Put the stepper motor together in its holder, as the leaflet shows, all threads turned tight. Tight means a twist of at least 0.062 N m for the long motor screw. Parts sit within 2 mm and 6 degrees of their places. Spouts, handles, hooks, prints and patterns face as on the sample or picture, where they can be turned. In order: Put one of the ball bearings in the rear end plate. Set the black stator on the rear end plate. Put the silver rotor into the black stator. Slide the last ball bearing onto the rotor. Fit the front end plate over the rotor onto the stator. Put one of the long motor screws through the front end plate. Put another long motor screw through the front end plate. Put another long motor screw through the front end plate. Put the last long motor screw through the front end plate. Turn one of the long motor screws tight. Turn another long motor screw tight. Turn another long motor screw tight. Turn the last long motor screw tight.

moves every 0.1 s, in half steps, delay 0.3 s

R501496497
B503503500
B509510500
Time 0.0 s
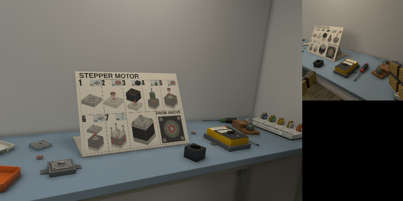C512 R676526449414519547547498588132e711414394

B519520500
B529530500
B537538500
B542544500
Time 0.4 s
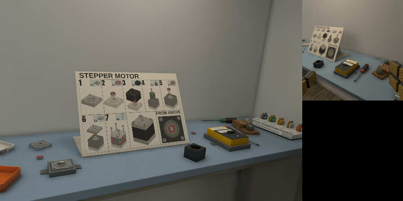C512 R673526449413518547547498588132e706413395

B545548500
B546548499
B544546499
B539541500
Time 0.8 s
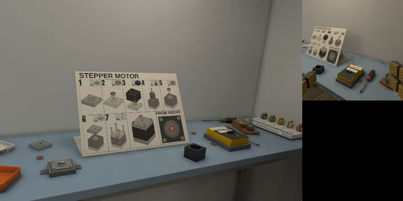C512 R648526453414519547547498588132e683413399

B532534500
B524525500
B514515500
R502498496
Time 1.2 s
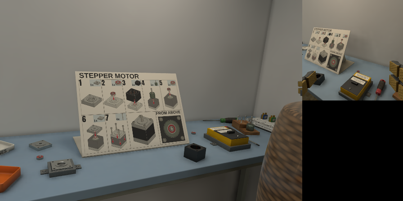C512 R626526457414519547547498588132e661414402

hold
hold
hold
hold
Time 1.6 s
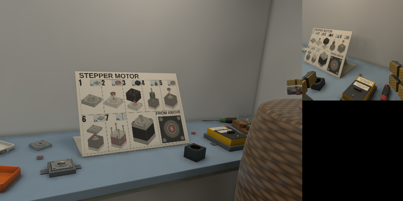C512 R621526458414519547547498588132e656414403

hold
hold
hold
R497498499497498499460
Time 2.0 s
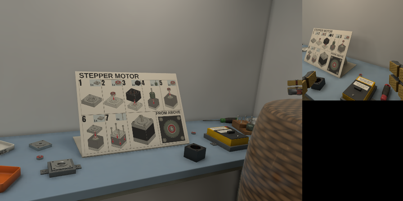C512 R621526458414519547547498588132e656414403

R488498503492494498460
R478498510483488497460
R470500517476482496500
R462504522470478494500
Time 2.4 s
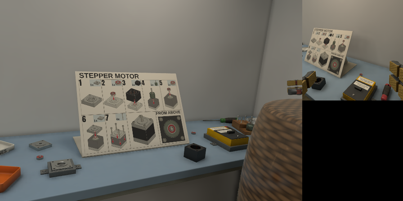C512 R620526458413520545546500589132e655413404

R459506525466476489460
R457508526466476484460
R457510526466478484460
R455512527466480481460
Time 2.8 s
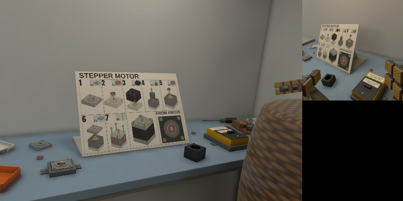C512 R613528463409531527533517593111e647410411

R455514527470480479463
R456514528472480475500
R455518527471482474500
R456520528474484471500
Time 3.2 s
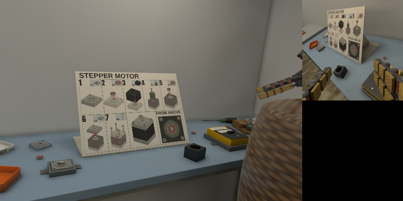C512 R604531469411546504522535591074e636409419

R455522529478484469500
R454522532480484465500
R451524532482486464500
R451524532488488463500
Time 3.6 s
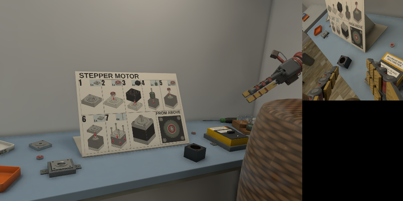C512 R595535475423561483520548585056e624409427

R451526532489490462500
R449526536495492460500
R447528539499496458500
R444528539504498459500
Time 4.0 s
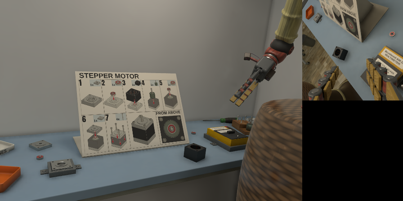C512 R585541482443576469525552582056e609411433

R444528539507500460500
R442528543513502461500
R441532545518504462500
R439536545523506466500
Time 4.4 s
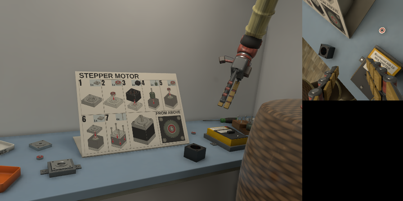C512 R574548491467589468537543582056e594412437

R439540545528510470500
R440548544530512476500
R447554539530512480500
R459556529525510486500
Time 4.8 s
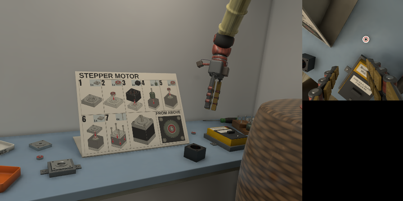C512 R562556501489598482548521585056e579414437

R472550519518508491500
R488536508
R497522499
R502508499
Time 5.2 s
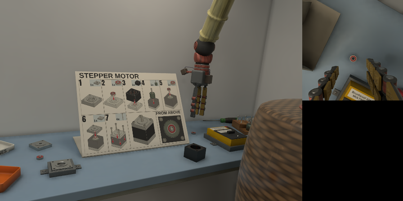C512 R553567508500600498556502583056e569419438

hold
hold
hold
hold
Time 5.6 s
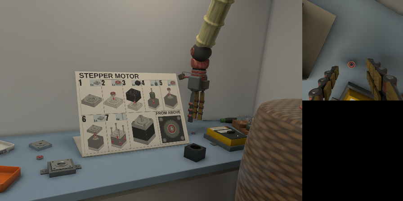C512 R553570508500600500556500583056e568422439

R499496496
R501494494
R501492494
R499492496
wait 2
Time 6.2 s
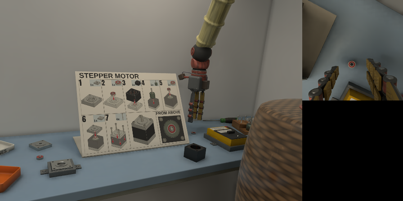C512 R553570508500600500556500583056e568421439

hold
R501506497502500499472
R501518494
R503536491
R505548492
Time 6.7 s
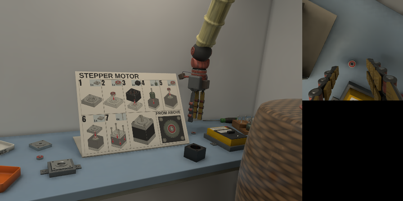C512 R553570508500600500556500583056e568421439

R505554492
R504546495501500502500
R503532493
R501518494
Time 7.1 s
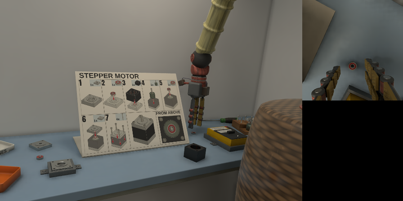C512 R553579507500600500556500583042e568428442

R498508497
R499504498
R499502498
hold
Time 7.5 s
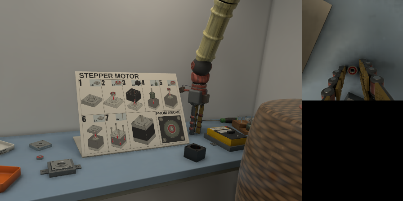C512 R554585506500600500556500583028e568431443

hold
R499500498
R501498497
R501496497
R501494497
hold
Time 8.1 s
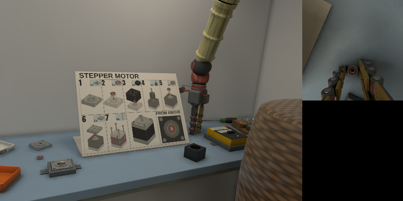C512 R554585506500600500556500583028e568431443

hold
hold
R499494496500500500488
hold
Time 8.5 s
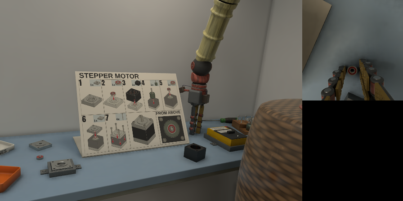C512 R554584506500600500556500583028e568431443

hold
hold
hold
hold
hold
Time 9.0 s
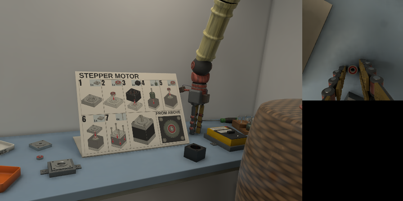C512 R554584506500600500556500583021e568431443

hold
R499492498
R501482497
R499462496
R502440492501500502500
R503416483502500503500
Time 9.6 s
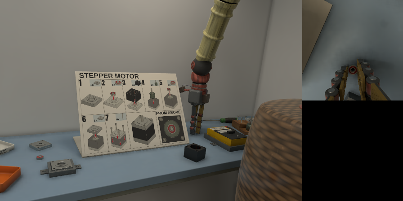C512 R554584506500600500556500583018e568430443

R504400473504500507500
R501390461505498511500
R493392449506498513500
R480400437506494517500
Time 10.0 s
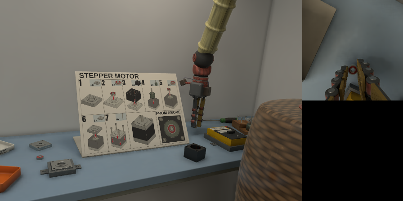C512 R554572504498600501556500583018e570417436

R466410429507492522500
R449422426509488525500
R436432424509484528500
R424448420508480531500
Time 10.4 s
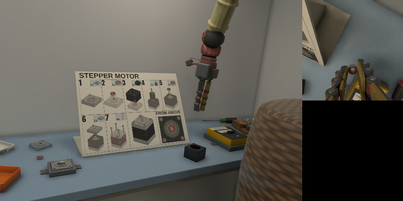C512 R552551494488599507554501584018e574398422

R415458421509478532500
R409474423507478533500
R405484424506476532500e486502475
R403496425503476527500
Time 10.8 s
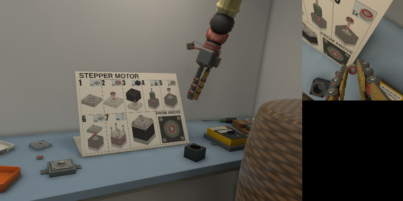C512 R539539479468594511544504590018e575389408

R403506427501474521500
R401516429500474514500
R401522429501474509500
R402526430501474504500
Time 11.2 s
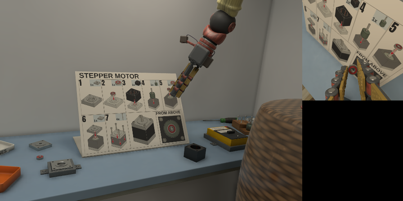C512 R520536465450586508528507596018e571390403

R404528429498474501500
R405528431498476497500
R403528432500476493500
R404526434503476486500
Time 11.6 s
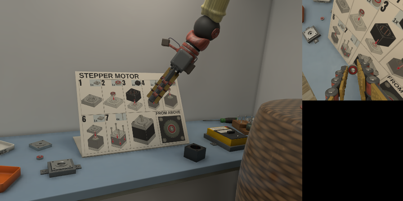C512 R501541451446584500511507599018e561394402

R408528431505476478500
R407526434506478472500
R407526434509478470500
R409526433511478469500
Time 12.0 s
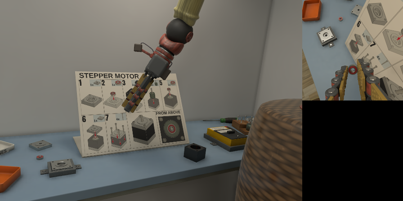C512 R482548437453588491495507600018e545397399

R413530433511480469500
R417538435512482471500
R424548438511482473500
R435558444511484476500
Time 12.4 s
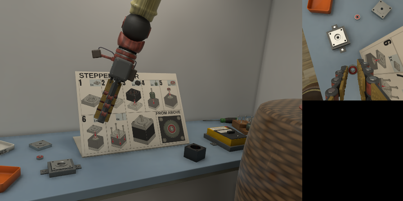C512 R462554424475597492481504598018e524400392

R449566455509488480500
R467564467508492487500
R480554480506494494500
R493534490
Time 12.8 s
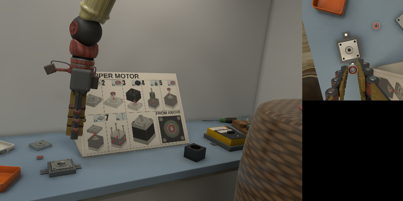C512 R447565412495600497470501595018e506413384

R501520497500500500500
hold
hold
hold
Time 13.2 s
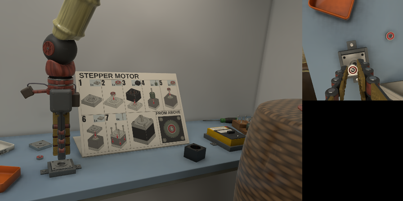C512 R443575408500600500466500594018e501421383

hold
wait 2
R503496501
R506496501
hold
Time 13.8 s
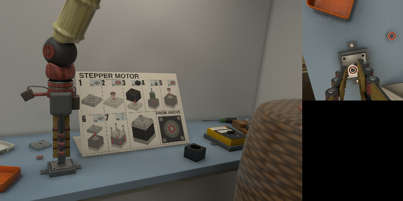C512 R443576408500600500467500594018e501421383

hold
R503496501
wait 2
R501498502
R499502503
R499506503
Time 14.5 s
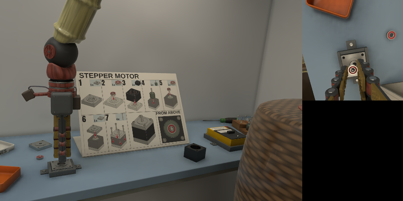C512 R443576408500600500467500594018e501421383

R499508503
R499508503
R501506502
R503504501
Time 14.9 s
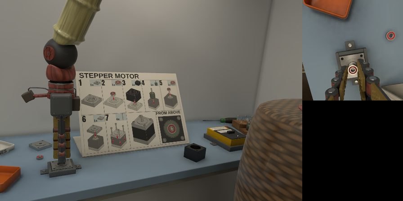C512 R443578409500600500467500594018e500423384

hold
hold
R502496499500500500506
hold
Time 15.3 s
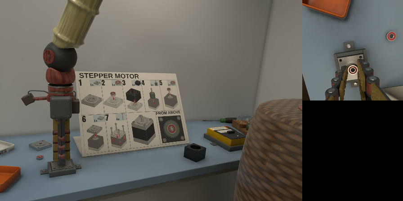C512 R443579410500600500467500594018e500424384

hold
hold
hold
hold
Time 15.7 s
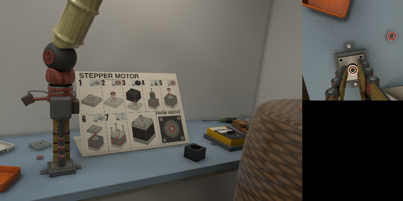C512 R443579410501600500467500594023e499424384

R504496499501496502505
R504496499501490502500
R504496499500480500500
R504496499500472500500
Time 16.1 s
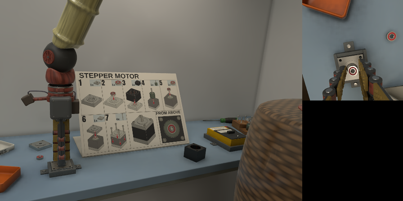C512 R443579409500600500466500594028e499424384

R506498501500466500500
R506496501500464500500
R506496501500466500500
R503494501500468500500
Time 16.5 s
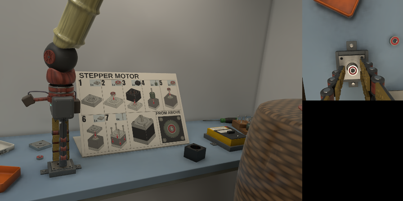C512 R443579410500600501450499587030e500424384

R504496499500476500500
R503496501500484500500
hold
hold
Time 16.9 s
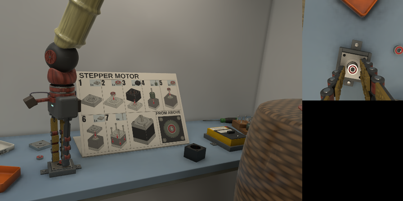C512 R443579410500600501432500574030e500424384

R503496498
R503496498498500501486
hold
R503496501500500500500
hold
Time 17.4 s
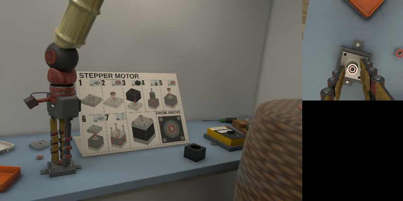C512 R443579410500600501430500572030e500424384

hold
hold
hold
hold
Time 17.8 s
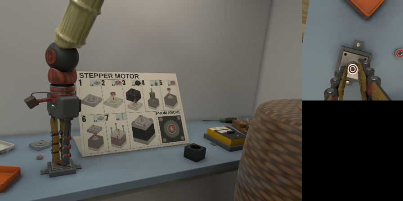C512 R443579410500600500430500572019e500424384

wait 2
R502492499
R501490497
R498488494
R495488492
R493490493
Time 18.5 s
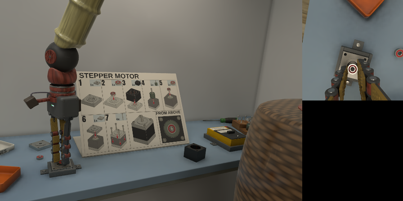C512 R443579410500600500430500572019e500423384

R494496494
R498500497
R501502497
R503502498
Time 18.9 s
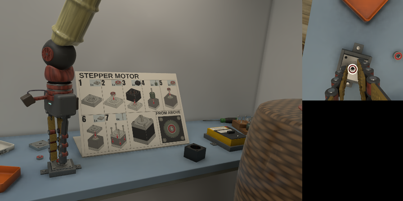C512 R442578408500600500430500572019e500423383

R504502499
R504504499
hold
hold
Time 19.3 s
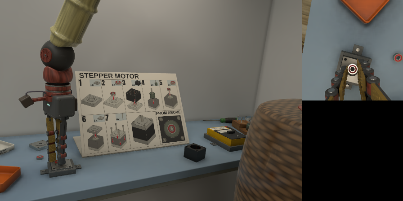C512 R441578408500600500430500572019e499424383

hold
hold
hold
R504496499
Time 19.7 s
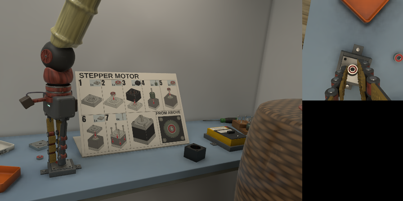C512 R441579408500600500430500572019e499424383

R504494499
R509492503
R512492507
R512496507
R507500503
R503502501
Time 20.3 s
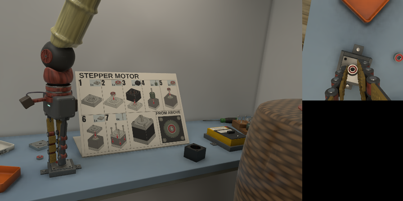C512 R442579409500600500430500572019e500423384

hold
R502498499
hold
hold
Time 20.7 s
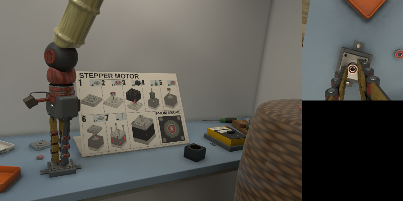C512 R443579410500600500430500572019e500424384

R504496499500500500510
R503496501500500500506
hold
hold
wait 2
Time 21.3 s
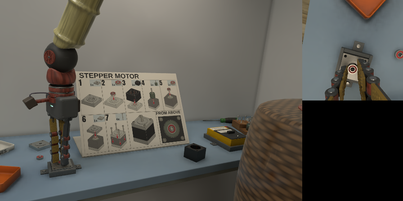C512 R443579410500600500430500572019e500424384

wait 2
R502490499
R502486499500500500484
R502486499
hold
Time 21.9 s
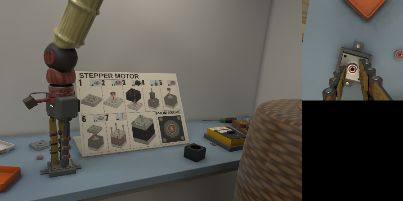C512 R443579410500600500430500572025e500424384

hold
hold
hold
hold
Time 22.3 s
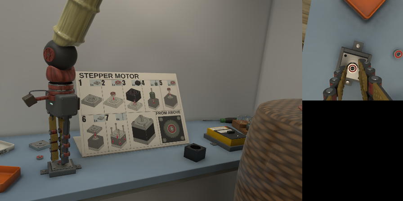C512 R443578410500600500430500572017e500423384

R503500501
R503504501
R504508499
R505508497
R507510496
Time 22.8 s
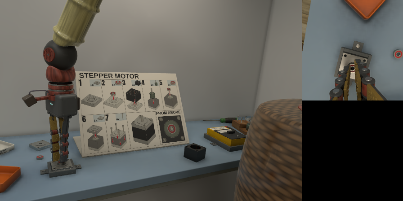C512 R443578410500600500430500572008e500424384

R508516497
R508520497
R509522496
R509522496
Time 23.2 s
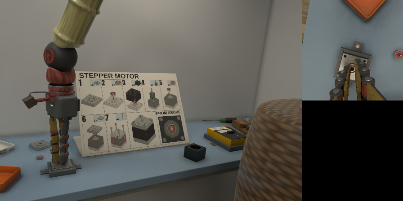C512 R443579410500600500430500572008e500424384

R511524495
hold
hold
R515514497500502500540
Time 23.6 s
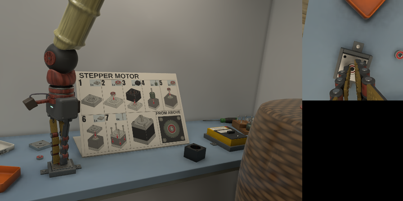C512 R443580410500600500430500572008e499425384

R522502500500504500540
R539482505500510500540
R558458512499516498540
R576440522500526500540
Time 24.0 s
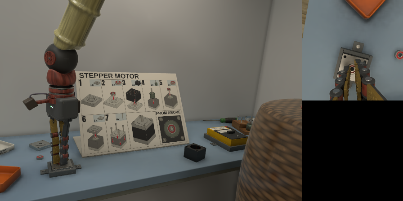C512 R443580410499600500431499572008e500425385

R591438529500532500540
R605454532500538500540
R605468537500540500533
R611484538501544497500
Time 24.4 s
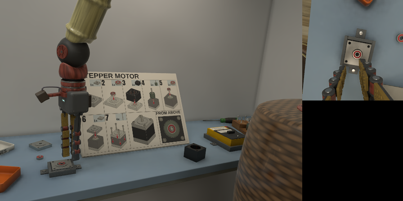C512 R454573413500600500441500581035e509413387

R612490539501546497500
R614494540499546498500
R614496540500548500500
R613498538502548499500
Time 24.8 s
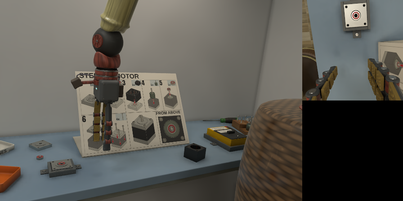C512 R475567420499600500466500594070e520405393

R613498538501550497500
R613496538499550498500
R613496538500552500500
R613498538502554499500
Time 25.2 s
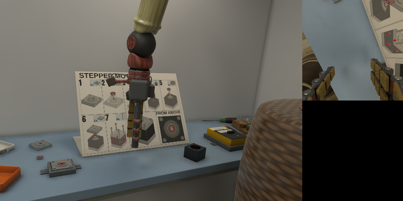C512 R498567428499600500499500600072e532401400

R612498539502554499500
R612500539501552497500
R606498538501552497500
R592502531501544497500
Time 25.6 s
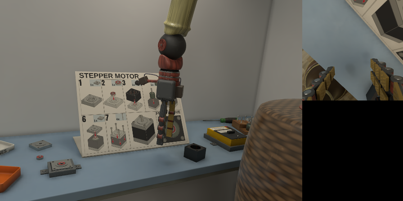C512 R520567436499600500535500594072e545399408

R573506524502536499500
R544508517502522499500
R523506509500512500500
R507502503
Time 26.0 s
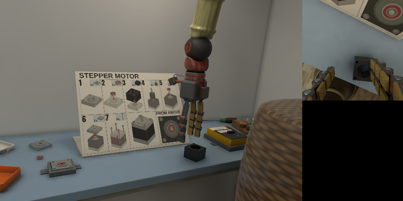C512 R540568443499600500563500577072e556399414

hold
Re488500510
hold
hold
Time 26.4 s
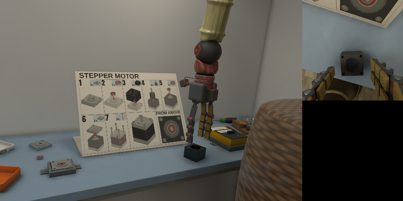C512 R544569445499600500570501572072e558400416

hold
hold
hold
R501498497
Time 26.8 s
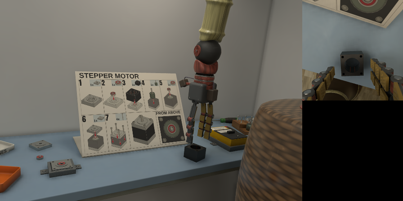C512 R544569445499600500570500572072e558400416

hold
R501498497
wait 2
R502502499500500500492
R502508499
R502518499
R500524500502502499500
R500528500
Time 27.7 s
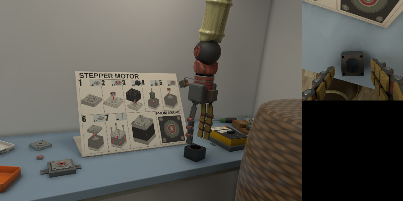C512 R544570445500600500570500572072e557401417

R500526500
R502524496
R503520498
R502514499
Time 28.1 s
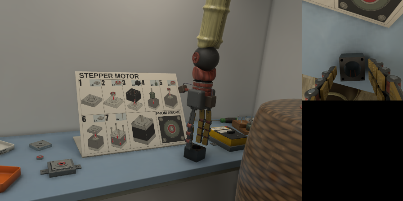C512 R544576445500600500570500571064e555405420

R502508499
R500502500
hold
hold
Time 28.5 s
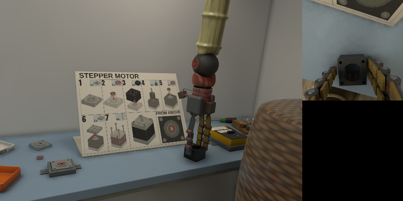C512 R544580445500600500570500571064e554408422

R502498499500500500477
hold
hold
hold
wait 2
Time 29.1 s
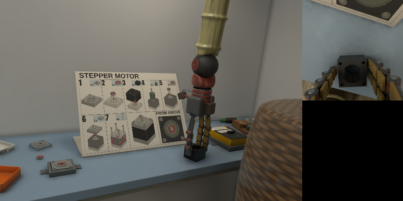C512 R544580445500600500570499571063e554409422

hold
hold
hold
hold
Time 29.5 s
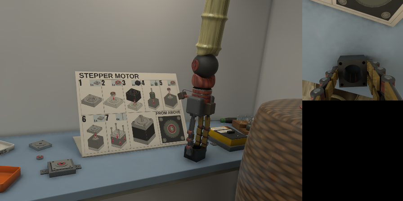C512 R544580445500600500570499571052e554409422

R501492497
R501484497
R498466497501498502500
R493450497501496502500
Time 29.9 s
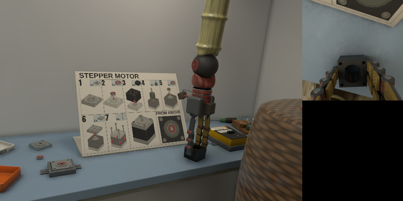C512 R544580445500600500570500571051e554409422

R480430491502492506500
R465420487504486509500
R444418479506476517500
R428426473507470522500
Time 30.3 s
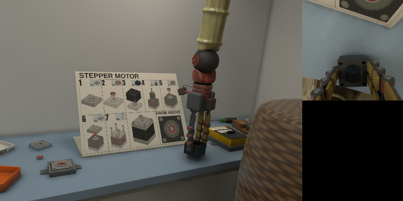C512 R543573445499600501569500573051e556401416

R415440469509466525500
R411454470510464527500
R406468466510462530500
R399474466510460534500
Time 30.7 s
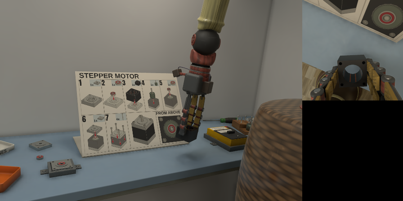C512 R531559440487599505556503583051e559392401

R394482462509460535500e505536453
R392488463509460532500
R392494463508460523500
R391496464509462513500
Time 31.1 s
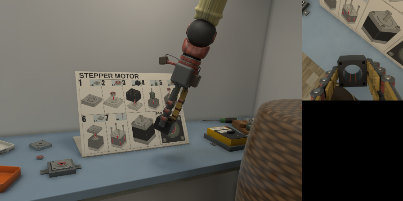C512 R511553434466594506531505595051e562396386

R394496462506464498500
R396496461506464484500
R399498463508466476500e398498509
R403504465509468473500
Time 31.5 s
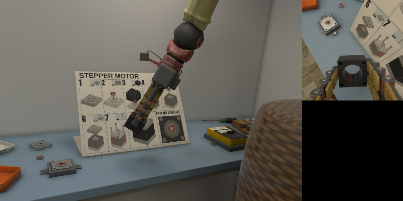C512 R489552426454589500504502600051e555401384

R408506465509470473500e399520495
R407512463508470471500
R406524466509472473500
R411542470510474475500
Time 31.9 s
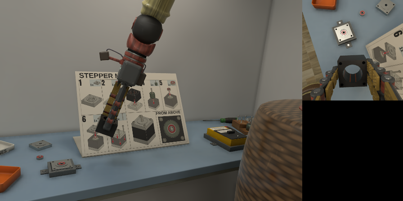C512 R468553418471596496481498598051e534400385

R425554473507476478500
R444558479506482484500
R464552485505488490500
R483542492
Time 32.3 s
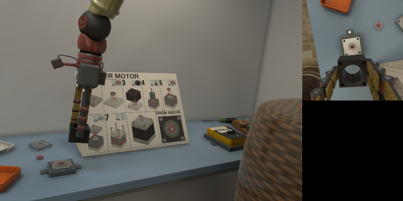C512 R450561412492600498462499593051e514412382

R495530496500498500500
R502516499
R504508499500500500500
hold
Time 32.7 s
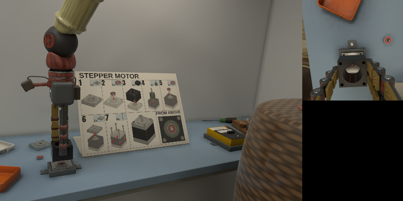C512 R442572409500600500456499590051e506422381

hold
hold
hold
hold
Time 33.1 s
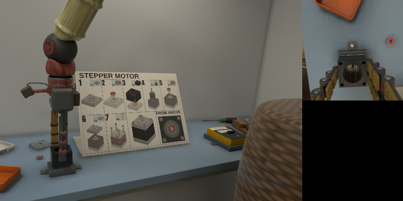C512 R442574409500600500455500590051e505423381

hold
R503494501
R504494502
hold
R504494499
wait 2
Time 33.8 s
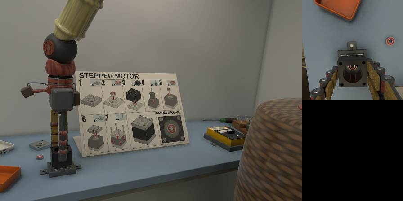C512 R442574409500600500455500590051e505423381

R502496499
R503498501499500498500
R503502501
R504504499
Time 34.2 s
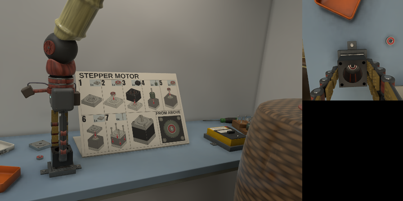C512 R442574409500600500455500590051e506423381

R503504498
R503502498
hold
R504502499
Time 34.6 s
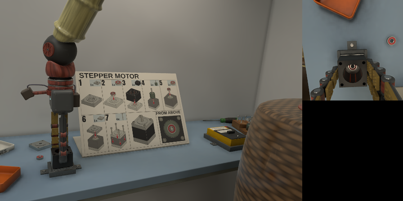C512 R443575409501600500456501590051e505424382

hold
hold
R503498498
R502496499502500499512
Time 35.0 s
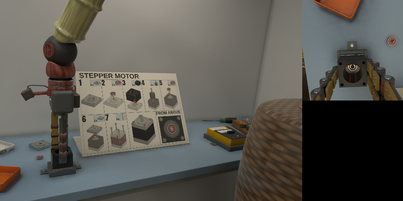C512 R443575409500600500455500590051e505425382

hold
hold
hold
hold
hold
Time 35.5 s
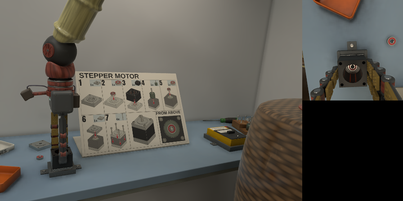C512 R442575409500600501455500590052e505425381

hold
hold
R503490501
R503484501
R502470499
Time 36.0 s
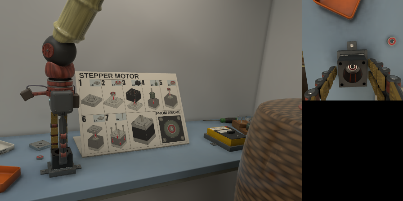C512 R442575409501600501455500590064e505425381

R506460498498500501500
R512444504498502504500
R525436512497504507482
R542434525495508515500
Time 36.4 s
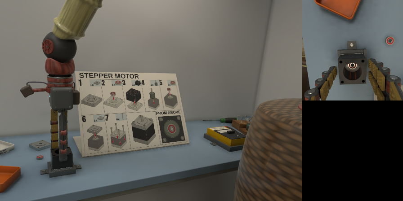C512 R442571409500600500455500590064e506421381

R565440537494510520500
R585452550493516526500
R595464558492518532500
R601480560491520534500
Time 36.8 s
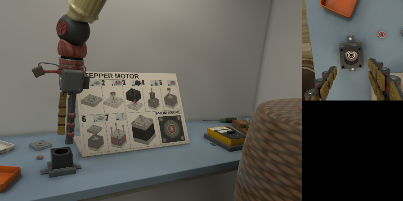C512 R450559414491600498460498592060e517409383

R603490562494522535500
R603494562496524534500
R604496561497524533500
R603496562499524527500
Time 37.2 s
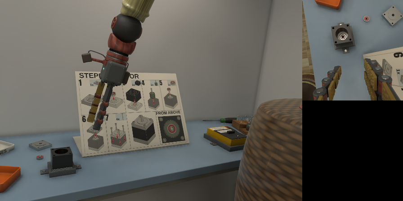C512 R466554424470595495471496596046e532403388

R604498561500524522500
R603498562500524514500
R604500561498526508500
R604498564499526503500
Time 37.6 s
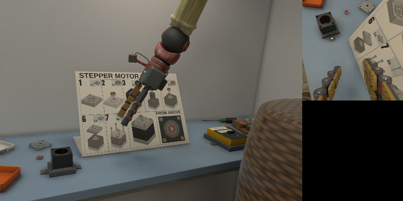C512 R489554439449586501491493599046e559407389

R604498564499526498500
R605498563499526498500
R605498563499528498500e541502519
R604498561499528498500e541504519
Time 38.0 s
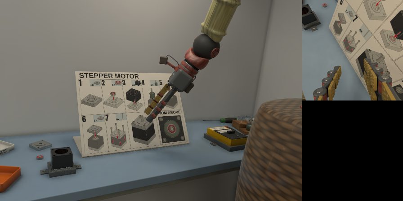C512 R510554452446583510509494599046e570408392

R604498561499526498500e539504523
R604496564499526498500e541502526
R604498564497526499500e542506528
R603498562500526500500
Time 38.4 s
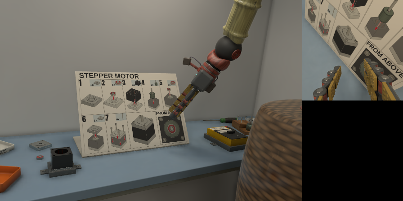C512 R531554465448583519527495596046e579408395

R604498564500526500500
R603498562500524500500
R602496565500524500500
R603496562500522500500
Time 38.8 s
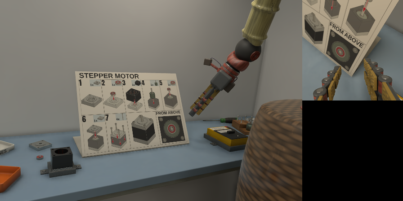C512 R549554476451583526542497591046e586409398

R603496562501522502500
R603496562501522502500
R603496562501522502500
R601494563501520502500
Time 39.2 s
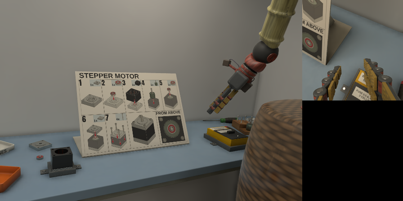C512 R573554491455583533557498582046e597412406

R601496563503520501500
R603498562503520501500
R601498560503518501500
R600500559501516502500
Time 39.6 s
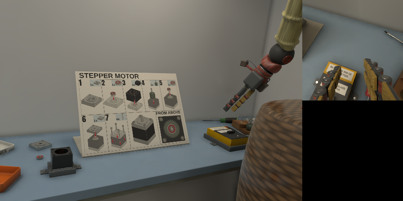C512 R591554502457582539566499575046e604414410

R594506556501516502500
R578514547503514501500
R559518536502510499500
R535516520502506499500
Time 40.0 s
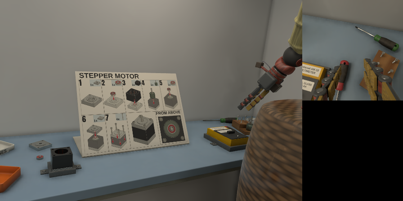C512 R614555516461581544576500565046e617421418

R517512508
hold
hold
hold
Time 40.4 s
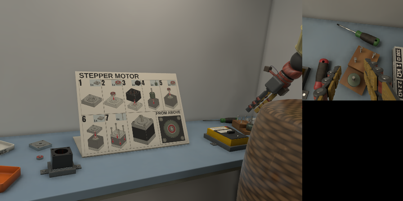C512 R623559522463580547579500562046e621426422

hold
hold
hold
hold
R495496496
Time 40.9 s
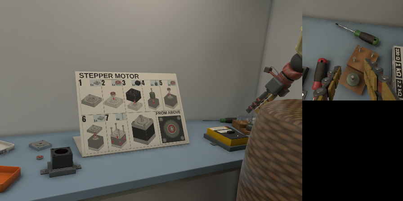C512 R623559522464580547579500561046e621427422

hold
hold
hold
R501502494500500500474
R503508493
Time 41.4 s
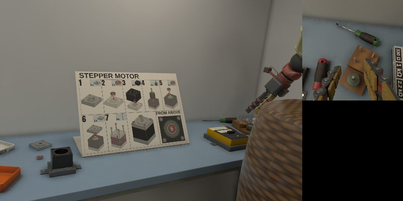C512 R622559522464580547579500562046e621427422

R505518492
R503522493
R501526494
R499526496
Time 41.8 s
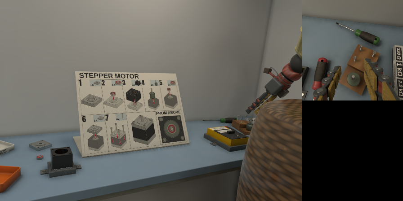C512 R623561521464580547579500562046e621428422

R499526496
R499520496
R501512497
R499508496
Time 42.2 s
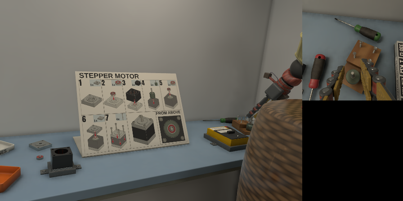C512 R623567521464581547579500562024e622432424

hold
hold
R499494498
R499496498500500500480
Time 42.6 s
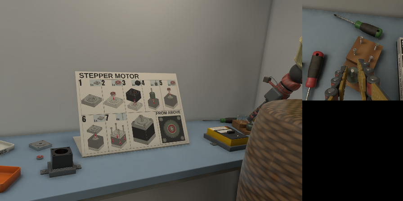C512 R623570521464580547579500562020e622434424

R499496498
hold
hold
hold
hold
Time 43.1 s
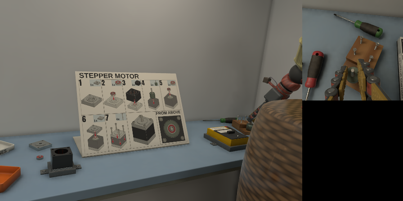C512 R623570521464580547579500561020e622434424

hold
hold
hold
hold
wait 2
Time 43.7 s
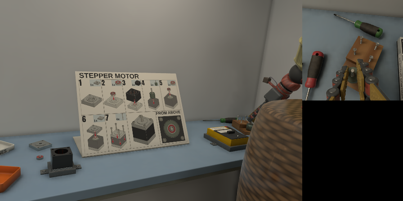C512 R623570521464580547579500561009e622434424

hold
hold
hold
hold
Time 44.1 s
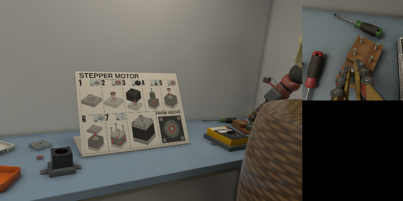C512 R623570521464580547579500561006e622434424

R499490496
R499484496
R499468498
R495456496
R483438489500496500500e487464484
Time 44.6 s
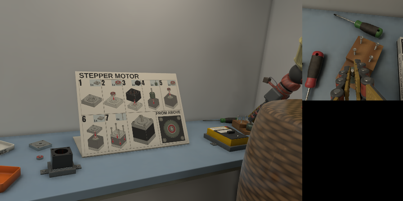C512 R623570521464581547579500561006e622434424

R469430477500492500500e480458477
R445432464499484498500
R426442453499478498500
R410458442499472498500
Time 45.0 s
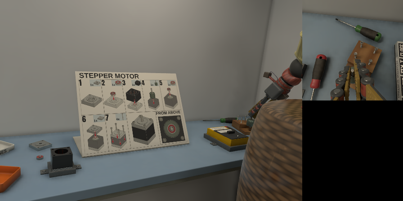C512 R621561520463581546578500563006e620426420

R399472437497470499500
R394484433496468498500
R394492433496466498500
R396494432499464498500
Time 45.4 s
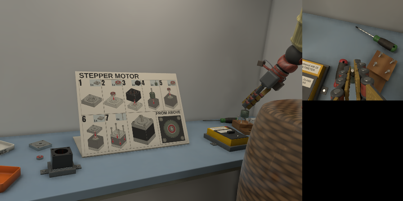C512 R606551510458581540568499573006e612416414

R396496432500464500500
R395496430498464501500
R393496431497462499500
R394496433499462498500
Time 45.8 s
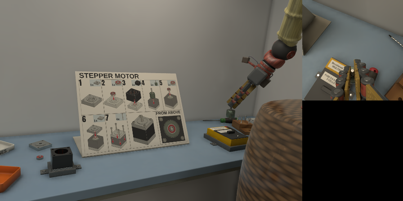C512 R585550498452583529549499587006e603412411

R395498430499462498500
R396496432498460501500
R396496432498460501500
R396498432498460501500
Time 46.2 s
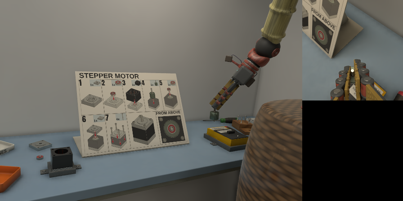C512 R564550485448584515526499597006e594409409

R395498430498460501500
R396496432498458501500
R397496433501458502500
R397496433501458502500
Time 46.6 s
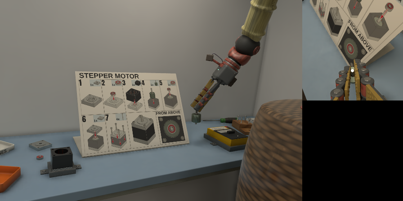C512 R543550471446584499499500600006e584408408

R397496433499458503500
R395494435498458501500
R395496435498458501500
R396496436499460503500
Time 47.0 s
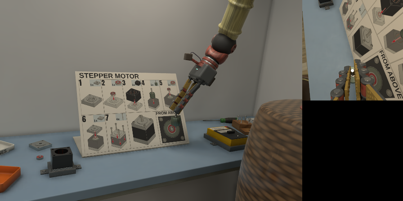C512 R522550458449584484471500596006e572408407

R396496436498460504500
R398496435498460504500
R396496436498460504500
R397496438498462504500
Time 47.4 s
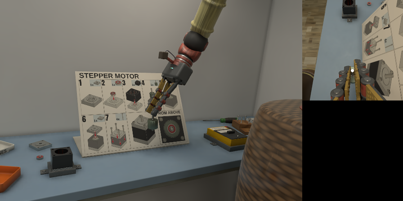C512 R501550445455584470445500583006e559410406

R397496438498462504500
R397494438498462504500
R399496440498464504500
R399498440498466504500
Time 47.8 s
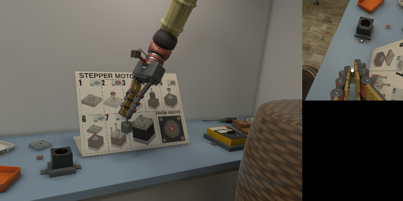C512 R480551432465583457424501565006e544415405

R400502441498466504500
R407508446498470504500
R421516451498474504500
R444522465498482504500
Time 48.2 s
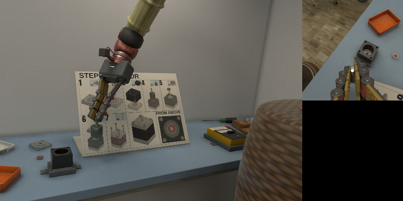C512 R459551420476582448410501543006e529422402

R464522478499488503500
R485516491
R498508497
R503502501
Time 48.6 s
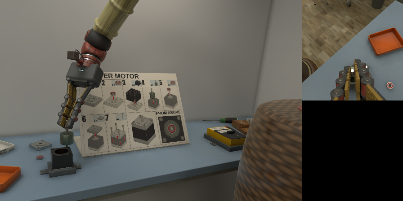C512 R444555411485581443404501527006e518431400

hold
Re500530500
hold
hold
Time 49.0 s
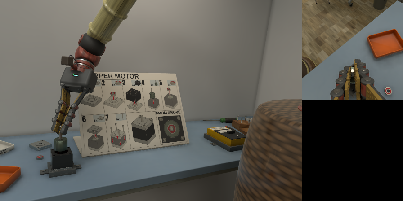C512 R443558410485581443403500526006e517432400

R504494499498500501500
R504494499
hold
R503496501
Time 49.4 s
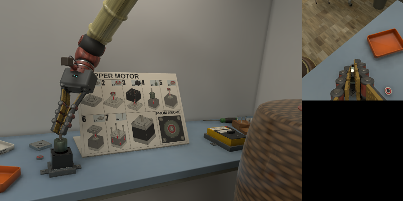C512 R442558410485581443404500526006e518434400

R506498501
R507502500
R507506500
R504508499502500499500
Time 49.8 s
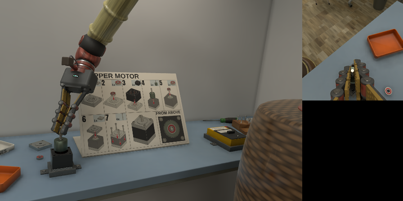C512 R443558410484581443404500526006e518434400

R503508501
R502506499
R504508499
R503506501
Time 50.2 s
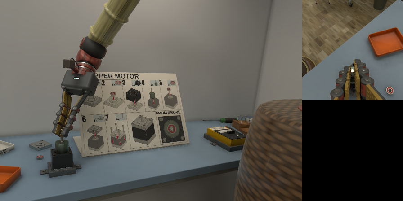C512 R443560411485581443404500526006e517435400

R503508501
R503506501
R503506501
R503506501
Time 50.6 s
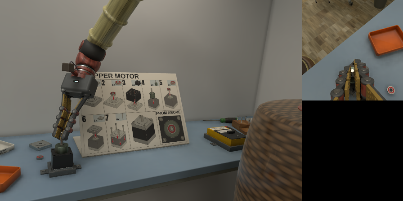C512 R443563410485581443403500526006e517437401

R504508499
R504508499
R504506499
R503502501
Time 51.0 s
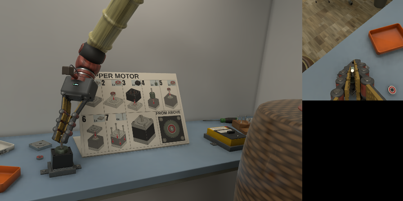C512 R443565411485581443403500526006e516438401

hold
hold
R504500499
R504504499
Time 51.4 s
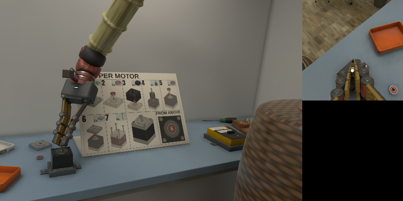C512 R443567411485581443404500526006e516440402

R504508499
R504512499
R506518498
R508524497
R509524496
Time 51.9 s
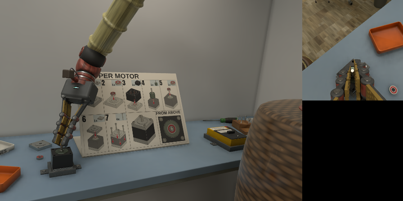C512 R443567411485581443403500526006e516440402

R509528496
hold
R508520495
R505510497
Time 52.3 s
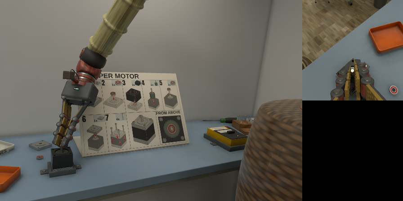C512 R443568411484580443404499526006e516442403

R503500498502500499514
R503498498
hold
hold
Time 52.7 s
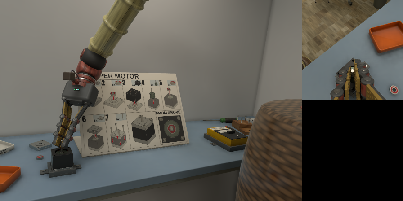C512 R443568411484580442403500526006e516442403

hold
hold
hold
hold
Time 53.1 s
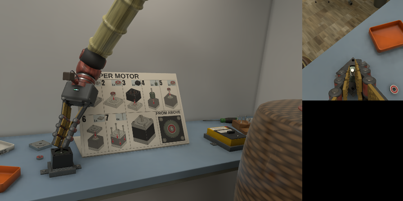C512 R443568411484581443404500526017e516441402

R503492498
R503486498
R502476499
R502466499
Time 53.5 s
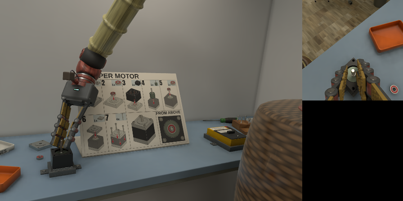C512 R443568411484581443404500526020e516440402

R500454500502502499500
R497450502504506495516
R490454507508512490500
R483464511512520482500
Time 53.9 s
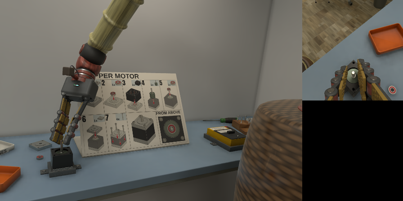C512 R443563411484581443404500527020e517436401

R473472517519528478500
R465482520521536474500
R464490521524540475500
R464496521527542475500
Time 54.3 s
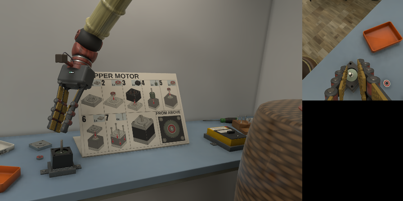C512 R439556413487587452408507539022e516430397

R465502523528544477500
R465510523529544479500
R465526523528544481500
R465542523529544486500
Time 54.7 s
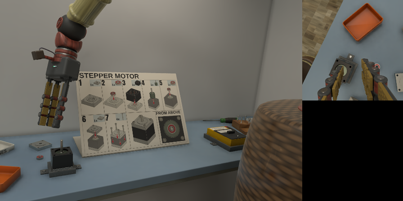C512 R431555417492595471425513565036e512428392

R470562517526540488500
R477572515523534492500
R485570510517522496500
R493560507511514498500
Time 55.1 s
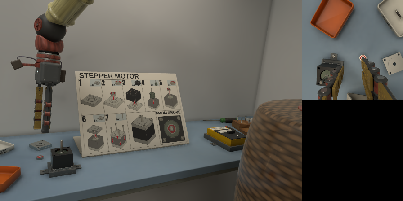C512 R424563422498600491449507586036e504435388

R499538503
R503522501503502501500
hold
hold
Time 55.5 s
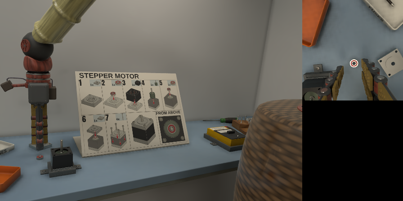C512 R421576423501600499460501592036e499445387

hold
hold
hold
hold
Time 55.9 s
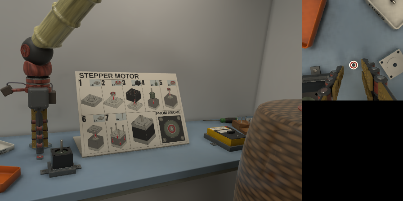C512 R421577424500600500460500592036e499445387

R504496499
R507496500
hold
R506496501
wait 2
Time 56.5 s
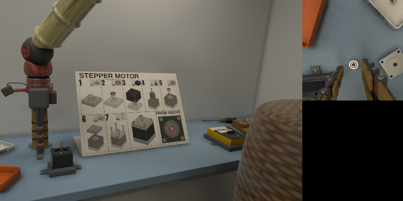C512 R422577424500600500460500592036e499445387

R502504499500500500492
R499512498
R499524498
R497528499
R502524499
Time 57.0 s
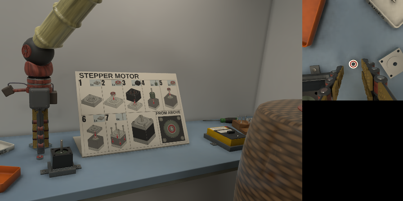C512 R422578424500600500460500592036e499447387

R502512499
hold
hold
hold
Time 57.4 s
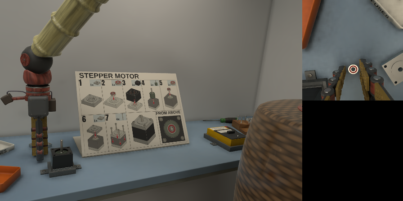C512 R421584424501600500460501592028e498451388

R503496501500502500488
hold
hold
Re502524496
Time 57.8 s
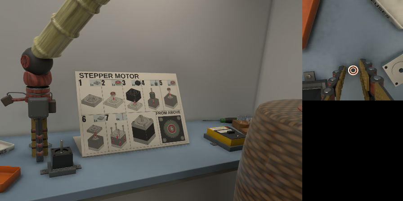C512 R421584424500600500460500592028e498451388

hold
hold
hold
hold
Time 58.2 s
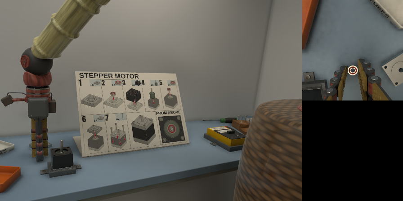C512 R421584424500600500461500592019e498451388

R502492499
R503484498
R503466498
R506446498
R509422496
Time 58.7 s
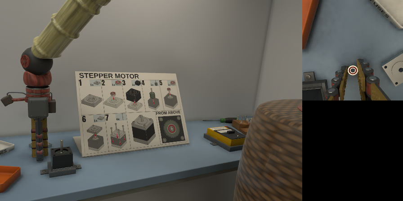C512 R421584424500600500461500592018e498451387

R518408491500498500500
R526398485
R539400479
R554416469
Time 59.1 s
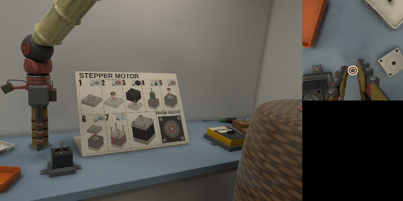C512 R422571423500600500460500592018e502440386

R567436464
R577470457499498498500
R574494459
R564516463
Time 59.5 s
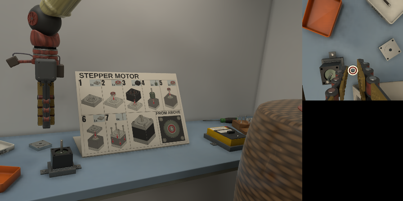C512 R432554418499600500460500592018e510422381

R546522475501498497500
R526522485
R513514494
hold
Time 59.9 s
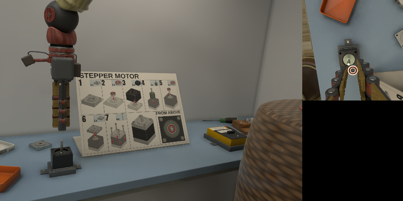C512 R444556411500600500459500591018e516416378

hold
hold
hold
hold
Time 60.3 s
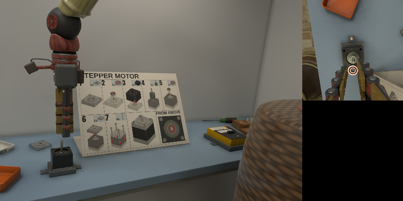C512 R445558410501600500458500591018e516417378

R500498500
R499500498
R496502498
R496504498
R494504499
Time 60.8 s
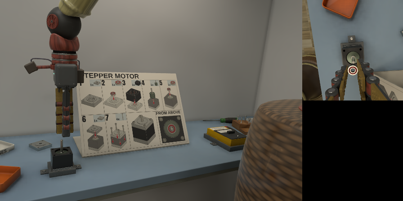C512 R445559410501600500458500591018e515417378

R496504498
R496506498
R499508498
R502508499
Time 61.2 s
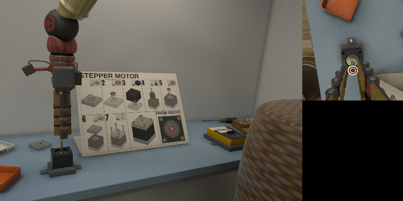C512 R443560410501600500458500591018e514419378

R502506499
R503508498
R503508498
R504510499
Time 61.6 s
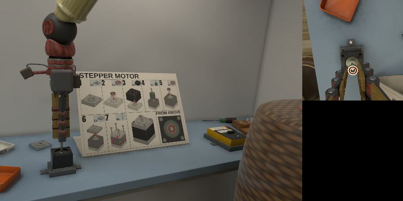C512 R443562410501600500458500591018e513420378

R503510501
R503510501
R502508499
R502508499
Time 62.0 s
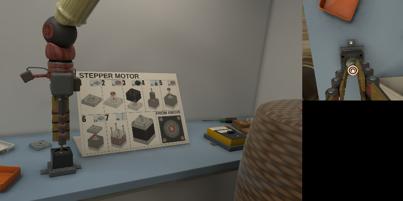C512 R443565410501600500458500591018e512422378

R503508498
R504508499
R504506499
R503504501
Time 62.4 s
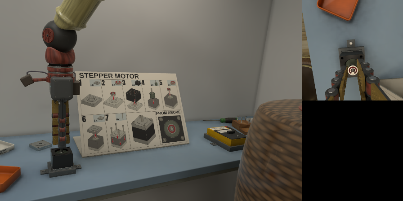C512 R443567410501600500458500591018e512423379

hold
hold
R503498498498500501506
Re498520501
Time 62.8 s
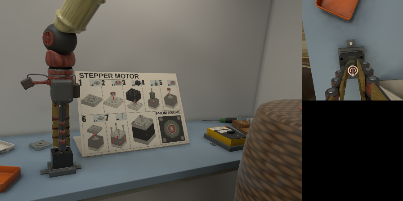C512 R443568410501600500458500591018e511424379

hold
hold
hold
hold
R503494501
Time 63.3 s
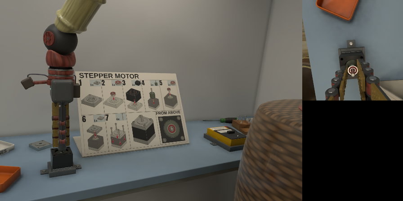C512 R443569409500600500458500591021e512425379

R503486501
R503480501501500502486
R502482499
hold
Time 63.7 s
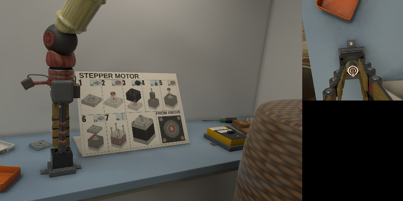C512 R443568410500600500458501591024e512424379

hold
hold
hold
hold
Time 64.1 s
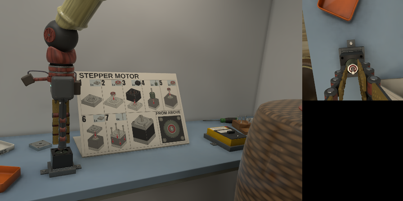C512 R443566410500600500458500591014e513423379

R503500501
R503504501
R504508499
R505510497
R507516496
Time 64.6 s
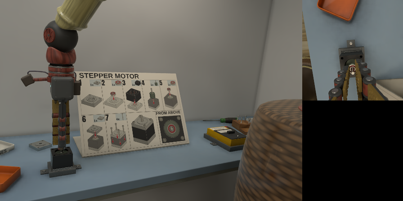C512 R443567410500600500458500591010e512424379

R509522496
R509528496
R511534495
R513538494
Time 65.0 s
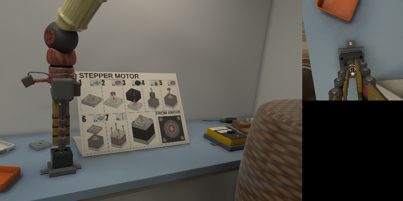C512 R443567410499600500458499591011e512424379

R514540496
R516538495
R516536495
hold
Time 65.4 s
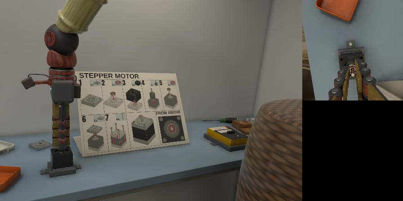C512 R443569410499600500458499591011e511426379

hold
R516532495
R516526495
R516514495
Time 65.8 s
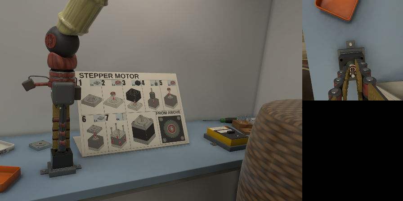C512 R443570410498600501458499591011e511426379

R516498495
R516480495
R511462495499500498500
R502444503500498500500
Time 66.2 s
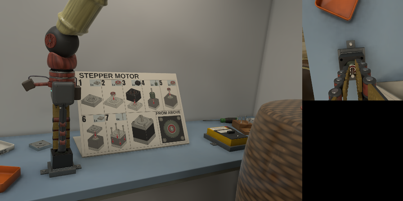C512 R443570409499600500458499591010e512425379

R492440513500494500540
R475448531500488500540
R458458546500480500540
R443472566500472500540
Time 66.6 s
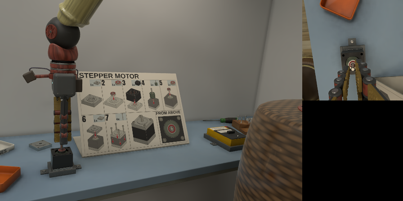C512 R443561410500600500457500590010e514419378

R435482576500468500540
R431496581500466500540
R431506581500464500539
R435524576501466502500
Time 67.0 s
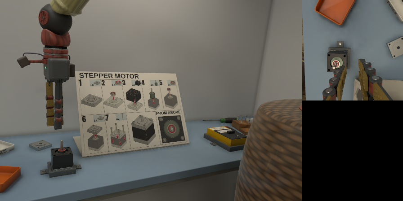C512 R433555422500600500442500581033e510424384

R440540570501468502500
R452560558501474502500
R463568546502478503500
R478568529502486503500
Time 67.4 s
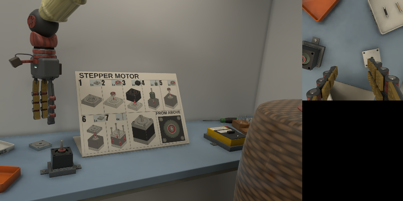C512 R419560437501600499424501565069e501442393

R487554516502492503500
R494536506
R500518500
R502504499
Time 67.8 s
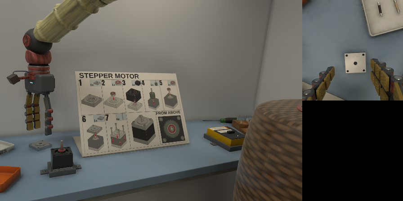C512 R413572444501600499418501557072e497457397

hold
hold
hold
R506502498500500500490
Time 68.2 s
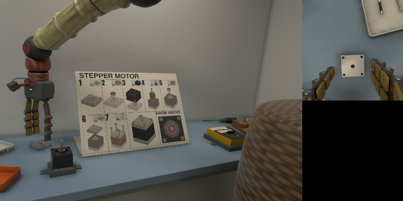C512 R412577445500600500417500556072e496463397

R506508498
R506516498
R504520499
R504522499
R506520498
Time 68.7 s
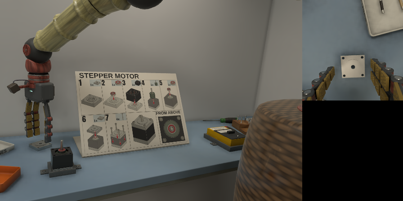C512 R412579445500600500417500556072e496464398

R504512499
R504504499
hold
hold
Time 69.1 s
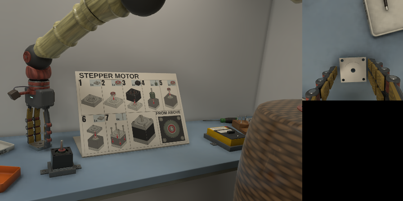C512 R412584445500600500417500556062e496468398

R503496498501500502478
hold
hold
Re496536501
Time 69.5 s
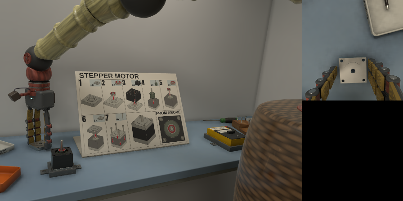C512 R412584445500600500417500556062e496468398

hold
hold
hold
hold
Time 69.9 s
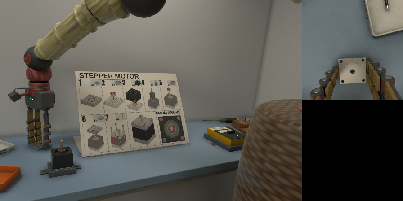C512 R412584445500600500417500556052e496469398

hold
hold
R504490499
R504482499
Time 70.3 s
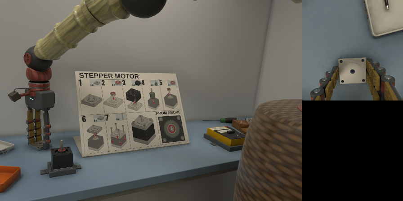C512 R412584445500600500417500556052e496469398

R506464498
R507446496500502500500
R511424488500504500500
R520412480499508498500
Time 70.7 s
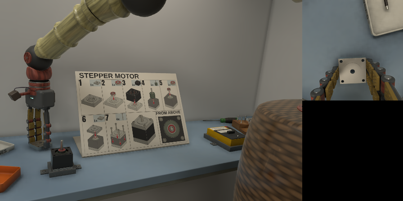C512 R413582445500600500417500556052e496466397

R530402466500512500500
R543406453499518498500
R555418438499524498500
R564436430499530498500
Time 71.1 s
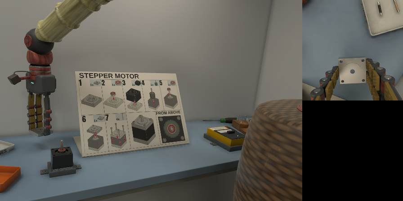C512 R415566442499600500420499561052e500449395

R572462420499532498500
R576480415499534498500
R576500415499534498500
R568510422499532498500
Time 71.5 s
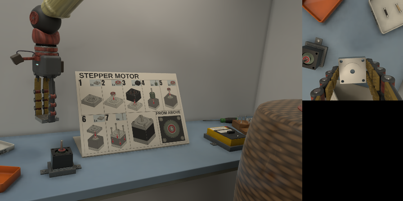C512 R427554428499600501433499574052e508428386

R557520437499524498500
R542522454497518499500
R526518474497510499500
R514512488
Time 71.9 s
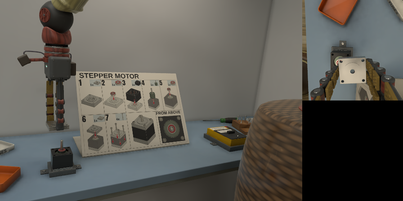C512 R440556413500600501451499587052e514418379

R505502497
hold
hold
hold
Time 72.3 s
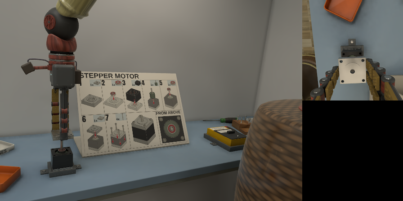C512 R443559410500600500454500589052e515418378

hold
R502498499
R502502499500502500500
R502504499
R502506499
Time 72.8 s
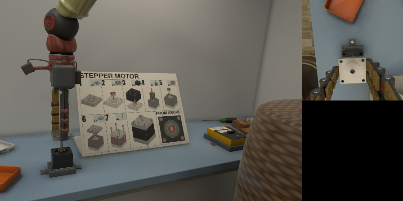C512 R443559409500600500454500589052e515418378

R502508499
R503508498
R503508501
R503506501
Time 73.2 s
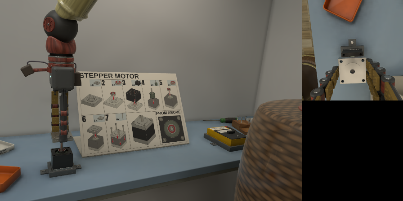C512 R443561409500600500455500589052e514420378

R503508501
R502506499
R502508499
R502508499
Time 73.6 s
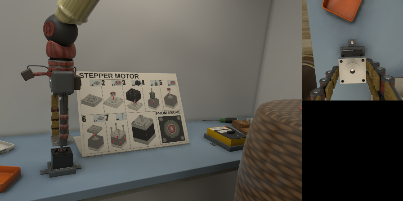C512 R443563409500600500455500589052e513421378

R504508499
R504508499
R504508499
R502508499
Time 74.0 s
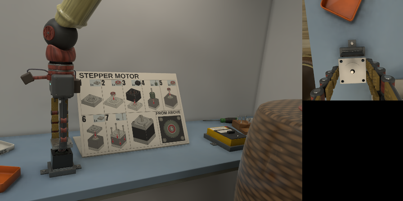C512 R443566409500600500455500589052e512423379

R502506499
R502506499
R504508499
R506508498
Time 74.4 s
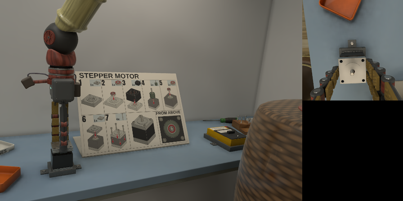C512 R443568409500600500455500589052e512424379

R508512497
R508514497
R508512497
hold
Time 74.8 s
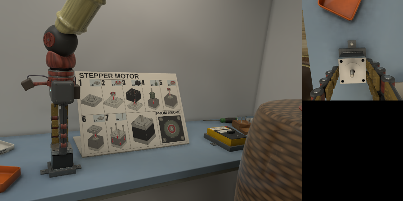C512 R443569409500600500455500589052e511425379

hold
R506504498
R504498499500500500510
R503496501
hold
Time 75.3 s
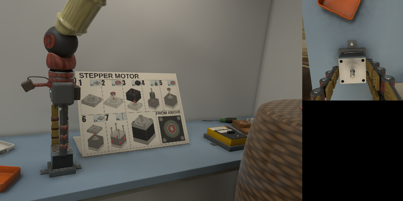C512 R443570409500600500455500589052e511425379

hold
R503496498
hold
hold
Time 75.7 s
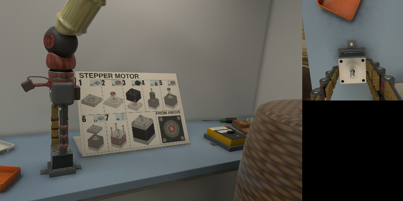C512 R443570410500600500455500589054e511425379

hold
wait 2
R503490501
R503484501
R503470501
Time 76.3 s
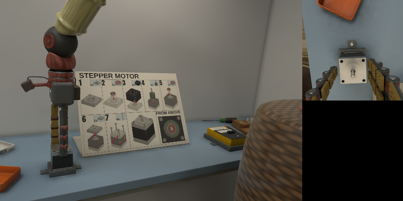C512 R443570409500600500455500589062e511425379

R507462500500498500460
R514454507504490502460
R527454516508480502460
R547460529517466503500
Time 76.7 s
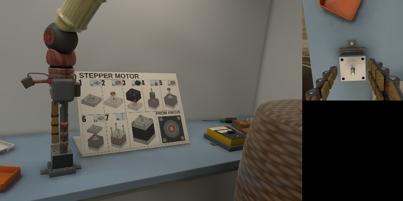C512 R443566410500600500455500589062e513422379

R564472539521452503500
R579484549526442500460
R588490555527438497466
R592494557523434492500
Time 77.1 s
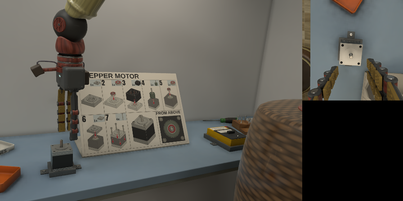C512 R451558415496599509437490577050e521413377

R597496561519432485500
R599496564514432481500
R605498565509432477500
R606498567506434477500
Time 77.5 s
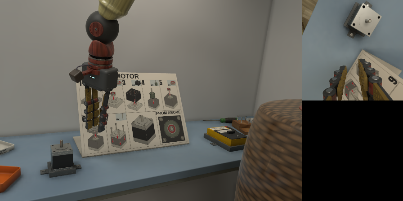C512 R468557426493597523409484539016e531407378

R607498566504436476500
R606496567504438476500
R606496567502438475500
R603496567501440476500
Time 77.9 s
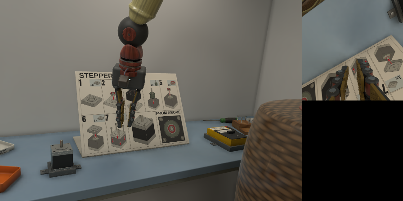C512 R489558440496597524400497493016e539403386

R604496568499440477500
R604498568500442478500
R604498568500444478500e539504546
R602496569499446477500e538506544
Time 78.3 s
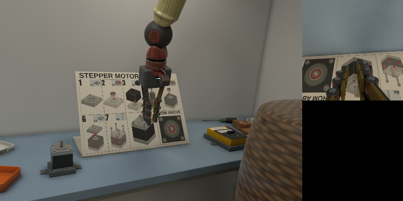C512 R509557453501597524413512453016e546400395

R602496569497446478500
R602496569496446479500
R604498571496446479500
R603496574497448481500
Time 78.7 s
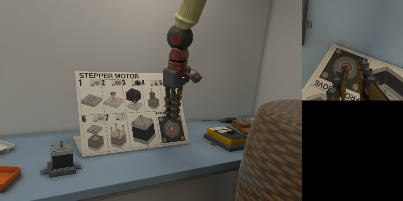C512 R530557467505597524440522423016e554400404

R602496572495448482500
R601496570494448480500
R599496571494448480500
R600496573494450480500
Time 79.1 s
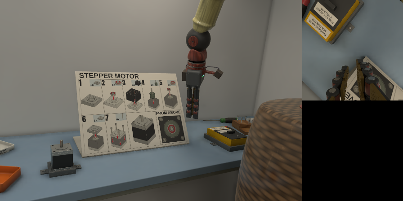C512 R550558482509597523475524406016e564400415

R600496573492450481500
R599496574494450483500
R597496575492450484500
R597496575490450485500
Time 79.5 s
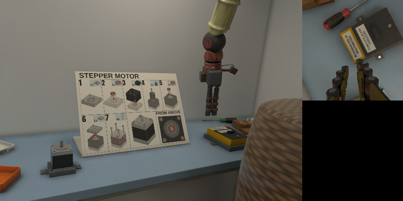C512 R571558496514597521513520403016e573403424

R596496574488452489500
R592498571485454495500
R587500567481454500500
R583508565478454507500
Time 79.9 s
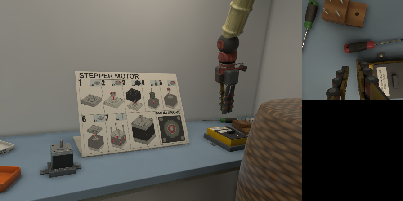C512 R590558511515597519546510412016e584408432

R579516563477456513500
R568526553480462513500
R551530541486470512500
R529526522493482507500
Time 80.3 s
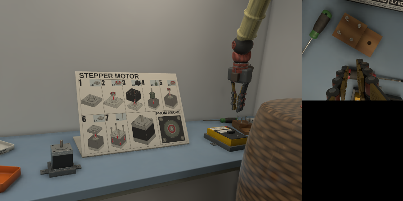C512 R607560525506600507571500430016e597419442

R513516508
R503506498500498500500
R501500497502498499500
hold
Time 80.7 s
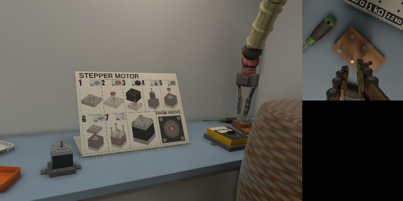C512 R615566531500600500580500440016e604431447

hold
hold
hold
hold
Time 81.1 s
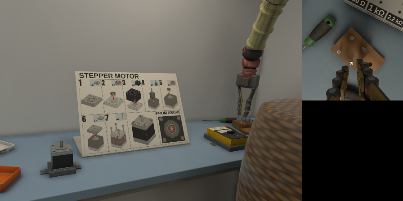C512 R615566531500600500581500441016e604432448

R495494496
R494494494
hold
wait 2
R502498499
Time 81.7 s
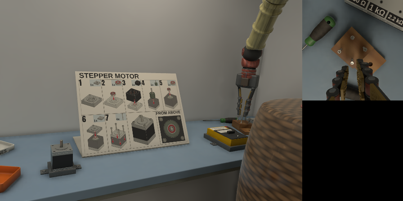C512 R614566531500600500581500441016e603432447

R502502499
R501508502
R502512503
R502514503
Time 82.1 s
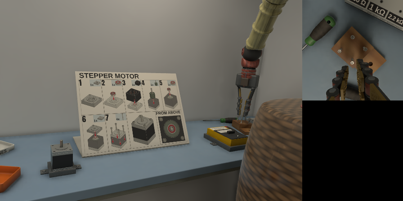C512 R614567531500600500581500441016e603432448

R502512499
R499506498
R499502498
R499498498
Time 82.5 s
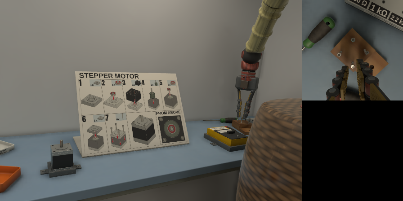C512 R615570532500600500581500441016e604435449

hold
R499496496500500500491
hold
hold
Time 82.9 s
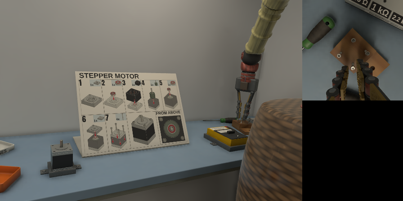C512 R615571532500600500581500441016e604436449

hold
hold
hold
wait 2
R501496497500500500497
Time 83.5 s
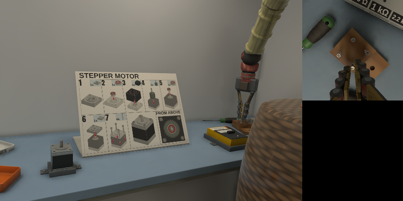C512 R615571532500600500581500441007e604436449

hold
hold
hold
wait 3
R499492498
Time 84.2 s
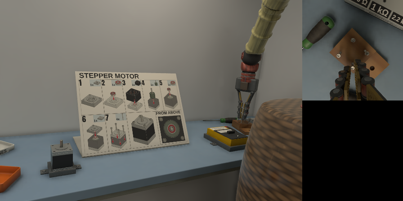C512 R615571532500600500581500441007e604436449

R499486498
R499474498
R499466496
R498454494
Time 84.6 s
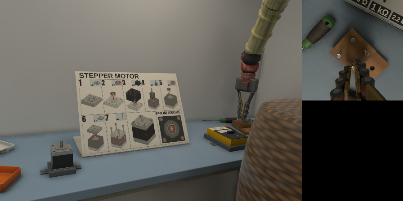C512 R615571532500600500581500441007e604436449

R495446492
R484436487500498500500
R469434475500494500500
R449432459500490500500
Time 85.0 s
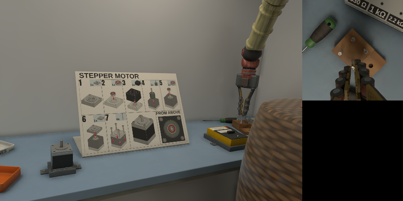C512 R615564532500600500581500441007e603430447

R431438445500486500500
R416450433500482500500
R408466429498480501500
R405482424498480501500
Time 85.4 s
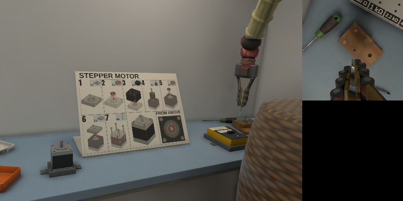C512 R608552526500600500584500445007e598416440

R403488425498478501500
R402494423498478501500
R403494425498476501500
R402498423498476501500
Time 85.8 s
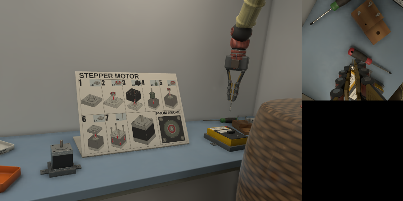C512 R589546513500600501590500457007e588405432

R403496425498474501500
R402496423498474501500
R403496425498474501500
R402496423500474500500
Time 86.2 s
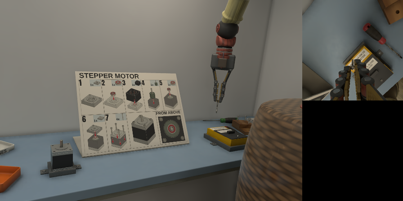C512 R569546498500600500596500472007e578399425

R403496425498472501500
R403496425499470503500
R403498425499470503500
R405498424498470501500
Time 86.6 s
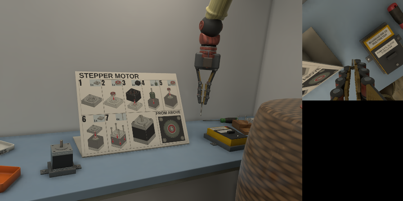C512 R550546483501600500600499490007e567394417

R404494426498470501500
R403496425498470501500
R403498425499470503500
R404498426499468503500
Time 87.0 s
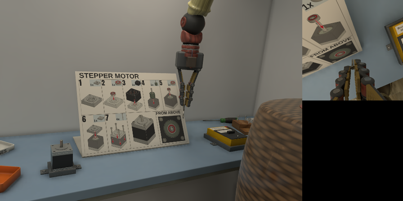C512 R530546468501600500599499511007e557392409

R404496426498468501500
R405496428498468501500
R405496428499468503500
R405498428499470503500
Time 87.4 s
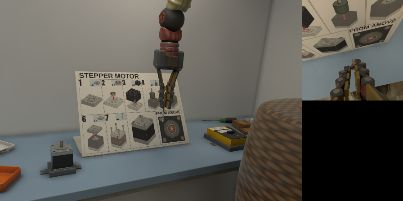C512 R511546453500600500595499532007e546391401

R403496427498470501500
R403496427498470501500
R404496429499470503500
R405496428499470503500
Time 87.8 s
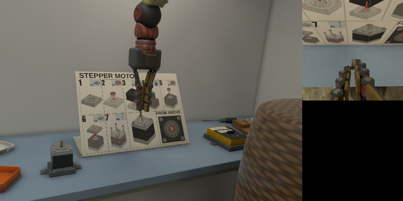C512 R491546438501600501586499552007e536392393

R405496428498470501500
R403498427498472501500
R404500429499474503500
R408506429499474503500
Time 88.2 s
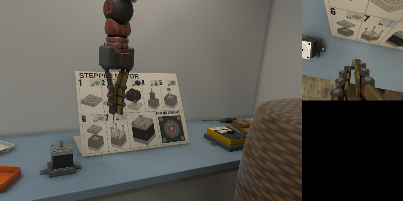C512 R472546423501600501573499568007e526395385

R412510435499476503500
R428518444498480501500
R445522459498486501500
R470520476498492501500
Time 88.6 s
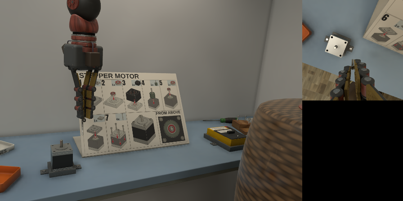C512 R452547409501600501559499581007e516400377

R486512490499496503500
R501504497
hold
hold
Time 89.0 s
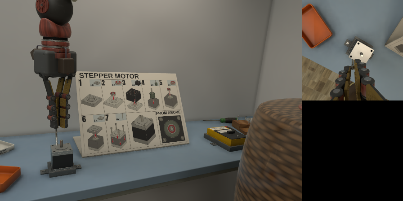C512 R442552401501600500551499586007e510405375

hold
hold
hold
hold
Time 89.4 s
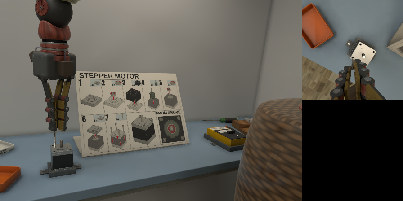C512 R442552401500600500551500586007e510405375

R506496501
R507498503
hold
hold
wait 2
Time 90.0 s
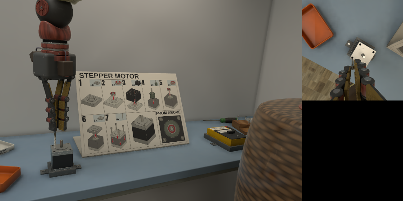C512 R442552402500600500551500586007e510405375

R500498500
R500502500
R500506500
R500508500498500501500
R502508499
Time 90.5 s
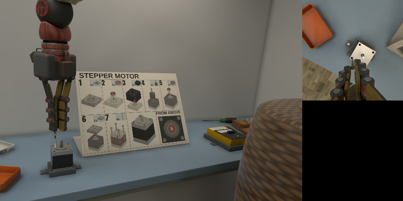C512 R442553402500600500551500586007e509406376

R502508499
R504508499
R503508501
R503508501
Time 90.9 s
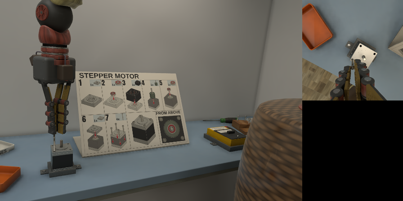C512 R441555402500600499551501586007e508407376

R502506499
R503506498
R503508498
R503510501
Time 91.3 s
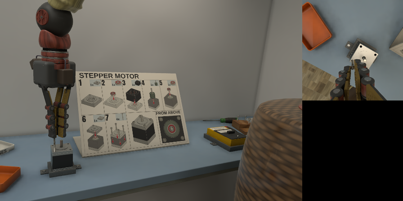C512 R441558402500600499551501586007e507409377

R503508501
R503508501
R503508498
R503510498
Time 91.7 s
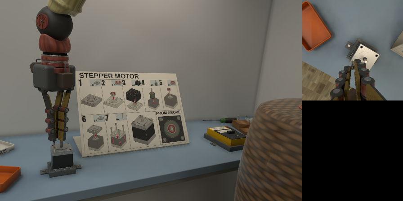C512 R441560402500600499551501586007e507411377

R503508498
R503508501
R503508501
R503508501
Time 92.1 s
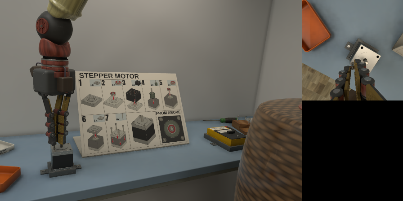C512 R441563402500600499551501586007e506412377

R503508498
R502508499
R503508498
R503508501
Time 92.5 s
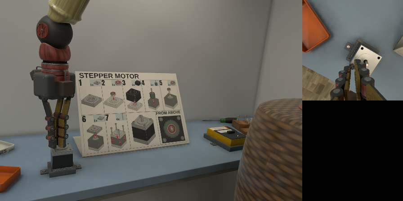C512 R441565402500600499551501586007e505414378

R503508501
R503506501
R504504499
R504496499
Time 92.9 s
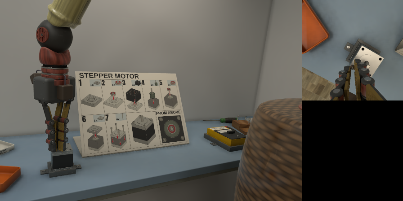C512 R441567402500600499551501586007e504415378

hold
hold
hold
hold
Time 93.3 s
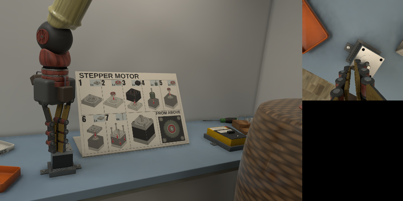C512 R441568402500600499551501586007e504416378

hold
R502496496504544499500
R501496494509588499500
R500496493510614501500
R498496494508618502500
R498496497509618503500
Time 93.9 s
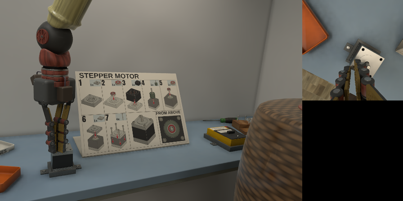C512 R441568402500600501566499575007e503415377

R496496498510618505500
R496496501510620508500
R496496501507624510500
R497496502505626511500
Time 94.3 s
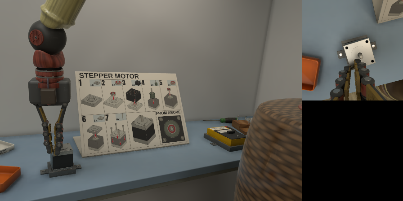C512 R440568401502600507600497505007e502416374

R498496504504628514500
R499496506504628514500
R500496507504628514500
R502494506504628514500
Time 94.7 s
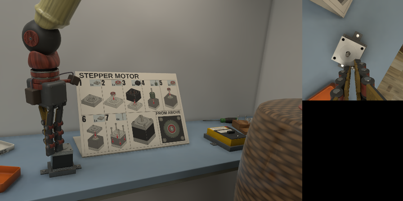C512 R439568401504600509569504428007e502418373

R503494505504630514500
R504494507504630514500
R506494506503628512500
R506494506504606509506
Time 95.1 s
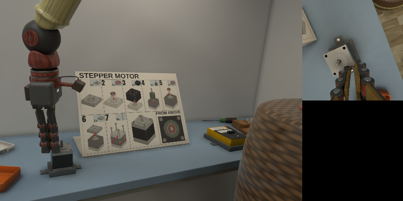C512 R439568402503600509487510401007e502418374

R504496502503560505500
hold
hold
R503496501
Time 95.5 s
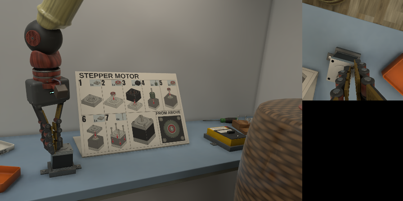C512 R439568403503600509420508440007e503418374

hold
hold
hold
hold
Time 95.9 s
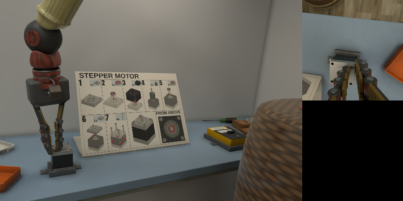C512 R439568404503599510419508443013e503418374

R503490498
R504484499
R506472501498500501500
R510464505497502502503
R524458518493504507500
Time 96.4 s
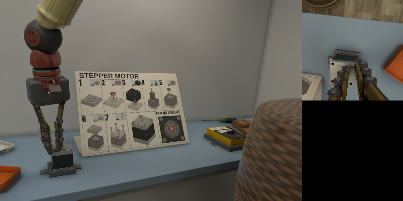C512 R439567403503599510419508442013e503417374

R541460533489504512500
R564470551482506516500
R581480562476510523500
R592490569474512526500
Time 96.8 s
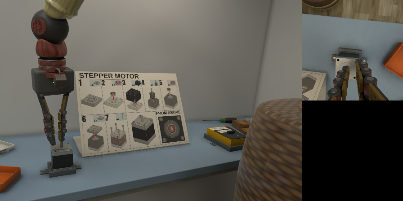C512 R443560407499600505417502444013e509411377

R594492570476512530500
R595496569480512528500
R596496566483512528500
R598498565486512523500
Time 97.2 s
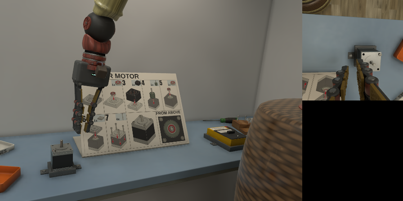C512 R460557420481598490415479451016e524405391

R599496564492514517500
R599496564498514511500
R601498563500516507500
R601498563501516504500
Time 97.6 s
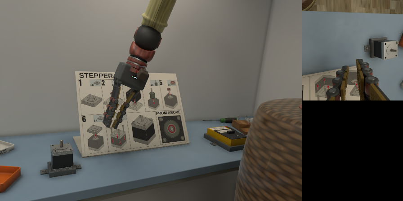C512 R479557434464592483417460462016e541405402

R601498563502516503500
R602498565504516502500
R604500564504516499500
R602498565504516499500
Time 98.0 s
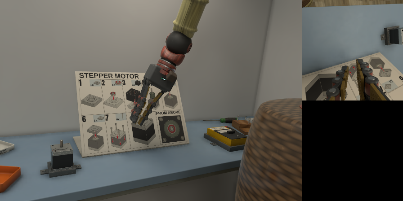C512 R499557447458590487415456471016e555405408

R601498563504516502500
R601498563504516502500
R601498563504516502500
R599498564506516501500
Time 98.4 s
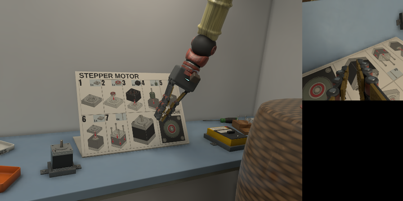C512 R519557460455589494413455480016e568405412

R599498567506516501500
R597498568506514501500
R595496569505514504500
R595496569505512504500
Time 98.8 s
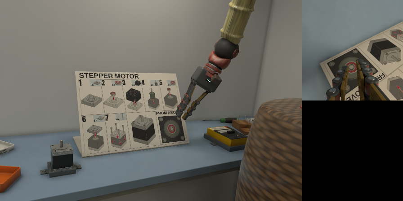C512 R539557474453588502412453488016e580407417

R595496569507512503500
R594498570507512500500
R590498572506510498500
R590496575505510492500
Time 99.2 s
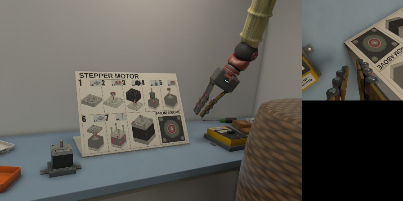C512 R559557488450586509413451494016e592411422

R589496578503508486500
R586498577499506479500
R586498580497506473500
R583496584495504470500
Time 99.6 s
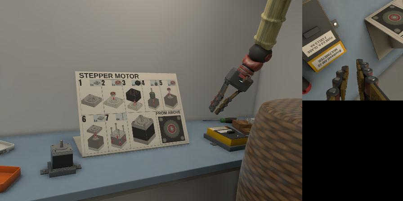C512 R577557504454588514411454499016e601415427

R582496585494502468500
R580498586493502467500
R578504587490500466500
R573510586489500469500
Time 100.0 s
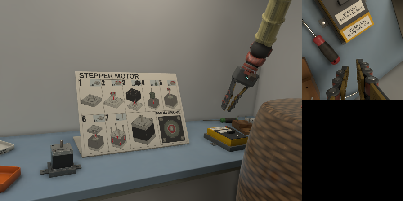C512 R595558521471595511404471502016e603421435

R564520580490498470500
R549528564492498477500
R534530545495498482500
R518524524498500489500
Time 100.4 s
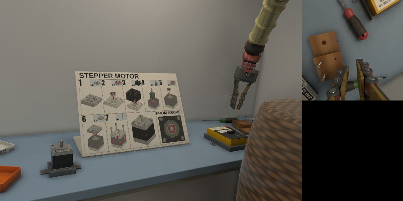C512 R610561538491600503400491504016e604436446

R505514508
R499504498501500497500
hold
hold
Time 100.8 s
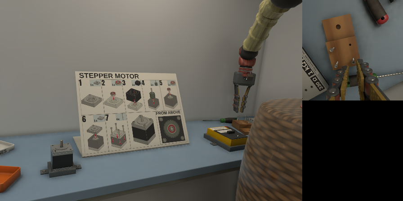C512 R615566545499600499400499503016e604449451

hold
hold
hold
hold
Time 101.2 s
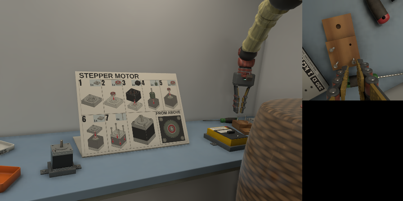C512 R615567545500600500400500503016e603449451

R496494493
hold
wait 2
R499500496
R501502494
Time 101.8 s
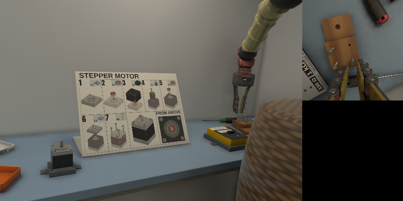C512 R615566544500600500400500503016e603448451

R500506493
R500510493
R498512494
R499512496
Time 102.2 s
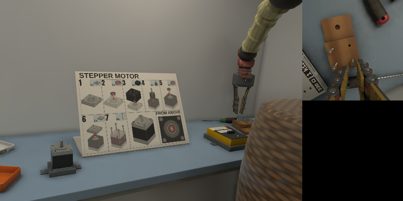C512 R615568544500600500400500503016e603449451

R499506496
R499502496
hold
hold
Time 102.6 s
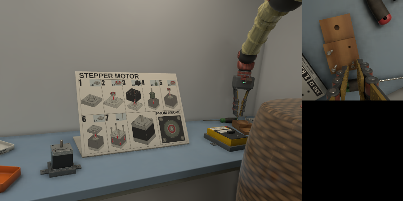C512 R615571544500600500400500503016e603451451

R499496496500498500491
hold
hold
hold
hold
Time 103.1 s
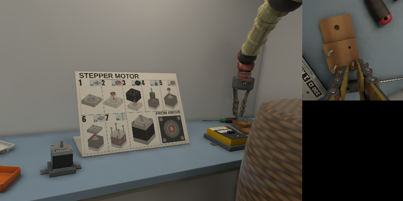C512 R615571544500600499400500502015e603451451

hold
hold
hold
R499492498
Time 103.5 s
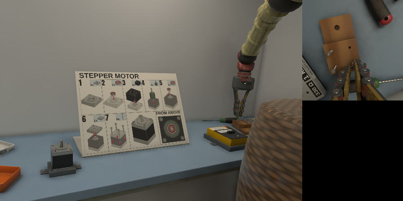C512 R615571544500600499400500502007e603451451

R501486497
R499476496
R499466496
R497456495
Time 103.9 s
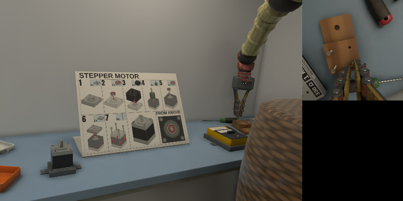C512 R615571544500600499400500502007e603451451

R496448493
R486438483
R476432470500498500500
R457430452500494500500
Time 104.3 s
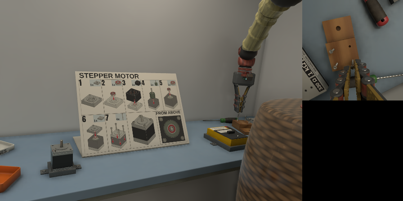C512 R614563543500600500400500502007e603445450

R441434436500490500500
R425450422500488500500
R419464417500488500500
R414480415498486501500
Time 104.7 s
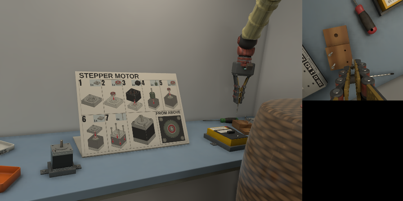C512 R607551535500600500400500499007e599428443

R412488416498486501500
R410494418498484501500
R409496419498484501500
R407496420498482501500
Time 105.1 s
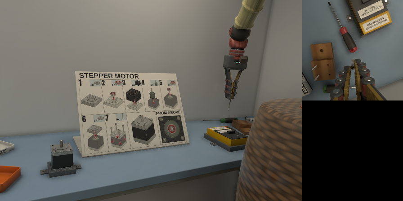C512 R590546519500600501401500489007e590414433

R405496421498482501500
R404496422498480501500
R403496425498480501500
R403496427498478501500
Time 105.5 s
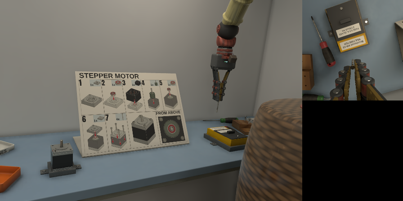C512 R572546504500600501403500478007e581406425

R403496427498478501500
R401496429498478501500
R401498429498476501500
R399496430500476500500
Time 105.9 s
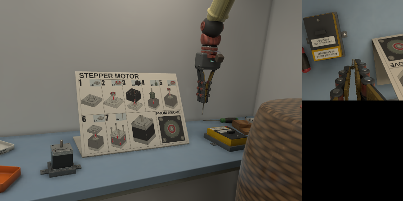C512 R552546489500600500407500464007e571401417

R400496431501476502500
R400496431499476503500
R401498433498474501500
R400496434498474501500
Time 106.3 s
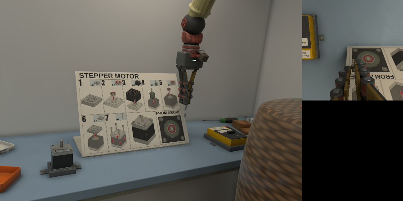C512 R532546475501600501414501449007e561398410

R400496434498474501500
R400496434498476501500
R401498436499476503500
R401498436499476503500
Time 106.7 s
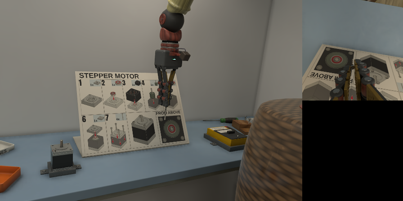C512 R511546462501600500424501434007e550397403

R401496436499474503500
R401496436498476501500
R401496436498476501500
R402498435498476501500
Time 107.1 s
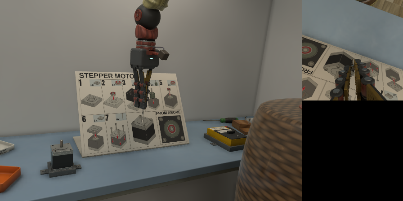C512 R491546449500600501437501423007e540398396

R401496436499476503500
R404498434499478503500
R402498435499478503500
R407504434498480501500
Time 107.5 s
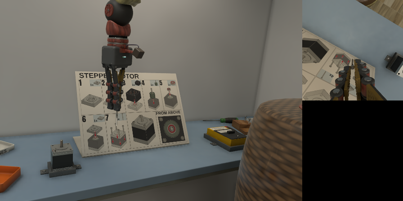C512 R470546435501600500450501413007e530401390

R412512438498482501500
R427520447499484503500
R448522460499488503500
R473518477
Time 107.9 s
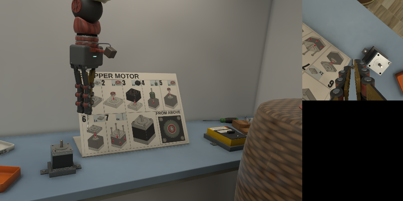C512 R451547422501600500463501407007e519406384

R489512490499498503500
R499504498
R503500498
Re484506505
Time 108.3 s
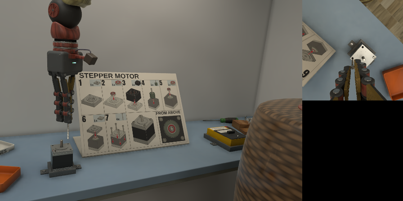C512 R443552417500600500468500405007e514411382

hold
hold
hold
hold
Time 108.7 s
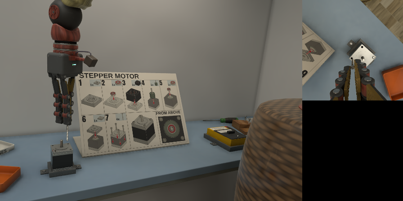C512 R443552416500600500469500405007e513411382

hold
R506496501
R507496503
hold
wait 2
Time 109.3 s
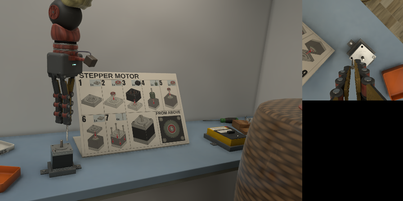C512 R443552417500600500469500405007e514411382

hold
R503500501502500499500
R503504501
R504506499
R504506499
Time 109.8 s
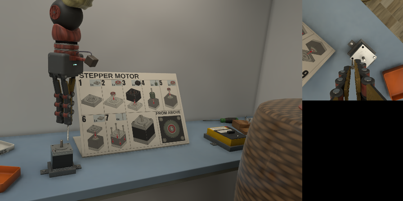C512 R443552417500600500469500405007e513411382

R503508501
R502508499
R502508499
R502506499
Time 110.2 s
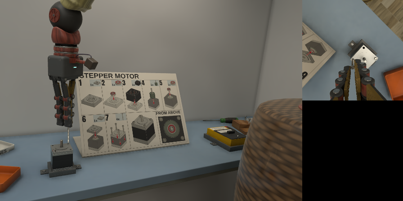C512 R444555417500600501469501405007e513412383

R504508499
R504508499
R504510499
R502508499
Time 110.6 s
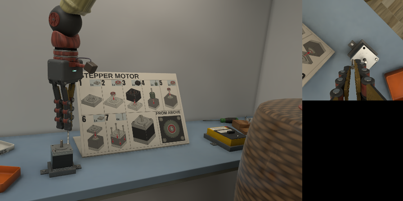C512 R443557417500600501469501405007e512414383

R502508499
R502508499
R504508499
R504508499
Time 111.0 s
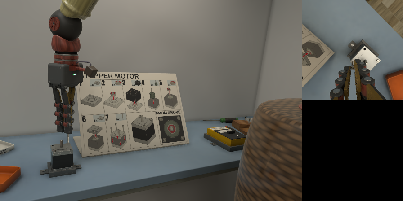C512 R443560417500600501469501405007e511415383

R504508499
R504508499
R504508499
R502508499
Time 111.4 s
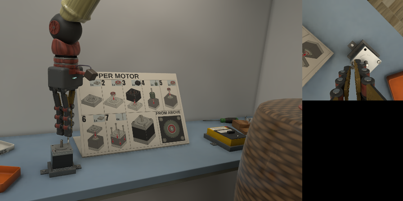C512 R444562417500600501469501405007e510417384

R502510499
R502508499
R504508499
R503506501
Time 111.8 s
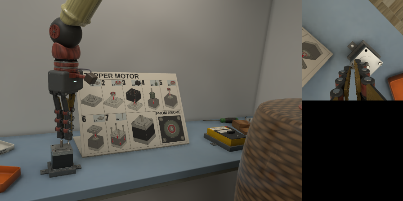C512 R443564417500600501469501405007e509418384

R503508501
R502508499
R503508498
R504504499
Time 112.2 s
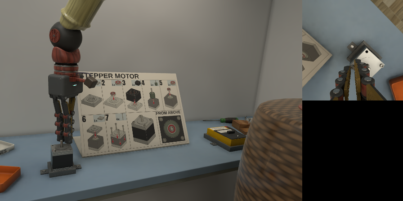C512 R444567417500600501469501405007e509420385

R503496501
hold
hold
hold
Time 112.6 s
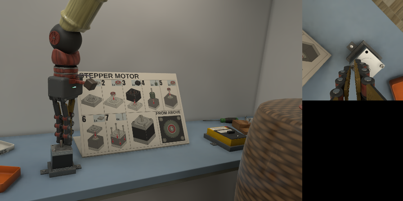C512 R443568417500600501469501405007e508421385

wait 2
R505496504496546501500
R505498508491596501500
R508498509490624499500
R510498508492628498500
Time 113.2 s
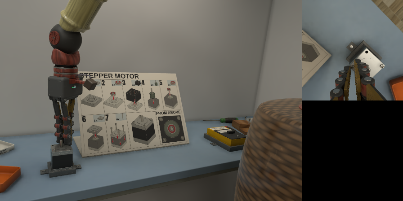C512 R443568417500600500467500406007e508421385

R512498504491630497500
R513498501490630495500
R513498501492630491500
R512498500495630489500
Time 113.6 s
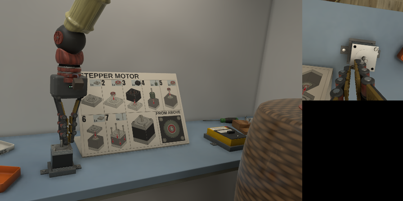C512 R444568418498600494408496460007e510421388

R511498498497630488500
R509498496497630488500
R508498495497630488500
R506498494497630488500
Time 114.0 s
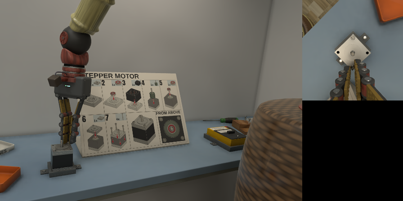C512 R446568418497600491412502547007e510420389

R505496492497628488500
R503496493495618489505
R504496495497578492500
hold
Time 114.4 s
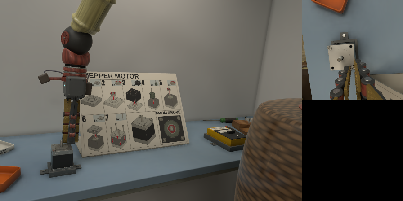C512 R446568417497600491481508598007e510419389

R504498499500506500500
hold
R502496499500500500500
hold
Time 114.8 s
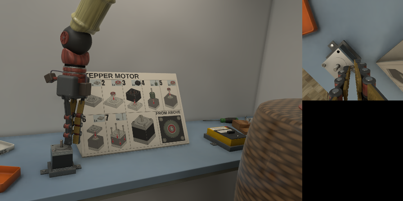C512 R447568417497600491526510596012e510419389

hold
hold
hold
hold
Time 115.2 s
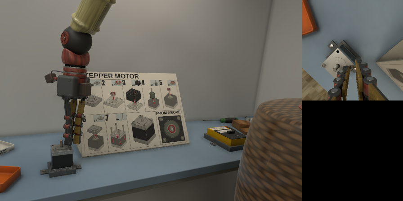C512 R447568417497599490526510596012e510419389

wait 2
R502492499
R502484499
R506472501
R510462505499496503504
R525458512494488506500
R541460523489478512500
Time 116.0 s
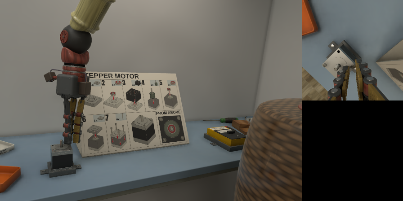C512 R447566417497600490526510596012e511418388

R566470538484466520500
R579478549483458525500
R592488553483454533500
R591492555485454536500
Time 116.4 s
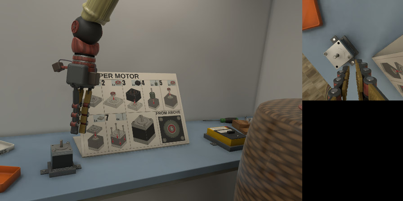C512 R453558421491598484511517598014e519411393

R593496554490454540500
R593496554496454541500
R597496554503454541500
R598496555509454539500
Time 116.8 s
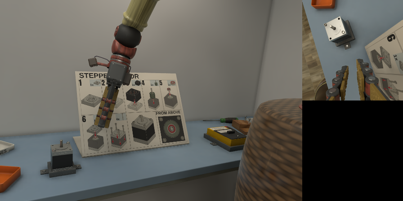C512 R471557432475592469476525594016e534411405

R600496559517456537500
R603498559524456532500
R604498561531456530500
R605498558534458526500
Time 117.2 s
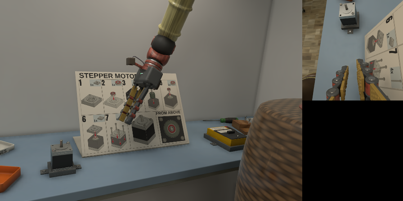C512 R490557444461584463444509582016e549413415

R605498558537458524500
R604496561538458521500
R604498561539458520500
R604498561539458520500
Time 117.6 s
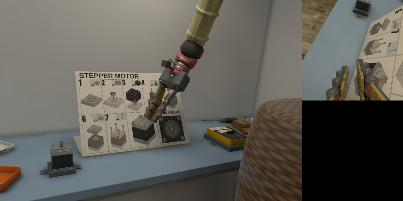C512 R511557456454583470424480561016e564413419

R603498562540456517500
R603498562541456516500
R601498560543456515500
R602498558544456512500
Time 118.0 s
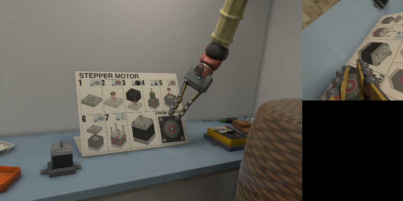C512 R532557469449583478415455529016e578415421

R600496561545456511500
R601498563544456509500
R599498564545456507500
R599496564547454505500
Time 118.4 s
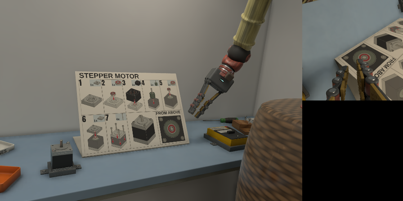C512 R553557482445583487418444488016e590418423

R598496565546452501500
R598496565544450495500
R595496565542450484500
R591498563540450477500
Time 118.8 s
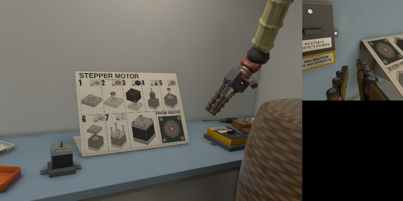C512 R573557495444583495431451447016e602424426

R588498562534450471500
R585496561531450468500
R584496562526448466500
R583496561521446467500
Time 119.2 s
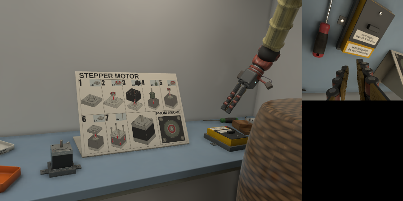C512 R593557508456590501451476416016e607427428

R582498564518444465500
R579502563513442465500
R574510562510444467500
R569518558505446471500
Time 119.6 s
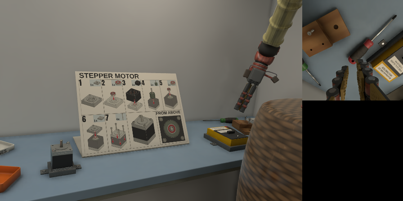C512 R610558521475597502483498401016e609432433

R554528546502456475500
R539530534501466480500
R522524519501480487500
R507514507503490493500
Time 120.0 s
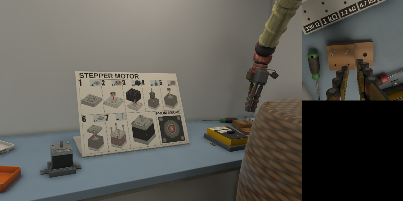C512 R624562533494600500520501402016e610443441

R500504500
hold
hold
hold
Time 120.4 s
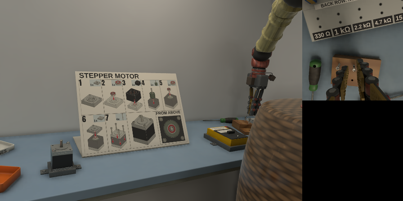C512 R627566535500600500529500404016e609448443

hold
hold
R495494496
R494494494
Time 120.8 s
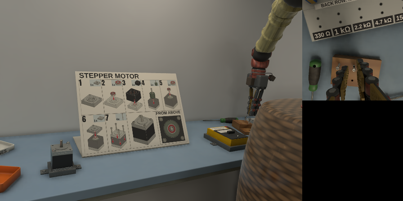C512 R627566536500600500529500404016e609448443

hold
hold
hold
R501498497
R502502496
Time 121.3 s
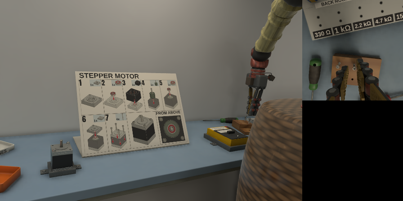C512 R627566535500600500529500404016e609447443

R501508494
R503512493499500498500
R501514494
R501512497500500500500
R501508497
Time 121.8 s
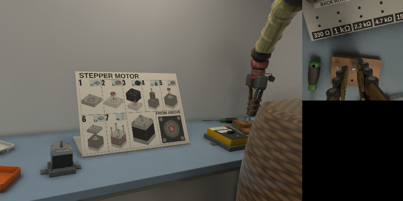C512 R627568535500600500529500404016e609449443

R499504496
Re499524506
hold
R501496497
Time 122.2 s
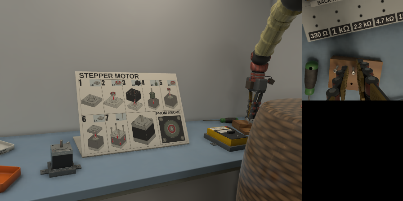C512 R627571535500600500529500404016e609451444

R501496497500500500491
R501496497
hold
hold
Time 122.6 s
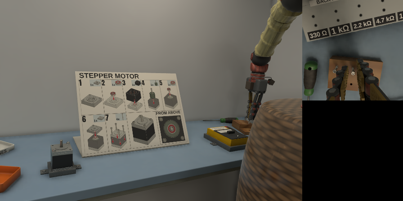C512 R627571535500600500529500404016e609451443

hold
hold
hold
hold
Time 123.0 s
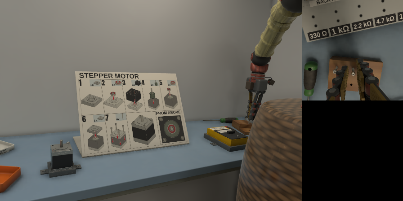C512 R627571535500600500529500404013e609451444

hold
R499496496500500500497
hold
hold
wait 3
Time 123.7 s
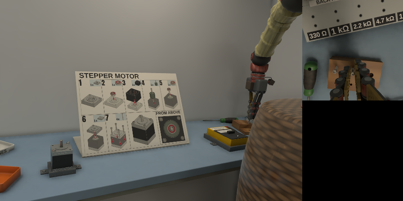C512 R627571535500600500529500404007e609451444

hold
R499492498
R499486498
R499476498
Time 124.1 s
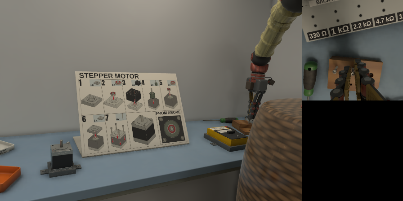C512 R627571535500600499529500404006e609451444

R499466496
R499458496
R496450493
R487440487500498500500
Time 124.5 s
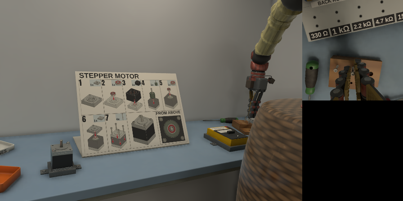C512 R627568535500600500529500404006e609449443

R474434479
R454432466500494500500
R437436451500492500500
R420448440500488500500
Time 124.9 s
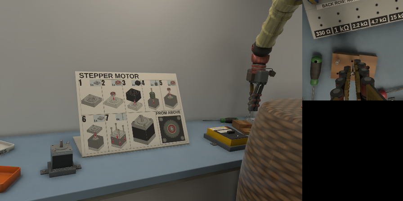C512 R625557533500600500530500405006e608440440

R412462435500488500500
R408478431498486501500
R406486430498486501500
R404492429498484501500
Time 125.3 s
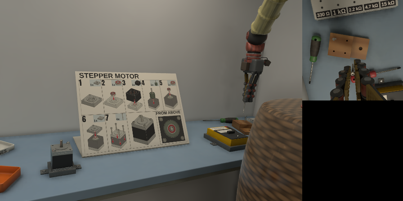C512 R610547523500600501536501407006e600425431

R403496427498484501500
R404496429498484501500
R405496428498484501500
R405496428498482501500
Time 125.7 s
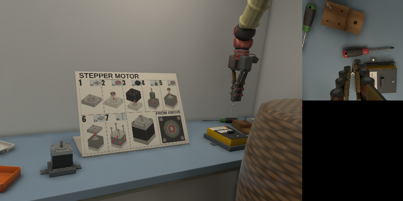C512 R591546509500600501546500411006e590415422

R405496428498480501500
R404496429498480501500
R404498429498480501500
R404498429498480501500
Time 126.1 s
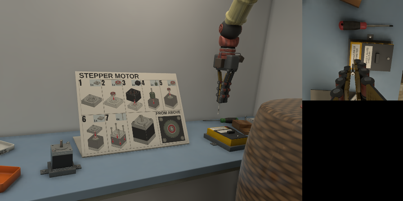C512 R572546495501600500556500417006e582409414

R404496429498478501500
R404496429498478501500
R406496430499476503500
R405496431499476503500
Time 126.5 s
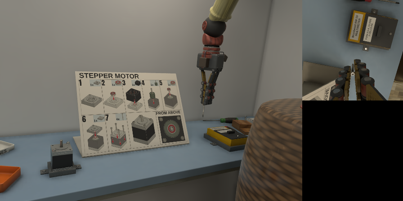C512 R553546482501600500567499426006e573405407

R405496431498476501500
R405498431498476501500
R406498430498474501500
R406498430499474503500
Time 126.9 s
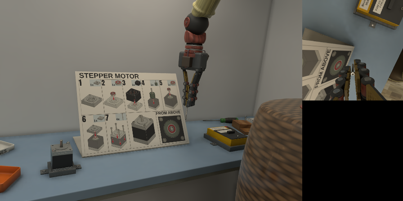C512 R533546468501600500579499438006e565402399

R405496431499474503500
R406496432499476503500
R406496432498476501500
R408498431498476501500
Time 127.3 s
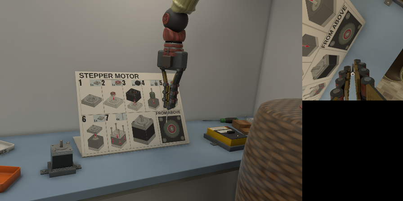C512 R514546454501600500588499453006e556401393

R406498432498474501500
R406496432499474503500
R406496432499476503500
R406496432499478503500
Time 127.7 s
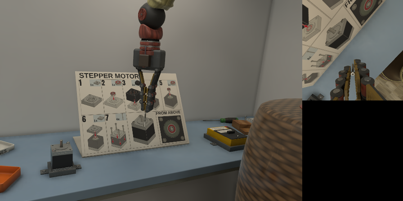C512 R495546440501600500595499469006e547402387

R404496434498478501500
R406498432498478501500
R407500434499478503500
R411506436499478503500
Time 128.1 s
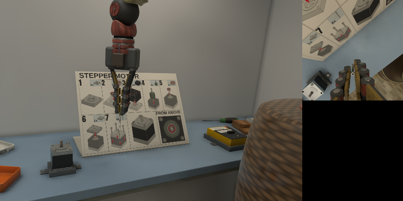C512 R476546426501600500599499485006e537404382

R416512440499480503500
R431518449498486501500
R449522462498490501500
R472520480
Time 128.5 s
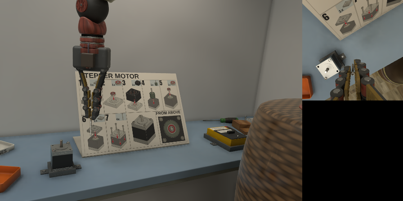C512 R457548413501600501600499499006e527408377

R490512492499496503500
R501504497
hold
hold
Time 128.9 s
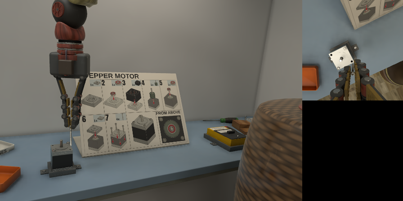C512 R450552408501600500600499504006e521412375

hold
hold
R506498501
Re515528497
R506496501
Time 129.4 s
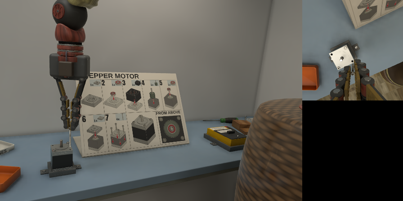C512 R449553408501600500600499505006e521413375

hold
hold
hold
R503498501
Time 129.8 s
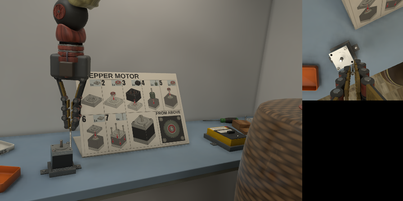C512 R450552408500600500600500505006e523414375

R502500503499500503500
R502502506
R503504505
R502506503498500501500
R503508501
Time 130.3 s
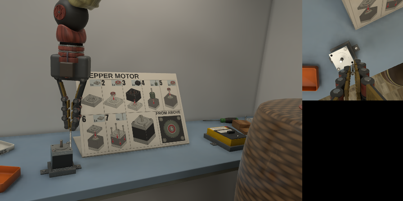C512 R450553409500600500600501505006e523414375

R503508501
R502508499
R502508499
R503508498
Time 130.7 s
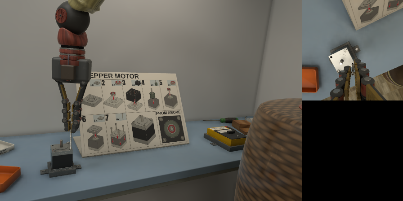C512 R449555409499600499600501505006e522416376

R504508499
R504508499
R503508501
R503508501
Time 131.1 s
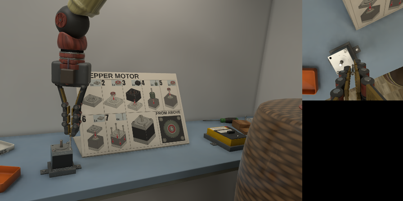C512 R449558409499600499600501505006e521417377

R502510499
R502510499
R502508499
R503506501
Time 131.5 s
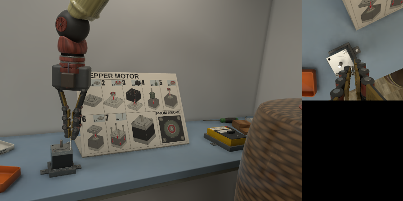C512 R450560409499600499600501505006e520418377

R504508499502502499500
R504510499
R503510498
R503508498
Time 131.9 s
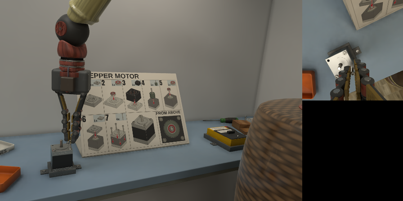C512 R449563409499600499600501504006e519420377

R503508498
R503508501
R503508501
R502508499
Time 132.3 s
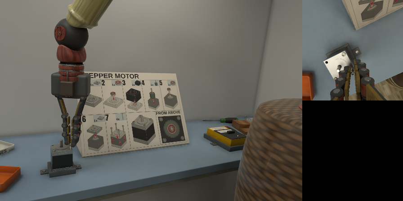C512 R449565409500600500600500504006e518422378

R503508498
R503506498
R503496501
hold
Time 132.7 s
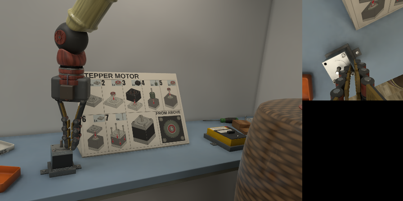C512 R449568409500600499600500504007e517423378

hold
hold
hold
hold
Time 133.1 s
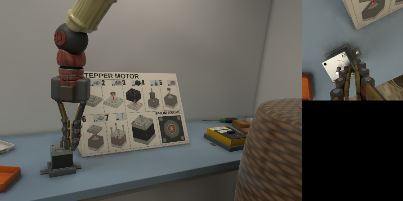C512 R449568409500600499600500504007e517423378

R506496498502524503500
R508496497503554508500
R511498498501590509500
R509498496498612511500
R508498495495626510500
R507498493493628512500
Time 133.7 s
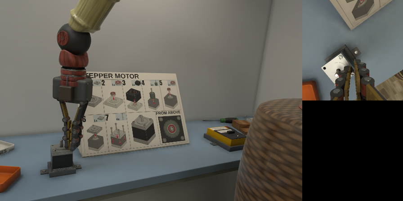C512 R450568409496600501596504471007e519422377

R507498493491628508500
R505498492490628507500
R503498493488630503500
R500496493486630504500
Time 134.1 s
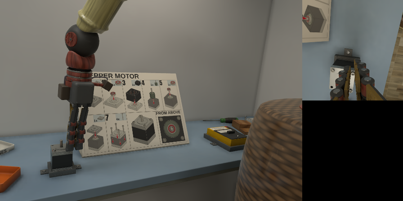C512 R451568408491600503539507408007e521419376

R498496494486628504500
R497496495487628506500
R498498497489628505500
R496498498489628505500
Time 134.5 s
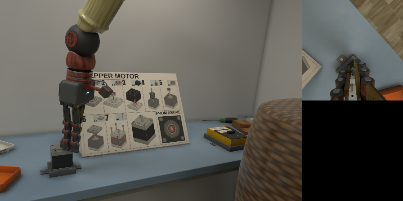C512 R451568406491600503453498412007e521419376

R496496498487628506500
R496496501487626506500
R498496501489606505500
R498498501492580503506
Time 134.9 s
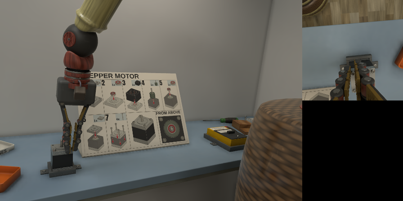C512 R450568405491600503402492480007e520419375

R501498502497544502500
hold
hold
hold
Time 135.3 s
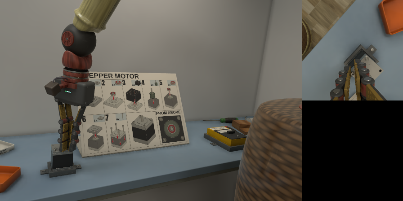C512 R449568405491600503407490536007e520419376

hold
R502496499500500500500
hold
hold
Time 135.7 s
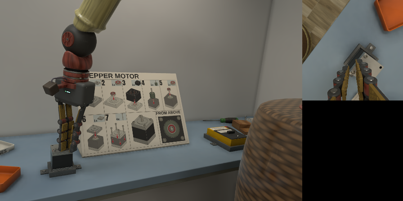C512 R449568406490599503408490538013e520419376

hold
R503492498
R504484499
R506472501
R509464506498498501503
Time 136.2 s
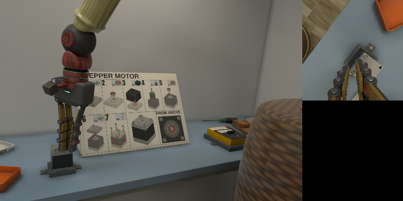C512 R449568406491600503408490539013e519419375

R521458515493498504500
R537458528489496509500
R561466546483494514500
R577476560480490518500
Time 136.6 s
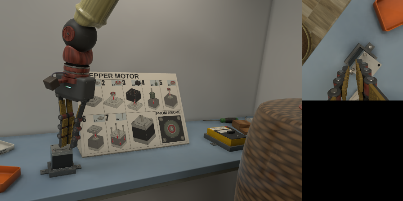C512 R450563406490599502408490538013e523414376

R590486568478488521500
R592492569479488526500
R594496568483488528500
R594496568487490528500
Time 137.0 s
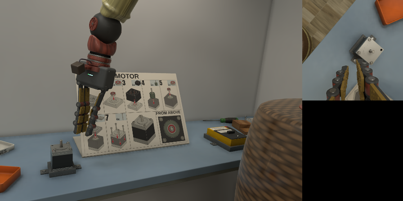C512 R462557416480597490408485535016e536410385

R594496568494490523500
R596498566500490522500
R597498568508488516500
R600500566512490511500
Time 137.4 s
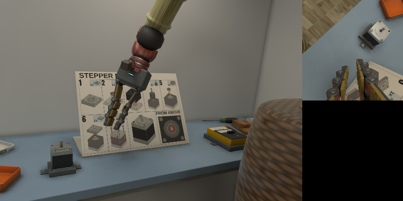C512 R481556430463590477409471531016e551413395

R599498567514490507500
R598498565516490506500
R599498567520488506500
R598500565520488506500
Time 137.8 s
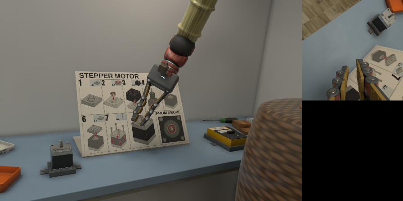C512 R500557444454586478412459523016e563415400

R599498567520488506500
R599498567519488504500
R597500568521486503500
R596500566521484503500
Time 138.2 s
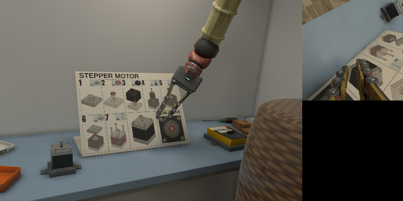C512 R519556458451586486413452510016e574416403

R596498566524484504500
R595498569524484504500
R594498568523482502500
R594498570524480501500
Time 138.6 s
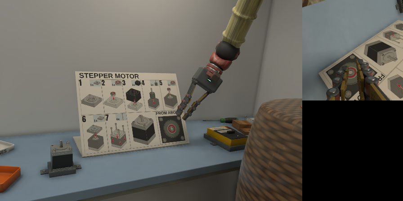C512 R539557472449586493415448495016e584419407

R592498571525478502500
R592498571527476501500
R590496572528476499500
R589496574527474494500
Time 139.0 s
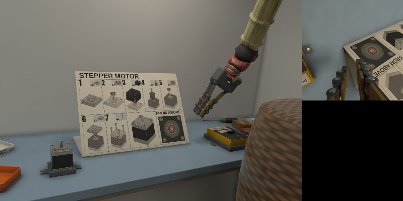C512 R558557486447585500418448475016e594424413

R589498574526472488500
R590498575524470482500
R588496576521468474500
R588496576520464468500
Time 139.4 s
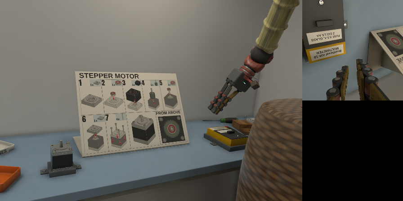C512 R577557501447585505424455452016e602431419

R587496579518462462500
R587498579515460461500
R584498581510458460500
R583502580506456462500
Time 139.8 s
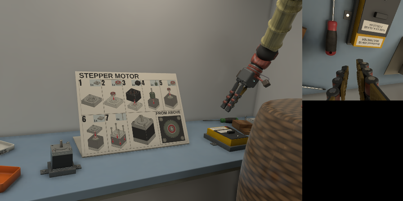C512 R595557517461592506433476430016e606436427

R579512577503454465500
R572522570500456467500
R555528555499466472500
R538528540500474481500
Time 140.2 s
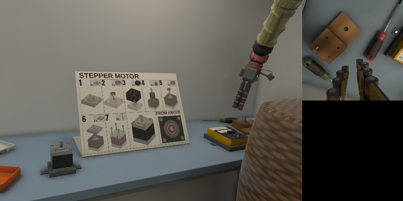C512 R613558533483598504453495412016e607447438

R520522520500486488500
R507512507501494494500
R500504500
hold
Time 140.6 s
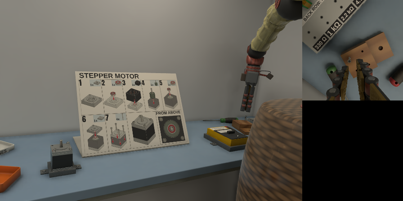C512 R623565544498600499474499403016e608461446

hold
hold
hold
R497496495
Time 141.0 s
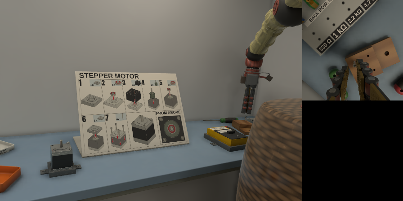C512 R624566545500600500475500403016e607462446

R496494493
R496494493
hold
hold
hold
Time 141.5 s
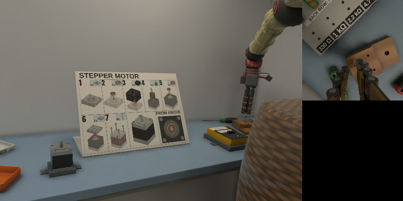C512 R624566545500600500475500403016e607461446

R499498496
R498502494500498500500
R497506492
R496510493
R497512495
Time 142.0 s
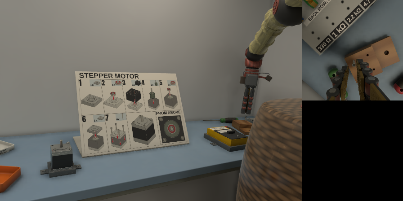C512 R623567544500600500475500403016e607461446

R498512497
R499508496
R499502496
hold
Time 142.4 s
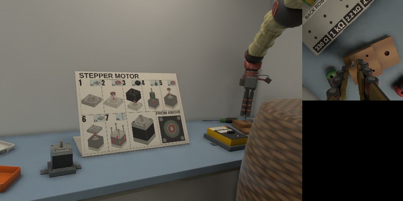C512 R623570544500600500476500403016e607463446

hold
R499496496502500499491
Re499524506
R499496496500500500500
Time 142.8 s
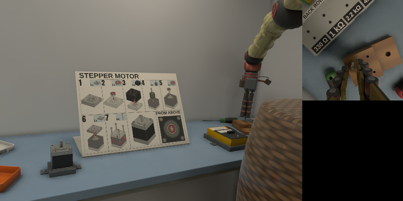C512 R623571544500600500476500403016e607463446

hold
hold
hold
hold
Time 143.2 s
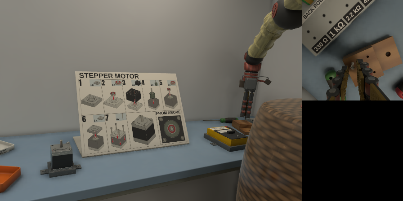C512 R623571544500600500476500403013e607464446

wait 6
R499494496
hold
hold
hold
R501492497
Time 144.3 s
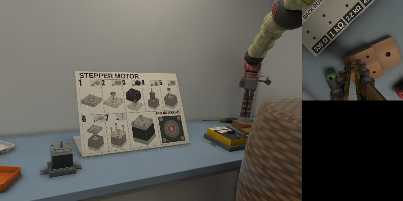C512 R623571544500600500476500403007e607464446

R501486497
R499476496
R498468494
R497456495
R495448496
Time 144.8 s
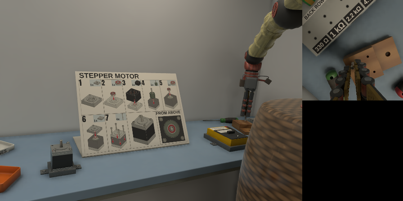C512 R623569544500600500476500403007e607462446

R487440487500498500500
R475436476e486460485
R453430461500494500500e475448473
R436434449500492500500
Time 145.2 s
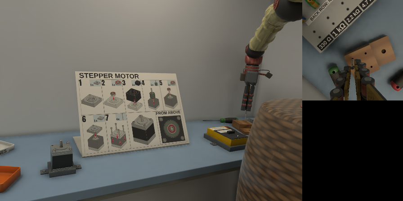C512 R622560543500600500476500403007e606455444

R421448437500490500500
R414464430497488499500
R409478426497486499500
R407486427498486501500
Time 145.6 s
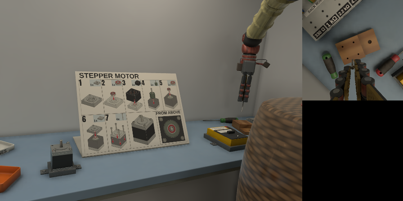C512 R611548535500600501481501402007e600440435

R406492425498486501500
R408494424498484501500
R408496424498484501500
R406496422498484501500e457476459
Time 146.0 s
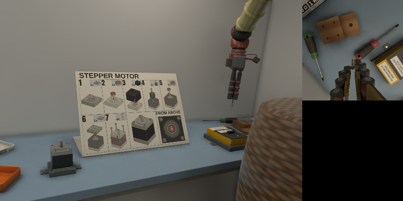C512 R592546520500600501491501400007e591428425

R406496425498482501500e458482458
R406496425498482501500e459484460
R406496425498482501500e460484461
R408496424498480501500
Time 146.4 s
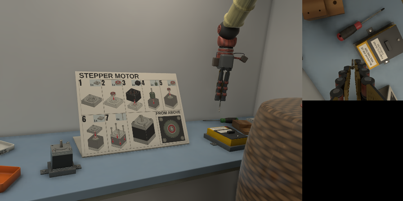C512 R574546505501600500502500400007e583422415

R408498424498480501500
R408496424498478501500
R406496425498478501500
R406496425498478501500
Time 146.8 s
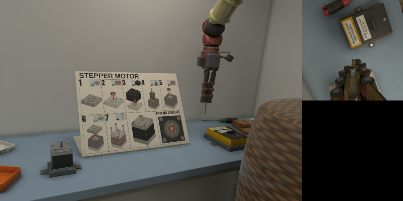C512 R555546491501600500516500401007e575417406

R407496427499478503500
R407498427499476503500
R407498427498476501500
R405498428498476501500
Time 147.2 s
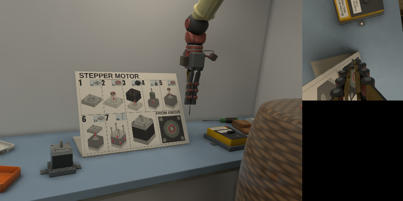C512 R536546476501600500530500405007e568413398

R405496431498476501500
R406496430499476503500
R406496432499476503500
R406496432499476503500
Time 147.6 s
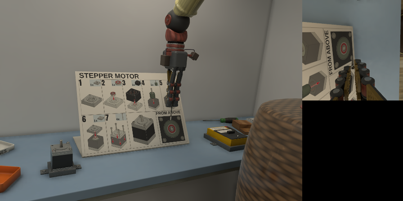C512 R519546464501600500544500410007e562412393

R406498432498476501500
R406498432498476501500
R404498434498476501500
R402494437499476503500
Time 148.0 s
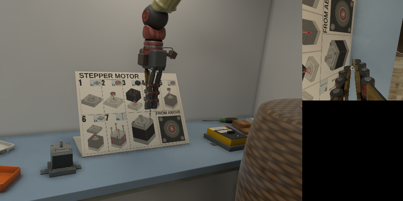C512 R497546448501600500560500420007e552411386

R404496436499476503500
R404496436499478503500
R402496437498478501500
R402496437498480501500
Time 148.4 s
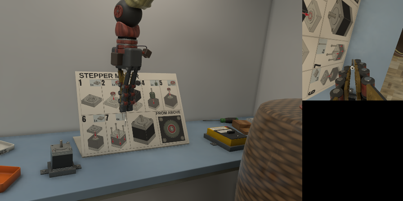C512 R477546435501600500572500431007e543413382

R400496441499480503500
R401500440499480503500
R404506444499482503500
R411512448498484501500
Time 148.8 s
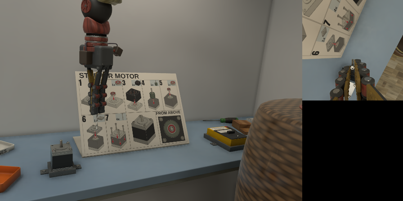C512 R457546422501600500582499442007e532416378

R428518459499488503500
R446522468499492503500
R471518481499496503500
R488512493
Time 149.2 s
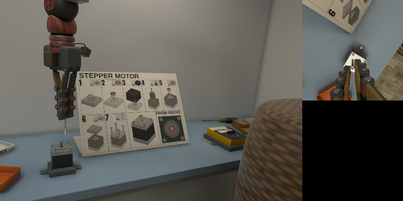C512 R439549412501600500588499452007e520423375

hold
Re502536499
R502496499
hold
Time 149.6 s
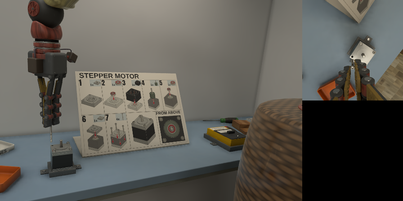C512 R434552409500600500589500454007e517426375

hold
hold
R504496499500498500500
R507496503
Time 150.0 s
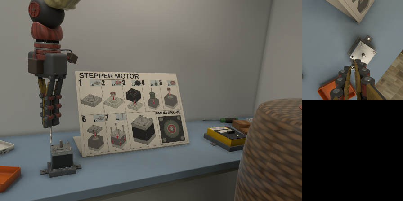C512 R434552409500600500589500453007e517427375

R507496503
hold
hold
hold
R504496502
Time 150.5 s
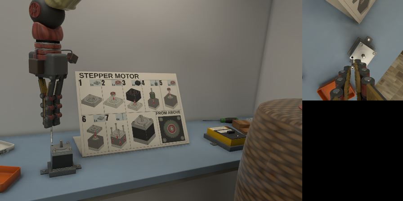C512 R435553410500600500589500454007e517427375

R505500504501500502500
R505502504
R506506501
R503506501
R503510501
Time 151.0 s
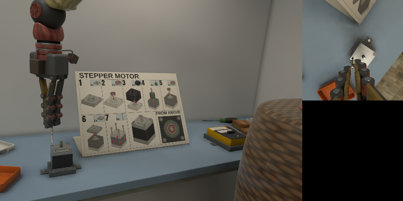C512 R435553410500600500589500454007e518427375

R503508501
R504508499
R504508499
R504508499
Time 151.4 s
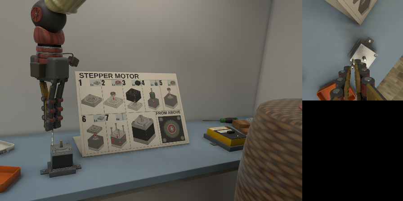C512 R435556411500600500589500454007e517428375

R503508498
R502508499
R502508499
R503508501
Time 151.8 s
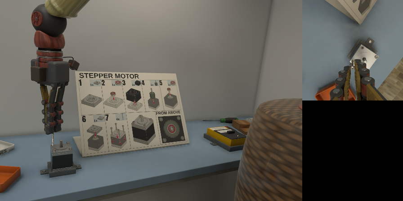C512 R435558411500600500589500454007e516429376

R504508499
R504508499
R503508498
R502508499
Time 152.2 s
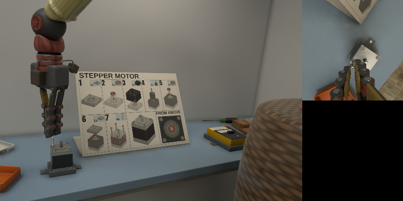C512 R435560411500600500589500454007e516431376

R502508499
R503508501
R504506499500502500500
R504508499
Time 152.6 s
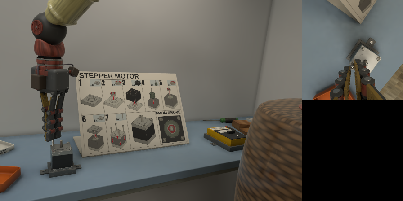C512 R435563410500600500589500454007e515432376

R502508499
R502508499
R502508499
R504508499
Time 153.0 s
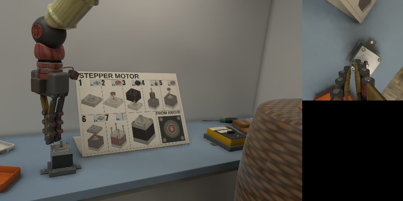C512 R435565411500600500589500453007e514434377

R504508499
R503504501
R504496499
hold
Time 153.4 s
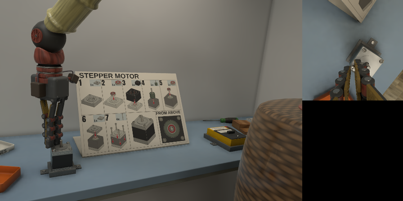C512 R435568410500600500589500453007e514435377

hold
hold
hold
hold
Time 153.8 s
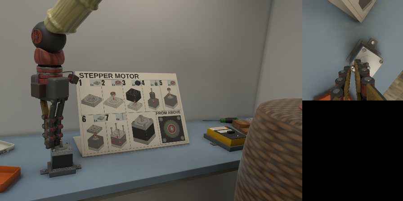C512 R435568410500600500589500453007e514435377

R498496501501548497500
R497498502500598493500
R496498505501626490500
R497498507502628489500
R498498508505628490500
R501498509508628490500
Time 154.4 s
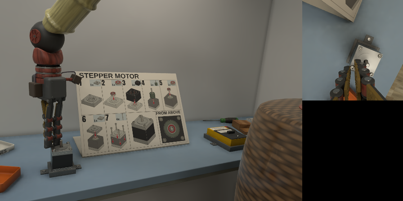C512 R434568411503600499562498421007e511437378

R503498508510630493500
R505498508512630497500
R507496507513628498500
R508496505512628497500
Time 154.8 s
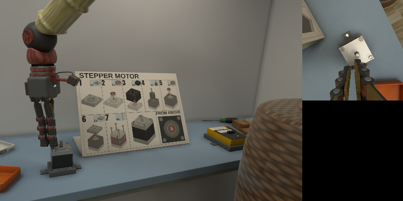C512 R434568412510599497478499402007e508439380

R508496505512628497500
R509496503512628497500
R510496501514628496500
R509496499514628496500
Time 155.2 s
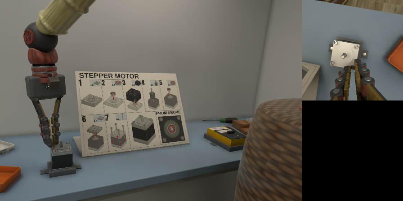C512 R435568413510599496411507456007e508439380

R509496496514628496500
R508496497512620497505
R506496498508580497500
hold
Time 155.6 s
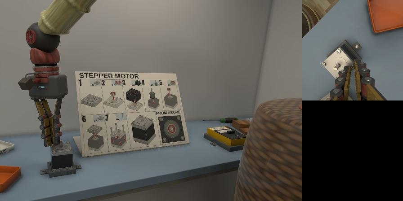C512 R436568413510599497410510542007e509437380

hold
Re506528494
R503496498
hold
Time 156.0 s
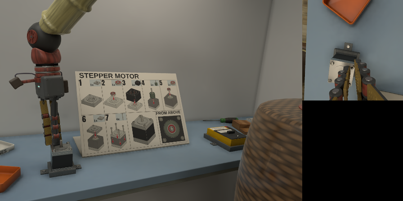C512 R436568413510599496438509578012e509437380

hold
Re500518500
hold
hold
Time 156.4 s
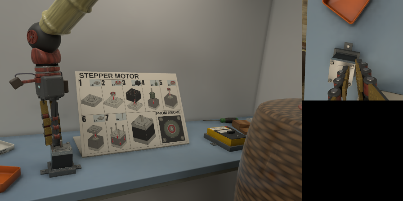C512 R437568413510599497438509578012e509438380

hold
R500496500497452502500
R499494503491404504500
R498494501489376505500
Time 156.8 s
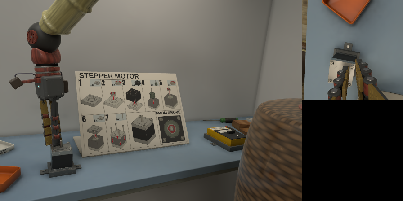C512 R436568413510599497438509578012e510438380

R497496502488374503500
R497496499488372503500
R497496499488370503500
R496496498487370506500
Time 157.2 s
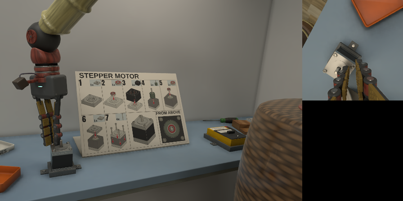C512 R436567413509600497404510526012e509438380

R498496497489372505500
R499496496488372503500
R500496493488372503500
R500498493488372503500
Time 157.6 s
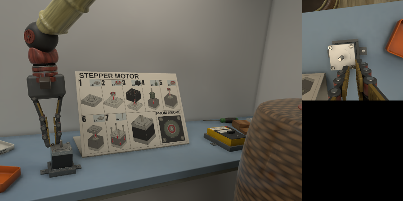C512 R434568413509600497420506441012e508438380

R503496493489372505500
R503494493488370503500
R505494492486370504500
R506498494488372503500
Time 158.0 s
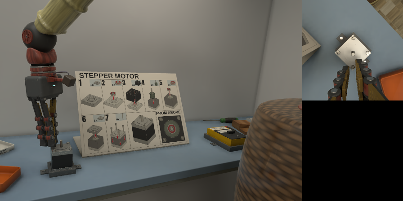C512 R434568412510599497495498400012e507438380

R508500495489382505495
R507498496492422503500
hold
hold
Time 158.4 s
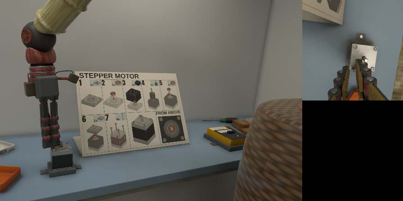C512 R434568411510599497574491433012e507436379

R503496501
hold
R503496501501508502500
R501496502504548499500
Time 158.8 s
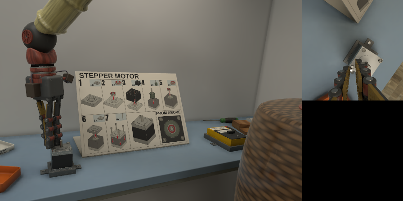C512 R435568411510599497588490453008e507436379

R499496503509592496500
R499496506512620497500
R500496507512626497500
R502496506512628497500
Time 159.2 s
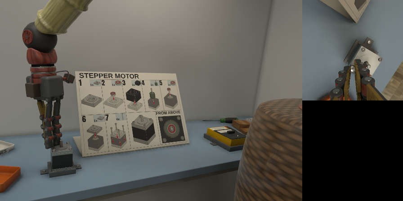C512 R434568411509600497582491443007e507436379

R503496508512628497500
R504496507514628496500
R506496506514630496500
R506496506514630496500
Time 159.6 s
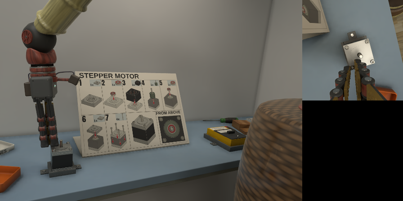C512 R434568412510599496500496400007e506437380

R508496505512628497500
R509496503512626497500
R509496503512618497505
R508496502509578499500
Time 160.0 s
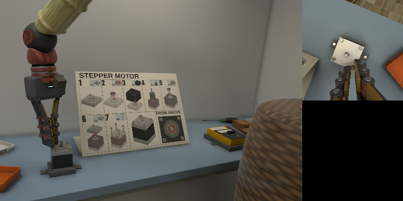C512 R434568413510599497422506437007e506436381

R506496501504532499500
hold
hold
hold
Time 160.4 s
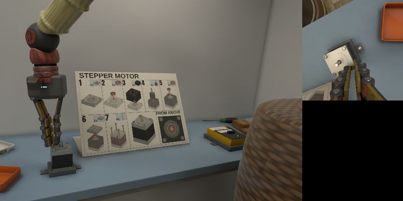C512 R435568413509600497400509499007e507435381

R501496497500492500500
R501496497497452502500
R498494497492408503500
R498494497488380503500
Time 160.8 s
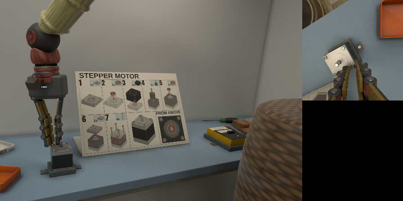C512 R435568414510599497400509499012e507435381

R497496495488372503500
R499498496488370503500
R498496494489372505500
R501494494486372504500
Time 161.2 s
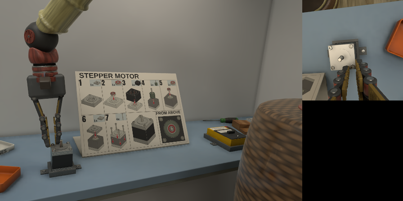C512 R434567413510599497420506441012e506435381

R503496493486372504500
R503496493488372503500
R505496492489372505500
R506496494489372505500
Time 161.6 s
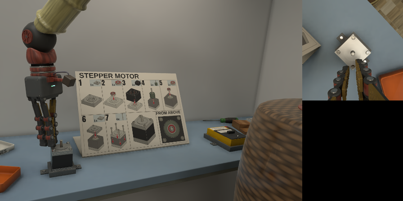C512 R434567412510599497496497400012e506435381

R508498495489382505495
R507498496492422503500
Re518556491
R503496501500494500500
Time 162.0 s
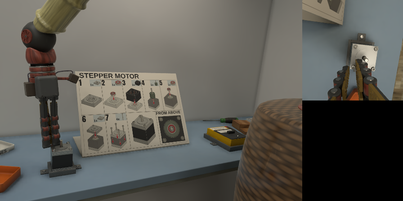C512 R434568411509600497574491434012e506434380

hold
hold
R503496501500508500500
R501496502504548499500
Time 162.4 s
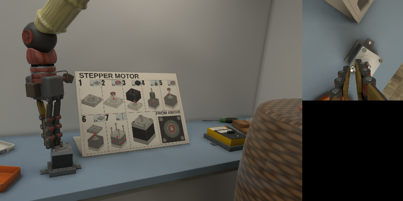C512 R435568411510599497588490453008e506434380

R499496503509592496500
R499496506512620497500
R499496506512628497500
R500496507513630498500
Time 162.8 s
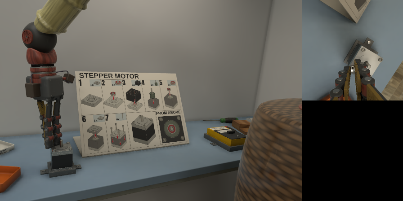C512 R434568411509600497577491436007e505434380

R503496508512628497500
R504496507512628497500
R506496506512628497500
R506496506514628496500
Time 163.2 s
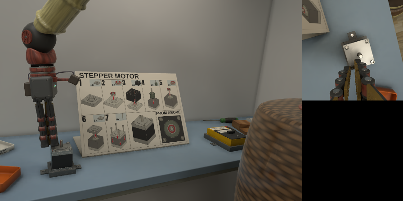C512 R434568412509599497500497400007e505434381

R508496505514628496500
R509496503514628496500
R509496503512618497505
R508496502508578497500
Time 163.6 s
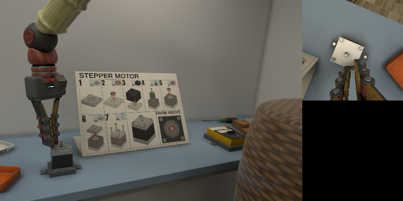C512 R434568413510599497423506437007e505434382

Re524552489
Re523552487
R503496498501500502500
R503496498
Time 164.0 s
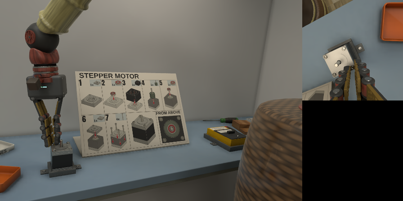C512 R435568413510599497400510499008e505434382

Re520556490
Re518558491
Re518558491
Re518558491
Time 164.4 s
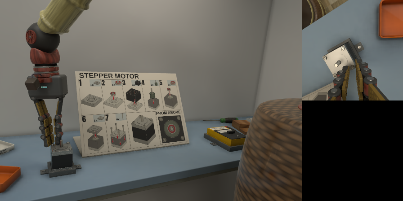C512 R435568414509600497400509500012e506433382

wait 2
R499496498496452501500
R497494499491404504500
R496494498488376503500
R498494497488372503500
R498496494488370503500
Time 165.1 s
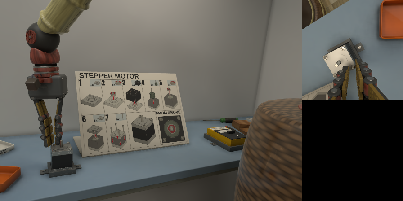C512 R435568413510599497402509480013e505433382

R500498493488372503500
R503496493488372503500
R503496493487372506500
R503494493487372506500
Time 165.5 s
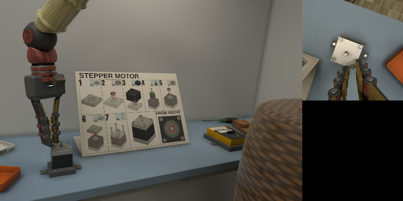C512 R434568413510599497453502412013e504433381

R505496492488372503500
R506496494488372503500
R507498496488382503495
R506498498492422503500
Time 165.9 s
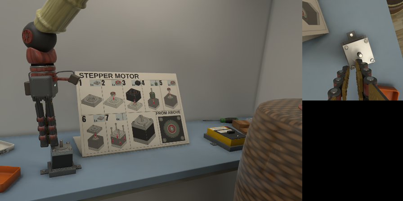C512 R434567412509600497539493408013e504433381

hold
R503496498
hold
hold
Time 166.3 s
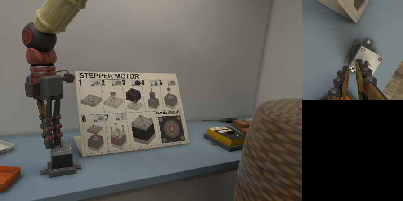C512 R434568411510599497588490453013e504432381

R502496499501508502500
R501496502504546499500
R499496503509592499497
R499496506512620497500
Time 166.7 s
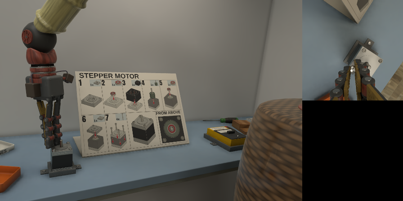C512 R435568411510599497587490453007e504432381

R499496506512628497500
R500496507512628497500
R503496508512628497500
R503496508512628497500
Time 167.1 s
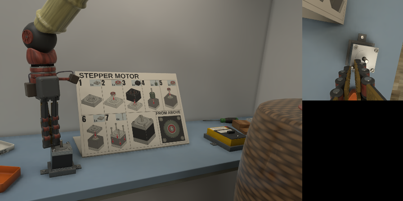C512 R434568411509600497543493410007e504433381

R504496507512630497500
R507496507514630496500
R509496506514628496500
R508496505514626496500
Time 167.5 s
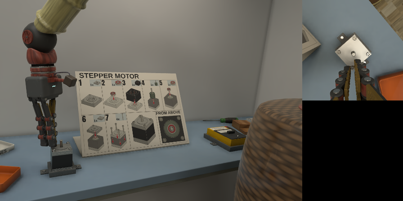C512 R434568412510599496457501410007e504433382

R509496503512618497506
R508496502509578499500
R506496501504532499500
hold
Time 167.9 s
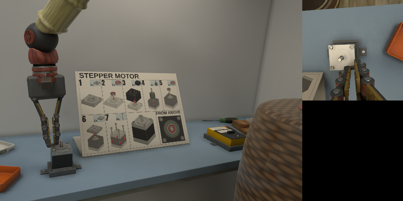C512 R435568413510599496403509476007e504432382

hold
hold
R503496498500492500500
R501494497496452501500
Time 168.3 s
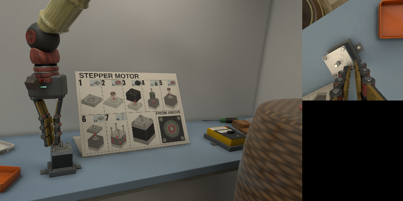C512 R435568414509600497400509500013e504432382

R499494498492408503500
R496494498489380505500
R498496497488372503500
R498496494488370503500
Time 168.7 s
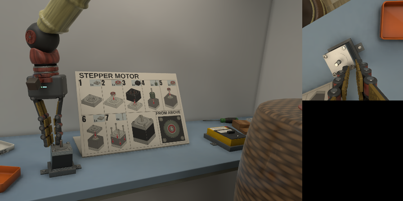C512 R435568414510599497403509479013e504432382

R500496493488372503500
R502496492486372504500
R503496493486372504500
R504496495489372505500
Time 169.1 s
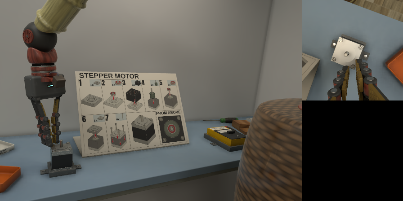C512 R434568413510599497453502411013e503432382

R504496495489372505500
R506496494488372503500
R507498493488382503495
R507498496492422503500
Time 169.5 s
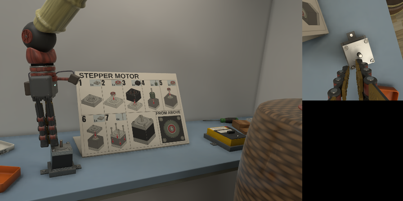C512 R434568412510599497528494404013e503432381

hold
hold
hold
hold
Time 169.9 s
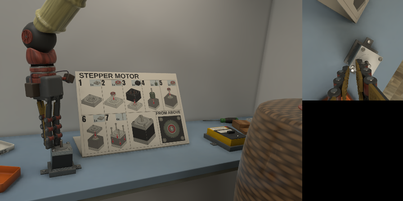C512 R434568411510599497588490453012e503431381

R502496499500508500500
R501496502504548499497
R499496503511592498500
R499496506512620497500
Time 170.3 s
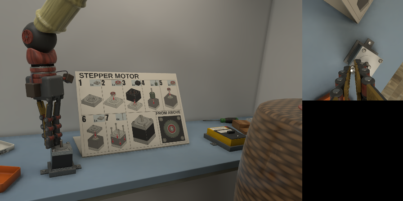C512 R435568411510599497587490452008e503431381

R499496506512626497500
R500496507512628497500
R503496508512628497500
R503496508512630497500
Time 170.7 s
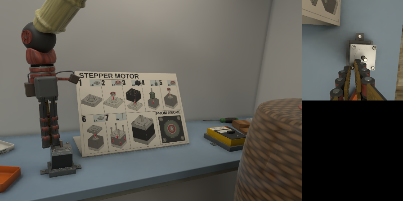C512 R434568411510599497533494406007e503432381

R504496507512630497500
R507496507514628496500
R509496506514628496500
R509496503514626496500
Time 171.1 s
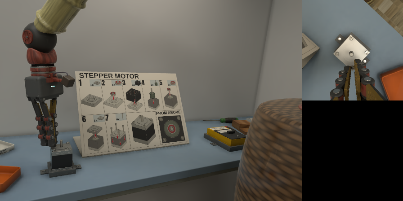C512 R434568413510599496447502415007e503432382

R509496503512618497506
R508496502509578499500
hold
hold
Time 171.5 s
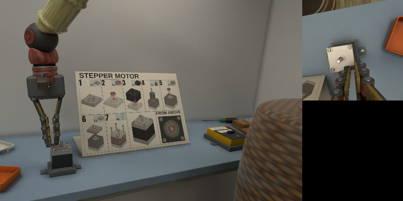C512 R435568413510599496402509485007e503431383

hold
hold
hold
R503496498500500500500
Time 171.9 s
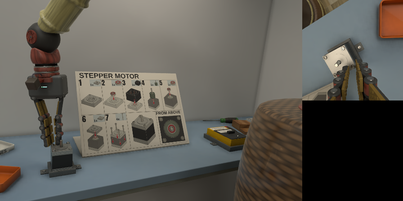C512 R435568414509600497400509500013e504431383

hold
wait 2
R500496500496452501500
R497494499492404503500
R496494498489376505500
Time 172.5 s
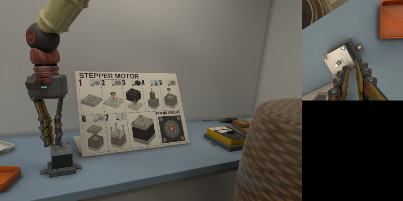C512 R435568414509600497400509500013e504431382

R497494495488374503500
R498496494488372503500
R498496494488372503500
R501496494486372504500
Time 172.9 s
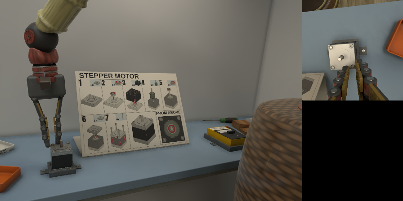C512 R434568413509600497420506440013e503431382

R503494493486370504500
R505496492489370505500
R505494492489372505500
R507496493488374503500
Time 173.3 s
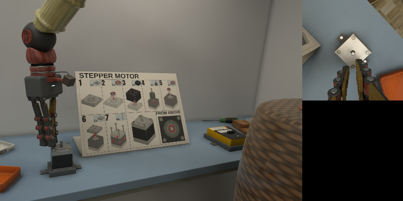C512 R434568412510599497495497400013e503431382

R507498496488382503494
R505500497492422503500
hold
hold
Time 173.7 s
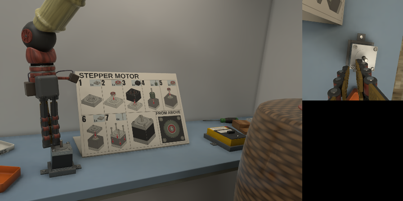C512 R434567411510599497574491433013e503430381

hold
hold
R503494501500508500500
R501496502504546499500
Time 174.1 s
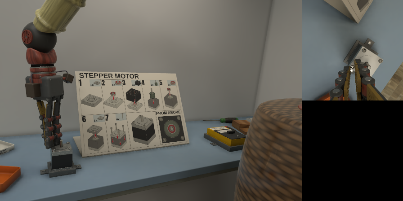C512 R435568411510599497588490453007e503430381

R499496503511592498500
R499496506512620497500
R500496507512628497500
R500496507512628497500
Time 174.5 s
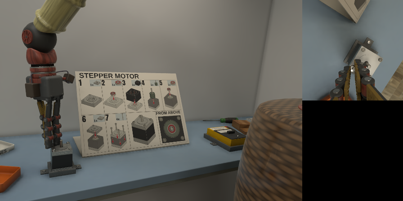C512 R434568411510599497577490436007e503430381

R503496508512628497500
R504496507512628497500
R505496508512628497500
R507496507514628496500
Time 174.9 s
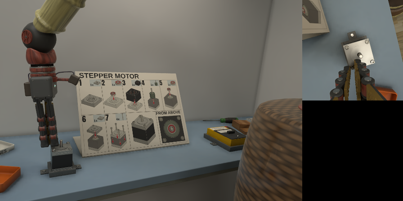C512 R434568412510599497500497400007e502431382

R509496506514630496500
R511496502514628496500
R511496502512618497505
R508496502508576497500
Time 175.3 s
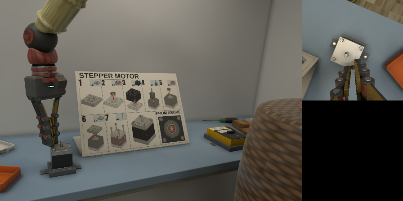C512 R434568413510599497423505437007e503431383

R506496501504532499500
hold
hold
hold
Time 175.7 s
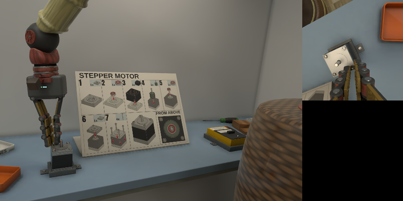C512 R435568413510599497400510499007e503430383

R503496498498492501500
R501494497494452502500
R499494498492408503500
R496494498491380504500
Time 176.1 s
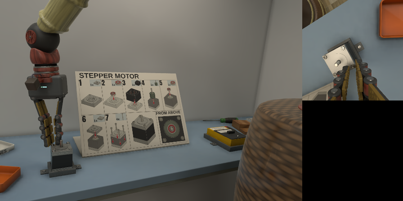C512 R435568414510600497400510499012e503430383

R497496495488374503500
R497496495488372503500
R498496494488370503500
R501496494486370504500
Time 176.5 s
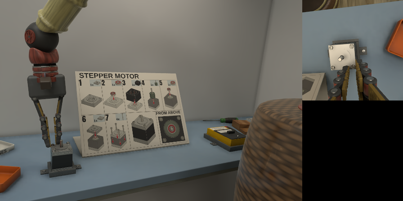C512 R434568413509600497420506441012e503430382

R503496493486372504500
R506496494488372503500
R505496492489372505500
R506496494489372505500
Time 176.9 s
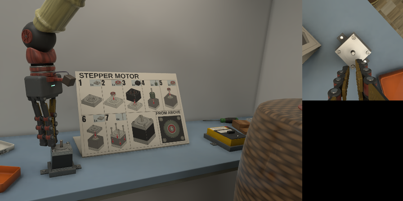C512 R434568412510599497496497400012e502430382

R508498495489382505494
R507498496492422503500
hold
hold
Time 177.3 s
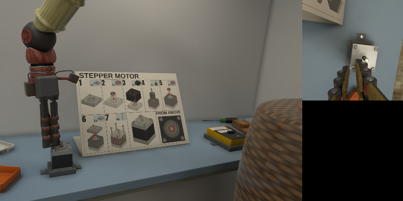C512 R434568411509600497574491434012e502429381

R503496501500500500500
hold
hold
hold
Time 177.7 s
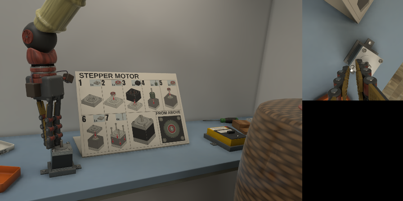C512 R434568411509600497588490453009e502430381

R503496501502508499500
R501496502506548498500
R499496503511592498500
R499496506512620497500
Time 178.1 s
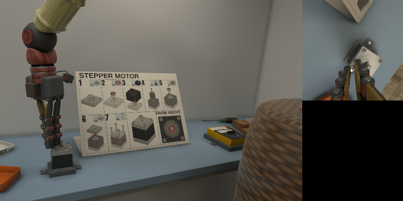C512 R435568411510599497588490453007e502430381

R500496507512628497500
R500496507512628497500
R503496508513628498500
R504496507513628498500
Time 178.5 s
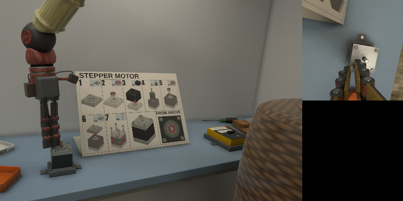C512 R434568411510599497553492415007e502430382

R504496507512630497500
R507496507512630497500
R509494506514628496500
R509494503514626496500
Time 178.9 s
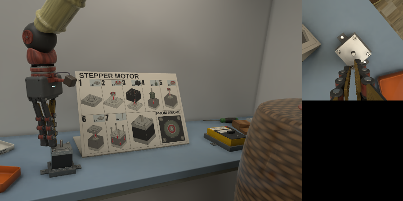C512 R434568412509600497457501410007e502430383

R510494501512618497505
R508494502508578497500
hold
hold
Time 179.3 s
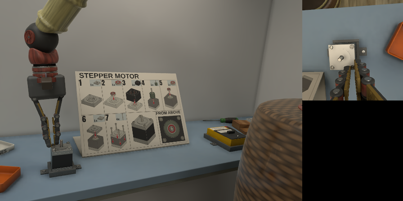C512 R435568413510599497403509476007e503430383

R503496501
hold
R503498498500500500500
Re515540490
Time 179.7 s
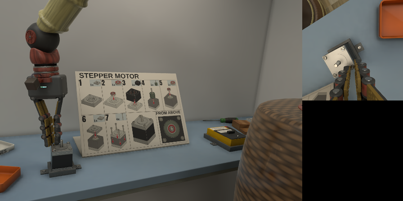C512 R435568414510599497400510500012e503430383

R503496498
Re515538490
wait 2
R502494499499466506500
R501492497497430509500
R499492496496398512500
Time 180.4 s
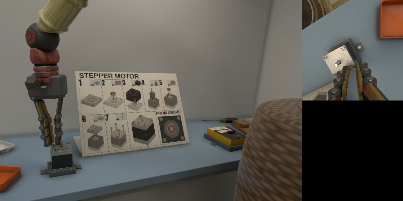C512 R435568414510599497400510500012e503430383

R498494494498384511500
R499496496499388510500
R501496497501408509500
R503500498502444506500
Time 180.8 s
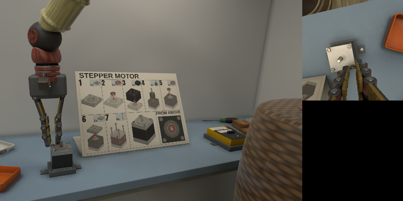C512 R435567413505600498413503451012e504427382

R503502498499478503488
R500498500500496500500
hold
R503498501
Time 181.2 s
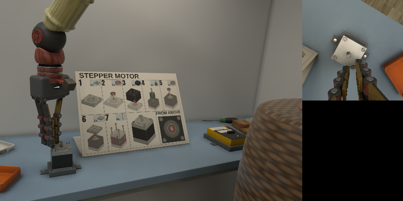C512 R435568413500600500451500413012e506426381

hold
hold
hold
hold
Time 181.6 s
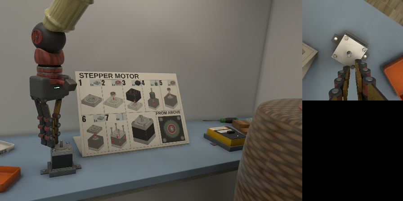C512 R434568413500600500451500413008e505426381

hold
hold
R506496501500516500500
R506496501500532500500
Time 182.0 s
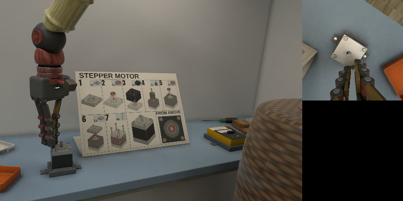C512 R434568413500600500451500413007e505426381

R506496501500542500500
R506496501500544500500
R506496501500544500500
R506496501500544500500
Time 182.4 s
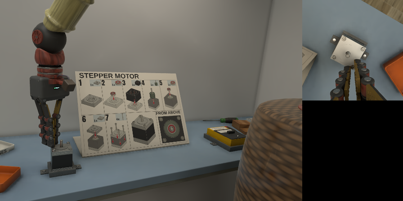C512 R434568413500600500443500418006e505426381

R507496503500544500500
R507496503500546500500
R507496503500544500500
R506496501502540499500
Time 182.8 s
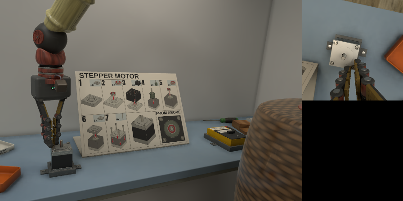C512 R435568413500600500419500441006e506426382

R506496501502526499500
hold
R504496499500504500500
hold
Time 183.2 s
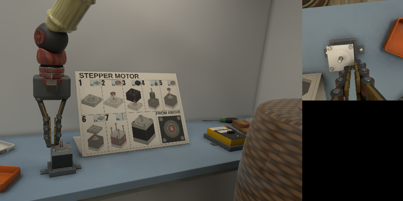C512 R435568413500600499407500463007e506426382

hold
R504496499500502500510
R506496501500502500506
hold
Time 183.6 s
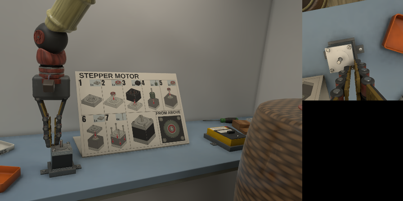C512 R435568413500600500405500468007e506425382

hold
hold
R502496499
R501494497500478500500
R498492497501438502500
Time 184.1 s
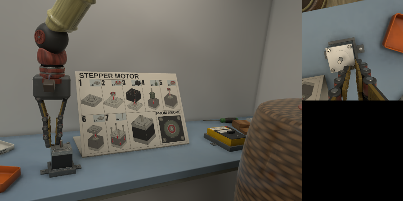C512 R436568414500600500405500469012e506425382

R498492497501408502500
R498494497500396500500
R501498497500416500500
R501500497500454500500
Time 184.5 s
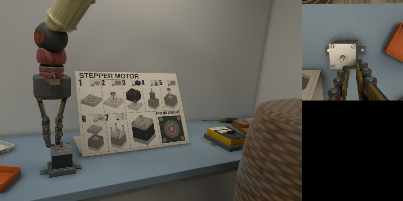C512 R435567413500600500422500438013e506425382

R503500498500486500487
hold
hold
hold
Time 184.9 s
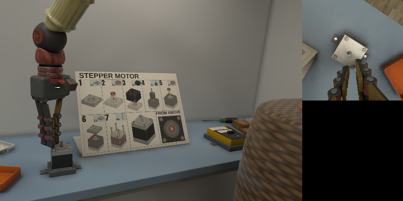C512 R434568413500600500451500413013e505426381

hold
hold
hold
hold
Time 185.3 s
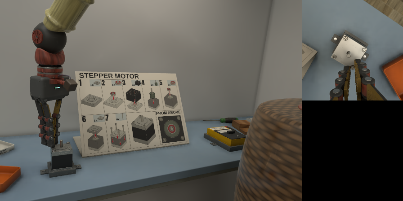C512 R434568412500600500451500413007e505426382

hold
hold
R504496502502516499500
R504496502502532499500
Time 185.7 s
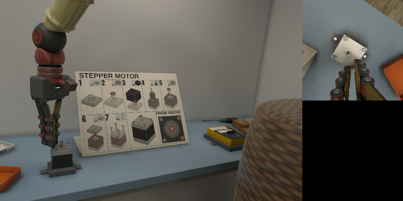C512 R434568413500600500451500413006e505426382

R506496501500542500500
R506496501501542502500
R506496501501534502500
R504496502500522500500
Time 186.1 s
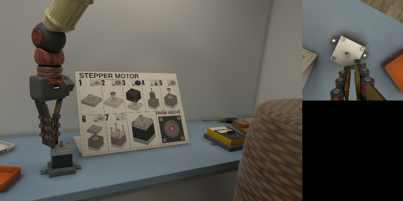C512 R434568413500600500437500422007e505426382

R504496502500516500500
R504496502500516500500
R504496502502516499500
R504496502500516500500
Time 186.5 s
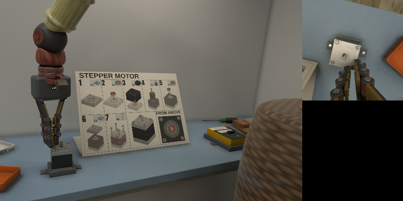C512 R435568413500600499424500435006e506426382

R506496501500526500500
R506496501501536502500
R506496501503542501500
R506496501502540499500
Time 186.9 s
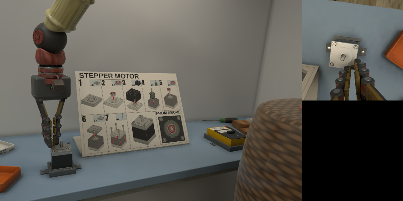C512 R435568413500600499416500445006e506426382

R506496501500526500500
hold
hold
R504496499
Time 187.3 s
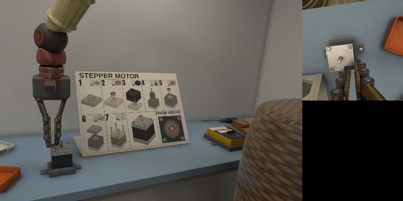C512 R435568413500600500405500467006e506425382

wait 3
R504496499500500500510
R504496499500500500506
hold
hold
R502496499
R502492499
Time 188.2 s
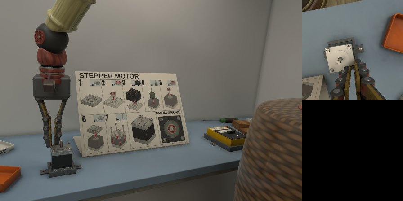C512 R435568413500600500405500468009e506425382

R503484498
R506470498500492500500
R508460497501482502500
R512460497501460502500
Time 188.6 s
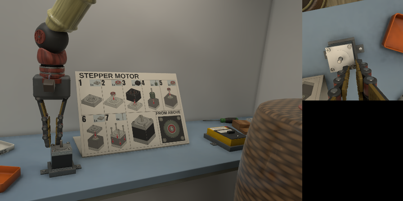C512 R435567413500600500405500468013e506425382

R518468495501438502500
R524480494503420501500
R524488494504412502500
R525494491504410502500
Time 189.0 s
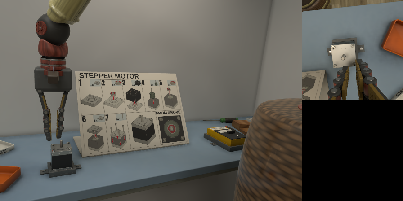C512 R437561413499600500413499451013e509419380

R525494491504410502500
R526494493504408502500
R526496493505408504500
R526498493507408503500
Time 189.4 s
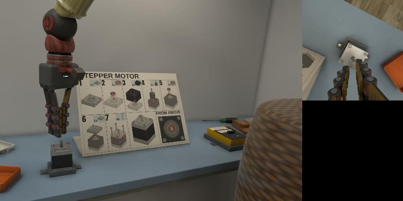C512 R441559411497600501456500410013e513415379

R528500491508410502500
R523500492508410502500
R527506490507410500500
R522512493507420500500
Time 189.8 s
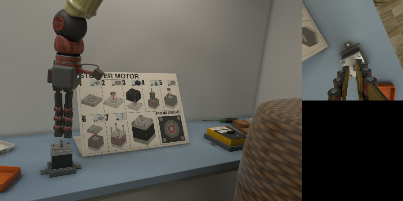C512 R446559410493600502518504402013e516412378

R520520494507434500500
R515522497504458499500
R509520499503478501500
R504510499
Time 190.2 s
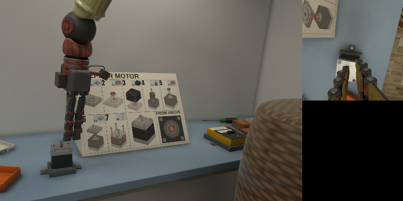C512 R450562409491600503569508428013e517411378

hold
hold
hold
hold
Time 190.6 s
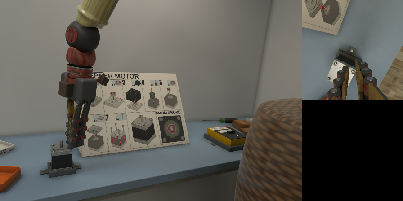C512 R451566408491600504579510439013e517413378

R502500499
R500504500
R499508498498502501500
R499508498498502501495
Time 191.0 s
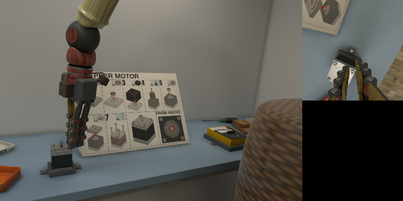C512 R451566408491599504578510439013e517413378

hold
hold
hold
hold
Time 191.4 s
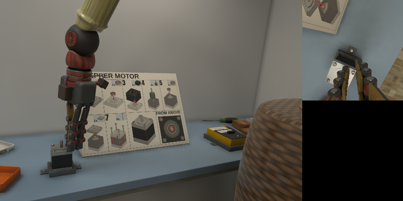C512 R450568408491600503578509438013e516415379

hold
R502496499500508500500
R503496498497548502497
R505496497492592503500
R506496494489620505500
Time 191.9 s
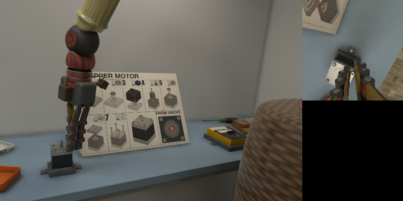C512 R451568408491600503578509438008e516415379

R506496494487626506500
R503496493487628506500
R503496493486628504500
R500496493488630503500
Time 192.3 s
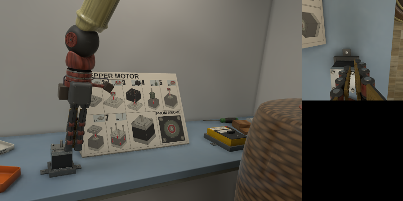C512 R451568407491600503526506404007e516414378

R498496494488630503500
R498496494489628505500
R497496495487628506500
R498496497487628506500
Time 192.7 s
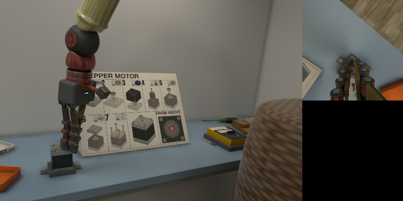C512 R451568406491600503441498419007e515414378

R496496498487618506506
R499496498493576504500
R502496499497532502500
hold
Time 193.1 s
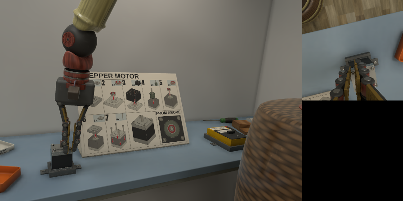C512 R450568405491600503401491494007e515414377

R504498499500492500500
R506496501504452499500
R507494500511408498500
R510494501512380497500
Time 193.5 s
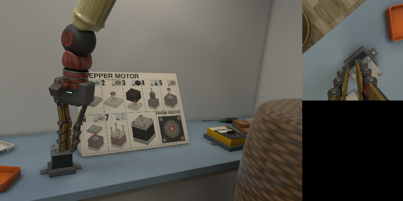C512 R449568405491600503402490517013e515414377

R510496501511374495500
R508496505511372495500
R506496506512370497500
R504496507512370497500
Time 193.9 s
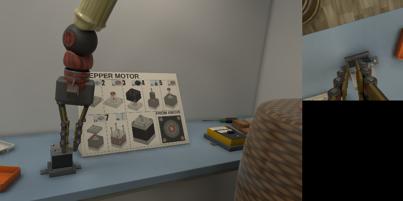C512 R451568405490599503410493456013e515414378

R503496505512372497500
R502496506514372496500
R502496506514372496500
R501498504512372497500
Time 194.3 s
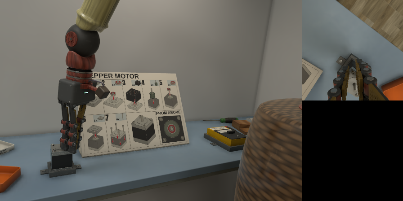C512 R451568407490600503478501402013e516414378

R498498504511382495494
R501498502508424497500
R501496502504468499500
R504496499
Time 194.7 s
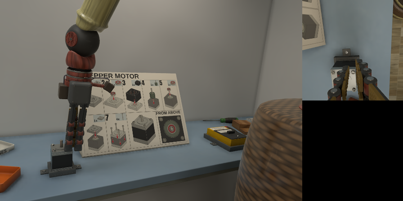C512 R451568408490599503561508421013e515414379

hold
hold
R502496499498508501500
R503496498494548502500
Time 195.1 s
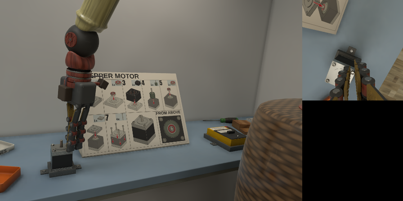C512 R451568408491599503578510438007e515414379

R507496496491592504500
R506496494489620505500
R505496492489626505500
R505496492488628503500
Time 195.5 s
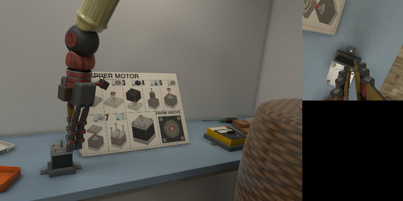C512 R451568408491600503564508423007e515414379

R503496493486630504500
R500496493486630504500
R500496493489628505500
R498496494489628505500
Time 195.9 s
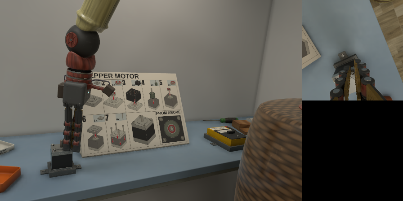C512 R451568407491600503482502402007e515414378

R497496495487628506500
R496496498487628506500
R497496499489618505505
R499496498492578503500
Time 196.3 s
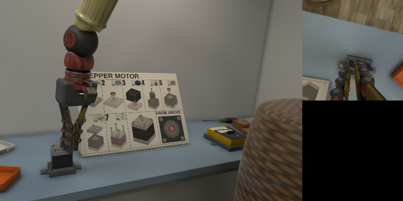C512 R450568406491600504412494452007e515414377

hold
hold
hold
hold
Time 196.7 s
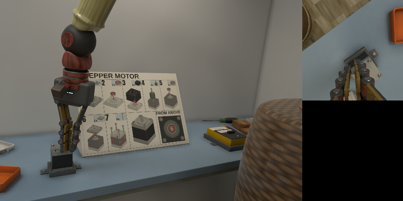C512 R450568405491600503402491517007e514414377

R503496501
hold
hold
R504496499504454499500
R507494500508406497500
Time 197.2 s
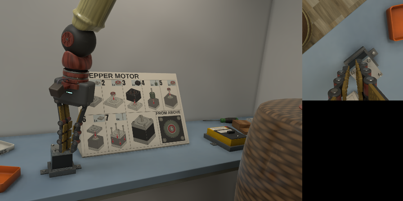C512 R450568405491600503402490517012e514414377

R510494501512376497500
R509494503512372497500
R509496503512370497500
R506496506512372497500
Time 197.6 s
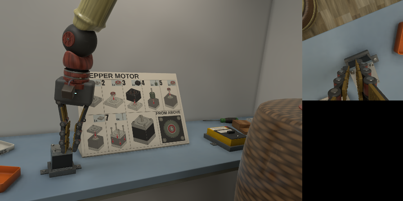C512 R450567405491600503406492466012e515414378

R506496506514372496500
R503496505514372496500
R503496505513370494500
R502496506511372495500
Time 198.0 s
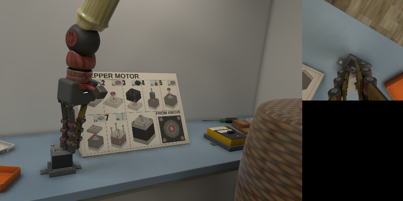C512 R451567407490599503467500406012e516413378

R500498507512374497500
R501498504512382497495
R501498502508422497500
hold
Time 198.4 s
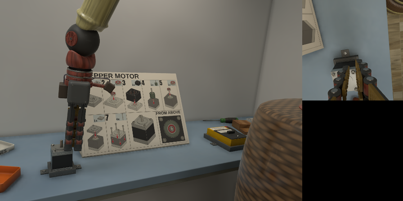C512 R451567408490600503552507415012e516414379

hold
R504498499500500500500
hold
R503496498500508500500
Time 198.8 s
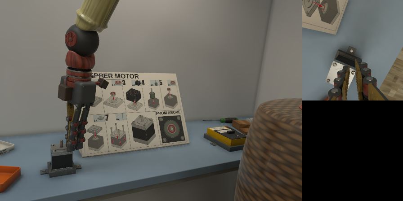C512 R451568408491600503578509438008e515414379

R505496497497548502500
R507498496491592504500
R506498494489620505500
R506498494488626503500
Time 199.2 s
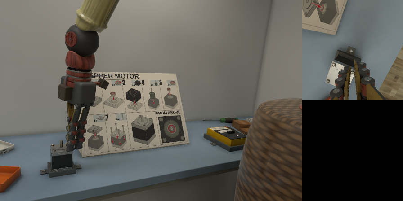C512 R451568408491600503570509429007e515414379

R503496493488628503500
R502496492487628506500
R500496493487628506500
R498496494487628506500
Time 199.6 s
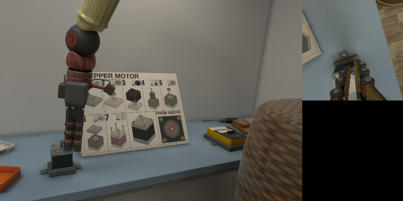C512 R451568407491600503493503400007e515414378

R497496495488630503500
R497496495488630503500
R496496498489628505500
R497496499489618505505
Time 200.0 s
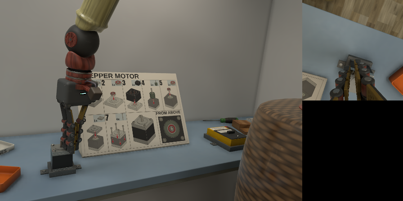C512 R451568406491600503418494443007e515414378

R500496500492576505500
R502496499497532502500
hold
R502496499500492500500
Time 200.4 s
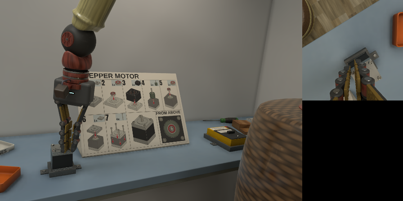C512 R450568405491600503402491515007e514414378

R504494499504452499500
R508494502509408499500
R508494502512380497500
R509496503512374497500
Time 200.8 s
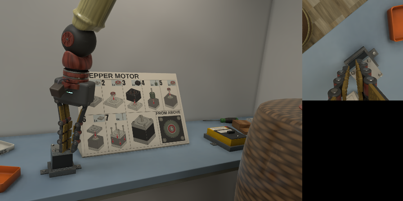C512 R450568405491600503401491514012e514414378

R507496503511372495500
R508498505513370494500
R505496504514370496500
R505496504512372497500
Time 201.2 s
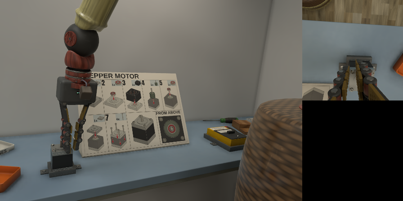C512 R451567406490599503429495429012e515413378

R502494506512372497500
R502496506512372497500
R500498507512372497500
R499500506511382495495
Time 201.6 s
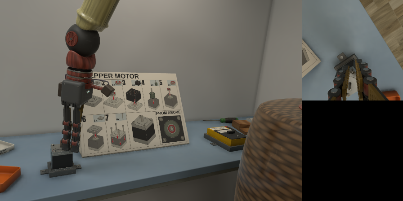C512 R451567407490599503511504401012e516413378

R499498503508424497500
R502496499504468499500
hold
R504496499
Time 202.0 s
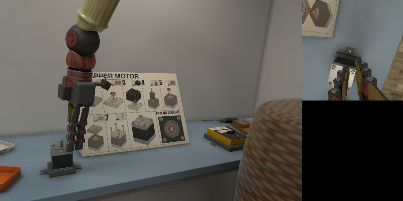C512 R451568408491600503576509436012e515414379

hold
R503496501498508501500
R506496498496548501500
R507498496492592503500
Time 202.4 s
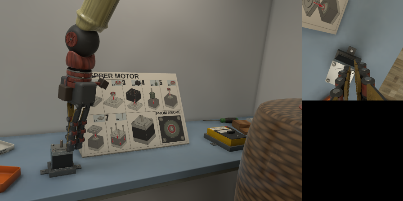C512 R451568408490599503578510438007e515414379

R506498494488620503500
R506498494486626504500
R505498492486628504500
R503496493489628505500
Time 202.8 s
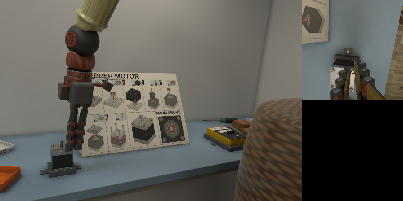C512 R451568407491599503536507407007e515414379

R500496493488630503500
R500496493488630503500
R498496494486628504500
R497496495489628505500
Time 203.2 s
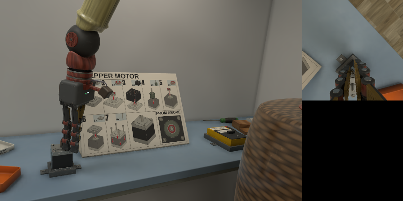C512 R451568406491599503451498413007e515414378

R496496498489628505500
R496496498489618505505
R499496498493576504500
R502496499497532502500
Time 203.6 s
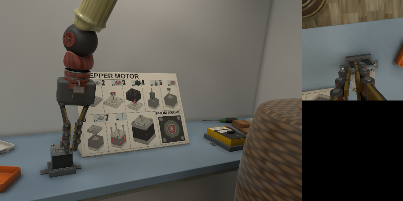C512 R450568405491600504402492483007e514414378

hold
hold
R503496501
hold
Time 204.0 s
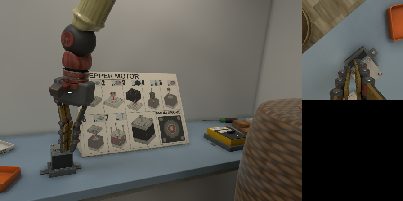C512 R450568405491600503402490518013e514414378

hold
R504494499504452499500
R507494500508404497500
R510494501512376497500
R509496503512374497500
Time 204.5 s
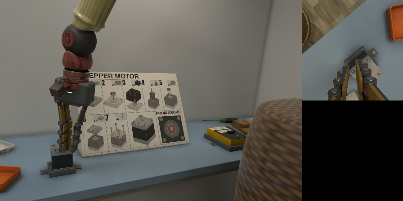C512 R450568405491600503401490508012e514414378

R508496505512372497500
R506496506513372494500
R506496506514372496500
R503496505512372497500
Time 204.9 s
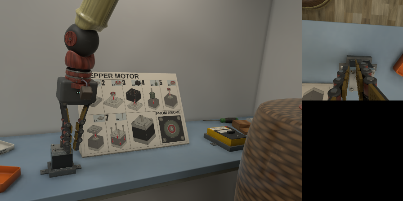C512 R451567406490599503430495429012e515413378

R503496505512370497500
R502496506512370497500
R501498504514372496500
R499498506511384495495
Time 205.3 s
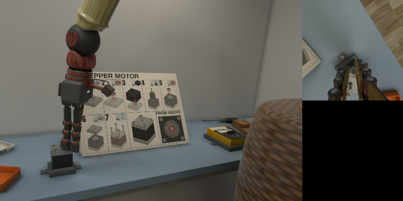C512 R451567407490599503511504401012e515413379

R499498503508424497500
hold
R503496498500494500500
hold
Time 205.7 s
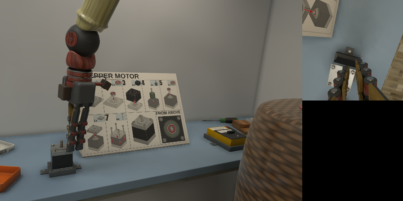C512 R451568408491600503576509436012e515414379

hold
R503496501500508500500
R504496499497548502500
R507496496492592503497
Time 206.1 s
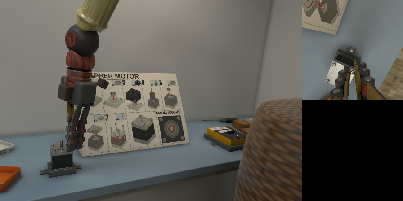C512 R451568408491600503578509438008e515414379

R506496494489620505500
R506496494489626505500
R503496493489628505500
R503496493486630504500
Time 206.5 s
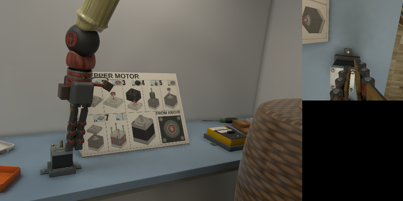C512 R451568408491600503536506407007e515414379

R500496493486630504500
R500496493487628506500
R498496494489628505500
R498496497487628506500
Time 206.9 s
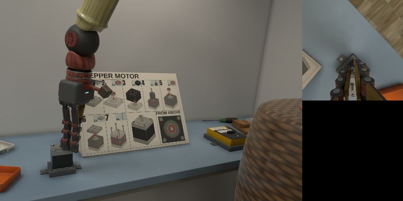C512 R451568406491600503460499408007e515414378

R498500497486628504505
R496500498488618503513
R498498497492576503500
R501500497497532502500
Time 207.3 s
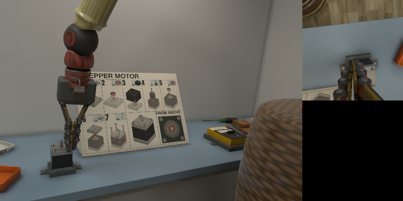C512 R450567406490599503402491483000e515413378

hold
hold
hold
R504498499500490500500
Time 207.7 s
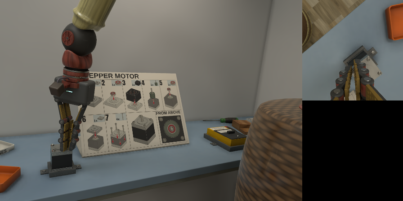C512 R449567406491599503402490518012e514414378

R506498498504452499500
R507496500509408496500
R510496501512378497500
R509496503512370497500
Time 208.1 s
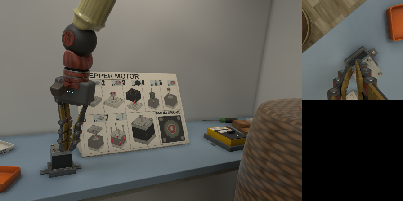C512 R450567406490599503401490507012e514414378

R509496503511372495500
R508496505513372494500
R505496504512372497500
R503496505512370497500
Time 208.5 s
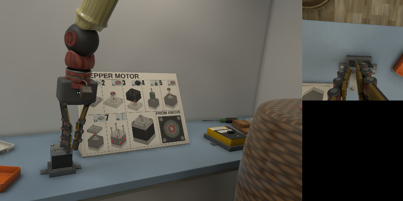C512 R451567406490600503430495429013e515413378

R502496506512372497500
R502496506514372496500
R502498506512374497500
R499498506512382497494
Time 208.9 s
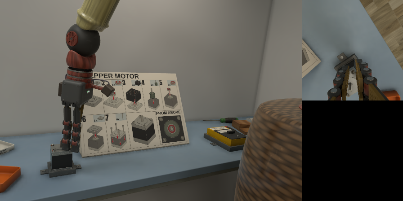C512 R451567407490599503511504401013e515413379

R499498503508422497500
hold
hold
R503494501500500500500
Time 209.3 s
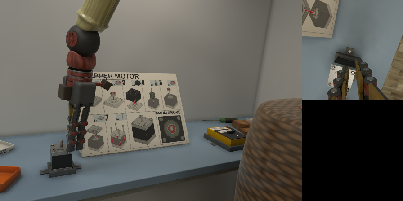C512 R451568408491600503576509436013e515414379

hold
R503496501
hold
R503500498498508501500
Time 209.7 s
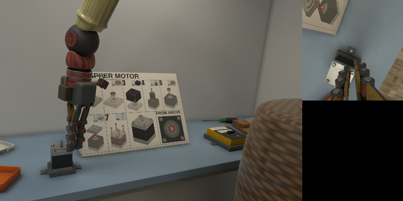C512 R451567408491600503578509438004e515414379

R505500497497544502500
R505500497497548502500
R503500498498530501500
hold
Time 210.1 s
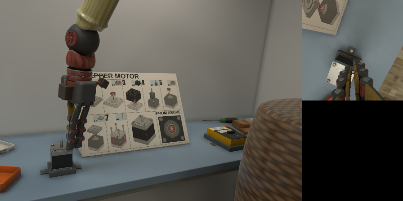C512 R451567408490599503571509430004e515414379

hold
R503496501
hold
hold
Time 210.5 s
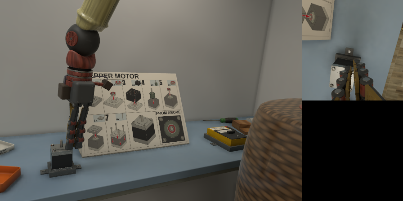C512 R451567408490599504561509421004e515414379

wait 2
R503494498500500500509
R503490498
hold
R503494501500502500500
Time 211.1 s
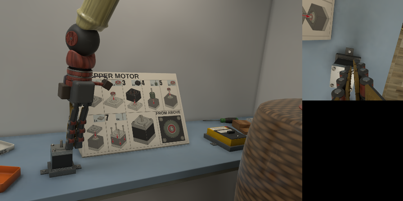C512 R451567408490599504561509421004e515413379

R503500498498512501500
R503504498497522502500
R505506497497530502500
R505504497497530502495
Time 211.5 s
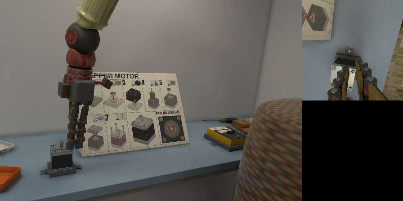C512 R451566408491599504559508420013e516413379

R503500498498520501500
hold
hold
hold
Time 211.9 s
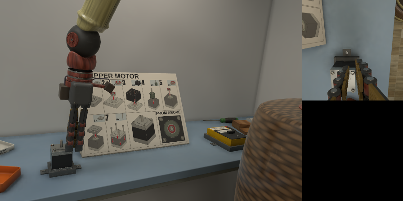C512 R451568408490599503543507410013e515414379

hold
R503496498500508500497
R502496496496546501500
R504496495491590504500
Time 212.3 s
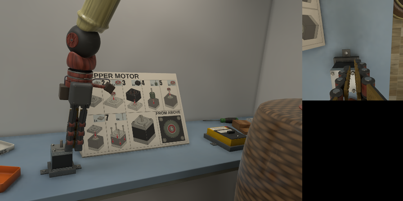C512 R451568408490599503543507410008e515414379

R503496493489618505500
R503496493489626505500
R500496493486628504500
R498496494487630506500
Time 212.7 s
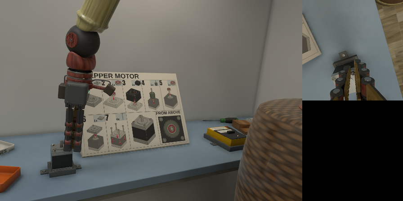C512 R452568407490599503493503400007e515414379

R498496494487628506500
R498496497489618505505
R501496497492576503500
R502496499497532502500
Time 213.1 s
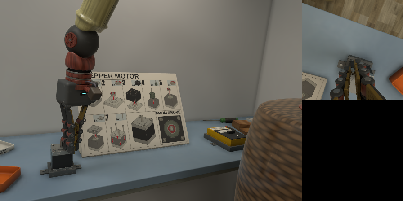C512 R451568406490599504418494442007e515414378

hold
hold
hold
hold
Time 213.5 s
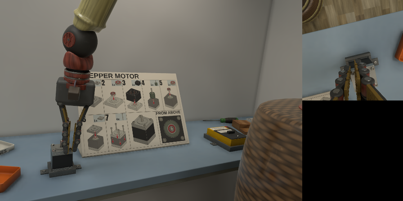C512 R450568405490599503404492473008e514414378

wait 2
R506496501503452498500
R508494502509406496500
R508494505512378497500
R506494506512374497500
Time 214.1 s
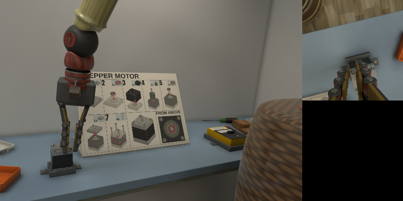C512 R450568405490599503404492472012e515413378

R506496506511370495500
R503496505514370496500
R502498506512374497500
R502498506512384497495
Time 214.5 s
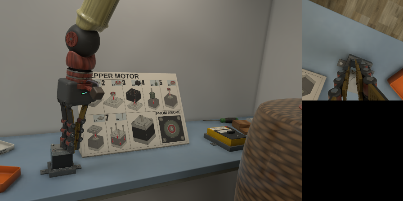C512 R451568406490599503457499410012e515413379

R502498503508424497500
hold
R502496499500494500500
hold
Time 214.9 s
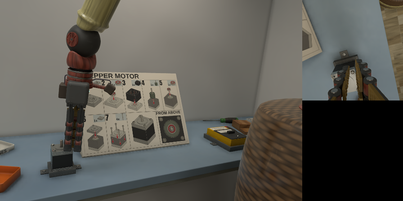C512 R451568408490599503537506407012e515414379

R503496501
hold
R503496501500500500497
R503496501500508500500
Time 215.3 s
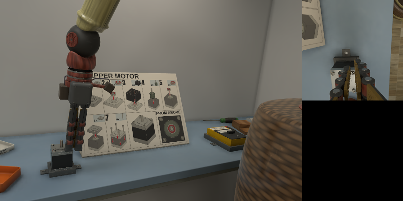C512 R451568408491600503543507410007e515414379

R503496498497548502500
R504496495492592503500
R503496493489620505500
R503496493487626506500
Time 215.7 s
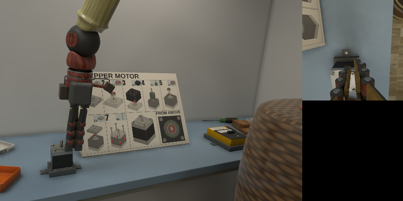C512 R451568408491600503539507408007e515414379

R500496493487628506500
R500496493486628504500
R498496494486626504500
R498496497489618505506
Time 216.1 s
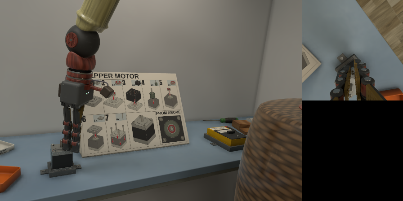C512 R451568406490599504461499408007e515413378

R501496497492578503500
hold
hold
hold
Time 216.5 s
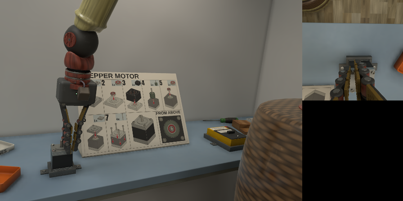C512 R450568406490599503406492467007e514414378

hold
hold
hold
hold
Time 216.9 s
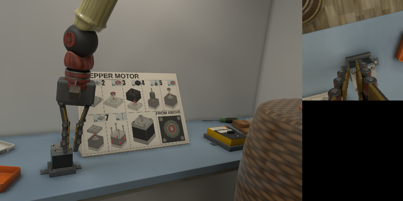C512 R451568406491600503404492473013e514414378

R503494501503472498500
R504492502504438495500
R505492504505404492500
R507494507506386491500
R505496508507374493500
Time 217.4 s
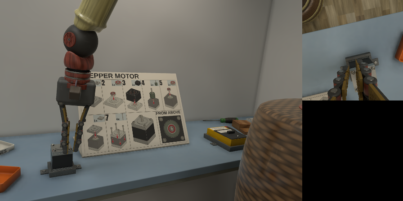C512 R451568406491600503408493461013e514414378

R504496507506372494500
R502496506503370493500
R501496504503374493500
R501496504501390494500
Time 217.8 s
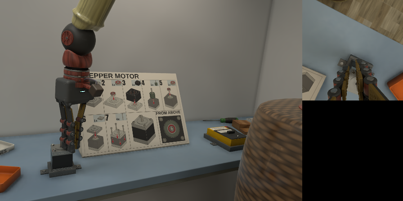C512 R451567407495600502462500407013e514414379

R501498502501414494500
R501500502501450497500
R502502499499480498487
R502498499500498500500
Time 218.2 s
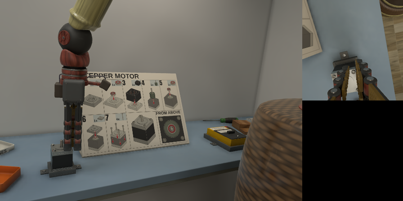C512 R451567408499600500541500409013e512416380

hold
hold
hold
R503496501
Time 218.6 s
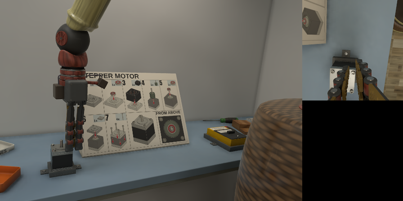C512 R451568408500600500554500416013e512416380

hold
hold
hold
hold
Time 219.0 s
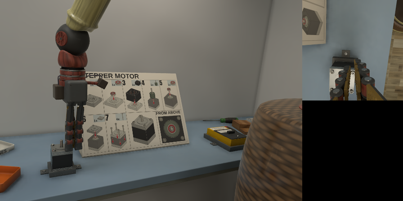C512 R451568408500600500554500416007e512416380

R504496499500516500500
R503496498500532500500
R503496498500542500500
R503496498500542500500
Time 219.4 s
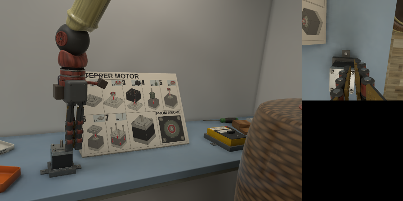C512 R451568408500600500554500416006e512416380

R503496498501532502500
R502496499501522502500
R502496499500516500500
R502496499500516500500
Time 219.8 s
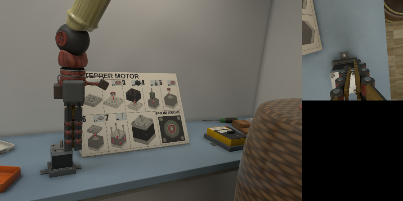C512 R451568408500600500529500404007e512416380

R503496501500514500500
R503496501501514502500
R503496501500514500500
R502496499500516500500
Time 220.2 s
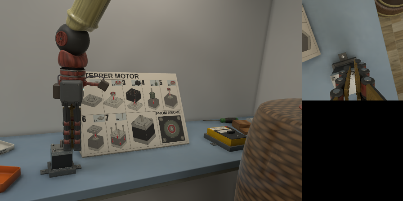C512 R451568407500600500518500402007e512416380

R502496499500516500500
R502496499501514502500
R502496499501514502500
R503496501501516502500
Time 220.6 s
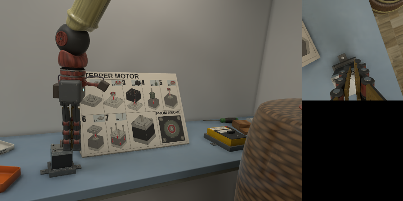C512 R451568407501600500508500400006e512416380

R502496499500526500500
R502496499500532500500
R502496499500524500500
hold
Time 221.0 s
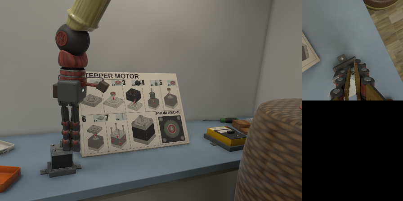C512 R451568407500600500497500400006e512416380

hold
R503496501501500502510
R503496501501500502506
hold
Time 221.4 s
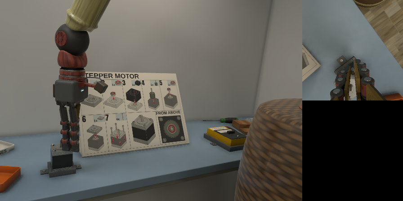C512 R451568407500600500484500401006e512416380

hold
hold
hold
hold
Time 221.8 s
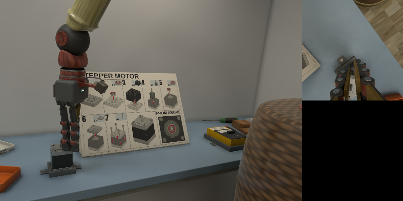C512 R451568407500600500484500401012e512416380

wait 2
R503490498
R503484501500502500500
R499470506498504501500
R495462510496510501500
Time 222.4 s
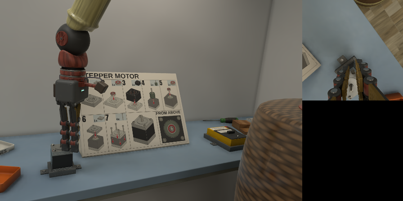C512 R451568407500600500484500401013e512416379

R483462528491524501500
R473476544489536502500
R470500549487538502500
R474518541489534502500
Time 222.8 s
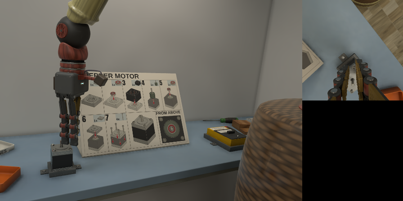C512 R449561409499600498476498403013e514413381

R486524523494522502500
R495516508
R502506499
hold
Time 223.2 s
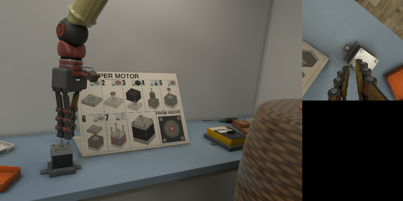C512 R444564418497600491455490411013e511420388

hold
hold
hold
hold
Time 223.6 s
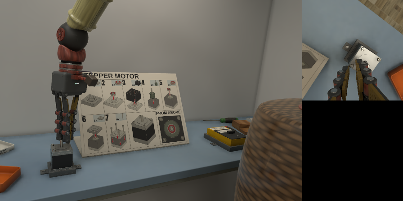C512 R444566417497600491454490411013e511421388

R504498499499510498500
R504502499499520498500
R504506502499524498500
R504508502499522498495
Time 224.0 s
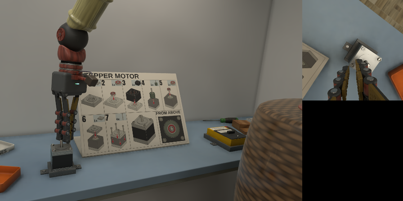C512 R444566418497600491453490412013e511421388

R504506499499514498500
R503500498500506500500
hold
hold
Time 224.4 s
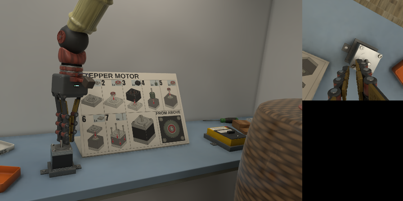C512 R444568418497599490440491420012e510422389

hold
R506496501500506500497
R506496501499530498500
R507496503498562494500
R508496502496594491500
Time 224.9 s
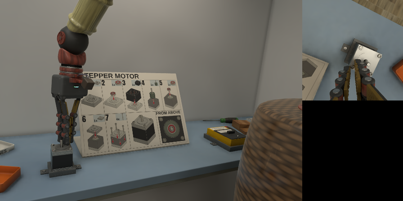C512 R444568418497599491440490420008e510422389

R509496503497616488500
R511496502497628488500
R512496500497628488500
R511496498495628489500
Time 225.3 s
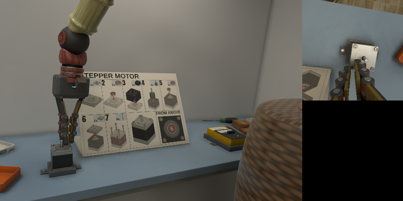C512 R444568418496599490415492448007e510422389

R509496496494630487500
R508496495494630487500
R508496495496626486500
R506496494497610488500
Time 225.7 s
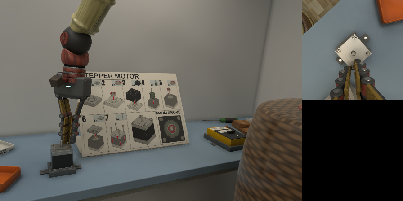C512 R446568418496599491410501543007e511421389

R504496495497586492505
R503496498499550496500
R502496499499520498500
R503496501499504498500
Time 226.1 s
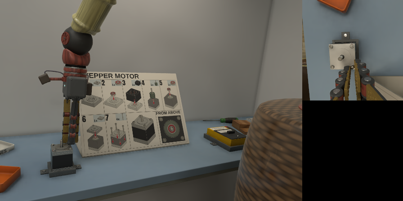C512 R447568417497599490469508595007e511420389

hold
hold
R502496499501494502500
R502494499502470503500
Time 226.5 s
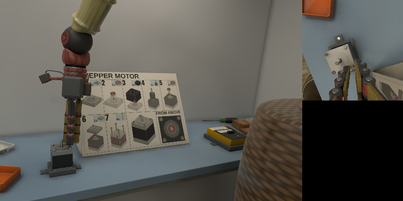C512 R447568417497599490484509598012e510420389

R501494502502438506500
R501494504504406509500
R499496506503384512500
R499496503503374512500
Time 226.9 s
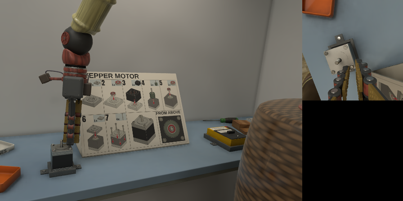C512 R447568417497600491472508596012e511420389

R498496501503372512500
R498496501505372511500
R496496501506370513500
R494496499503370512500
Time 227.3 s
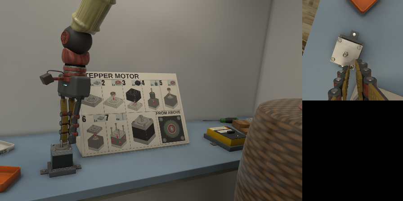C512 R446568418497599490412502547012e511421389

R496496498503374512500
R498496497504390509500
R501498497504412509495
R501498497502450506500
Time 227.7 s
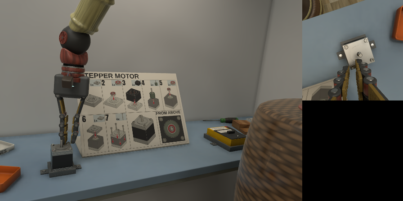C512 R444568418497599490408493461012e510422389

R502498499499480503500
hold
hold
hold
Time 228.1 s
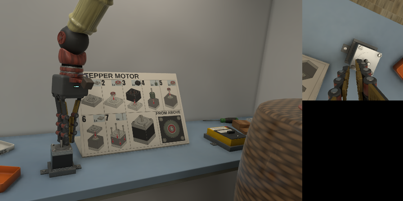C512 R444568418497599490440490421011e510422389

R506496501500506500500
R506496501501532497500
R507498503498562494500
R508498502498594489500
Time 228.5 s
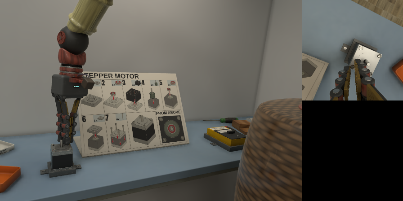C512 R444568418497599490440490421007e510422389

R509498503497616488500
R510498501497626488500
R512496500497628488500
R511496498497628488500
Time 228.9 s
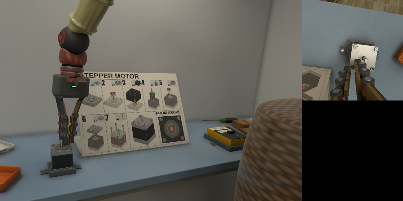C512 R444568418497599490410493457007e510422389

R509496496497630488500
R508496495497630488500
R508496495495626489500
R506496494496610491500
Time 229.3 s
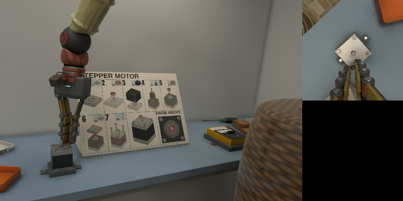C512 R446568418497599490410501543007e511421389

R504496495497588492505
R503496498498550494500
R502496499499520498500
hold
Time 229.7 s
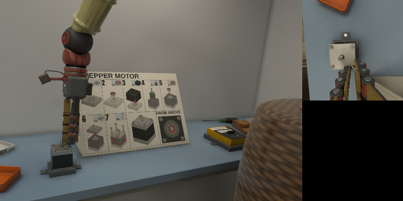C512 R447568417496599491469508595007e511420389

R502496499500500500500
hold
hold
R503494501502470503500
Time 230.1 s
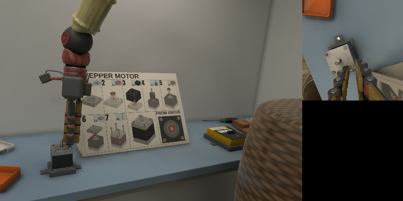C512 R446568417496599490484509598013e511420389

R502494503502436506500
R501494504504402509500
R501496504503384512500
R499496503503374512500
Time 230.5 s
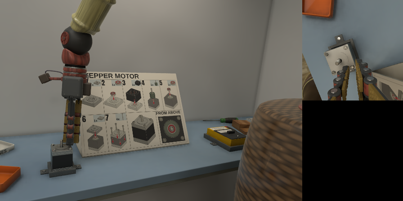C512 R446568417497600491472508596013e511420389

R499496503503372512500
R497496502505372511500
R496496501505372511500
R494496499503370512500
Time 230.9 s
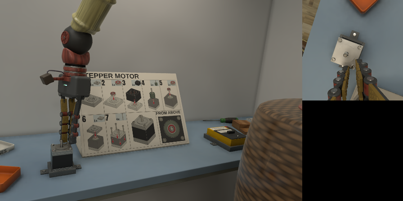C512 R446567418496599490417503556013e511420389

R498496497503374512500
R498496497503390512500
R498496497504412509495
R501498497502448506500
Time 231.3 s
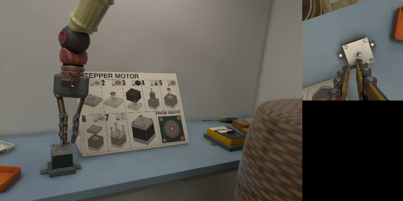C512 R444568418497599490408494461013e510422389

hold
hold
hold
hold
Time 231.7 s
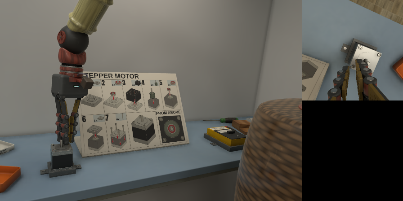C512 R444568418497599490440490421010e510422389

R503496501502504499497
R506496501501530497500
R507498503498562494500
R508498505496596491500
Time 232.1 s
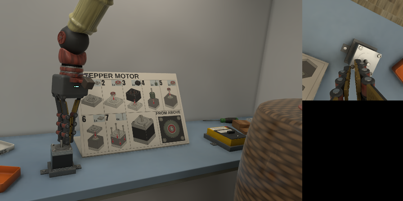C512 R444568418497599490439490421007e510422389

R509498503495616489500
R510498501497626488500
R512496500497630488500
R511496498497630488500
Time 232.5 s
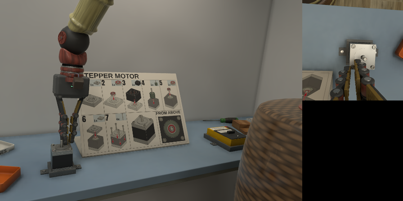C512 R444568418497599490406494467007e510422389

R509496496495628489500
R508496495497628488500
R508496495496626486500
R506496494495610489500
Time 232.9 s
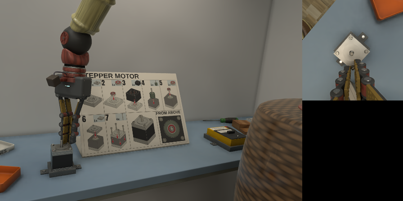C512 R446568418496599490415502553007e511420389

R504496495497588492505
R503496498499552496500
hold
hold
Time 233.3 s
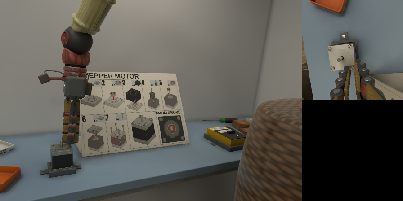C512 R447568417496599490475508596007e511420389

hold
hold
R502496499500496500500
R502494499499470503500
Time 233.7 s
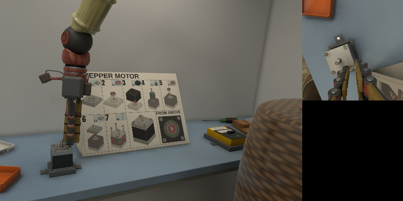C512 R447568417497600491484508598012e511419389

R501494502502438506500
R501494504504404509500
R501494504505384511500
R499496503503374512500
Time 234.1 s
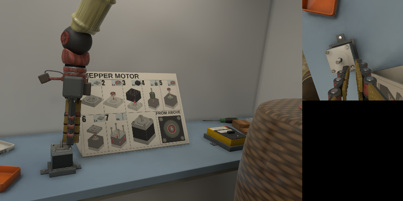C512 R446568417497599490465508593012e511420389

R498496504503372512500
R497498502503372512500
R496496501503372512500
R496496498505372511500
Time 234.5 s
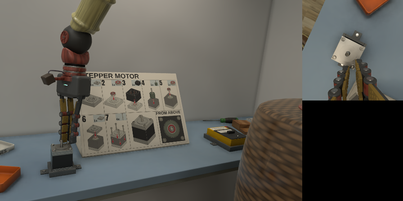C512 R446567418497599490407500537012e511420389

R498496497506374513500
R498496497505390511500
R501498497503412508495
R501498497501448504500
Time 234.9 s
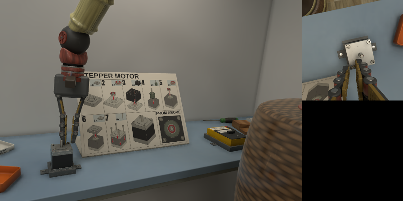C512 R444568418497600491413493452012e510421389

hold
hold
hold
hold
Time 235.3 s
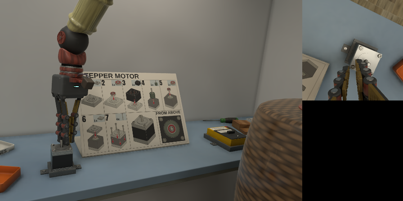C512 R444568418497599490440490421012e510422389

R503496501500504500500
R506496501499530498500
R507496503498562494500
R508496505496594491500
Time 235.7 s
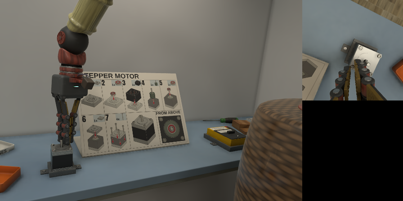C512 R444568418497599490439490421007e510422389

R509496503497616488500
R510496501497628488500
R510496501497630488500
R511496498497630488500
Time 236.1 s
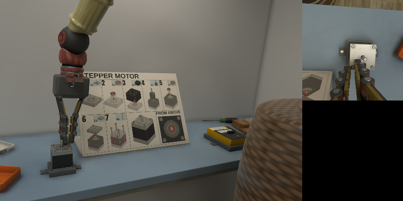C512 R444568418497599490406494467007e510422389

R509496496497628488500
R508496495497628488500
R508496495495624489500
R506494494496610491500
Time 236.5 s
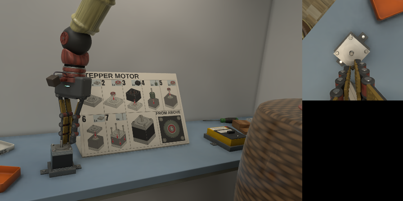C512 R446568418497599491415502553007e511420389

R504494495497588492505
R503496498498552494500
hold
hold
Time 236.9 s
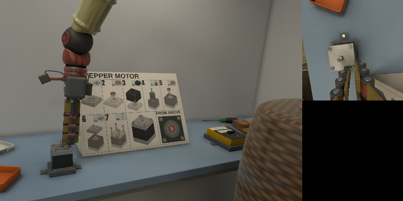C512 R447568417496599491475508597007e511419389

R502496499
hold
hold
hold
R503494501501470504500
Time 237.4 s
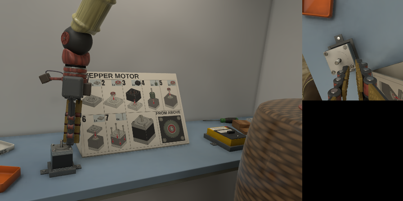C512 R447568417497599490484509598012e510420389

R502494503502436506500
R501494504504404509500
R499496503505384511500
R498496504503374512500
R498496504503372512500
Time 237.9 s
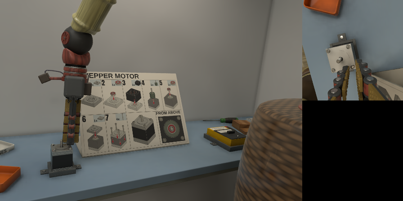C512 R446567418497599490457507590012e511420389

R498496501503372512500
R497496499506370513500
R496496498506370513500
R496496498505374511500
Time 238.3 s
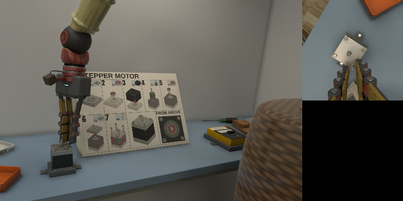C512 R445568418497599490404500526012e511421389

R498496497502390511500
R498498497503414508495
R502498499502450506500
R502498499501480502500
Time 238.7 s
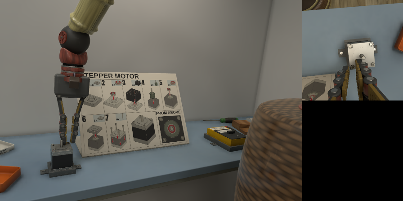C512 R444567418497600491418492443012e510421389

R504496499
R503496498500500500500
R504496499
R504496499500506500500
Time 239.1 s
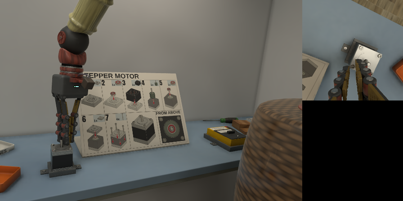C512 R444568418497599490440490421008e510422389

R506496501499530498500
R507496503498562494500
R508496502496594491500
R508496502497616488500
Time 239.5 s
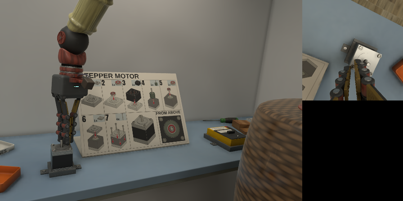C512 R444568418497599491438490422007e510422389

R510496501497626488500
R512496500497628488500
R511496498495630489500
R509496496495630489500
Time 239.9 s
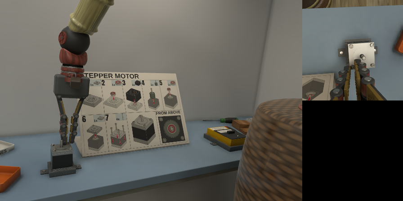C512 R445568418497600491403495478007e510421389

R508496495495628489500
R507496493497624488500
R506496494495610489500
R504496495496588491505
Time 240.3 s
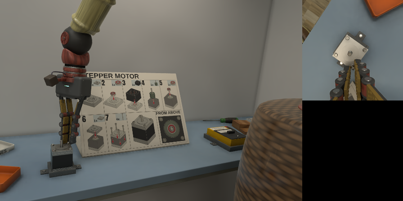C512 R446568418496599491422503562007e511420389

R503496498497552495500
hold
R502496499500504500500
hold
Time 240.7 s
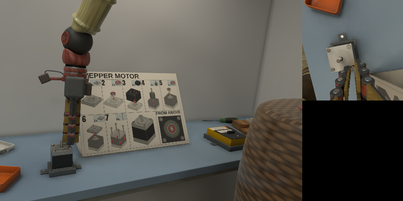C512 R447568417497599490480509598007e510420389

hold
R503496501501494502500
R503494501502468503500
R502492503502438506500
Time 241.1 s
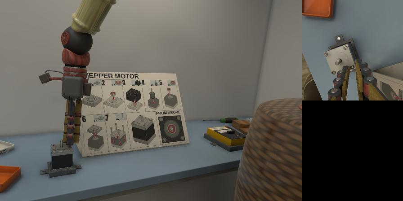C512 R446568417497599490484509598012e510420389

R501494504503406508500
R499496506502384511500
R498498504503374512500
R497496502504372514500
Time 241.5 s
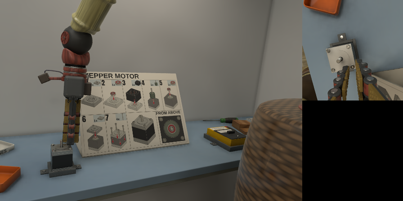C512 R446567417497599490457507590012e511420389

R498496501504372514500
R497494499505370511500
R497496499505372511500
R496496498503374512500
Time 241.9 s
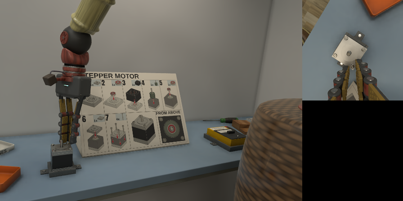C512 R445568418496599490404499526012e511421389

R498498497503390512500
R498498497504412509495
R501498497503448505500
hold
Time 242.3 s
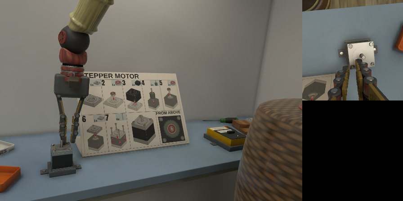C512 R444567418497599490418492443012e510422389

hold
hold
hold
R504496499500506500500
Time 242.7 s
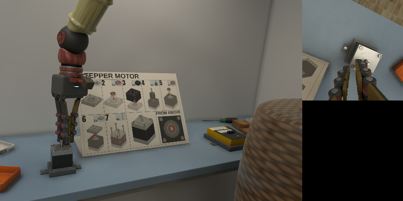C512 R444568418497600491440491420008e510422389

R506498501498530497500
R506500501497562495500
R508500502496596491500
R510500501497616488500
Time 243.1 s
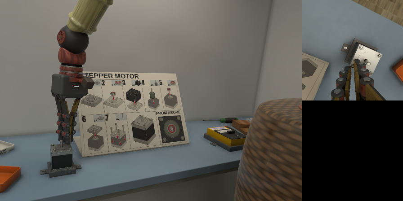C512 R444567418497600491438491422003e510422389

R509500499496604491500
R506500498499560496500
hold
hold
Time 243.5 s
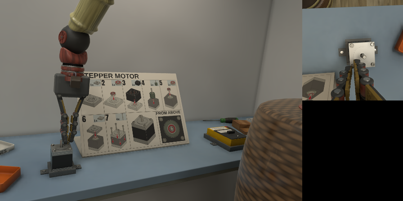C512 R445567419497599490403495476003e510421389

R502496499
hold
hold
hold
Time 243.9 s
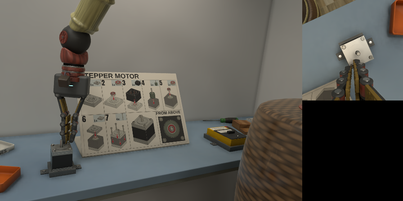C512 R445567419497600491400496492003e510421389

hold
R504494499500500500508
R504490499
hold
R502492499501492502500
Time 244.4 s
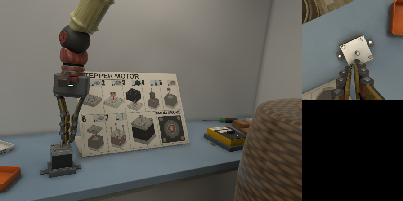C512 R445567419497600491400496492005e511421389

R501500497502452506500
R499504496503410508500
R499506496504384509500
R499504496504386509495
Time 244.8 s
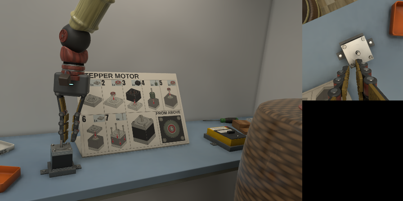C512 R445567419496600491402495481013e511420389

R501500497503424508500
R503498498501468504500
hold
hold
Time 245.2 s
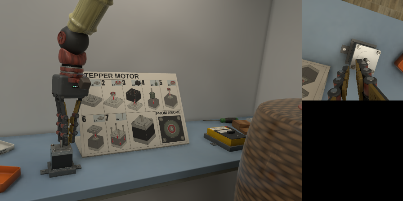C512 R444568418497600491438491422013e510422389

hold
hold
hold
hold
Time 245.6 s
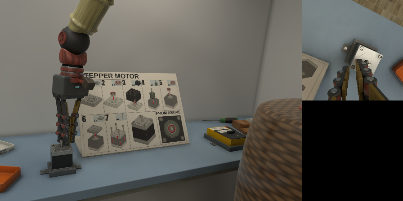C512 R444568418496599490440490420012e510422389

R503498501500500500497
R504498502500504500500
R506498501501530497500
R507498503498562494500
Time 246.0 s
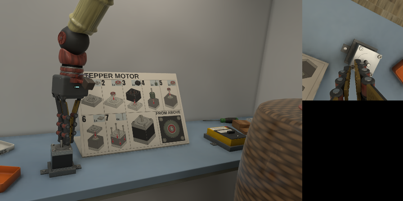C512 R444568418496599490440490420007e510422389

R509498503496596491500
R509498503495618489500
R511498502497628488500
R510498501497630488500
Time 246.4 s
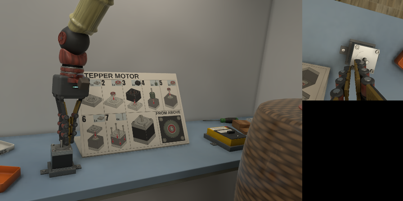C512 R444568418496599490415492448007e510422389

R512498500497630488500
R511498498494630487500
R509496496494630487500
R508496495497628488500
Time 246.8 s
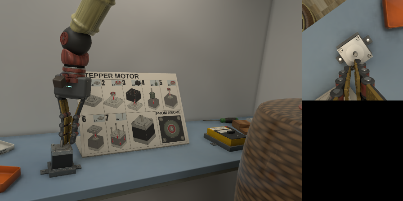C512 R446568418496599491405499532007e511421389

R508496495497612488500
R507496496496590491506
R505496497498554494500
hold
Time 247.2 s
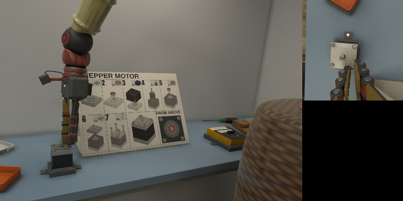C512 R446568417496599491461507592007e511420389

hold
hold
R504498499500502500500
hold
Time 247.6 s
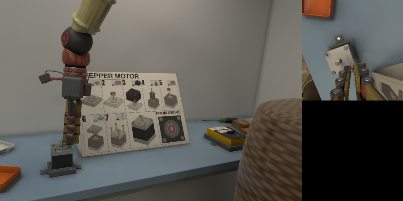C512 R446568417496600491484508598008e511419389

hold
R503496501501468502500
R501494502502434506500
R501496504504402509500
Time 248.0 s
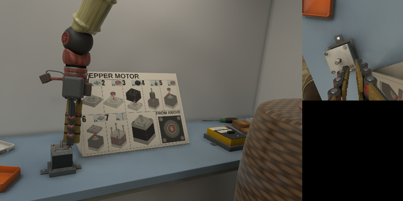C512 R447568417496600491485508598013e511419389

R499494506503384512500
R498494504505374511500
R497494502505372511500
R496496501505372511500
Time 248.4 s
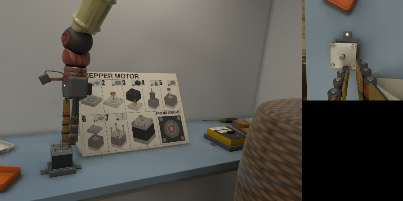C512 R446568418496599491432504573013e511420389

R496496501503370512500
R497496499503370512500
R496496498503374512500
R498496497505390511500
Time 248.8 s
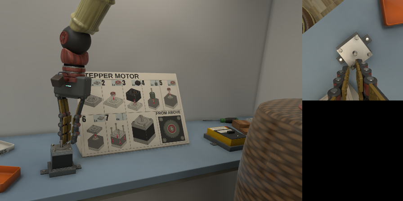C512 R445568418497600491400496493013e510421389

R498498497504412509494
R501498497502448506500
hold
R504496499500496500500
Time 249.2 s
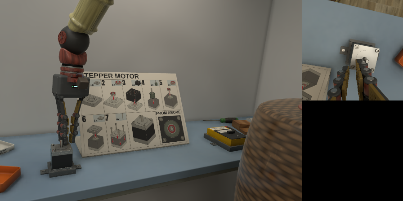C512 R444568418496600491433491426013e510421389

hold
hold
R504496499500506500500
R506496501499532498500
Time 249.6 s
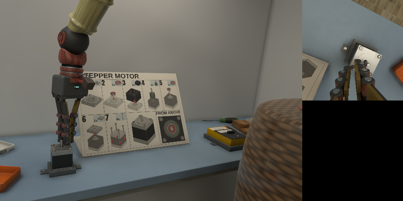C512 R444568418497599490441490420007e510422389

R507496503498564494500
R508496502496596491500
R509498503495616489500
R511496502495628489500
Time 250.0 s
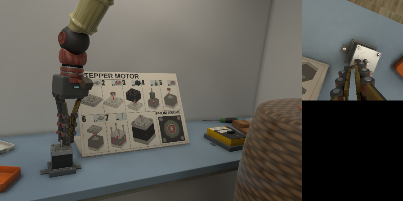C512 R444568418496599491426491434007e510421389

R512496500497628488500
R511496498496628486500
R509496496496628486500
R508496495495630489500
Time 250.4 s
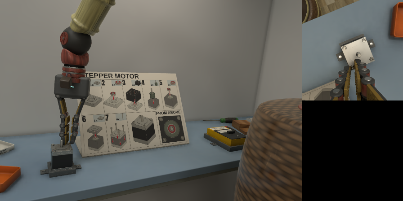C512 R445568418496599491401497511007e511421389

R508496495495626489500
R508496495495610489500
R506496494496588491505
R504496495498552494500
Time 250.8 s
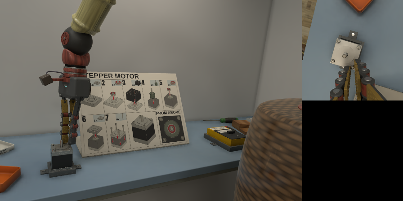C512 R446568418496599491446506584007e511420389

R503496498501522497500
hold
hold
hold
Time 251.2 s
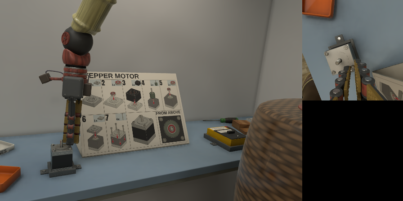C512 R447568417496600491485509598012e511419389

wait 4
R502496499503474501500
R500494500508446502500
R498494501511410502500
R499494503512392504500
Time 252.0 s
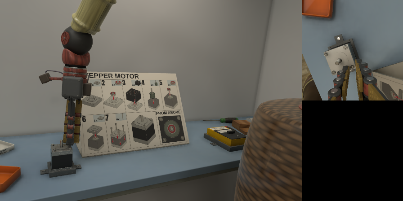C512 R447568417497600491484508598012e510419389

R499494503510398501500
R501496502509422499500
R500498500506456498500
R502502499503484501488
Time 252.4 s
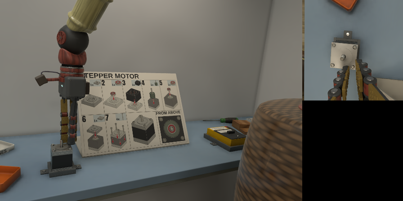C512 R446568417499600497429501571012e510419386

hold
hold
hold
hold
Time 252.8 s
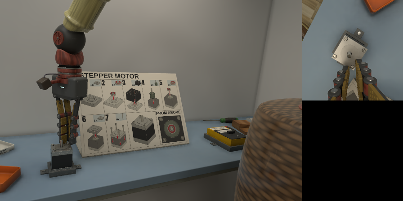C512 R445568418500600500413499549012e509419385

hold
hold
hold
hold
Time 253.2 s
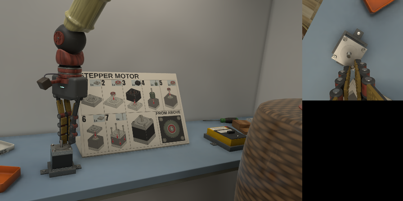C512 R445568418499600500413499549008e509419385

hold
R506498498500516500500
R506498498500532500500
R506496498500542500500
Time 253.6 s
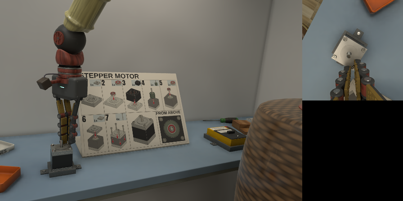C512 R445568418499600500413499549006e509419385

R506496498500544500500
R505500497500544500500
R503498498500544500500
R503498498500544500500
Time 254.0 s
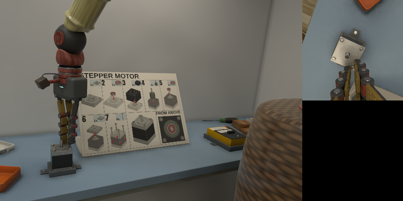C512 R446567417499600500425499566000e509419385

R505498497500544500500
R505498497500536500500
R503498498500520500500
hold
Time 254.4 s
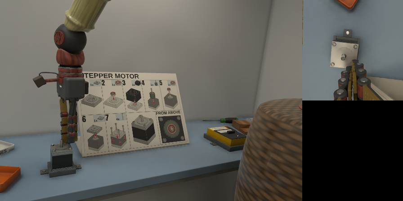C512 R446567417500600500448500585000e509419385

hold
R503496501
hold
hold
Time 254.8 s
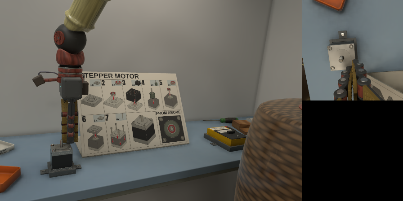C512 R446567417500600500459500591000e509419385

hold
R503496498
hold
R503492498
R502488499500500500513
hold
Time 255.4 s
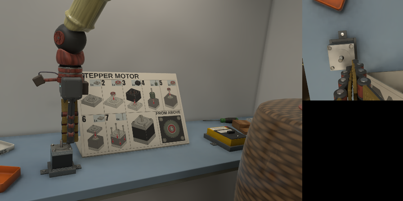C512 R446567417500600500459500591000e509419385

R503494501
hold
hold
hold
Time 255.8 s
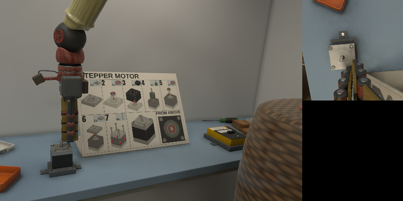C512 R446566417500600500459500591000e510418385

hold
hold
R503496501500466500500
R501498502500430500500
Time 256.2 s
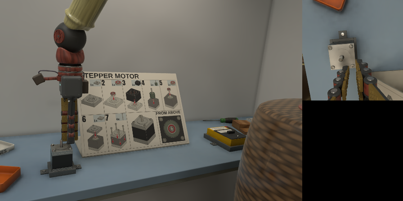C512 R446567417500600500459500591013e510418385

R499502503500410500500
R498504504500414500500
R499504503500444500500
R501502502500476500487
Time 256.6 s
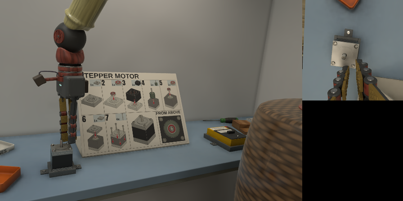C512 R446567417500600500428500569013e509419385

hold
hold
hold
hold
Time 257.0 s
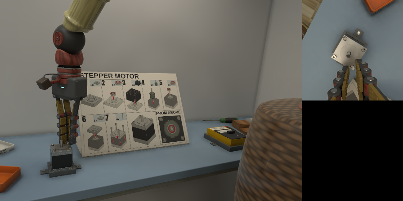C512 R445568418500600500413500549013e509420385

hold
hold
hold
hold
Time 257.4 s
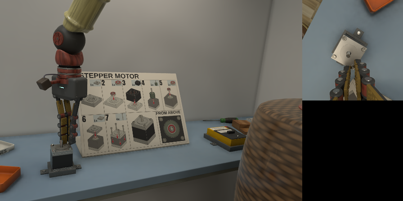C512 R445568418500600500413500549007e509420386

hold
R506496498500516500500
R506496498500532500500
R505496497500542500500
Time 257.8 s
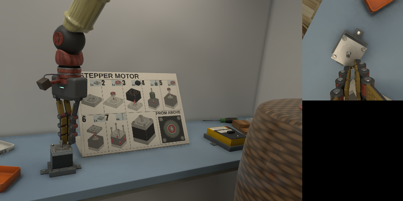C512 R445568418500600500413500549006e509420386

R503496498500542500500
R503496498501542502500
R503496498501542502500
R503496498500544500500
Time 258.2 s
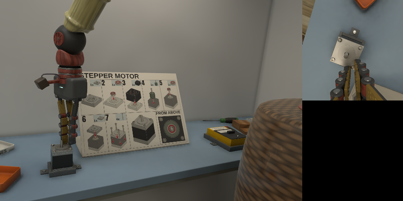C512 R446568417500600500428500569006e509419385

R503496498500544500500
R503496498500542500500
R503496498500538500500
R503496498500524500500
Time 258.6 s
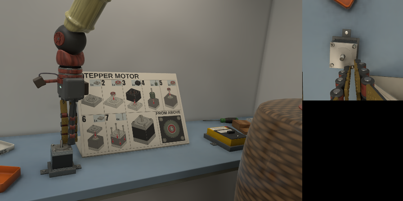C512 R446568417500600500452500588006e509419385

R502496499
hold
hold
R502496499501500502510
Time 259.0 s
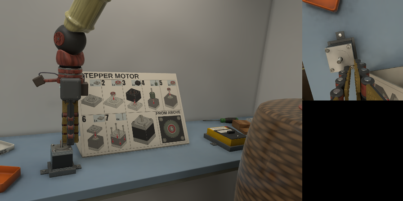C512 R446568417500600500468500595006e509419385

R502496499501500502506
hold
hold
hold
hold
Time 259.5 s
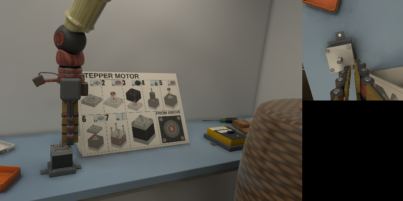C512 R446568417500600500468500595009e509419385

R504498499500478500500
R504494502500440500500
R502494503500408500500
R501494504500396500500
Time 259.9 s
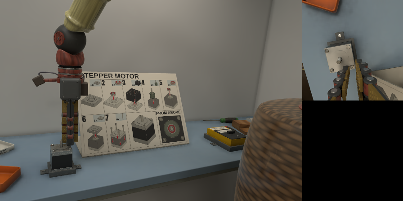C512 R446568417500600501464499593013e509419385

R499498503500416500500
R501500502500456500500
R502500499500486500487
hold
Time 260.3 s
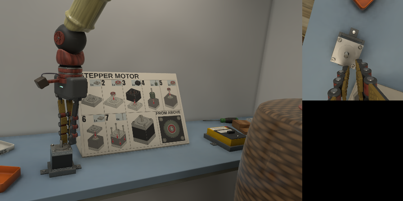C512 R446568418500600500416500554013e509419385

hold
hold
hold
hold
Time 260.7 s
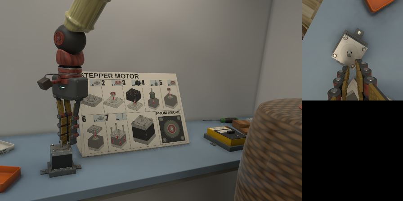C512 R446568418500600500413500549013e509419385

hold
hold
hold
hold
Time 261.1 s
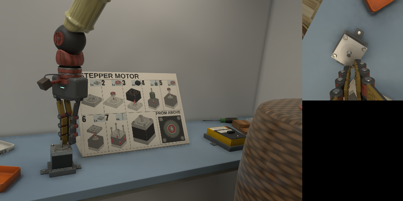C512 R446568418500600500413500549007e509419385

hold
hold
R503498498500516500500
R503498498500532500500
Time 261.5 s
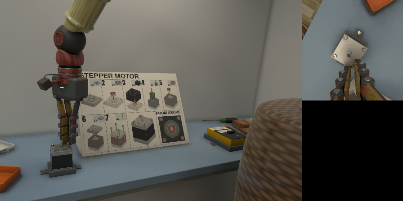C512 R446568418500600500413500549006e509419385

R503496498500542500500
R503496498500544500500
R503496498500544500500
R503496498498542501500
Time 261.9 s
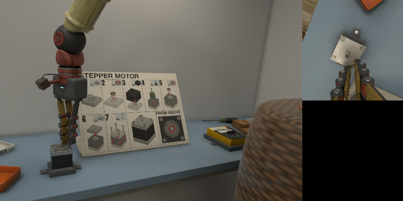C512 R446568417500600500423500563006e509419385

R503496498498532501500
R503496498501522502500
R503496498501516502500
R502496499500514500500
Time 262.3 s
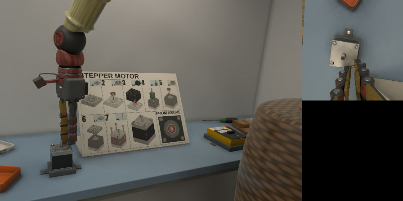C512 R446568417500600500443500582006e509419385

R502496499500514500500
R502496499500516500500
R502498499501516502500
R502498499500514500500
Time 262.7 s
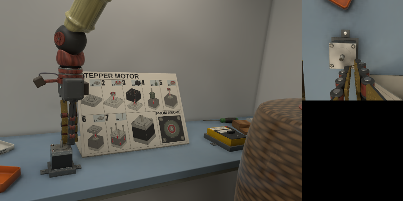C512 R446568417500600500451500587007e509419385

R502498499500514500500
R502498499500514500500
R502498499501514502500
R503498501501514502500
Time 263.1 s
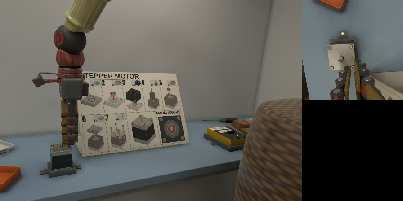C512 R446568417500600500460500592007e509419385

hold
R503496501
hold
hold
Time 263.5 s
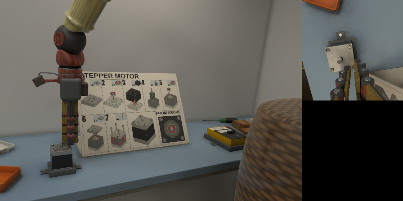C512 R446568417500600501468500595006e509419385

R502496499500500500510
R502496499500500500506
hold
hold
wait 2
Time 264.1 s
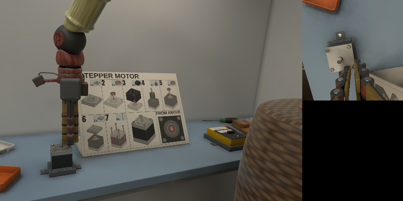C512 R446568417500600500468500595009e509419385

R504498499500480500500
R504494502500440500500
R502494503500408500500
R499496503500396500500
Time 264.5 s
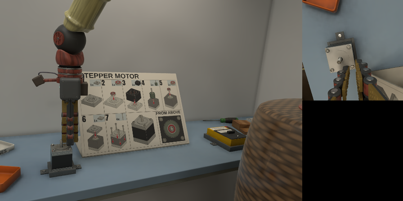C512 R446568417500600501464500593012e509419385

R499498503500416500500
R501500502500454500500
R501500502500486500488
hold
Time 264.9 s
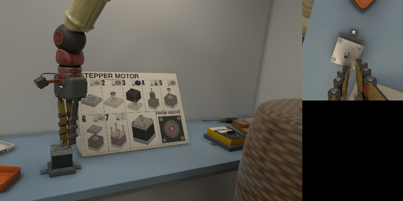C512 R446568417500600500416500555012e509419385

hold
hold
hold
hold
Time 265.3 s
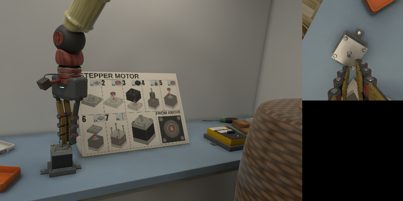C512 R446568418500600500413500549012e509420385

hold
hold
hold
hold
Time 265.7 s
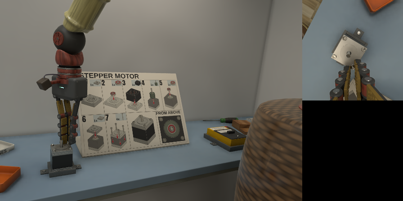C512 R445568418500600500413500549007e509420385

hold
hold
R505498497500516500500
R505498497500532500500
R505498497500542500500
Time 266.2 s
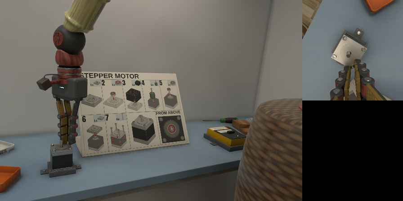C512 R445568418500600500413500549007e509420385

R505498497500542500500
R506498498500534500500
R504496499500524500500
R504496499500516500500
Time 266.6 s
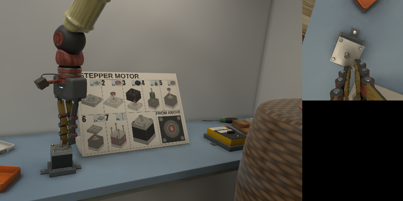C512 R446568417500600500427500568007e509420385

R503496498500516500500
R503496498501516502500
R503496498501516502500
R503496498500524500500
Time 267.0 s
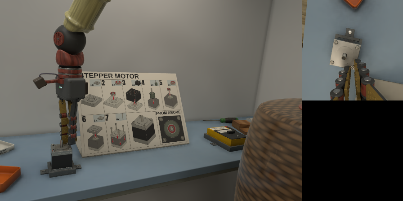C512 R446568417500600500437500578006e509419385

R503496498500536500500
R503496498500542500500
R503498498500540500500
R502498499498526501500
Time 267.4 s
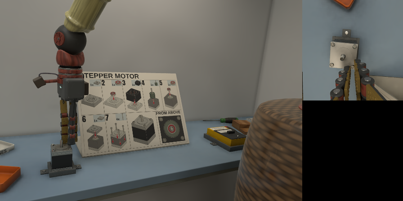C512 R446568417500600500451500587006e509419385

hold
hold
R502498499500500500510
R502498499500500500506
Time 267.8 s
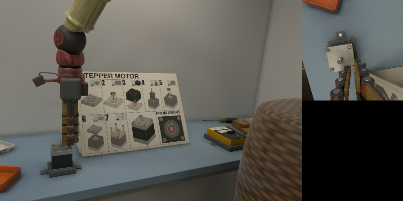C512 R446568417500600500468500595007e509419385

hold
hold
hold
hold
R503498498
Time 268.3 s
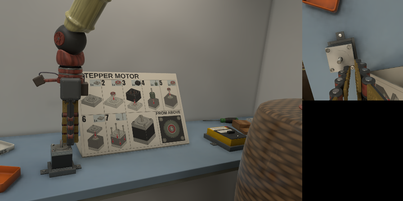C512 R446568417500600500468500595011e509419385

R503492498
R502484499501498502500
R502470499501492502500
R503462498500480500500
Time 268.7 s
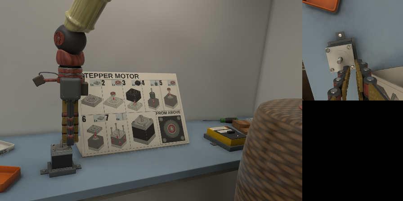C512 R446568417500600500468500595012e509419385

R504466495502460499500
R503476493502438499500
R499484491502422499500
R499488491501416497500
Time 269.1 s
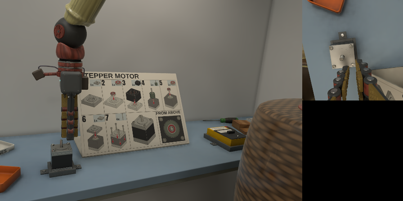C512 R446562416500600500456500590013e511415384

R499492491501414497500
R499492491502412499500
R501494490502412499500
R501494490501412497500
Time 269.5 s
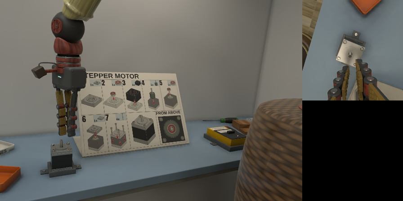C512 R446560415501600501415500552013e511414382

R501494490501412497500
R499494491501412497500
R501494490501412497500
R501496490501412497500
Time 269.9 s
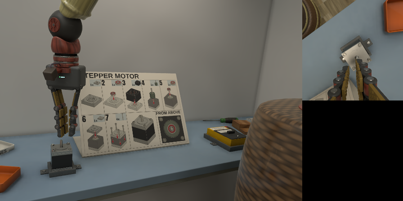C512 R445560413501600502400501494013e511413381

R499494491501412497500
R499496491499412496500
R499494491499412496500
R501496490499412496500
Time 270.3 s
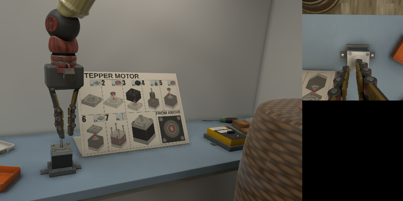C512 R445560411501600504422503438013e511413379

R502496492501412497500
R502496492501412497500
R501496490499412496500
R499496491501412494500
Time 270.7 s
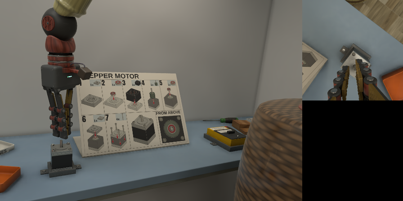C512 R444559409502600504472505404013e510413378

R499496491501412494500
R499496491499412496500
R501496490499412496500
R501498490499412496500
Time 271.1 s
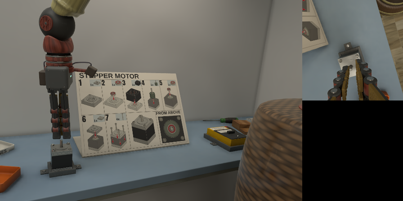C512 R443559408502600506532505405013e509413377

R501498490500412493500
R499498491500412493500
R499498491500412493500
R501498490498412494500
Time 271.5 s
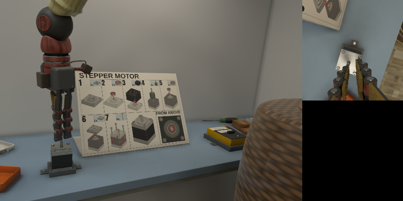C512 R443560406502600507581502441013e509412375

R501500490498412494500
R501500490498412494500
R501500490500412493500
R501498490500418493500
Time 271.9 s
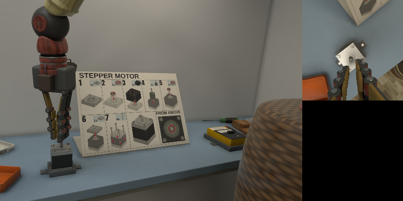C512 R442560404503600507600498498013e508413374

R501498494499446496500
hold
hold
hold
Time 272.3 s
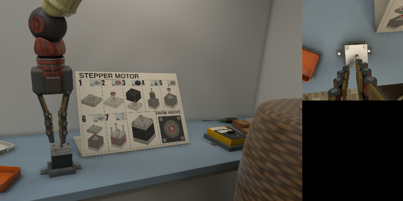C512 R442561402503600509587493549013e507413373

hold
R501498494501466497500
R502504492501434494500
R501512490500426493500
R501518494498442494500
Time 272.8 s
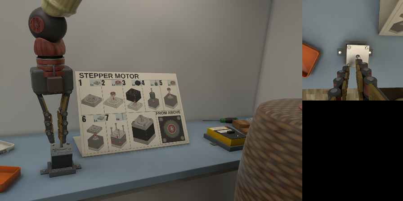C512 R442561403503600509586493551013e507413373

R501518497498464497500
R502516499499484498500
hold
R503500498501500502500
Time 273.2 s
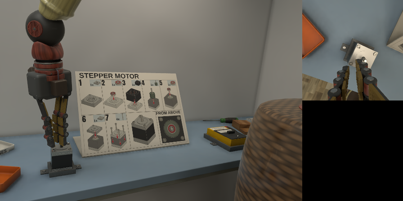C512 R441564401503599510554490583013e505415373

R504496499
R504496499
hold
hold
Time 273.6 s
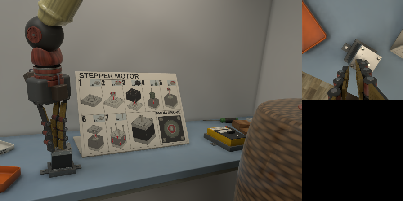C512 R441566401503599510551490585013e505416372

R502500499
R502502499
R503506501500502500500
R503508501500502500495
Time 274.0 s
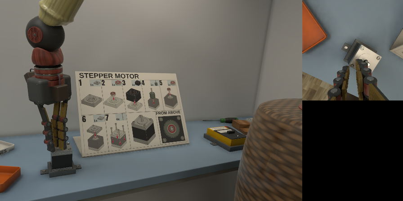C512 R441566401503599510551490585013e505416373

hold
R502500499
hold
hold
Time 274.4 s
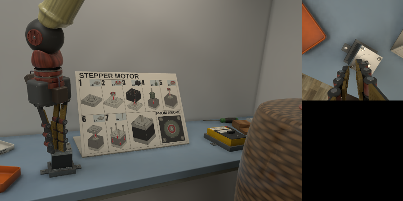C512 R441568401503599510552490585013e504418373

hold
R502498499500508500497
R501498497501548504500
R499498496502592511500
R498498497504620514500
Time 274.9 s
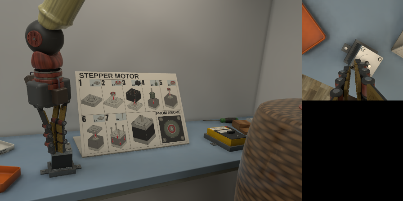C512 R441568401503599510552490585008e504418373

R496498498504628514500
R494498499503628512500
R496498501503628512500
R497498502504628514500
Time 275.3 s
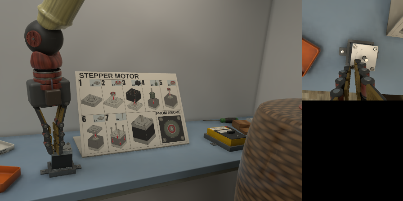C512 R440568401503599510592494537007e504418372

R497496502504630514500
R498496504504630514500
R499496506504628514500
R500496507504626514500
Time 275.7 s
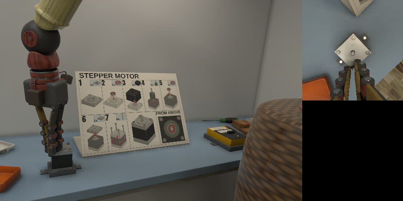C512 R439568401503599510588502452007e504420372

R502496506503618512505
R503496505503578508500
hold
hold
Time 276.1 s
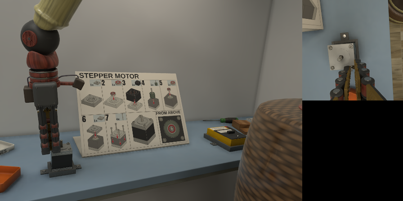C512 R438568402503600509518509402007e504420373

R503498498500492500500
R504496495499452496500
R503496493497408492500
R503496493495380489500
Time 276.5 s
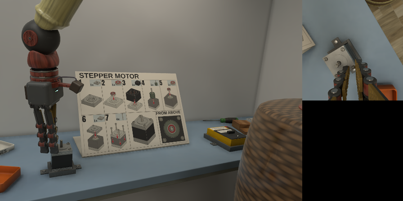C512 R438568402503600509495510401012e504420373

R506496494497372488500
R508496495497370488500
R508496495497372488500
R508494497497372488500
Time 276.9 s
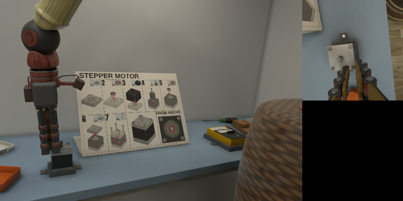C512 R438568401503600509554506416012e504420373

R509496499497372488500
R509496499495372489500
R508496502495372489500
R508496502497372488500
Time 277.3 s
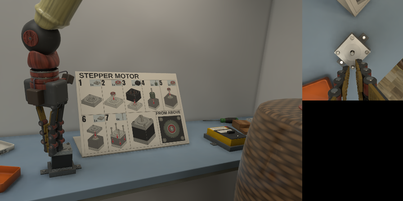C512 R440568401503599510599498490012e504419372

R509498503497382488495
R507498500497422492500
hold
R502496499500494500500
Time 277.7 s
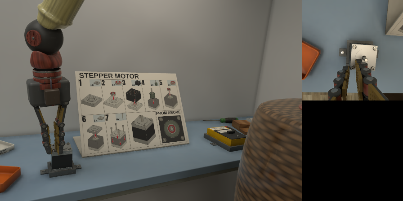C512 R441568401503599510571491570012e504418373

R502496499501508502500
R499496498502548506500
R498498497504592509500
R496498498503620512500
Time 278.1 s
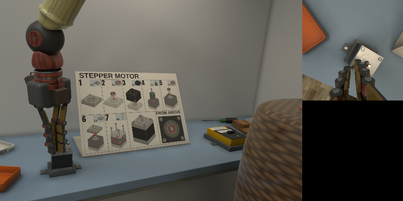C512 R441568401503599509552490585007e504418373

R496498498503628512500
R494498499503630512500
R496496501504630514500
R497496502504628514500
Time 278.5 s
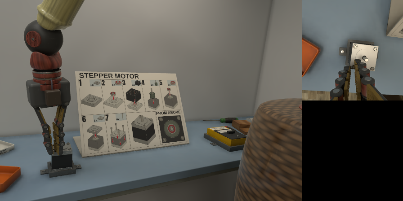C512 R440568400503599510592493538007e504419372

R498496504504628514500
R499496506503628512500
R499496506503628512500
R502496506506628513500
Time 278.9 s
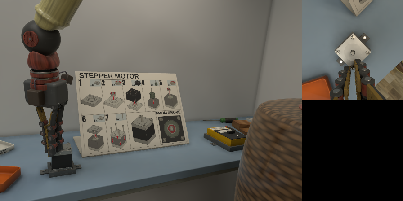C512 R439568401503600509588502452007e504420372

R502496506505618511505
R502496503503578508500
hold
hold
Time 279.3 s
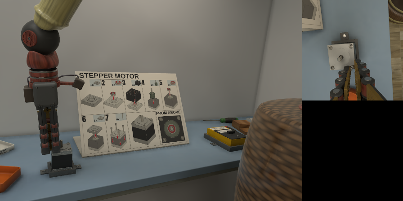C512 R438568402503599510518509402007e504420373

hold
hold
R503496498499452496500
R504496495497404492500
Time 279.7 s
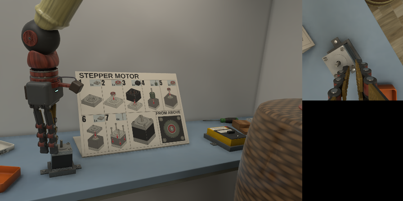C512 R438568402503600509494509401012e504420373

R505496492497376488500
R507496493497374488500
R508496495497372488500
R509496496495370489500
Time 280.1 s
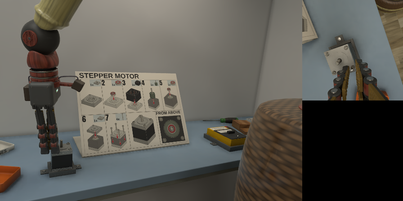C512 R438568402503600509535508407012e504420373

R508494497495370489500
R511496498497372488500
R509496499497372488500
R507496500497372488500
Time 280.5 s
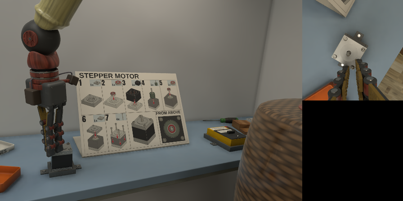C512 R439568401503600509595500468012e504419372

R507496503497372488500
R509498503497382488495
R508498502497424492500
R506498501498468497500
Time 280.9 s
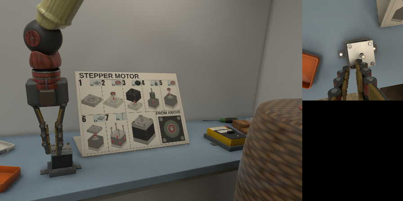C512 R440568401503599510584492553012e504418372

hold
hold
R502496499
R502496499501508502500
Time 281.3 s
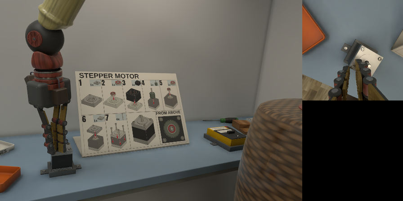C512 R441568401503600509552490585008e504418373

R501496497502548506500
R499498496504592509500
R498498497503620512500
R496498498503626512500
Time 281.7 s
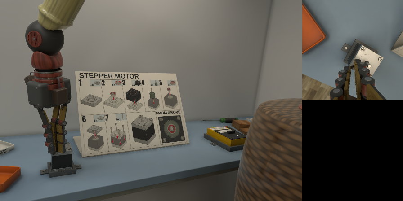C512 R441568401503599510556490583007e504418373

R496498498503630512500
R496498501503630512500
R497498502504628514500
R498496504504628514500
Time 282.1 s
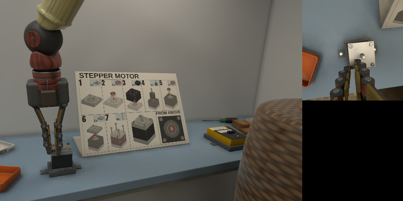C512 R440568400503600509599495516007e504419372

R499496506505628511500
R499496506503628512500
R502496506504628514500
R502496506505618511505
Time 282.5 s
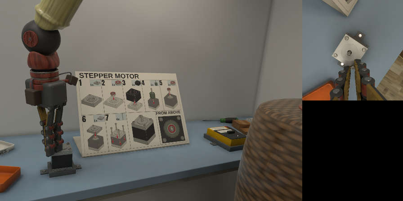C512 R439568401503600509575504434007e504420373

R502496503503578508500
hold
R503496501501506502500
R503498498502492499500
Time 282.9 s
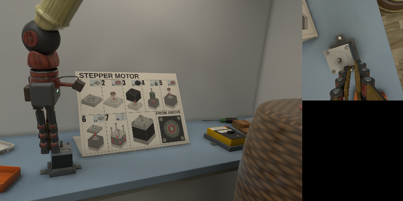C512 R438568402504600509501509400007e504421373

R502496496499452496500
R504496495496406491500
R504496495495378489500
R506496494497372488500
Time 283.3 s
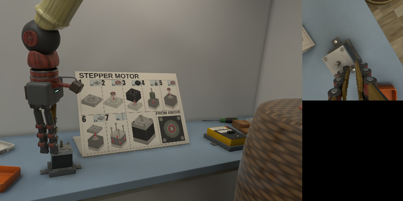C512 R438568402503599510498510401012e504420373

R507494493497372488500
R510494493497372488500
R509496496495372489500
R509498499495372489500
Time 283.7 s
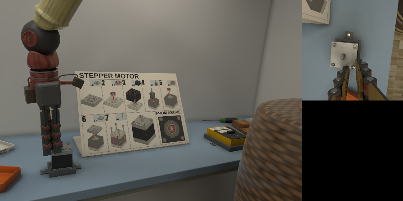C512 R439568401503599510572504431012e504419372

R510496501497372488500
R508496502497372488500
R508496502497372488500
R508498502495382489495
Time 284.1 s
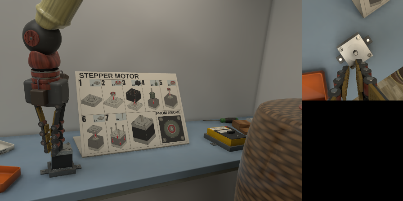C512 R440568400503600509599496512012e504418372

R507498503497422492500
hold
R503498501500494500500
hold
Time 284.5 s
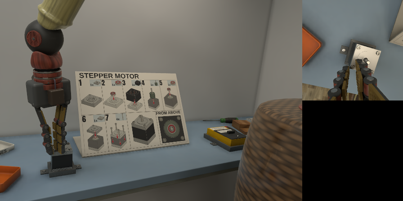C512 R441568401503600509557491581012e504418373

hold
R503496498501508502500
R501496497501548504500
R499498496503592508500
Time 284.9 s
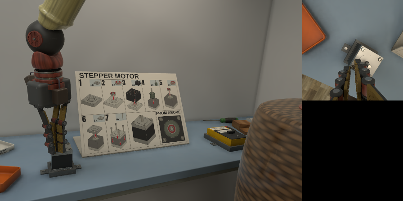C512 R441568401503600509552490585008e504418373

R497498495503620512500
R498498497506628513500
R496498498504630514500
R496498501503628512500
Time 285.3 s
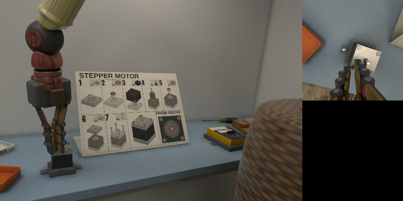C512 R441568401503600509582492557007e504418373

R497496502503628512500
R497496502503628512500
R498496504504630514500
R499496506504628514500
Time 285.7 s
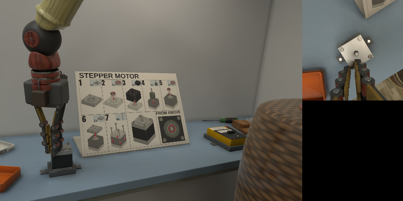C512 R439568401503599510596500472007e504420372

R502496506504626514500
R502496506503618512505
R502496503503578508500
hold
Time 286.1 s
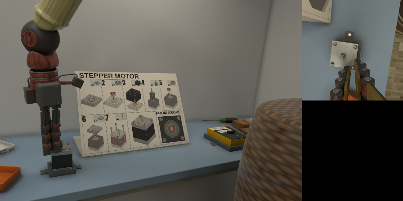C512 R438568401503600509539507408007e504420373

R503496501501506502500
R503498501500500500500
hold
R503498498
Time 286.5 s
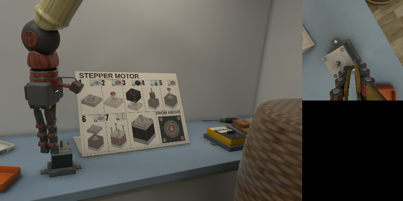C512 R438568402503600509494510401012e504420373

hold
hold
hold
R503496498498452497500
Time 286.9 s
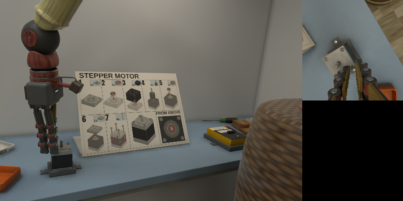C512 R438568402503599509494510401012e504421373

R504496495497404492500
R504496495497376488500
R506496494497372488500
R507494496497372488500
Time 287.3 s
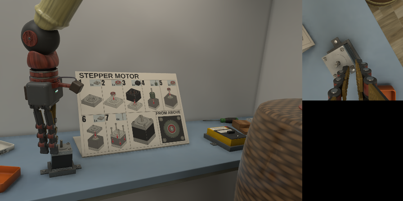C512 R438568402503600509514509401012e504420373

R508494495495372489500
R508494497495372489500
R509496499497372488500
R510498501497370488500
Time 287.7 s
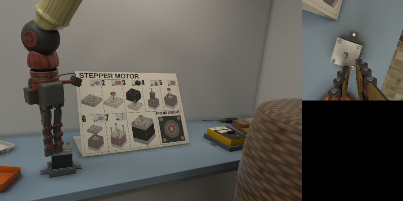C512 R439568401503599510585502448012e504419372

R510496501497370488500
R508496502497374488500
R507498503495384489495
R506498501497422492500
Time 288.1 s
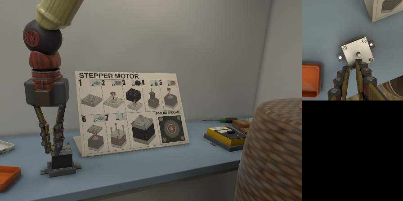C512 R440568401503599510594494534012e504418372

hold
hold
hold
hold
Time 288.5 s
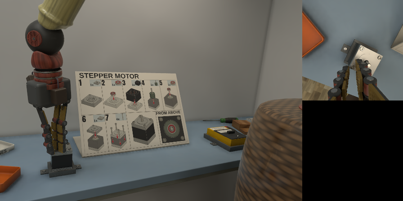C512 R441568401503599510552490585012e504418373

R503496501500508500500
R502498499501548504497
R499498496502592511500
R498498497504620514500
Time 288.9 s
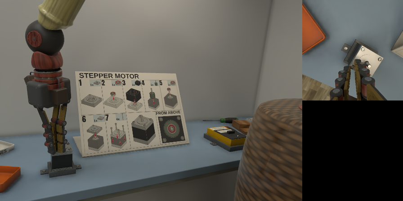C512 R441568401503599510552490585007e504418373

R496498498505626511500
R496498498503628512500
R496498501503628512500
R497496502504630514500
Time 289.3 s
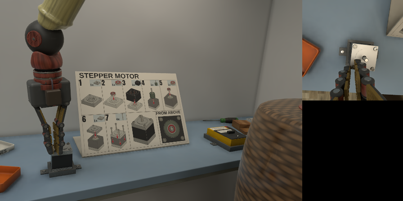C512 R440568401503600510593494537007e504419372

R498496504504630514500
R499496506504628514500
R499496506503628512500
R500496507503628512500
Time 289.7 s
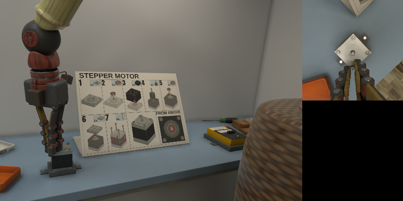C512 R439568401503600509587502451007e504420372

R502496506505618511506
R503496505504576507500
R504496502502532503500
hold
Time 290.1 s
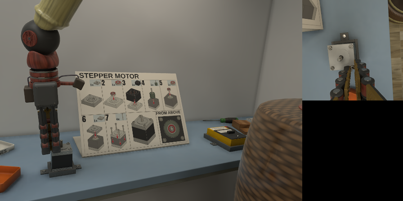C512 R438568402503600509518508402007e504421373

R503498498500492500500
R502496496499452496500
R503496493497408492500
R503496493496380491500
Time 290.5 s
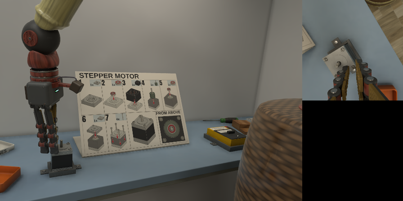C512 R438568402503600509494509401013e504421373

R505496492495372489500
R508494495497370488500
R508496495497370488500
R508496497497372488500
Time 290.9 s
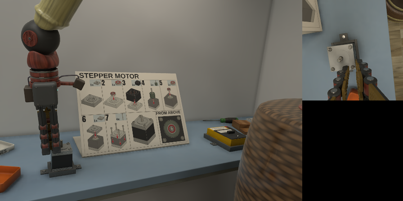C512 R439568401503600509554506416013e504420373

R509496499497372488500
R510496501497372488500
R510496501495372489500
R508496502495374489500
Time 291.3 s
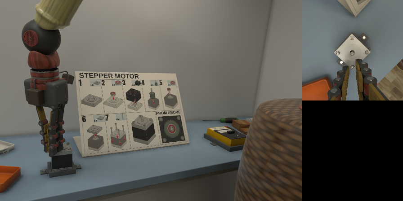C512 R440568401503599510599498490013e504419372

R508498502497382488494
R507498503497422492500
hold
R503498501500494500500
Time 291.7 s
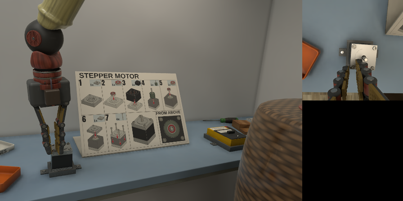C512 R441568401503600509571491570013e504418373

hold
hold
hold
hold
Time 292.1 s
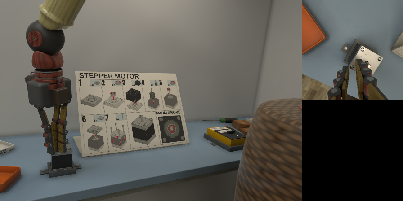C512 R441568401503599510552490585009e504418373

R503496498500508500500
R501496497501548504500
R499498496504592509500
R498498497503620512500
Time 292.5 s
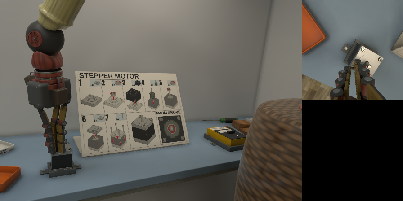C512 R441568401503599510553490584007e504418373

R498498497503628512500
R496498498503630512500
R496496501506628513500
R497496502506628513500
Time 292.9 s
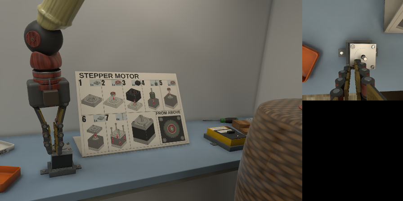C512 R440568401503600509596494527007e504419373

R497496502504628514500
R498496504504630514500
R499496506504630514500
R500496507503628512500
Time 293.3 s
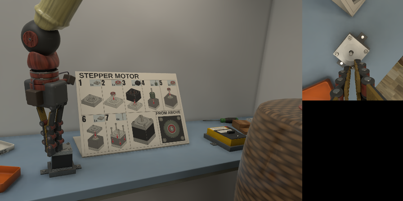C512 R439568401503599510582503443007e504420372

R502496506503618512505
R502496503503576508500
R504496502502532503500
hold
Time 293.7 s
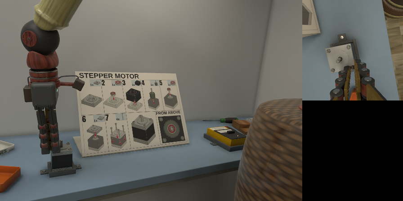C512 R438568402504600509508509401007e504421373

R502498499
hold
hold
R503496498496462501500
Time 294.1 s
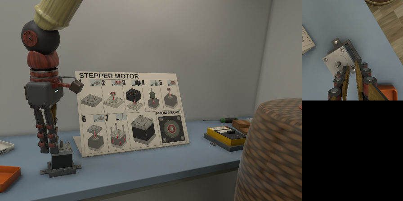C512 R438568402504599510494510401012e504421373

R505494497492424498500
R507494496488396496500
R504494495488388496500
R505496497490390499500
R505496497491400501500
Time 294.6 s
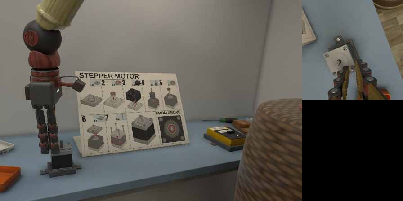C512 R439568402502600507527506404012e505420374

R506498498494432502500
R503498498498468501488
R503500498
R502500499500500500500
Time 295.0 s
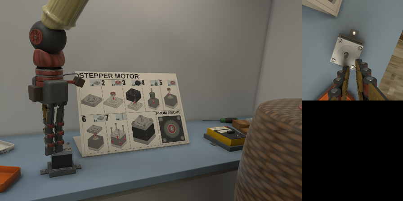C512 R439568401500600501583500445012e506419376

hold
hold
hold
R502498499
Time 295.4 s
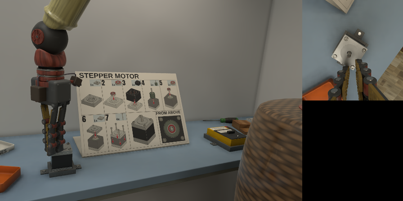C512 R439568401500600500587500451009e505420376

hold
hold
hold
R502498499500516500500
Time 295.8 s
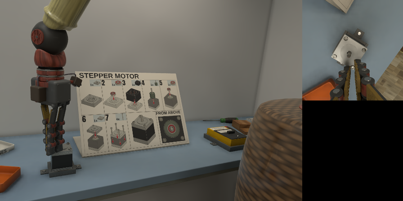C512 R439568401500600500587500451007e505420376

R500498500500532500500
R501496502498542501500
R501496502499544503500
R501496502501544502500
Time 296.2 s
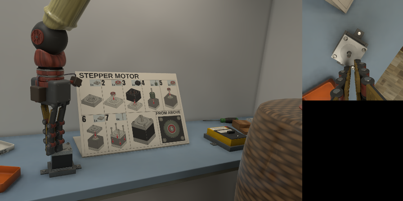C512 R439568401500600500584500445006e505420376

R501498502500542500500
R501496502500532500500
R501496502500522500500
R503496501501516502500
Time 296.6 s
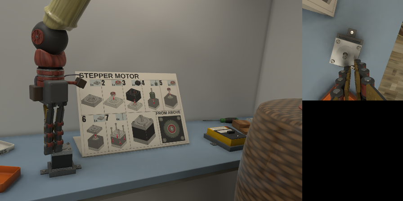C512 R439568401500600500565500424006e505420376

R503496501501516502500
R503496501500516500500
R503496501500516500500
R503496501500514500500
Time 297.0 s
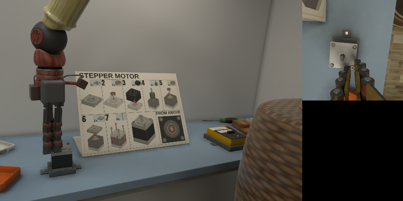C512 R439568402500600500552500415006e505420376

R503496501500514500500
R501496502500514500500
R501496502500514500500
R503496501501514502500
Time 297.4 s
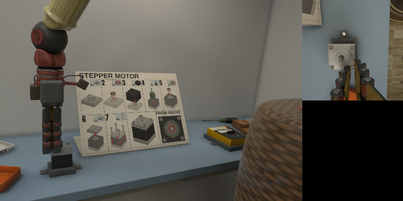C512 R439568402500600500543500410006e505420377

R503496501501514502500
hold
hold
hold
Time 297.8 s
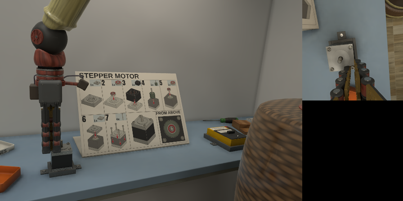C512 R439568402500600500534500406006e505420377

R502496499500500500510
R502496499500500500506
hold
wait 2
R502498499
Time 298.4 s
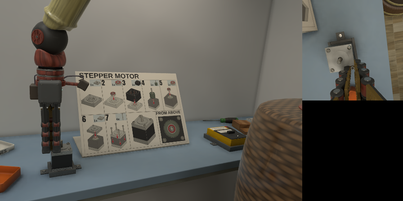C512 R439568402500600500532500405006e505420377

R503498498500478500500
R505494497500440500500
R507494496500408500500
R507496496500396500500
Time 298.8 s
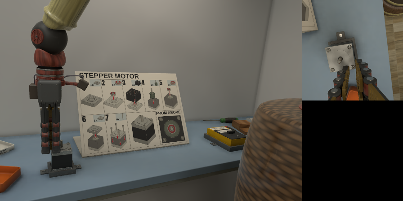C512 R438568402500600500536500407012e505420376

R507498496500416500500
R503498498500454500500
R502500499500486500488
hold
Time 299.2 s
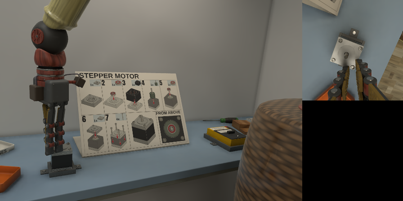C512 R439568401500600500584500445012e506419376

hold
hold
hold
hold
hold
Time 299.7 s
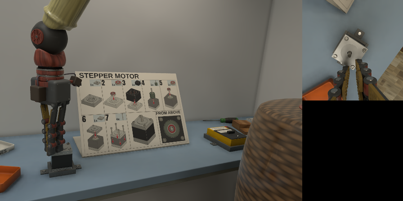C512 R439568401500600500587500451012e505420376

hold
hold
hold
hold
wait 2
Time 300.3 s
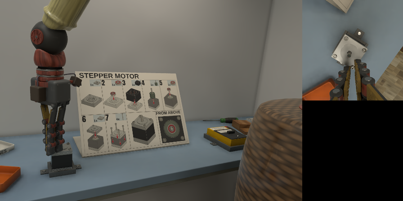C512 R439568401500600500587500451007e505420376

hold
hold
hold
R502498499501516502500
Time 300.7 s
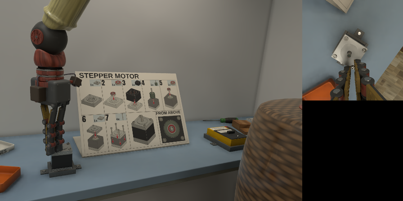C512 R439568401500600500587500451006e505420376

R501498502501532502500
R501498502498542501500
R501498502498542501500
R501498502500534500500
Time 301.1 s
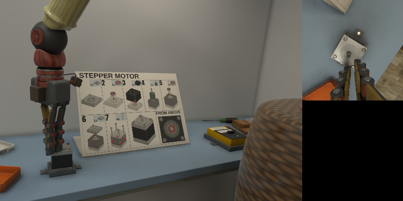C512 R439568401500600501582500443006e505420376

R500498500501524502500
R502498499501518502500
R502498499501516502500
R501498502500516500500
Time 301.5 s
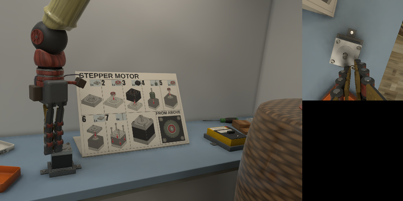C512 R439568401500600500567500426007e505420376

R501498502500518500500
R501498502498528501500
R501498502500536500500
R501498502500532500500
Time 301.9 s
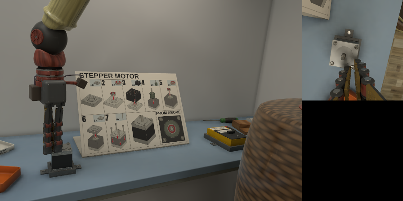C512 R439568402500600500559500419006e505420376

R503498501501522502500
R503498501501516502500
R503498501500516500500
R501498502500514500500
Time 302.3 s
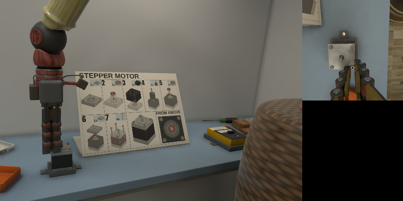C512 R439568402500600500543500410006e505420376

R503498501500514500500
hold
hold
hold
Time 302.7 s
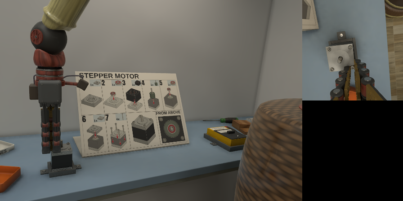C512 R439568402500600500534500406006e505420377

R502498499501502502510
R502498499501502502506
hold
hold
R502498499
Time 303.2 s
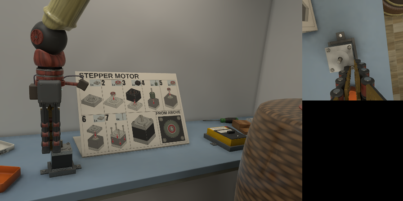C512 R439568402500600500532500405007e505420376

hold
R503494501
R503488501
R504476499
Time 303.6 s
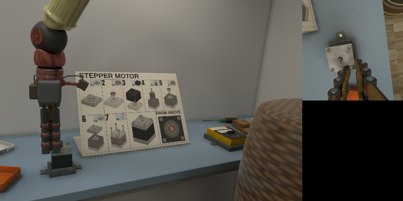C512 R438568402500600501531501405012e505420376

R503460498
R508446497498500501540
R514438496500500500540
R523436492500500500540
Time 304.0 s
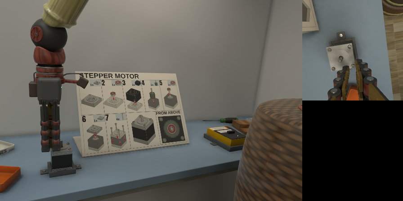C512 R439564402500600501531501405012e507417376

R533436485499498498540
R540440484499500498540
R539444487500500500537
R533456488
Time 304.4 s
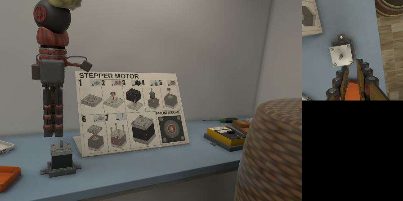C512 R442552400500600500532500405023e513408374

R523468492
R516484495
R506492498
hold
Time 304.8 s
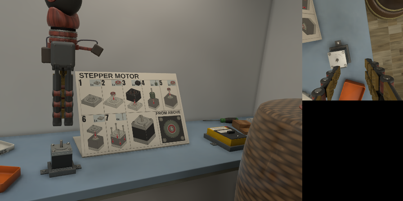C512 R449544398499600500532501405059e520400371

hold
hold
hold
hold
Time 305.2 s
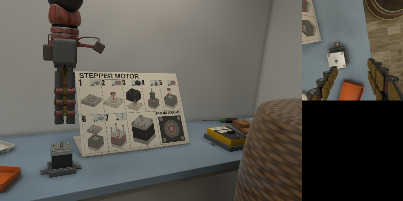C512 R449543398500600500532500405060e520400371

hold
R504496499
hold
hold
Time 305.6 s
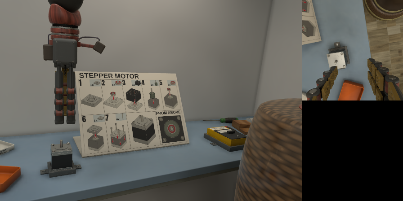C512 R449543398500600500532500405060e520399371

hold
hold
hold
hold
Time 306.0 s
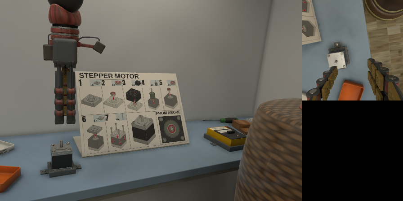C512 R449543398500600500532500405060e520399371

done
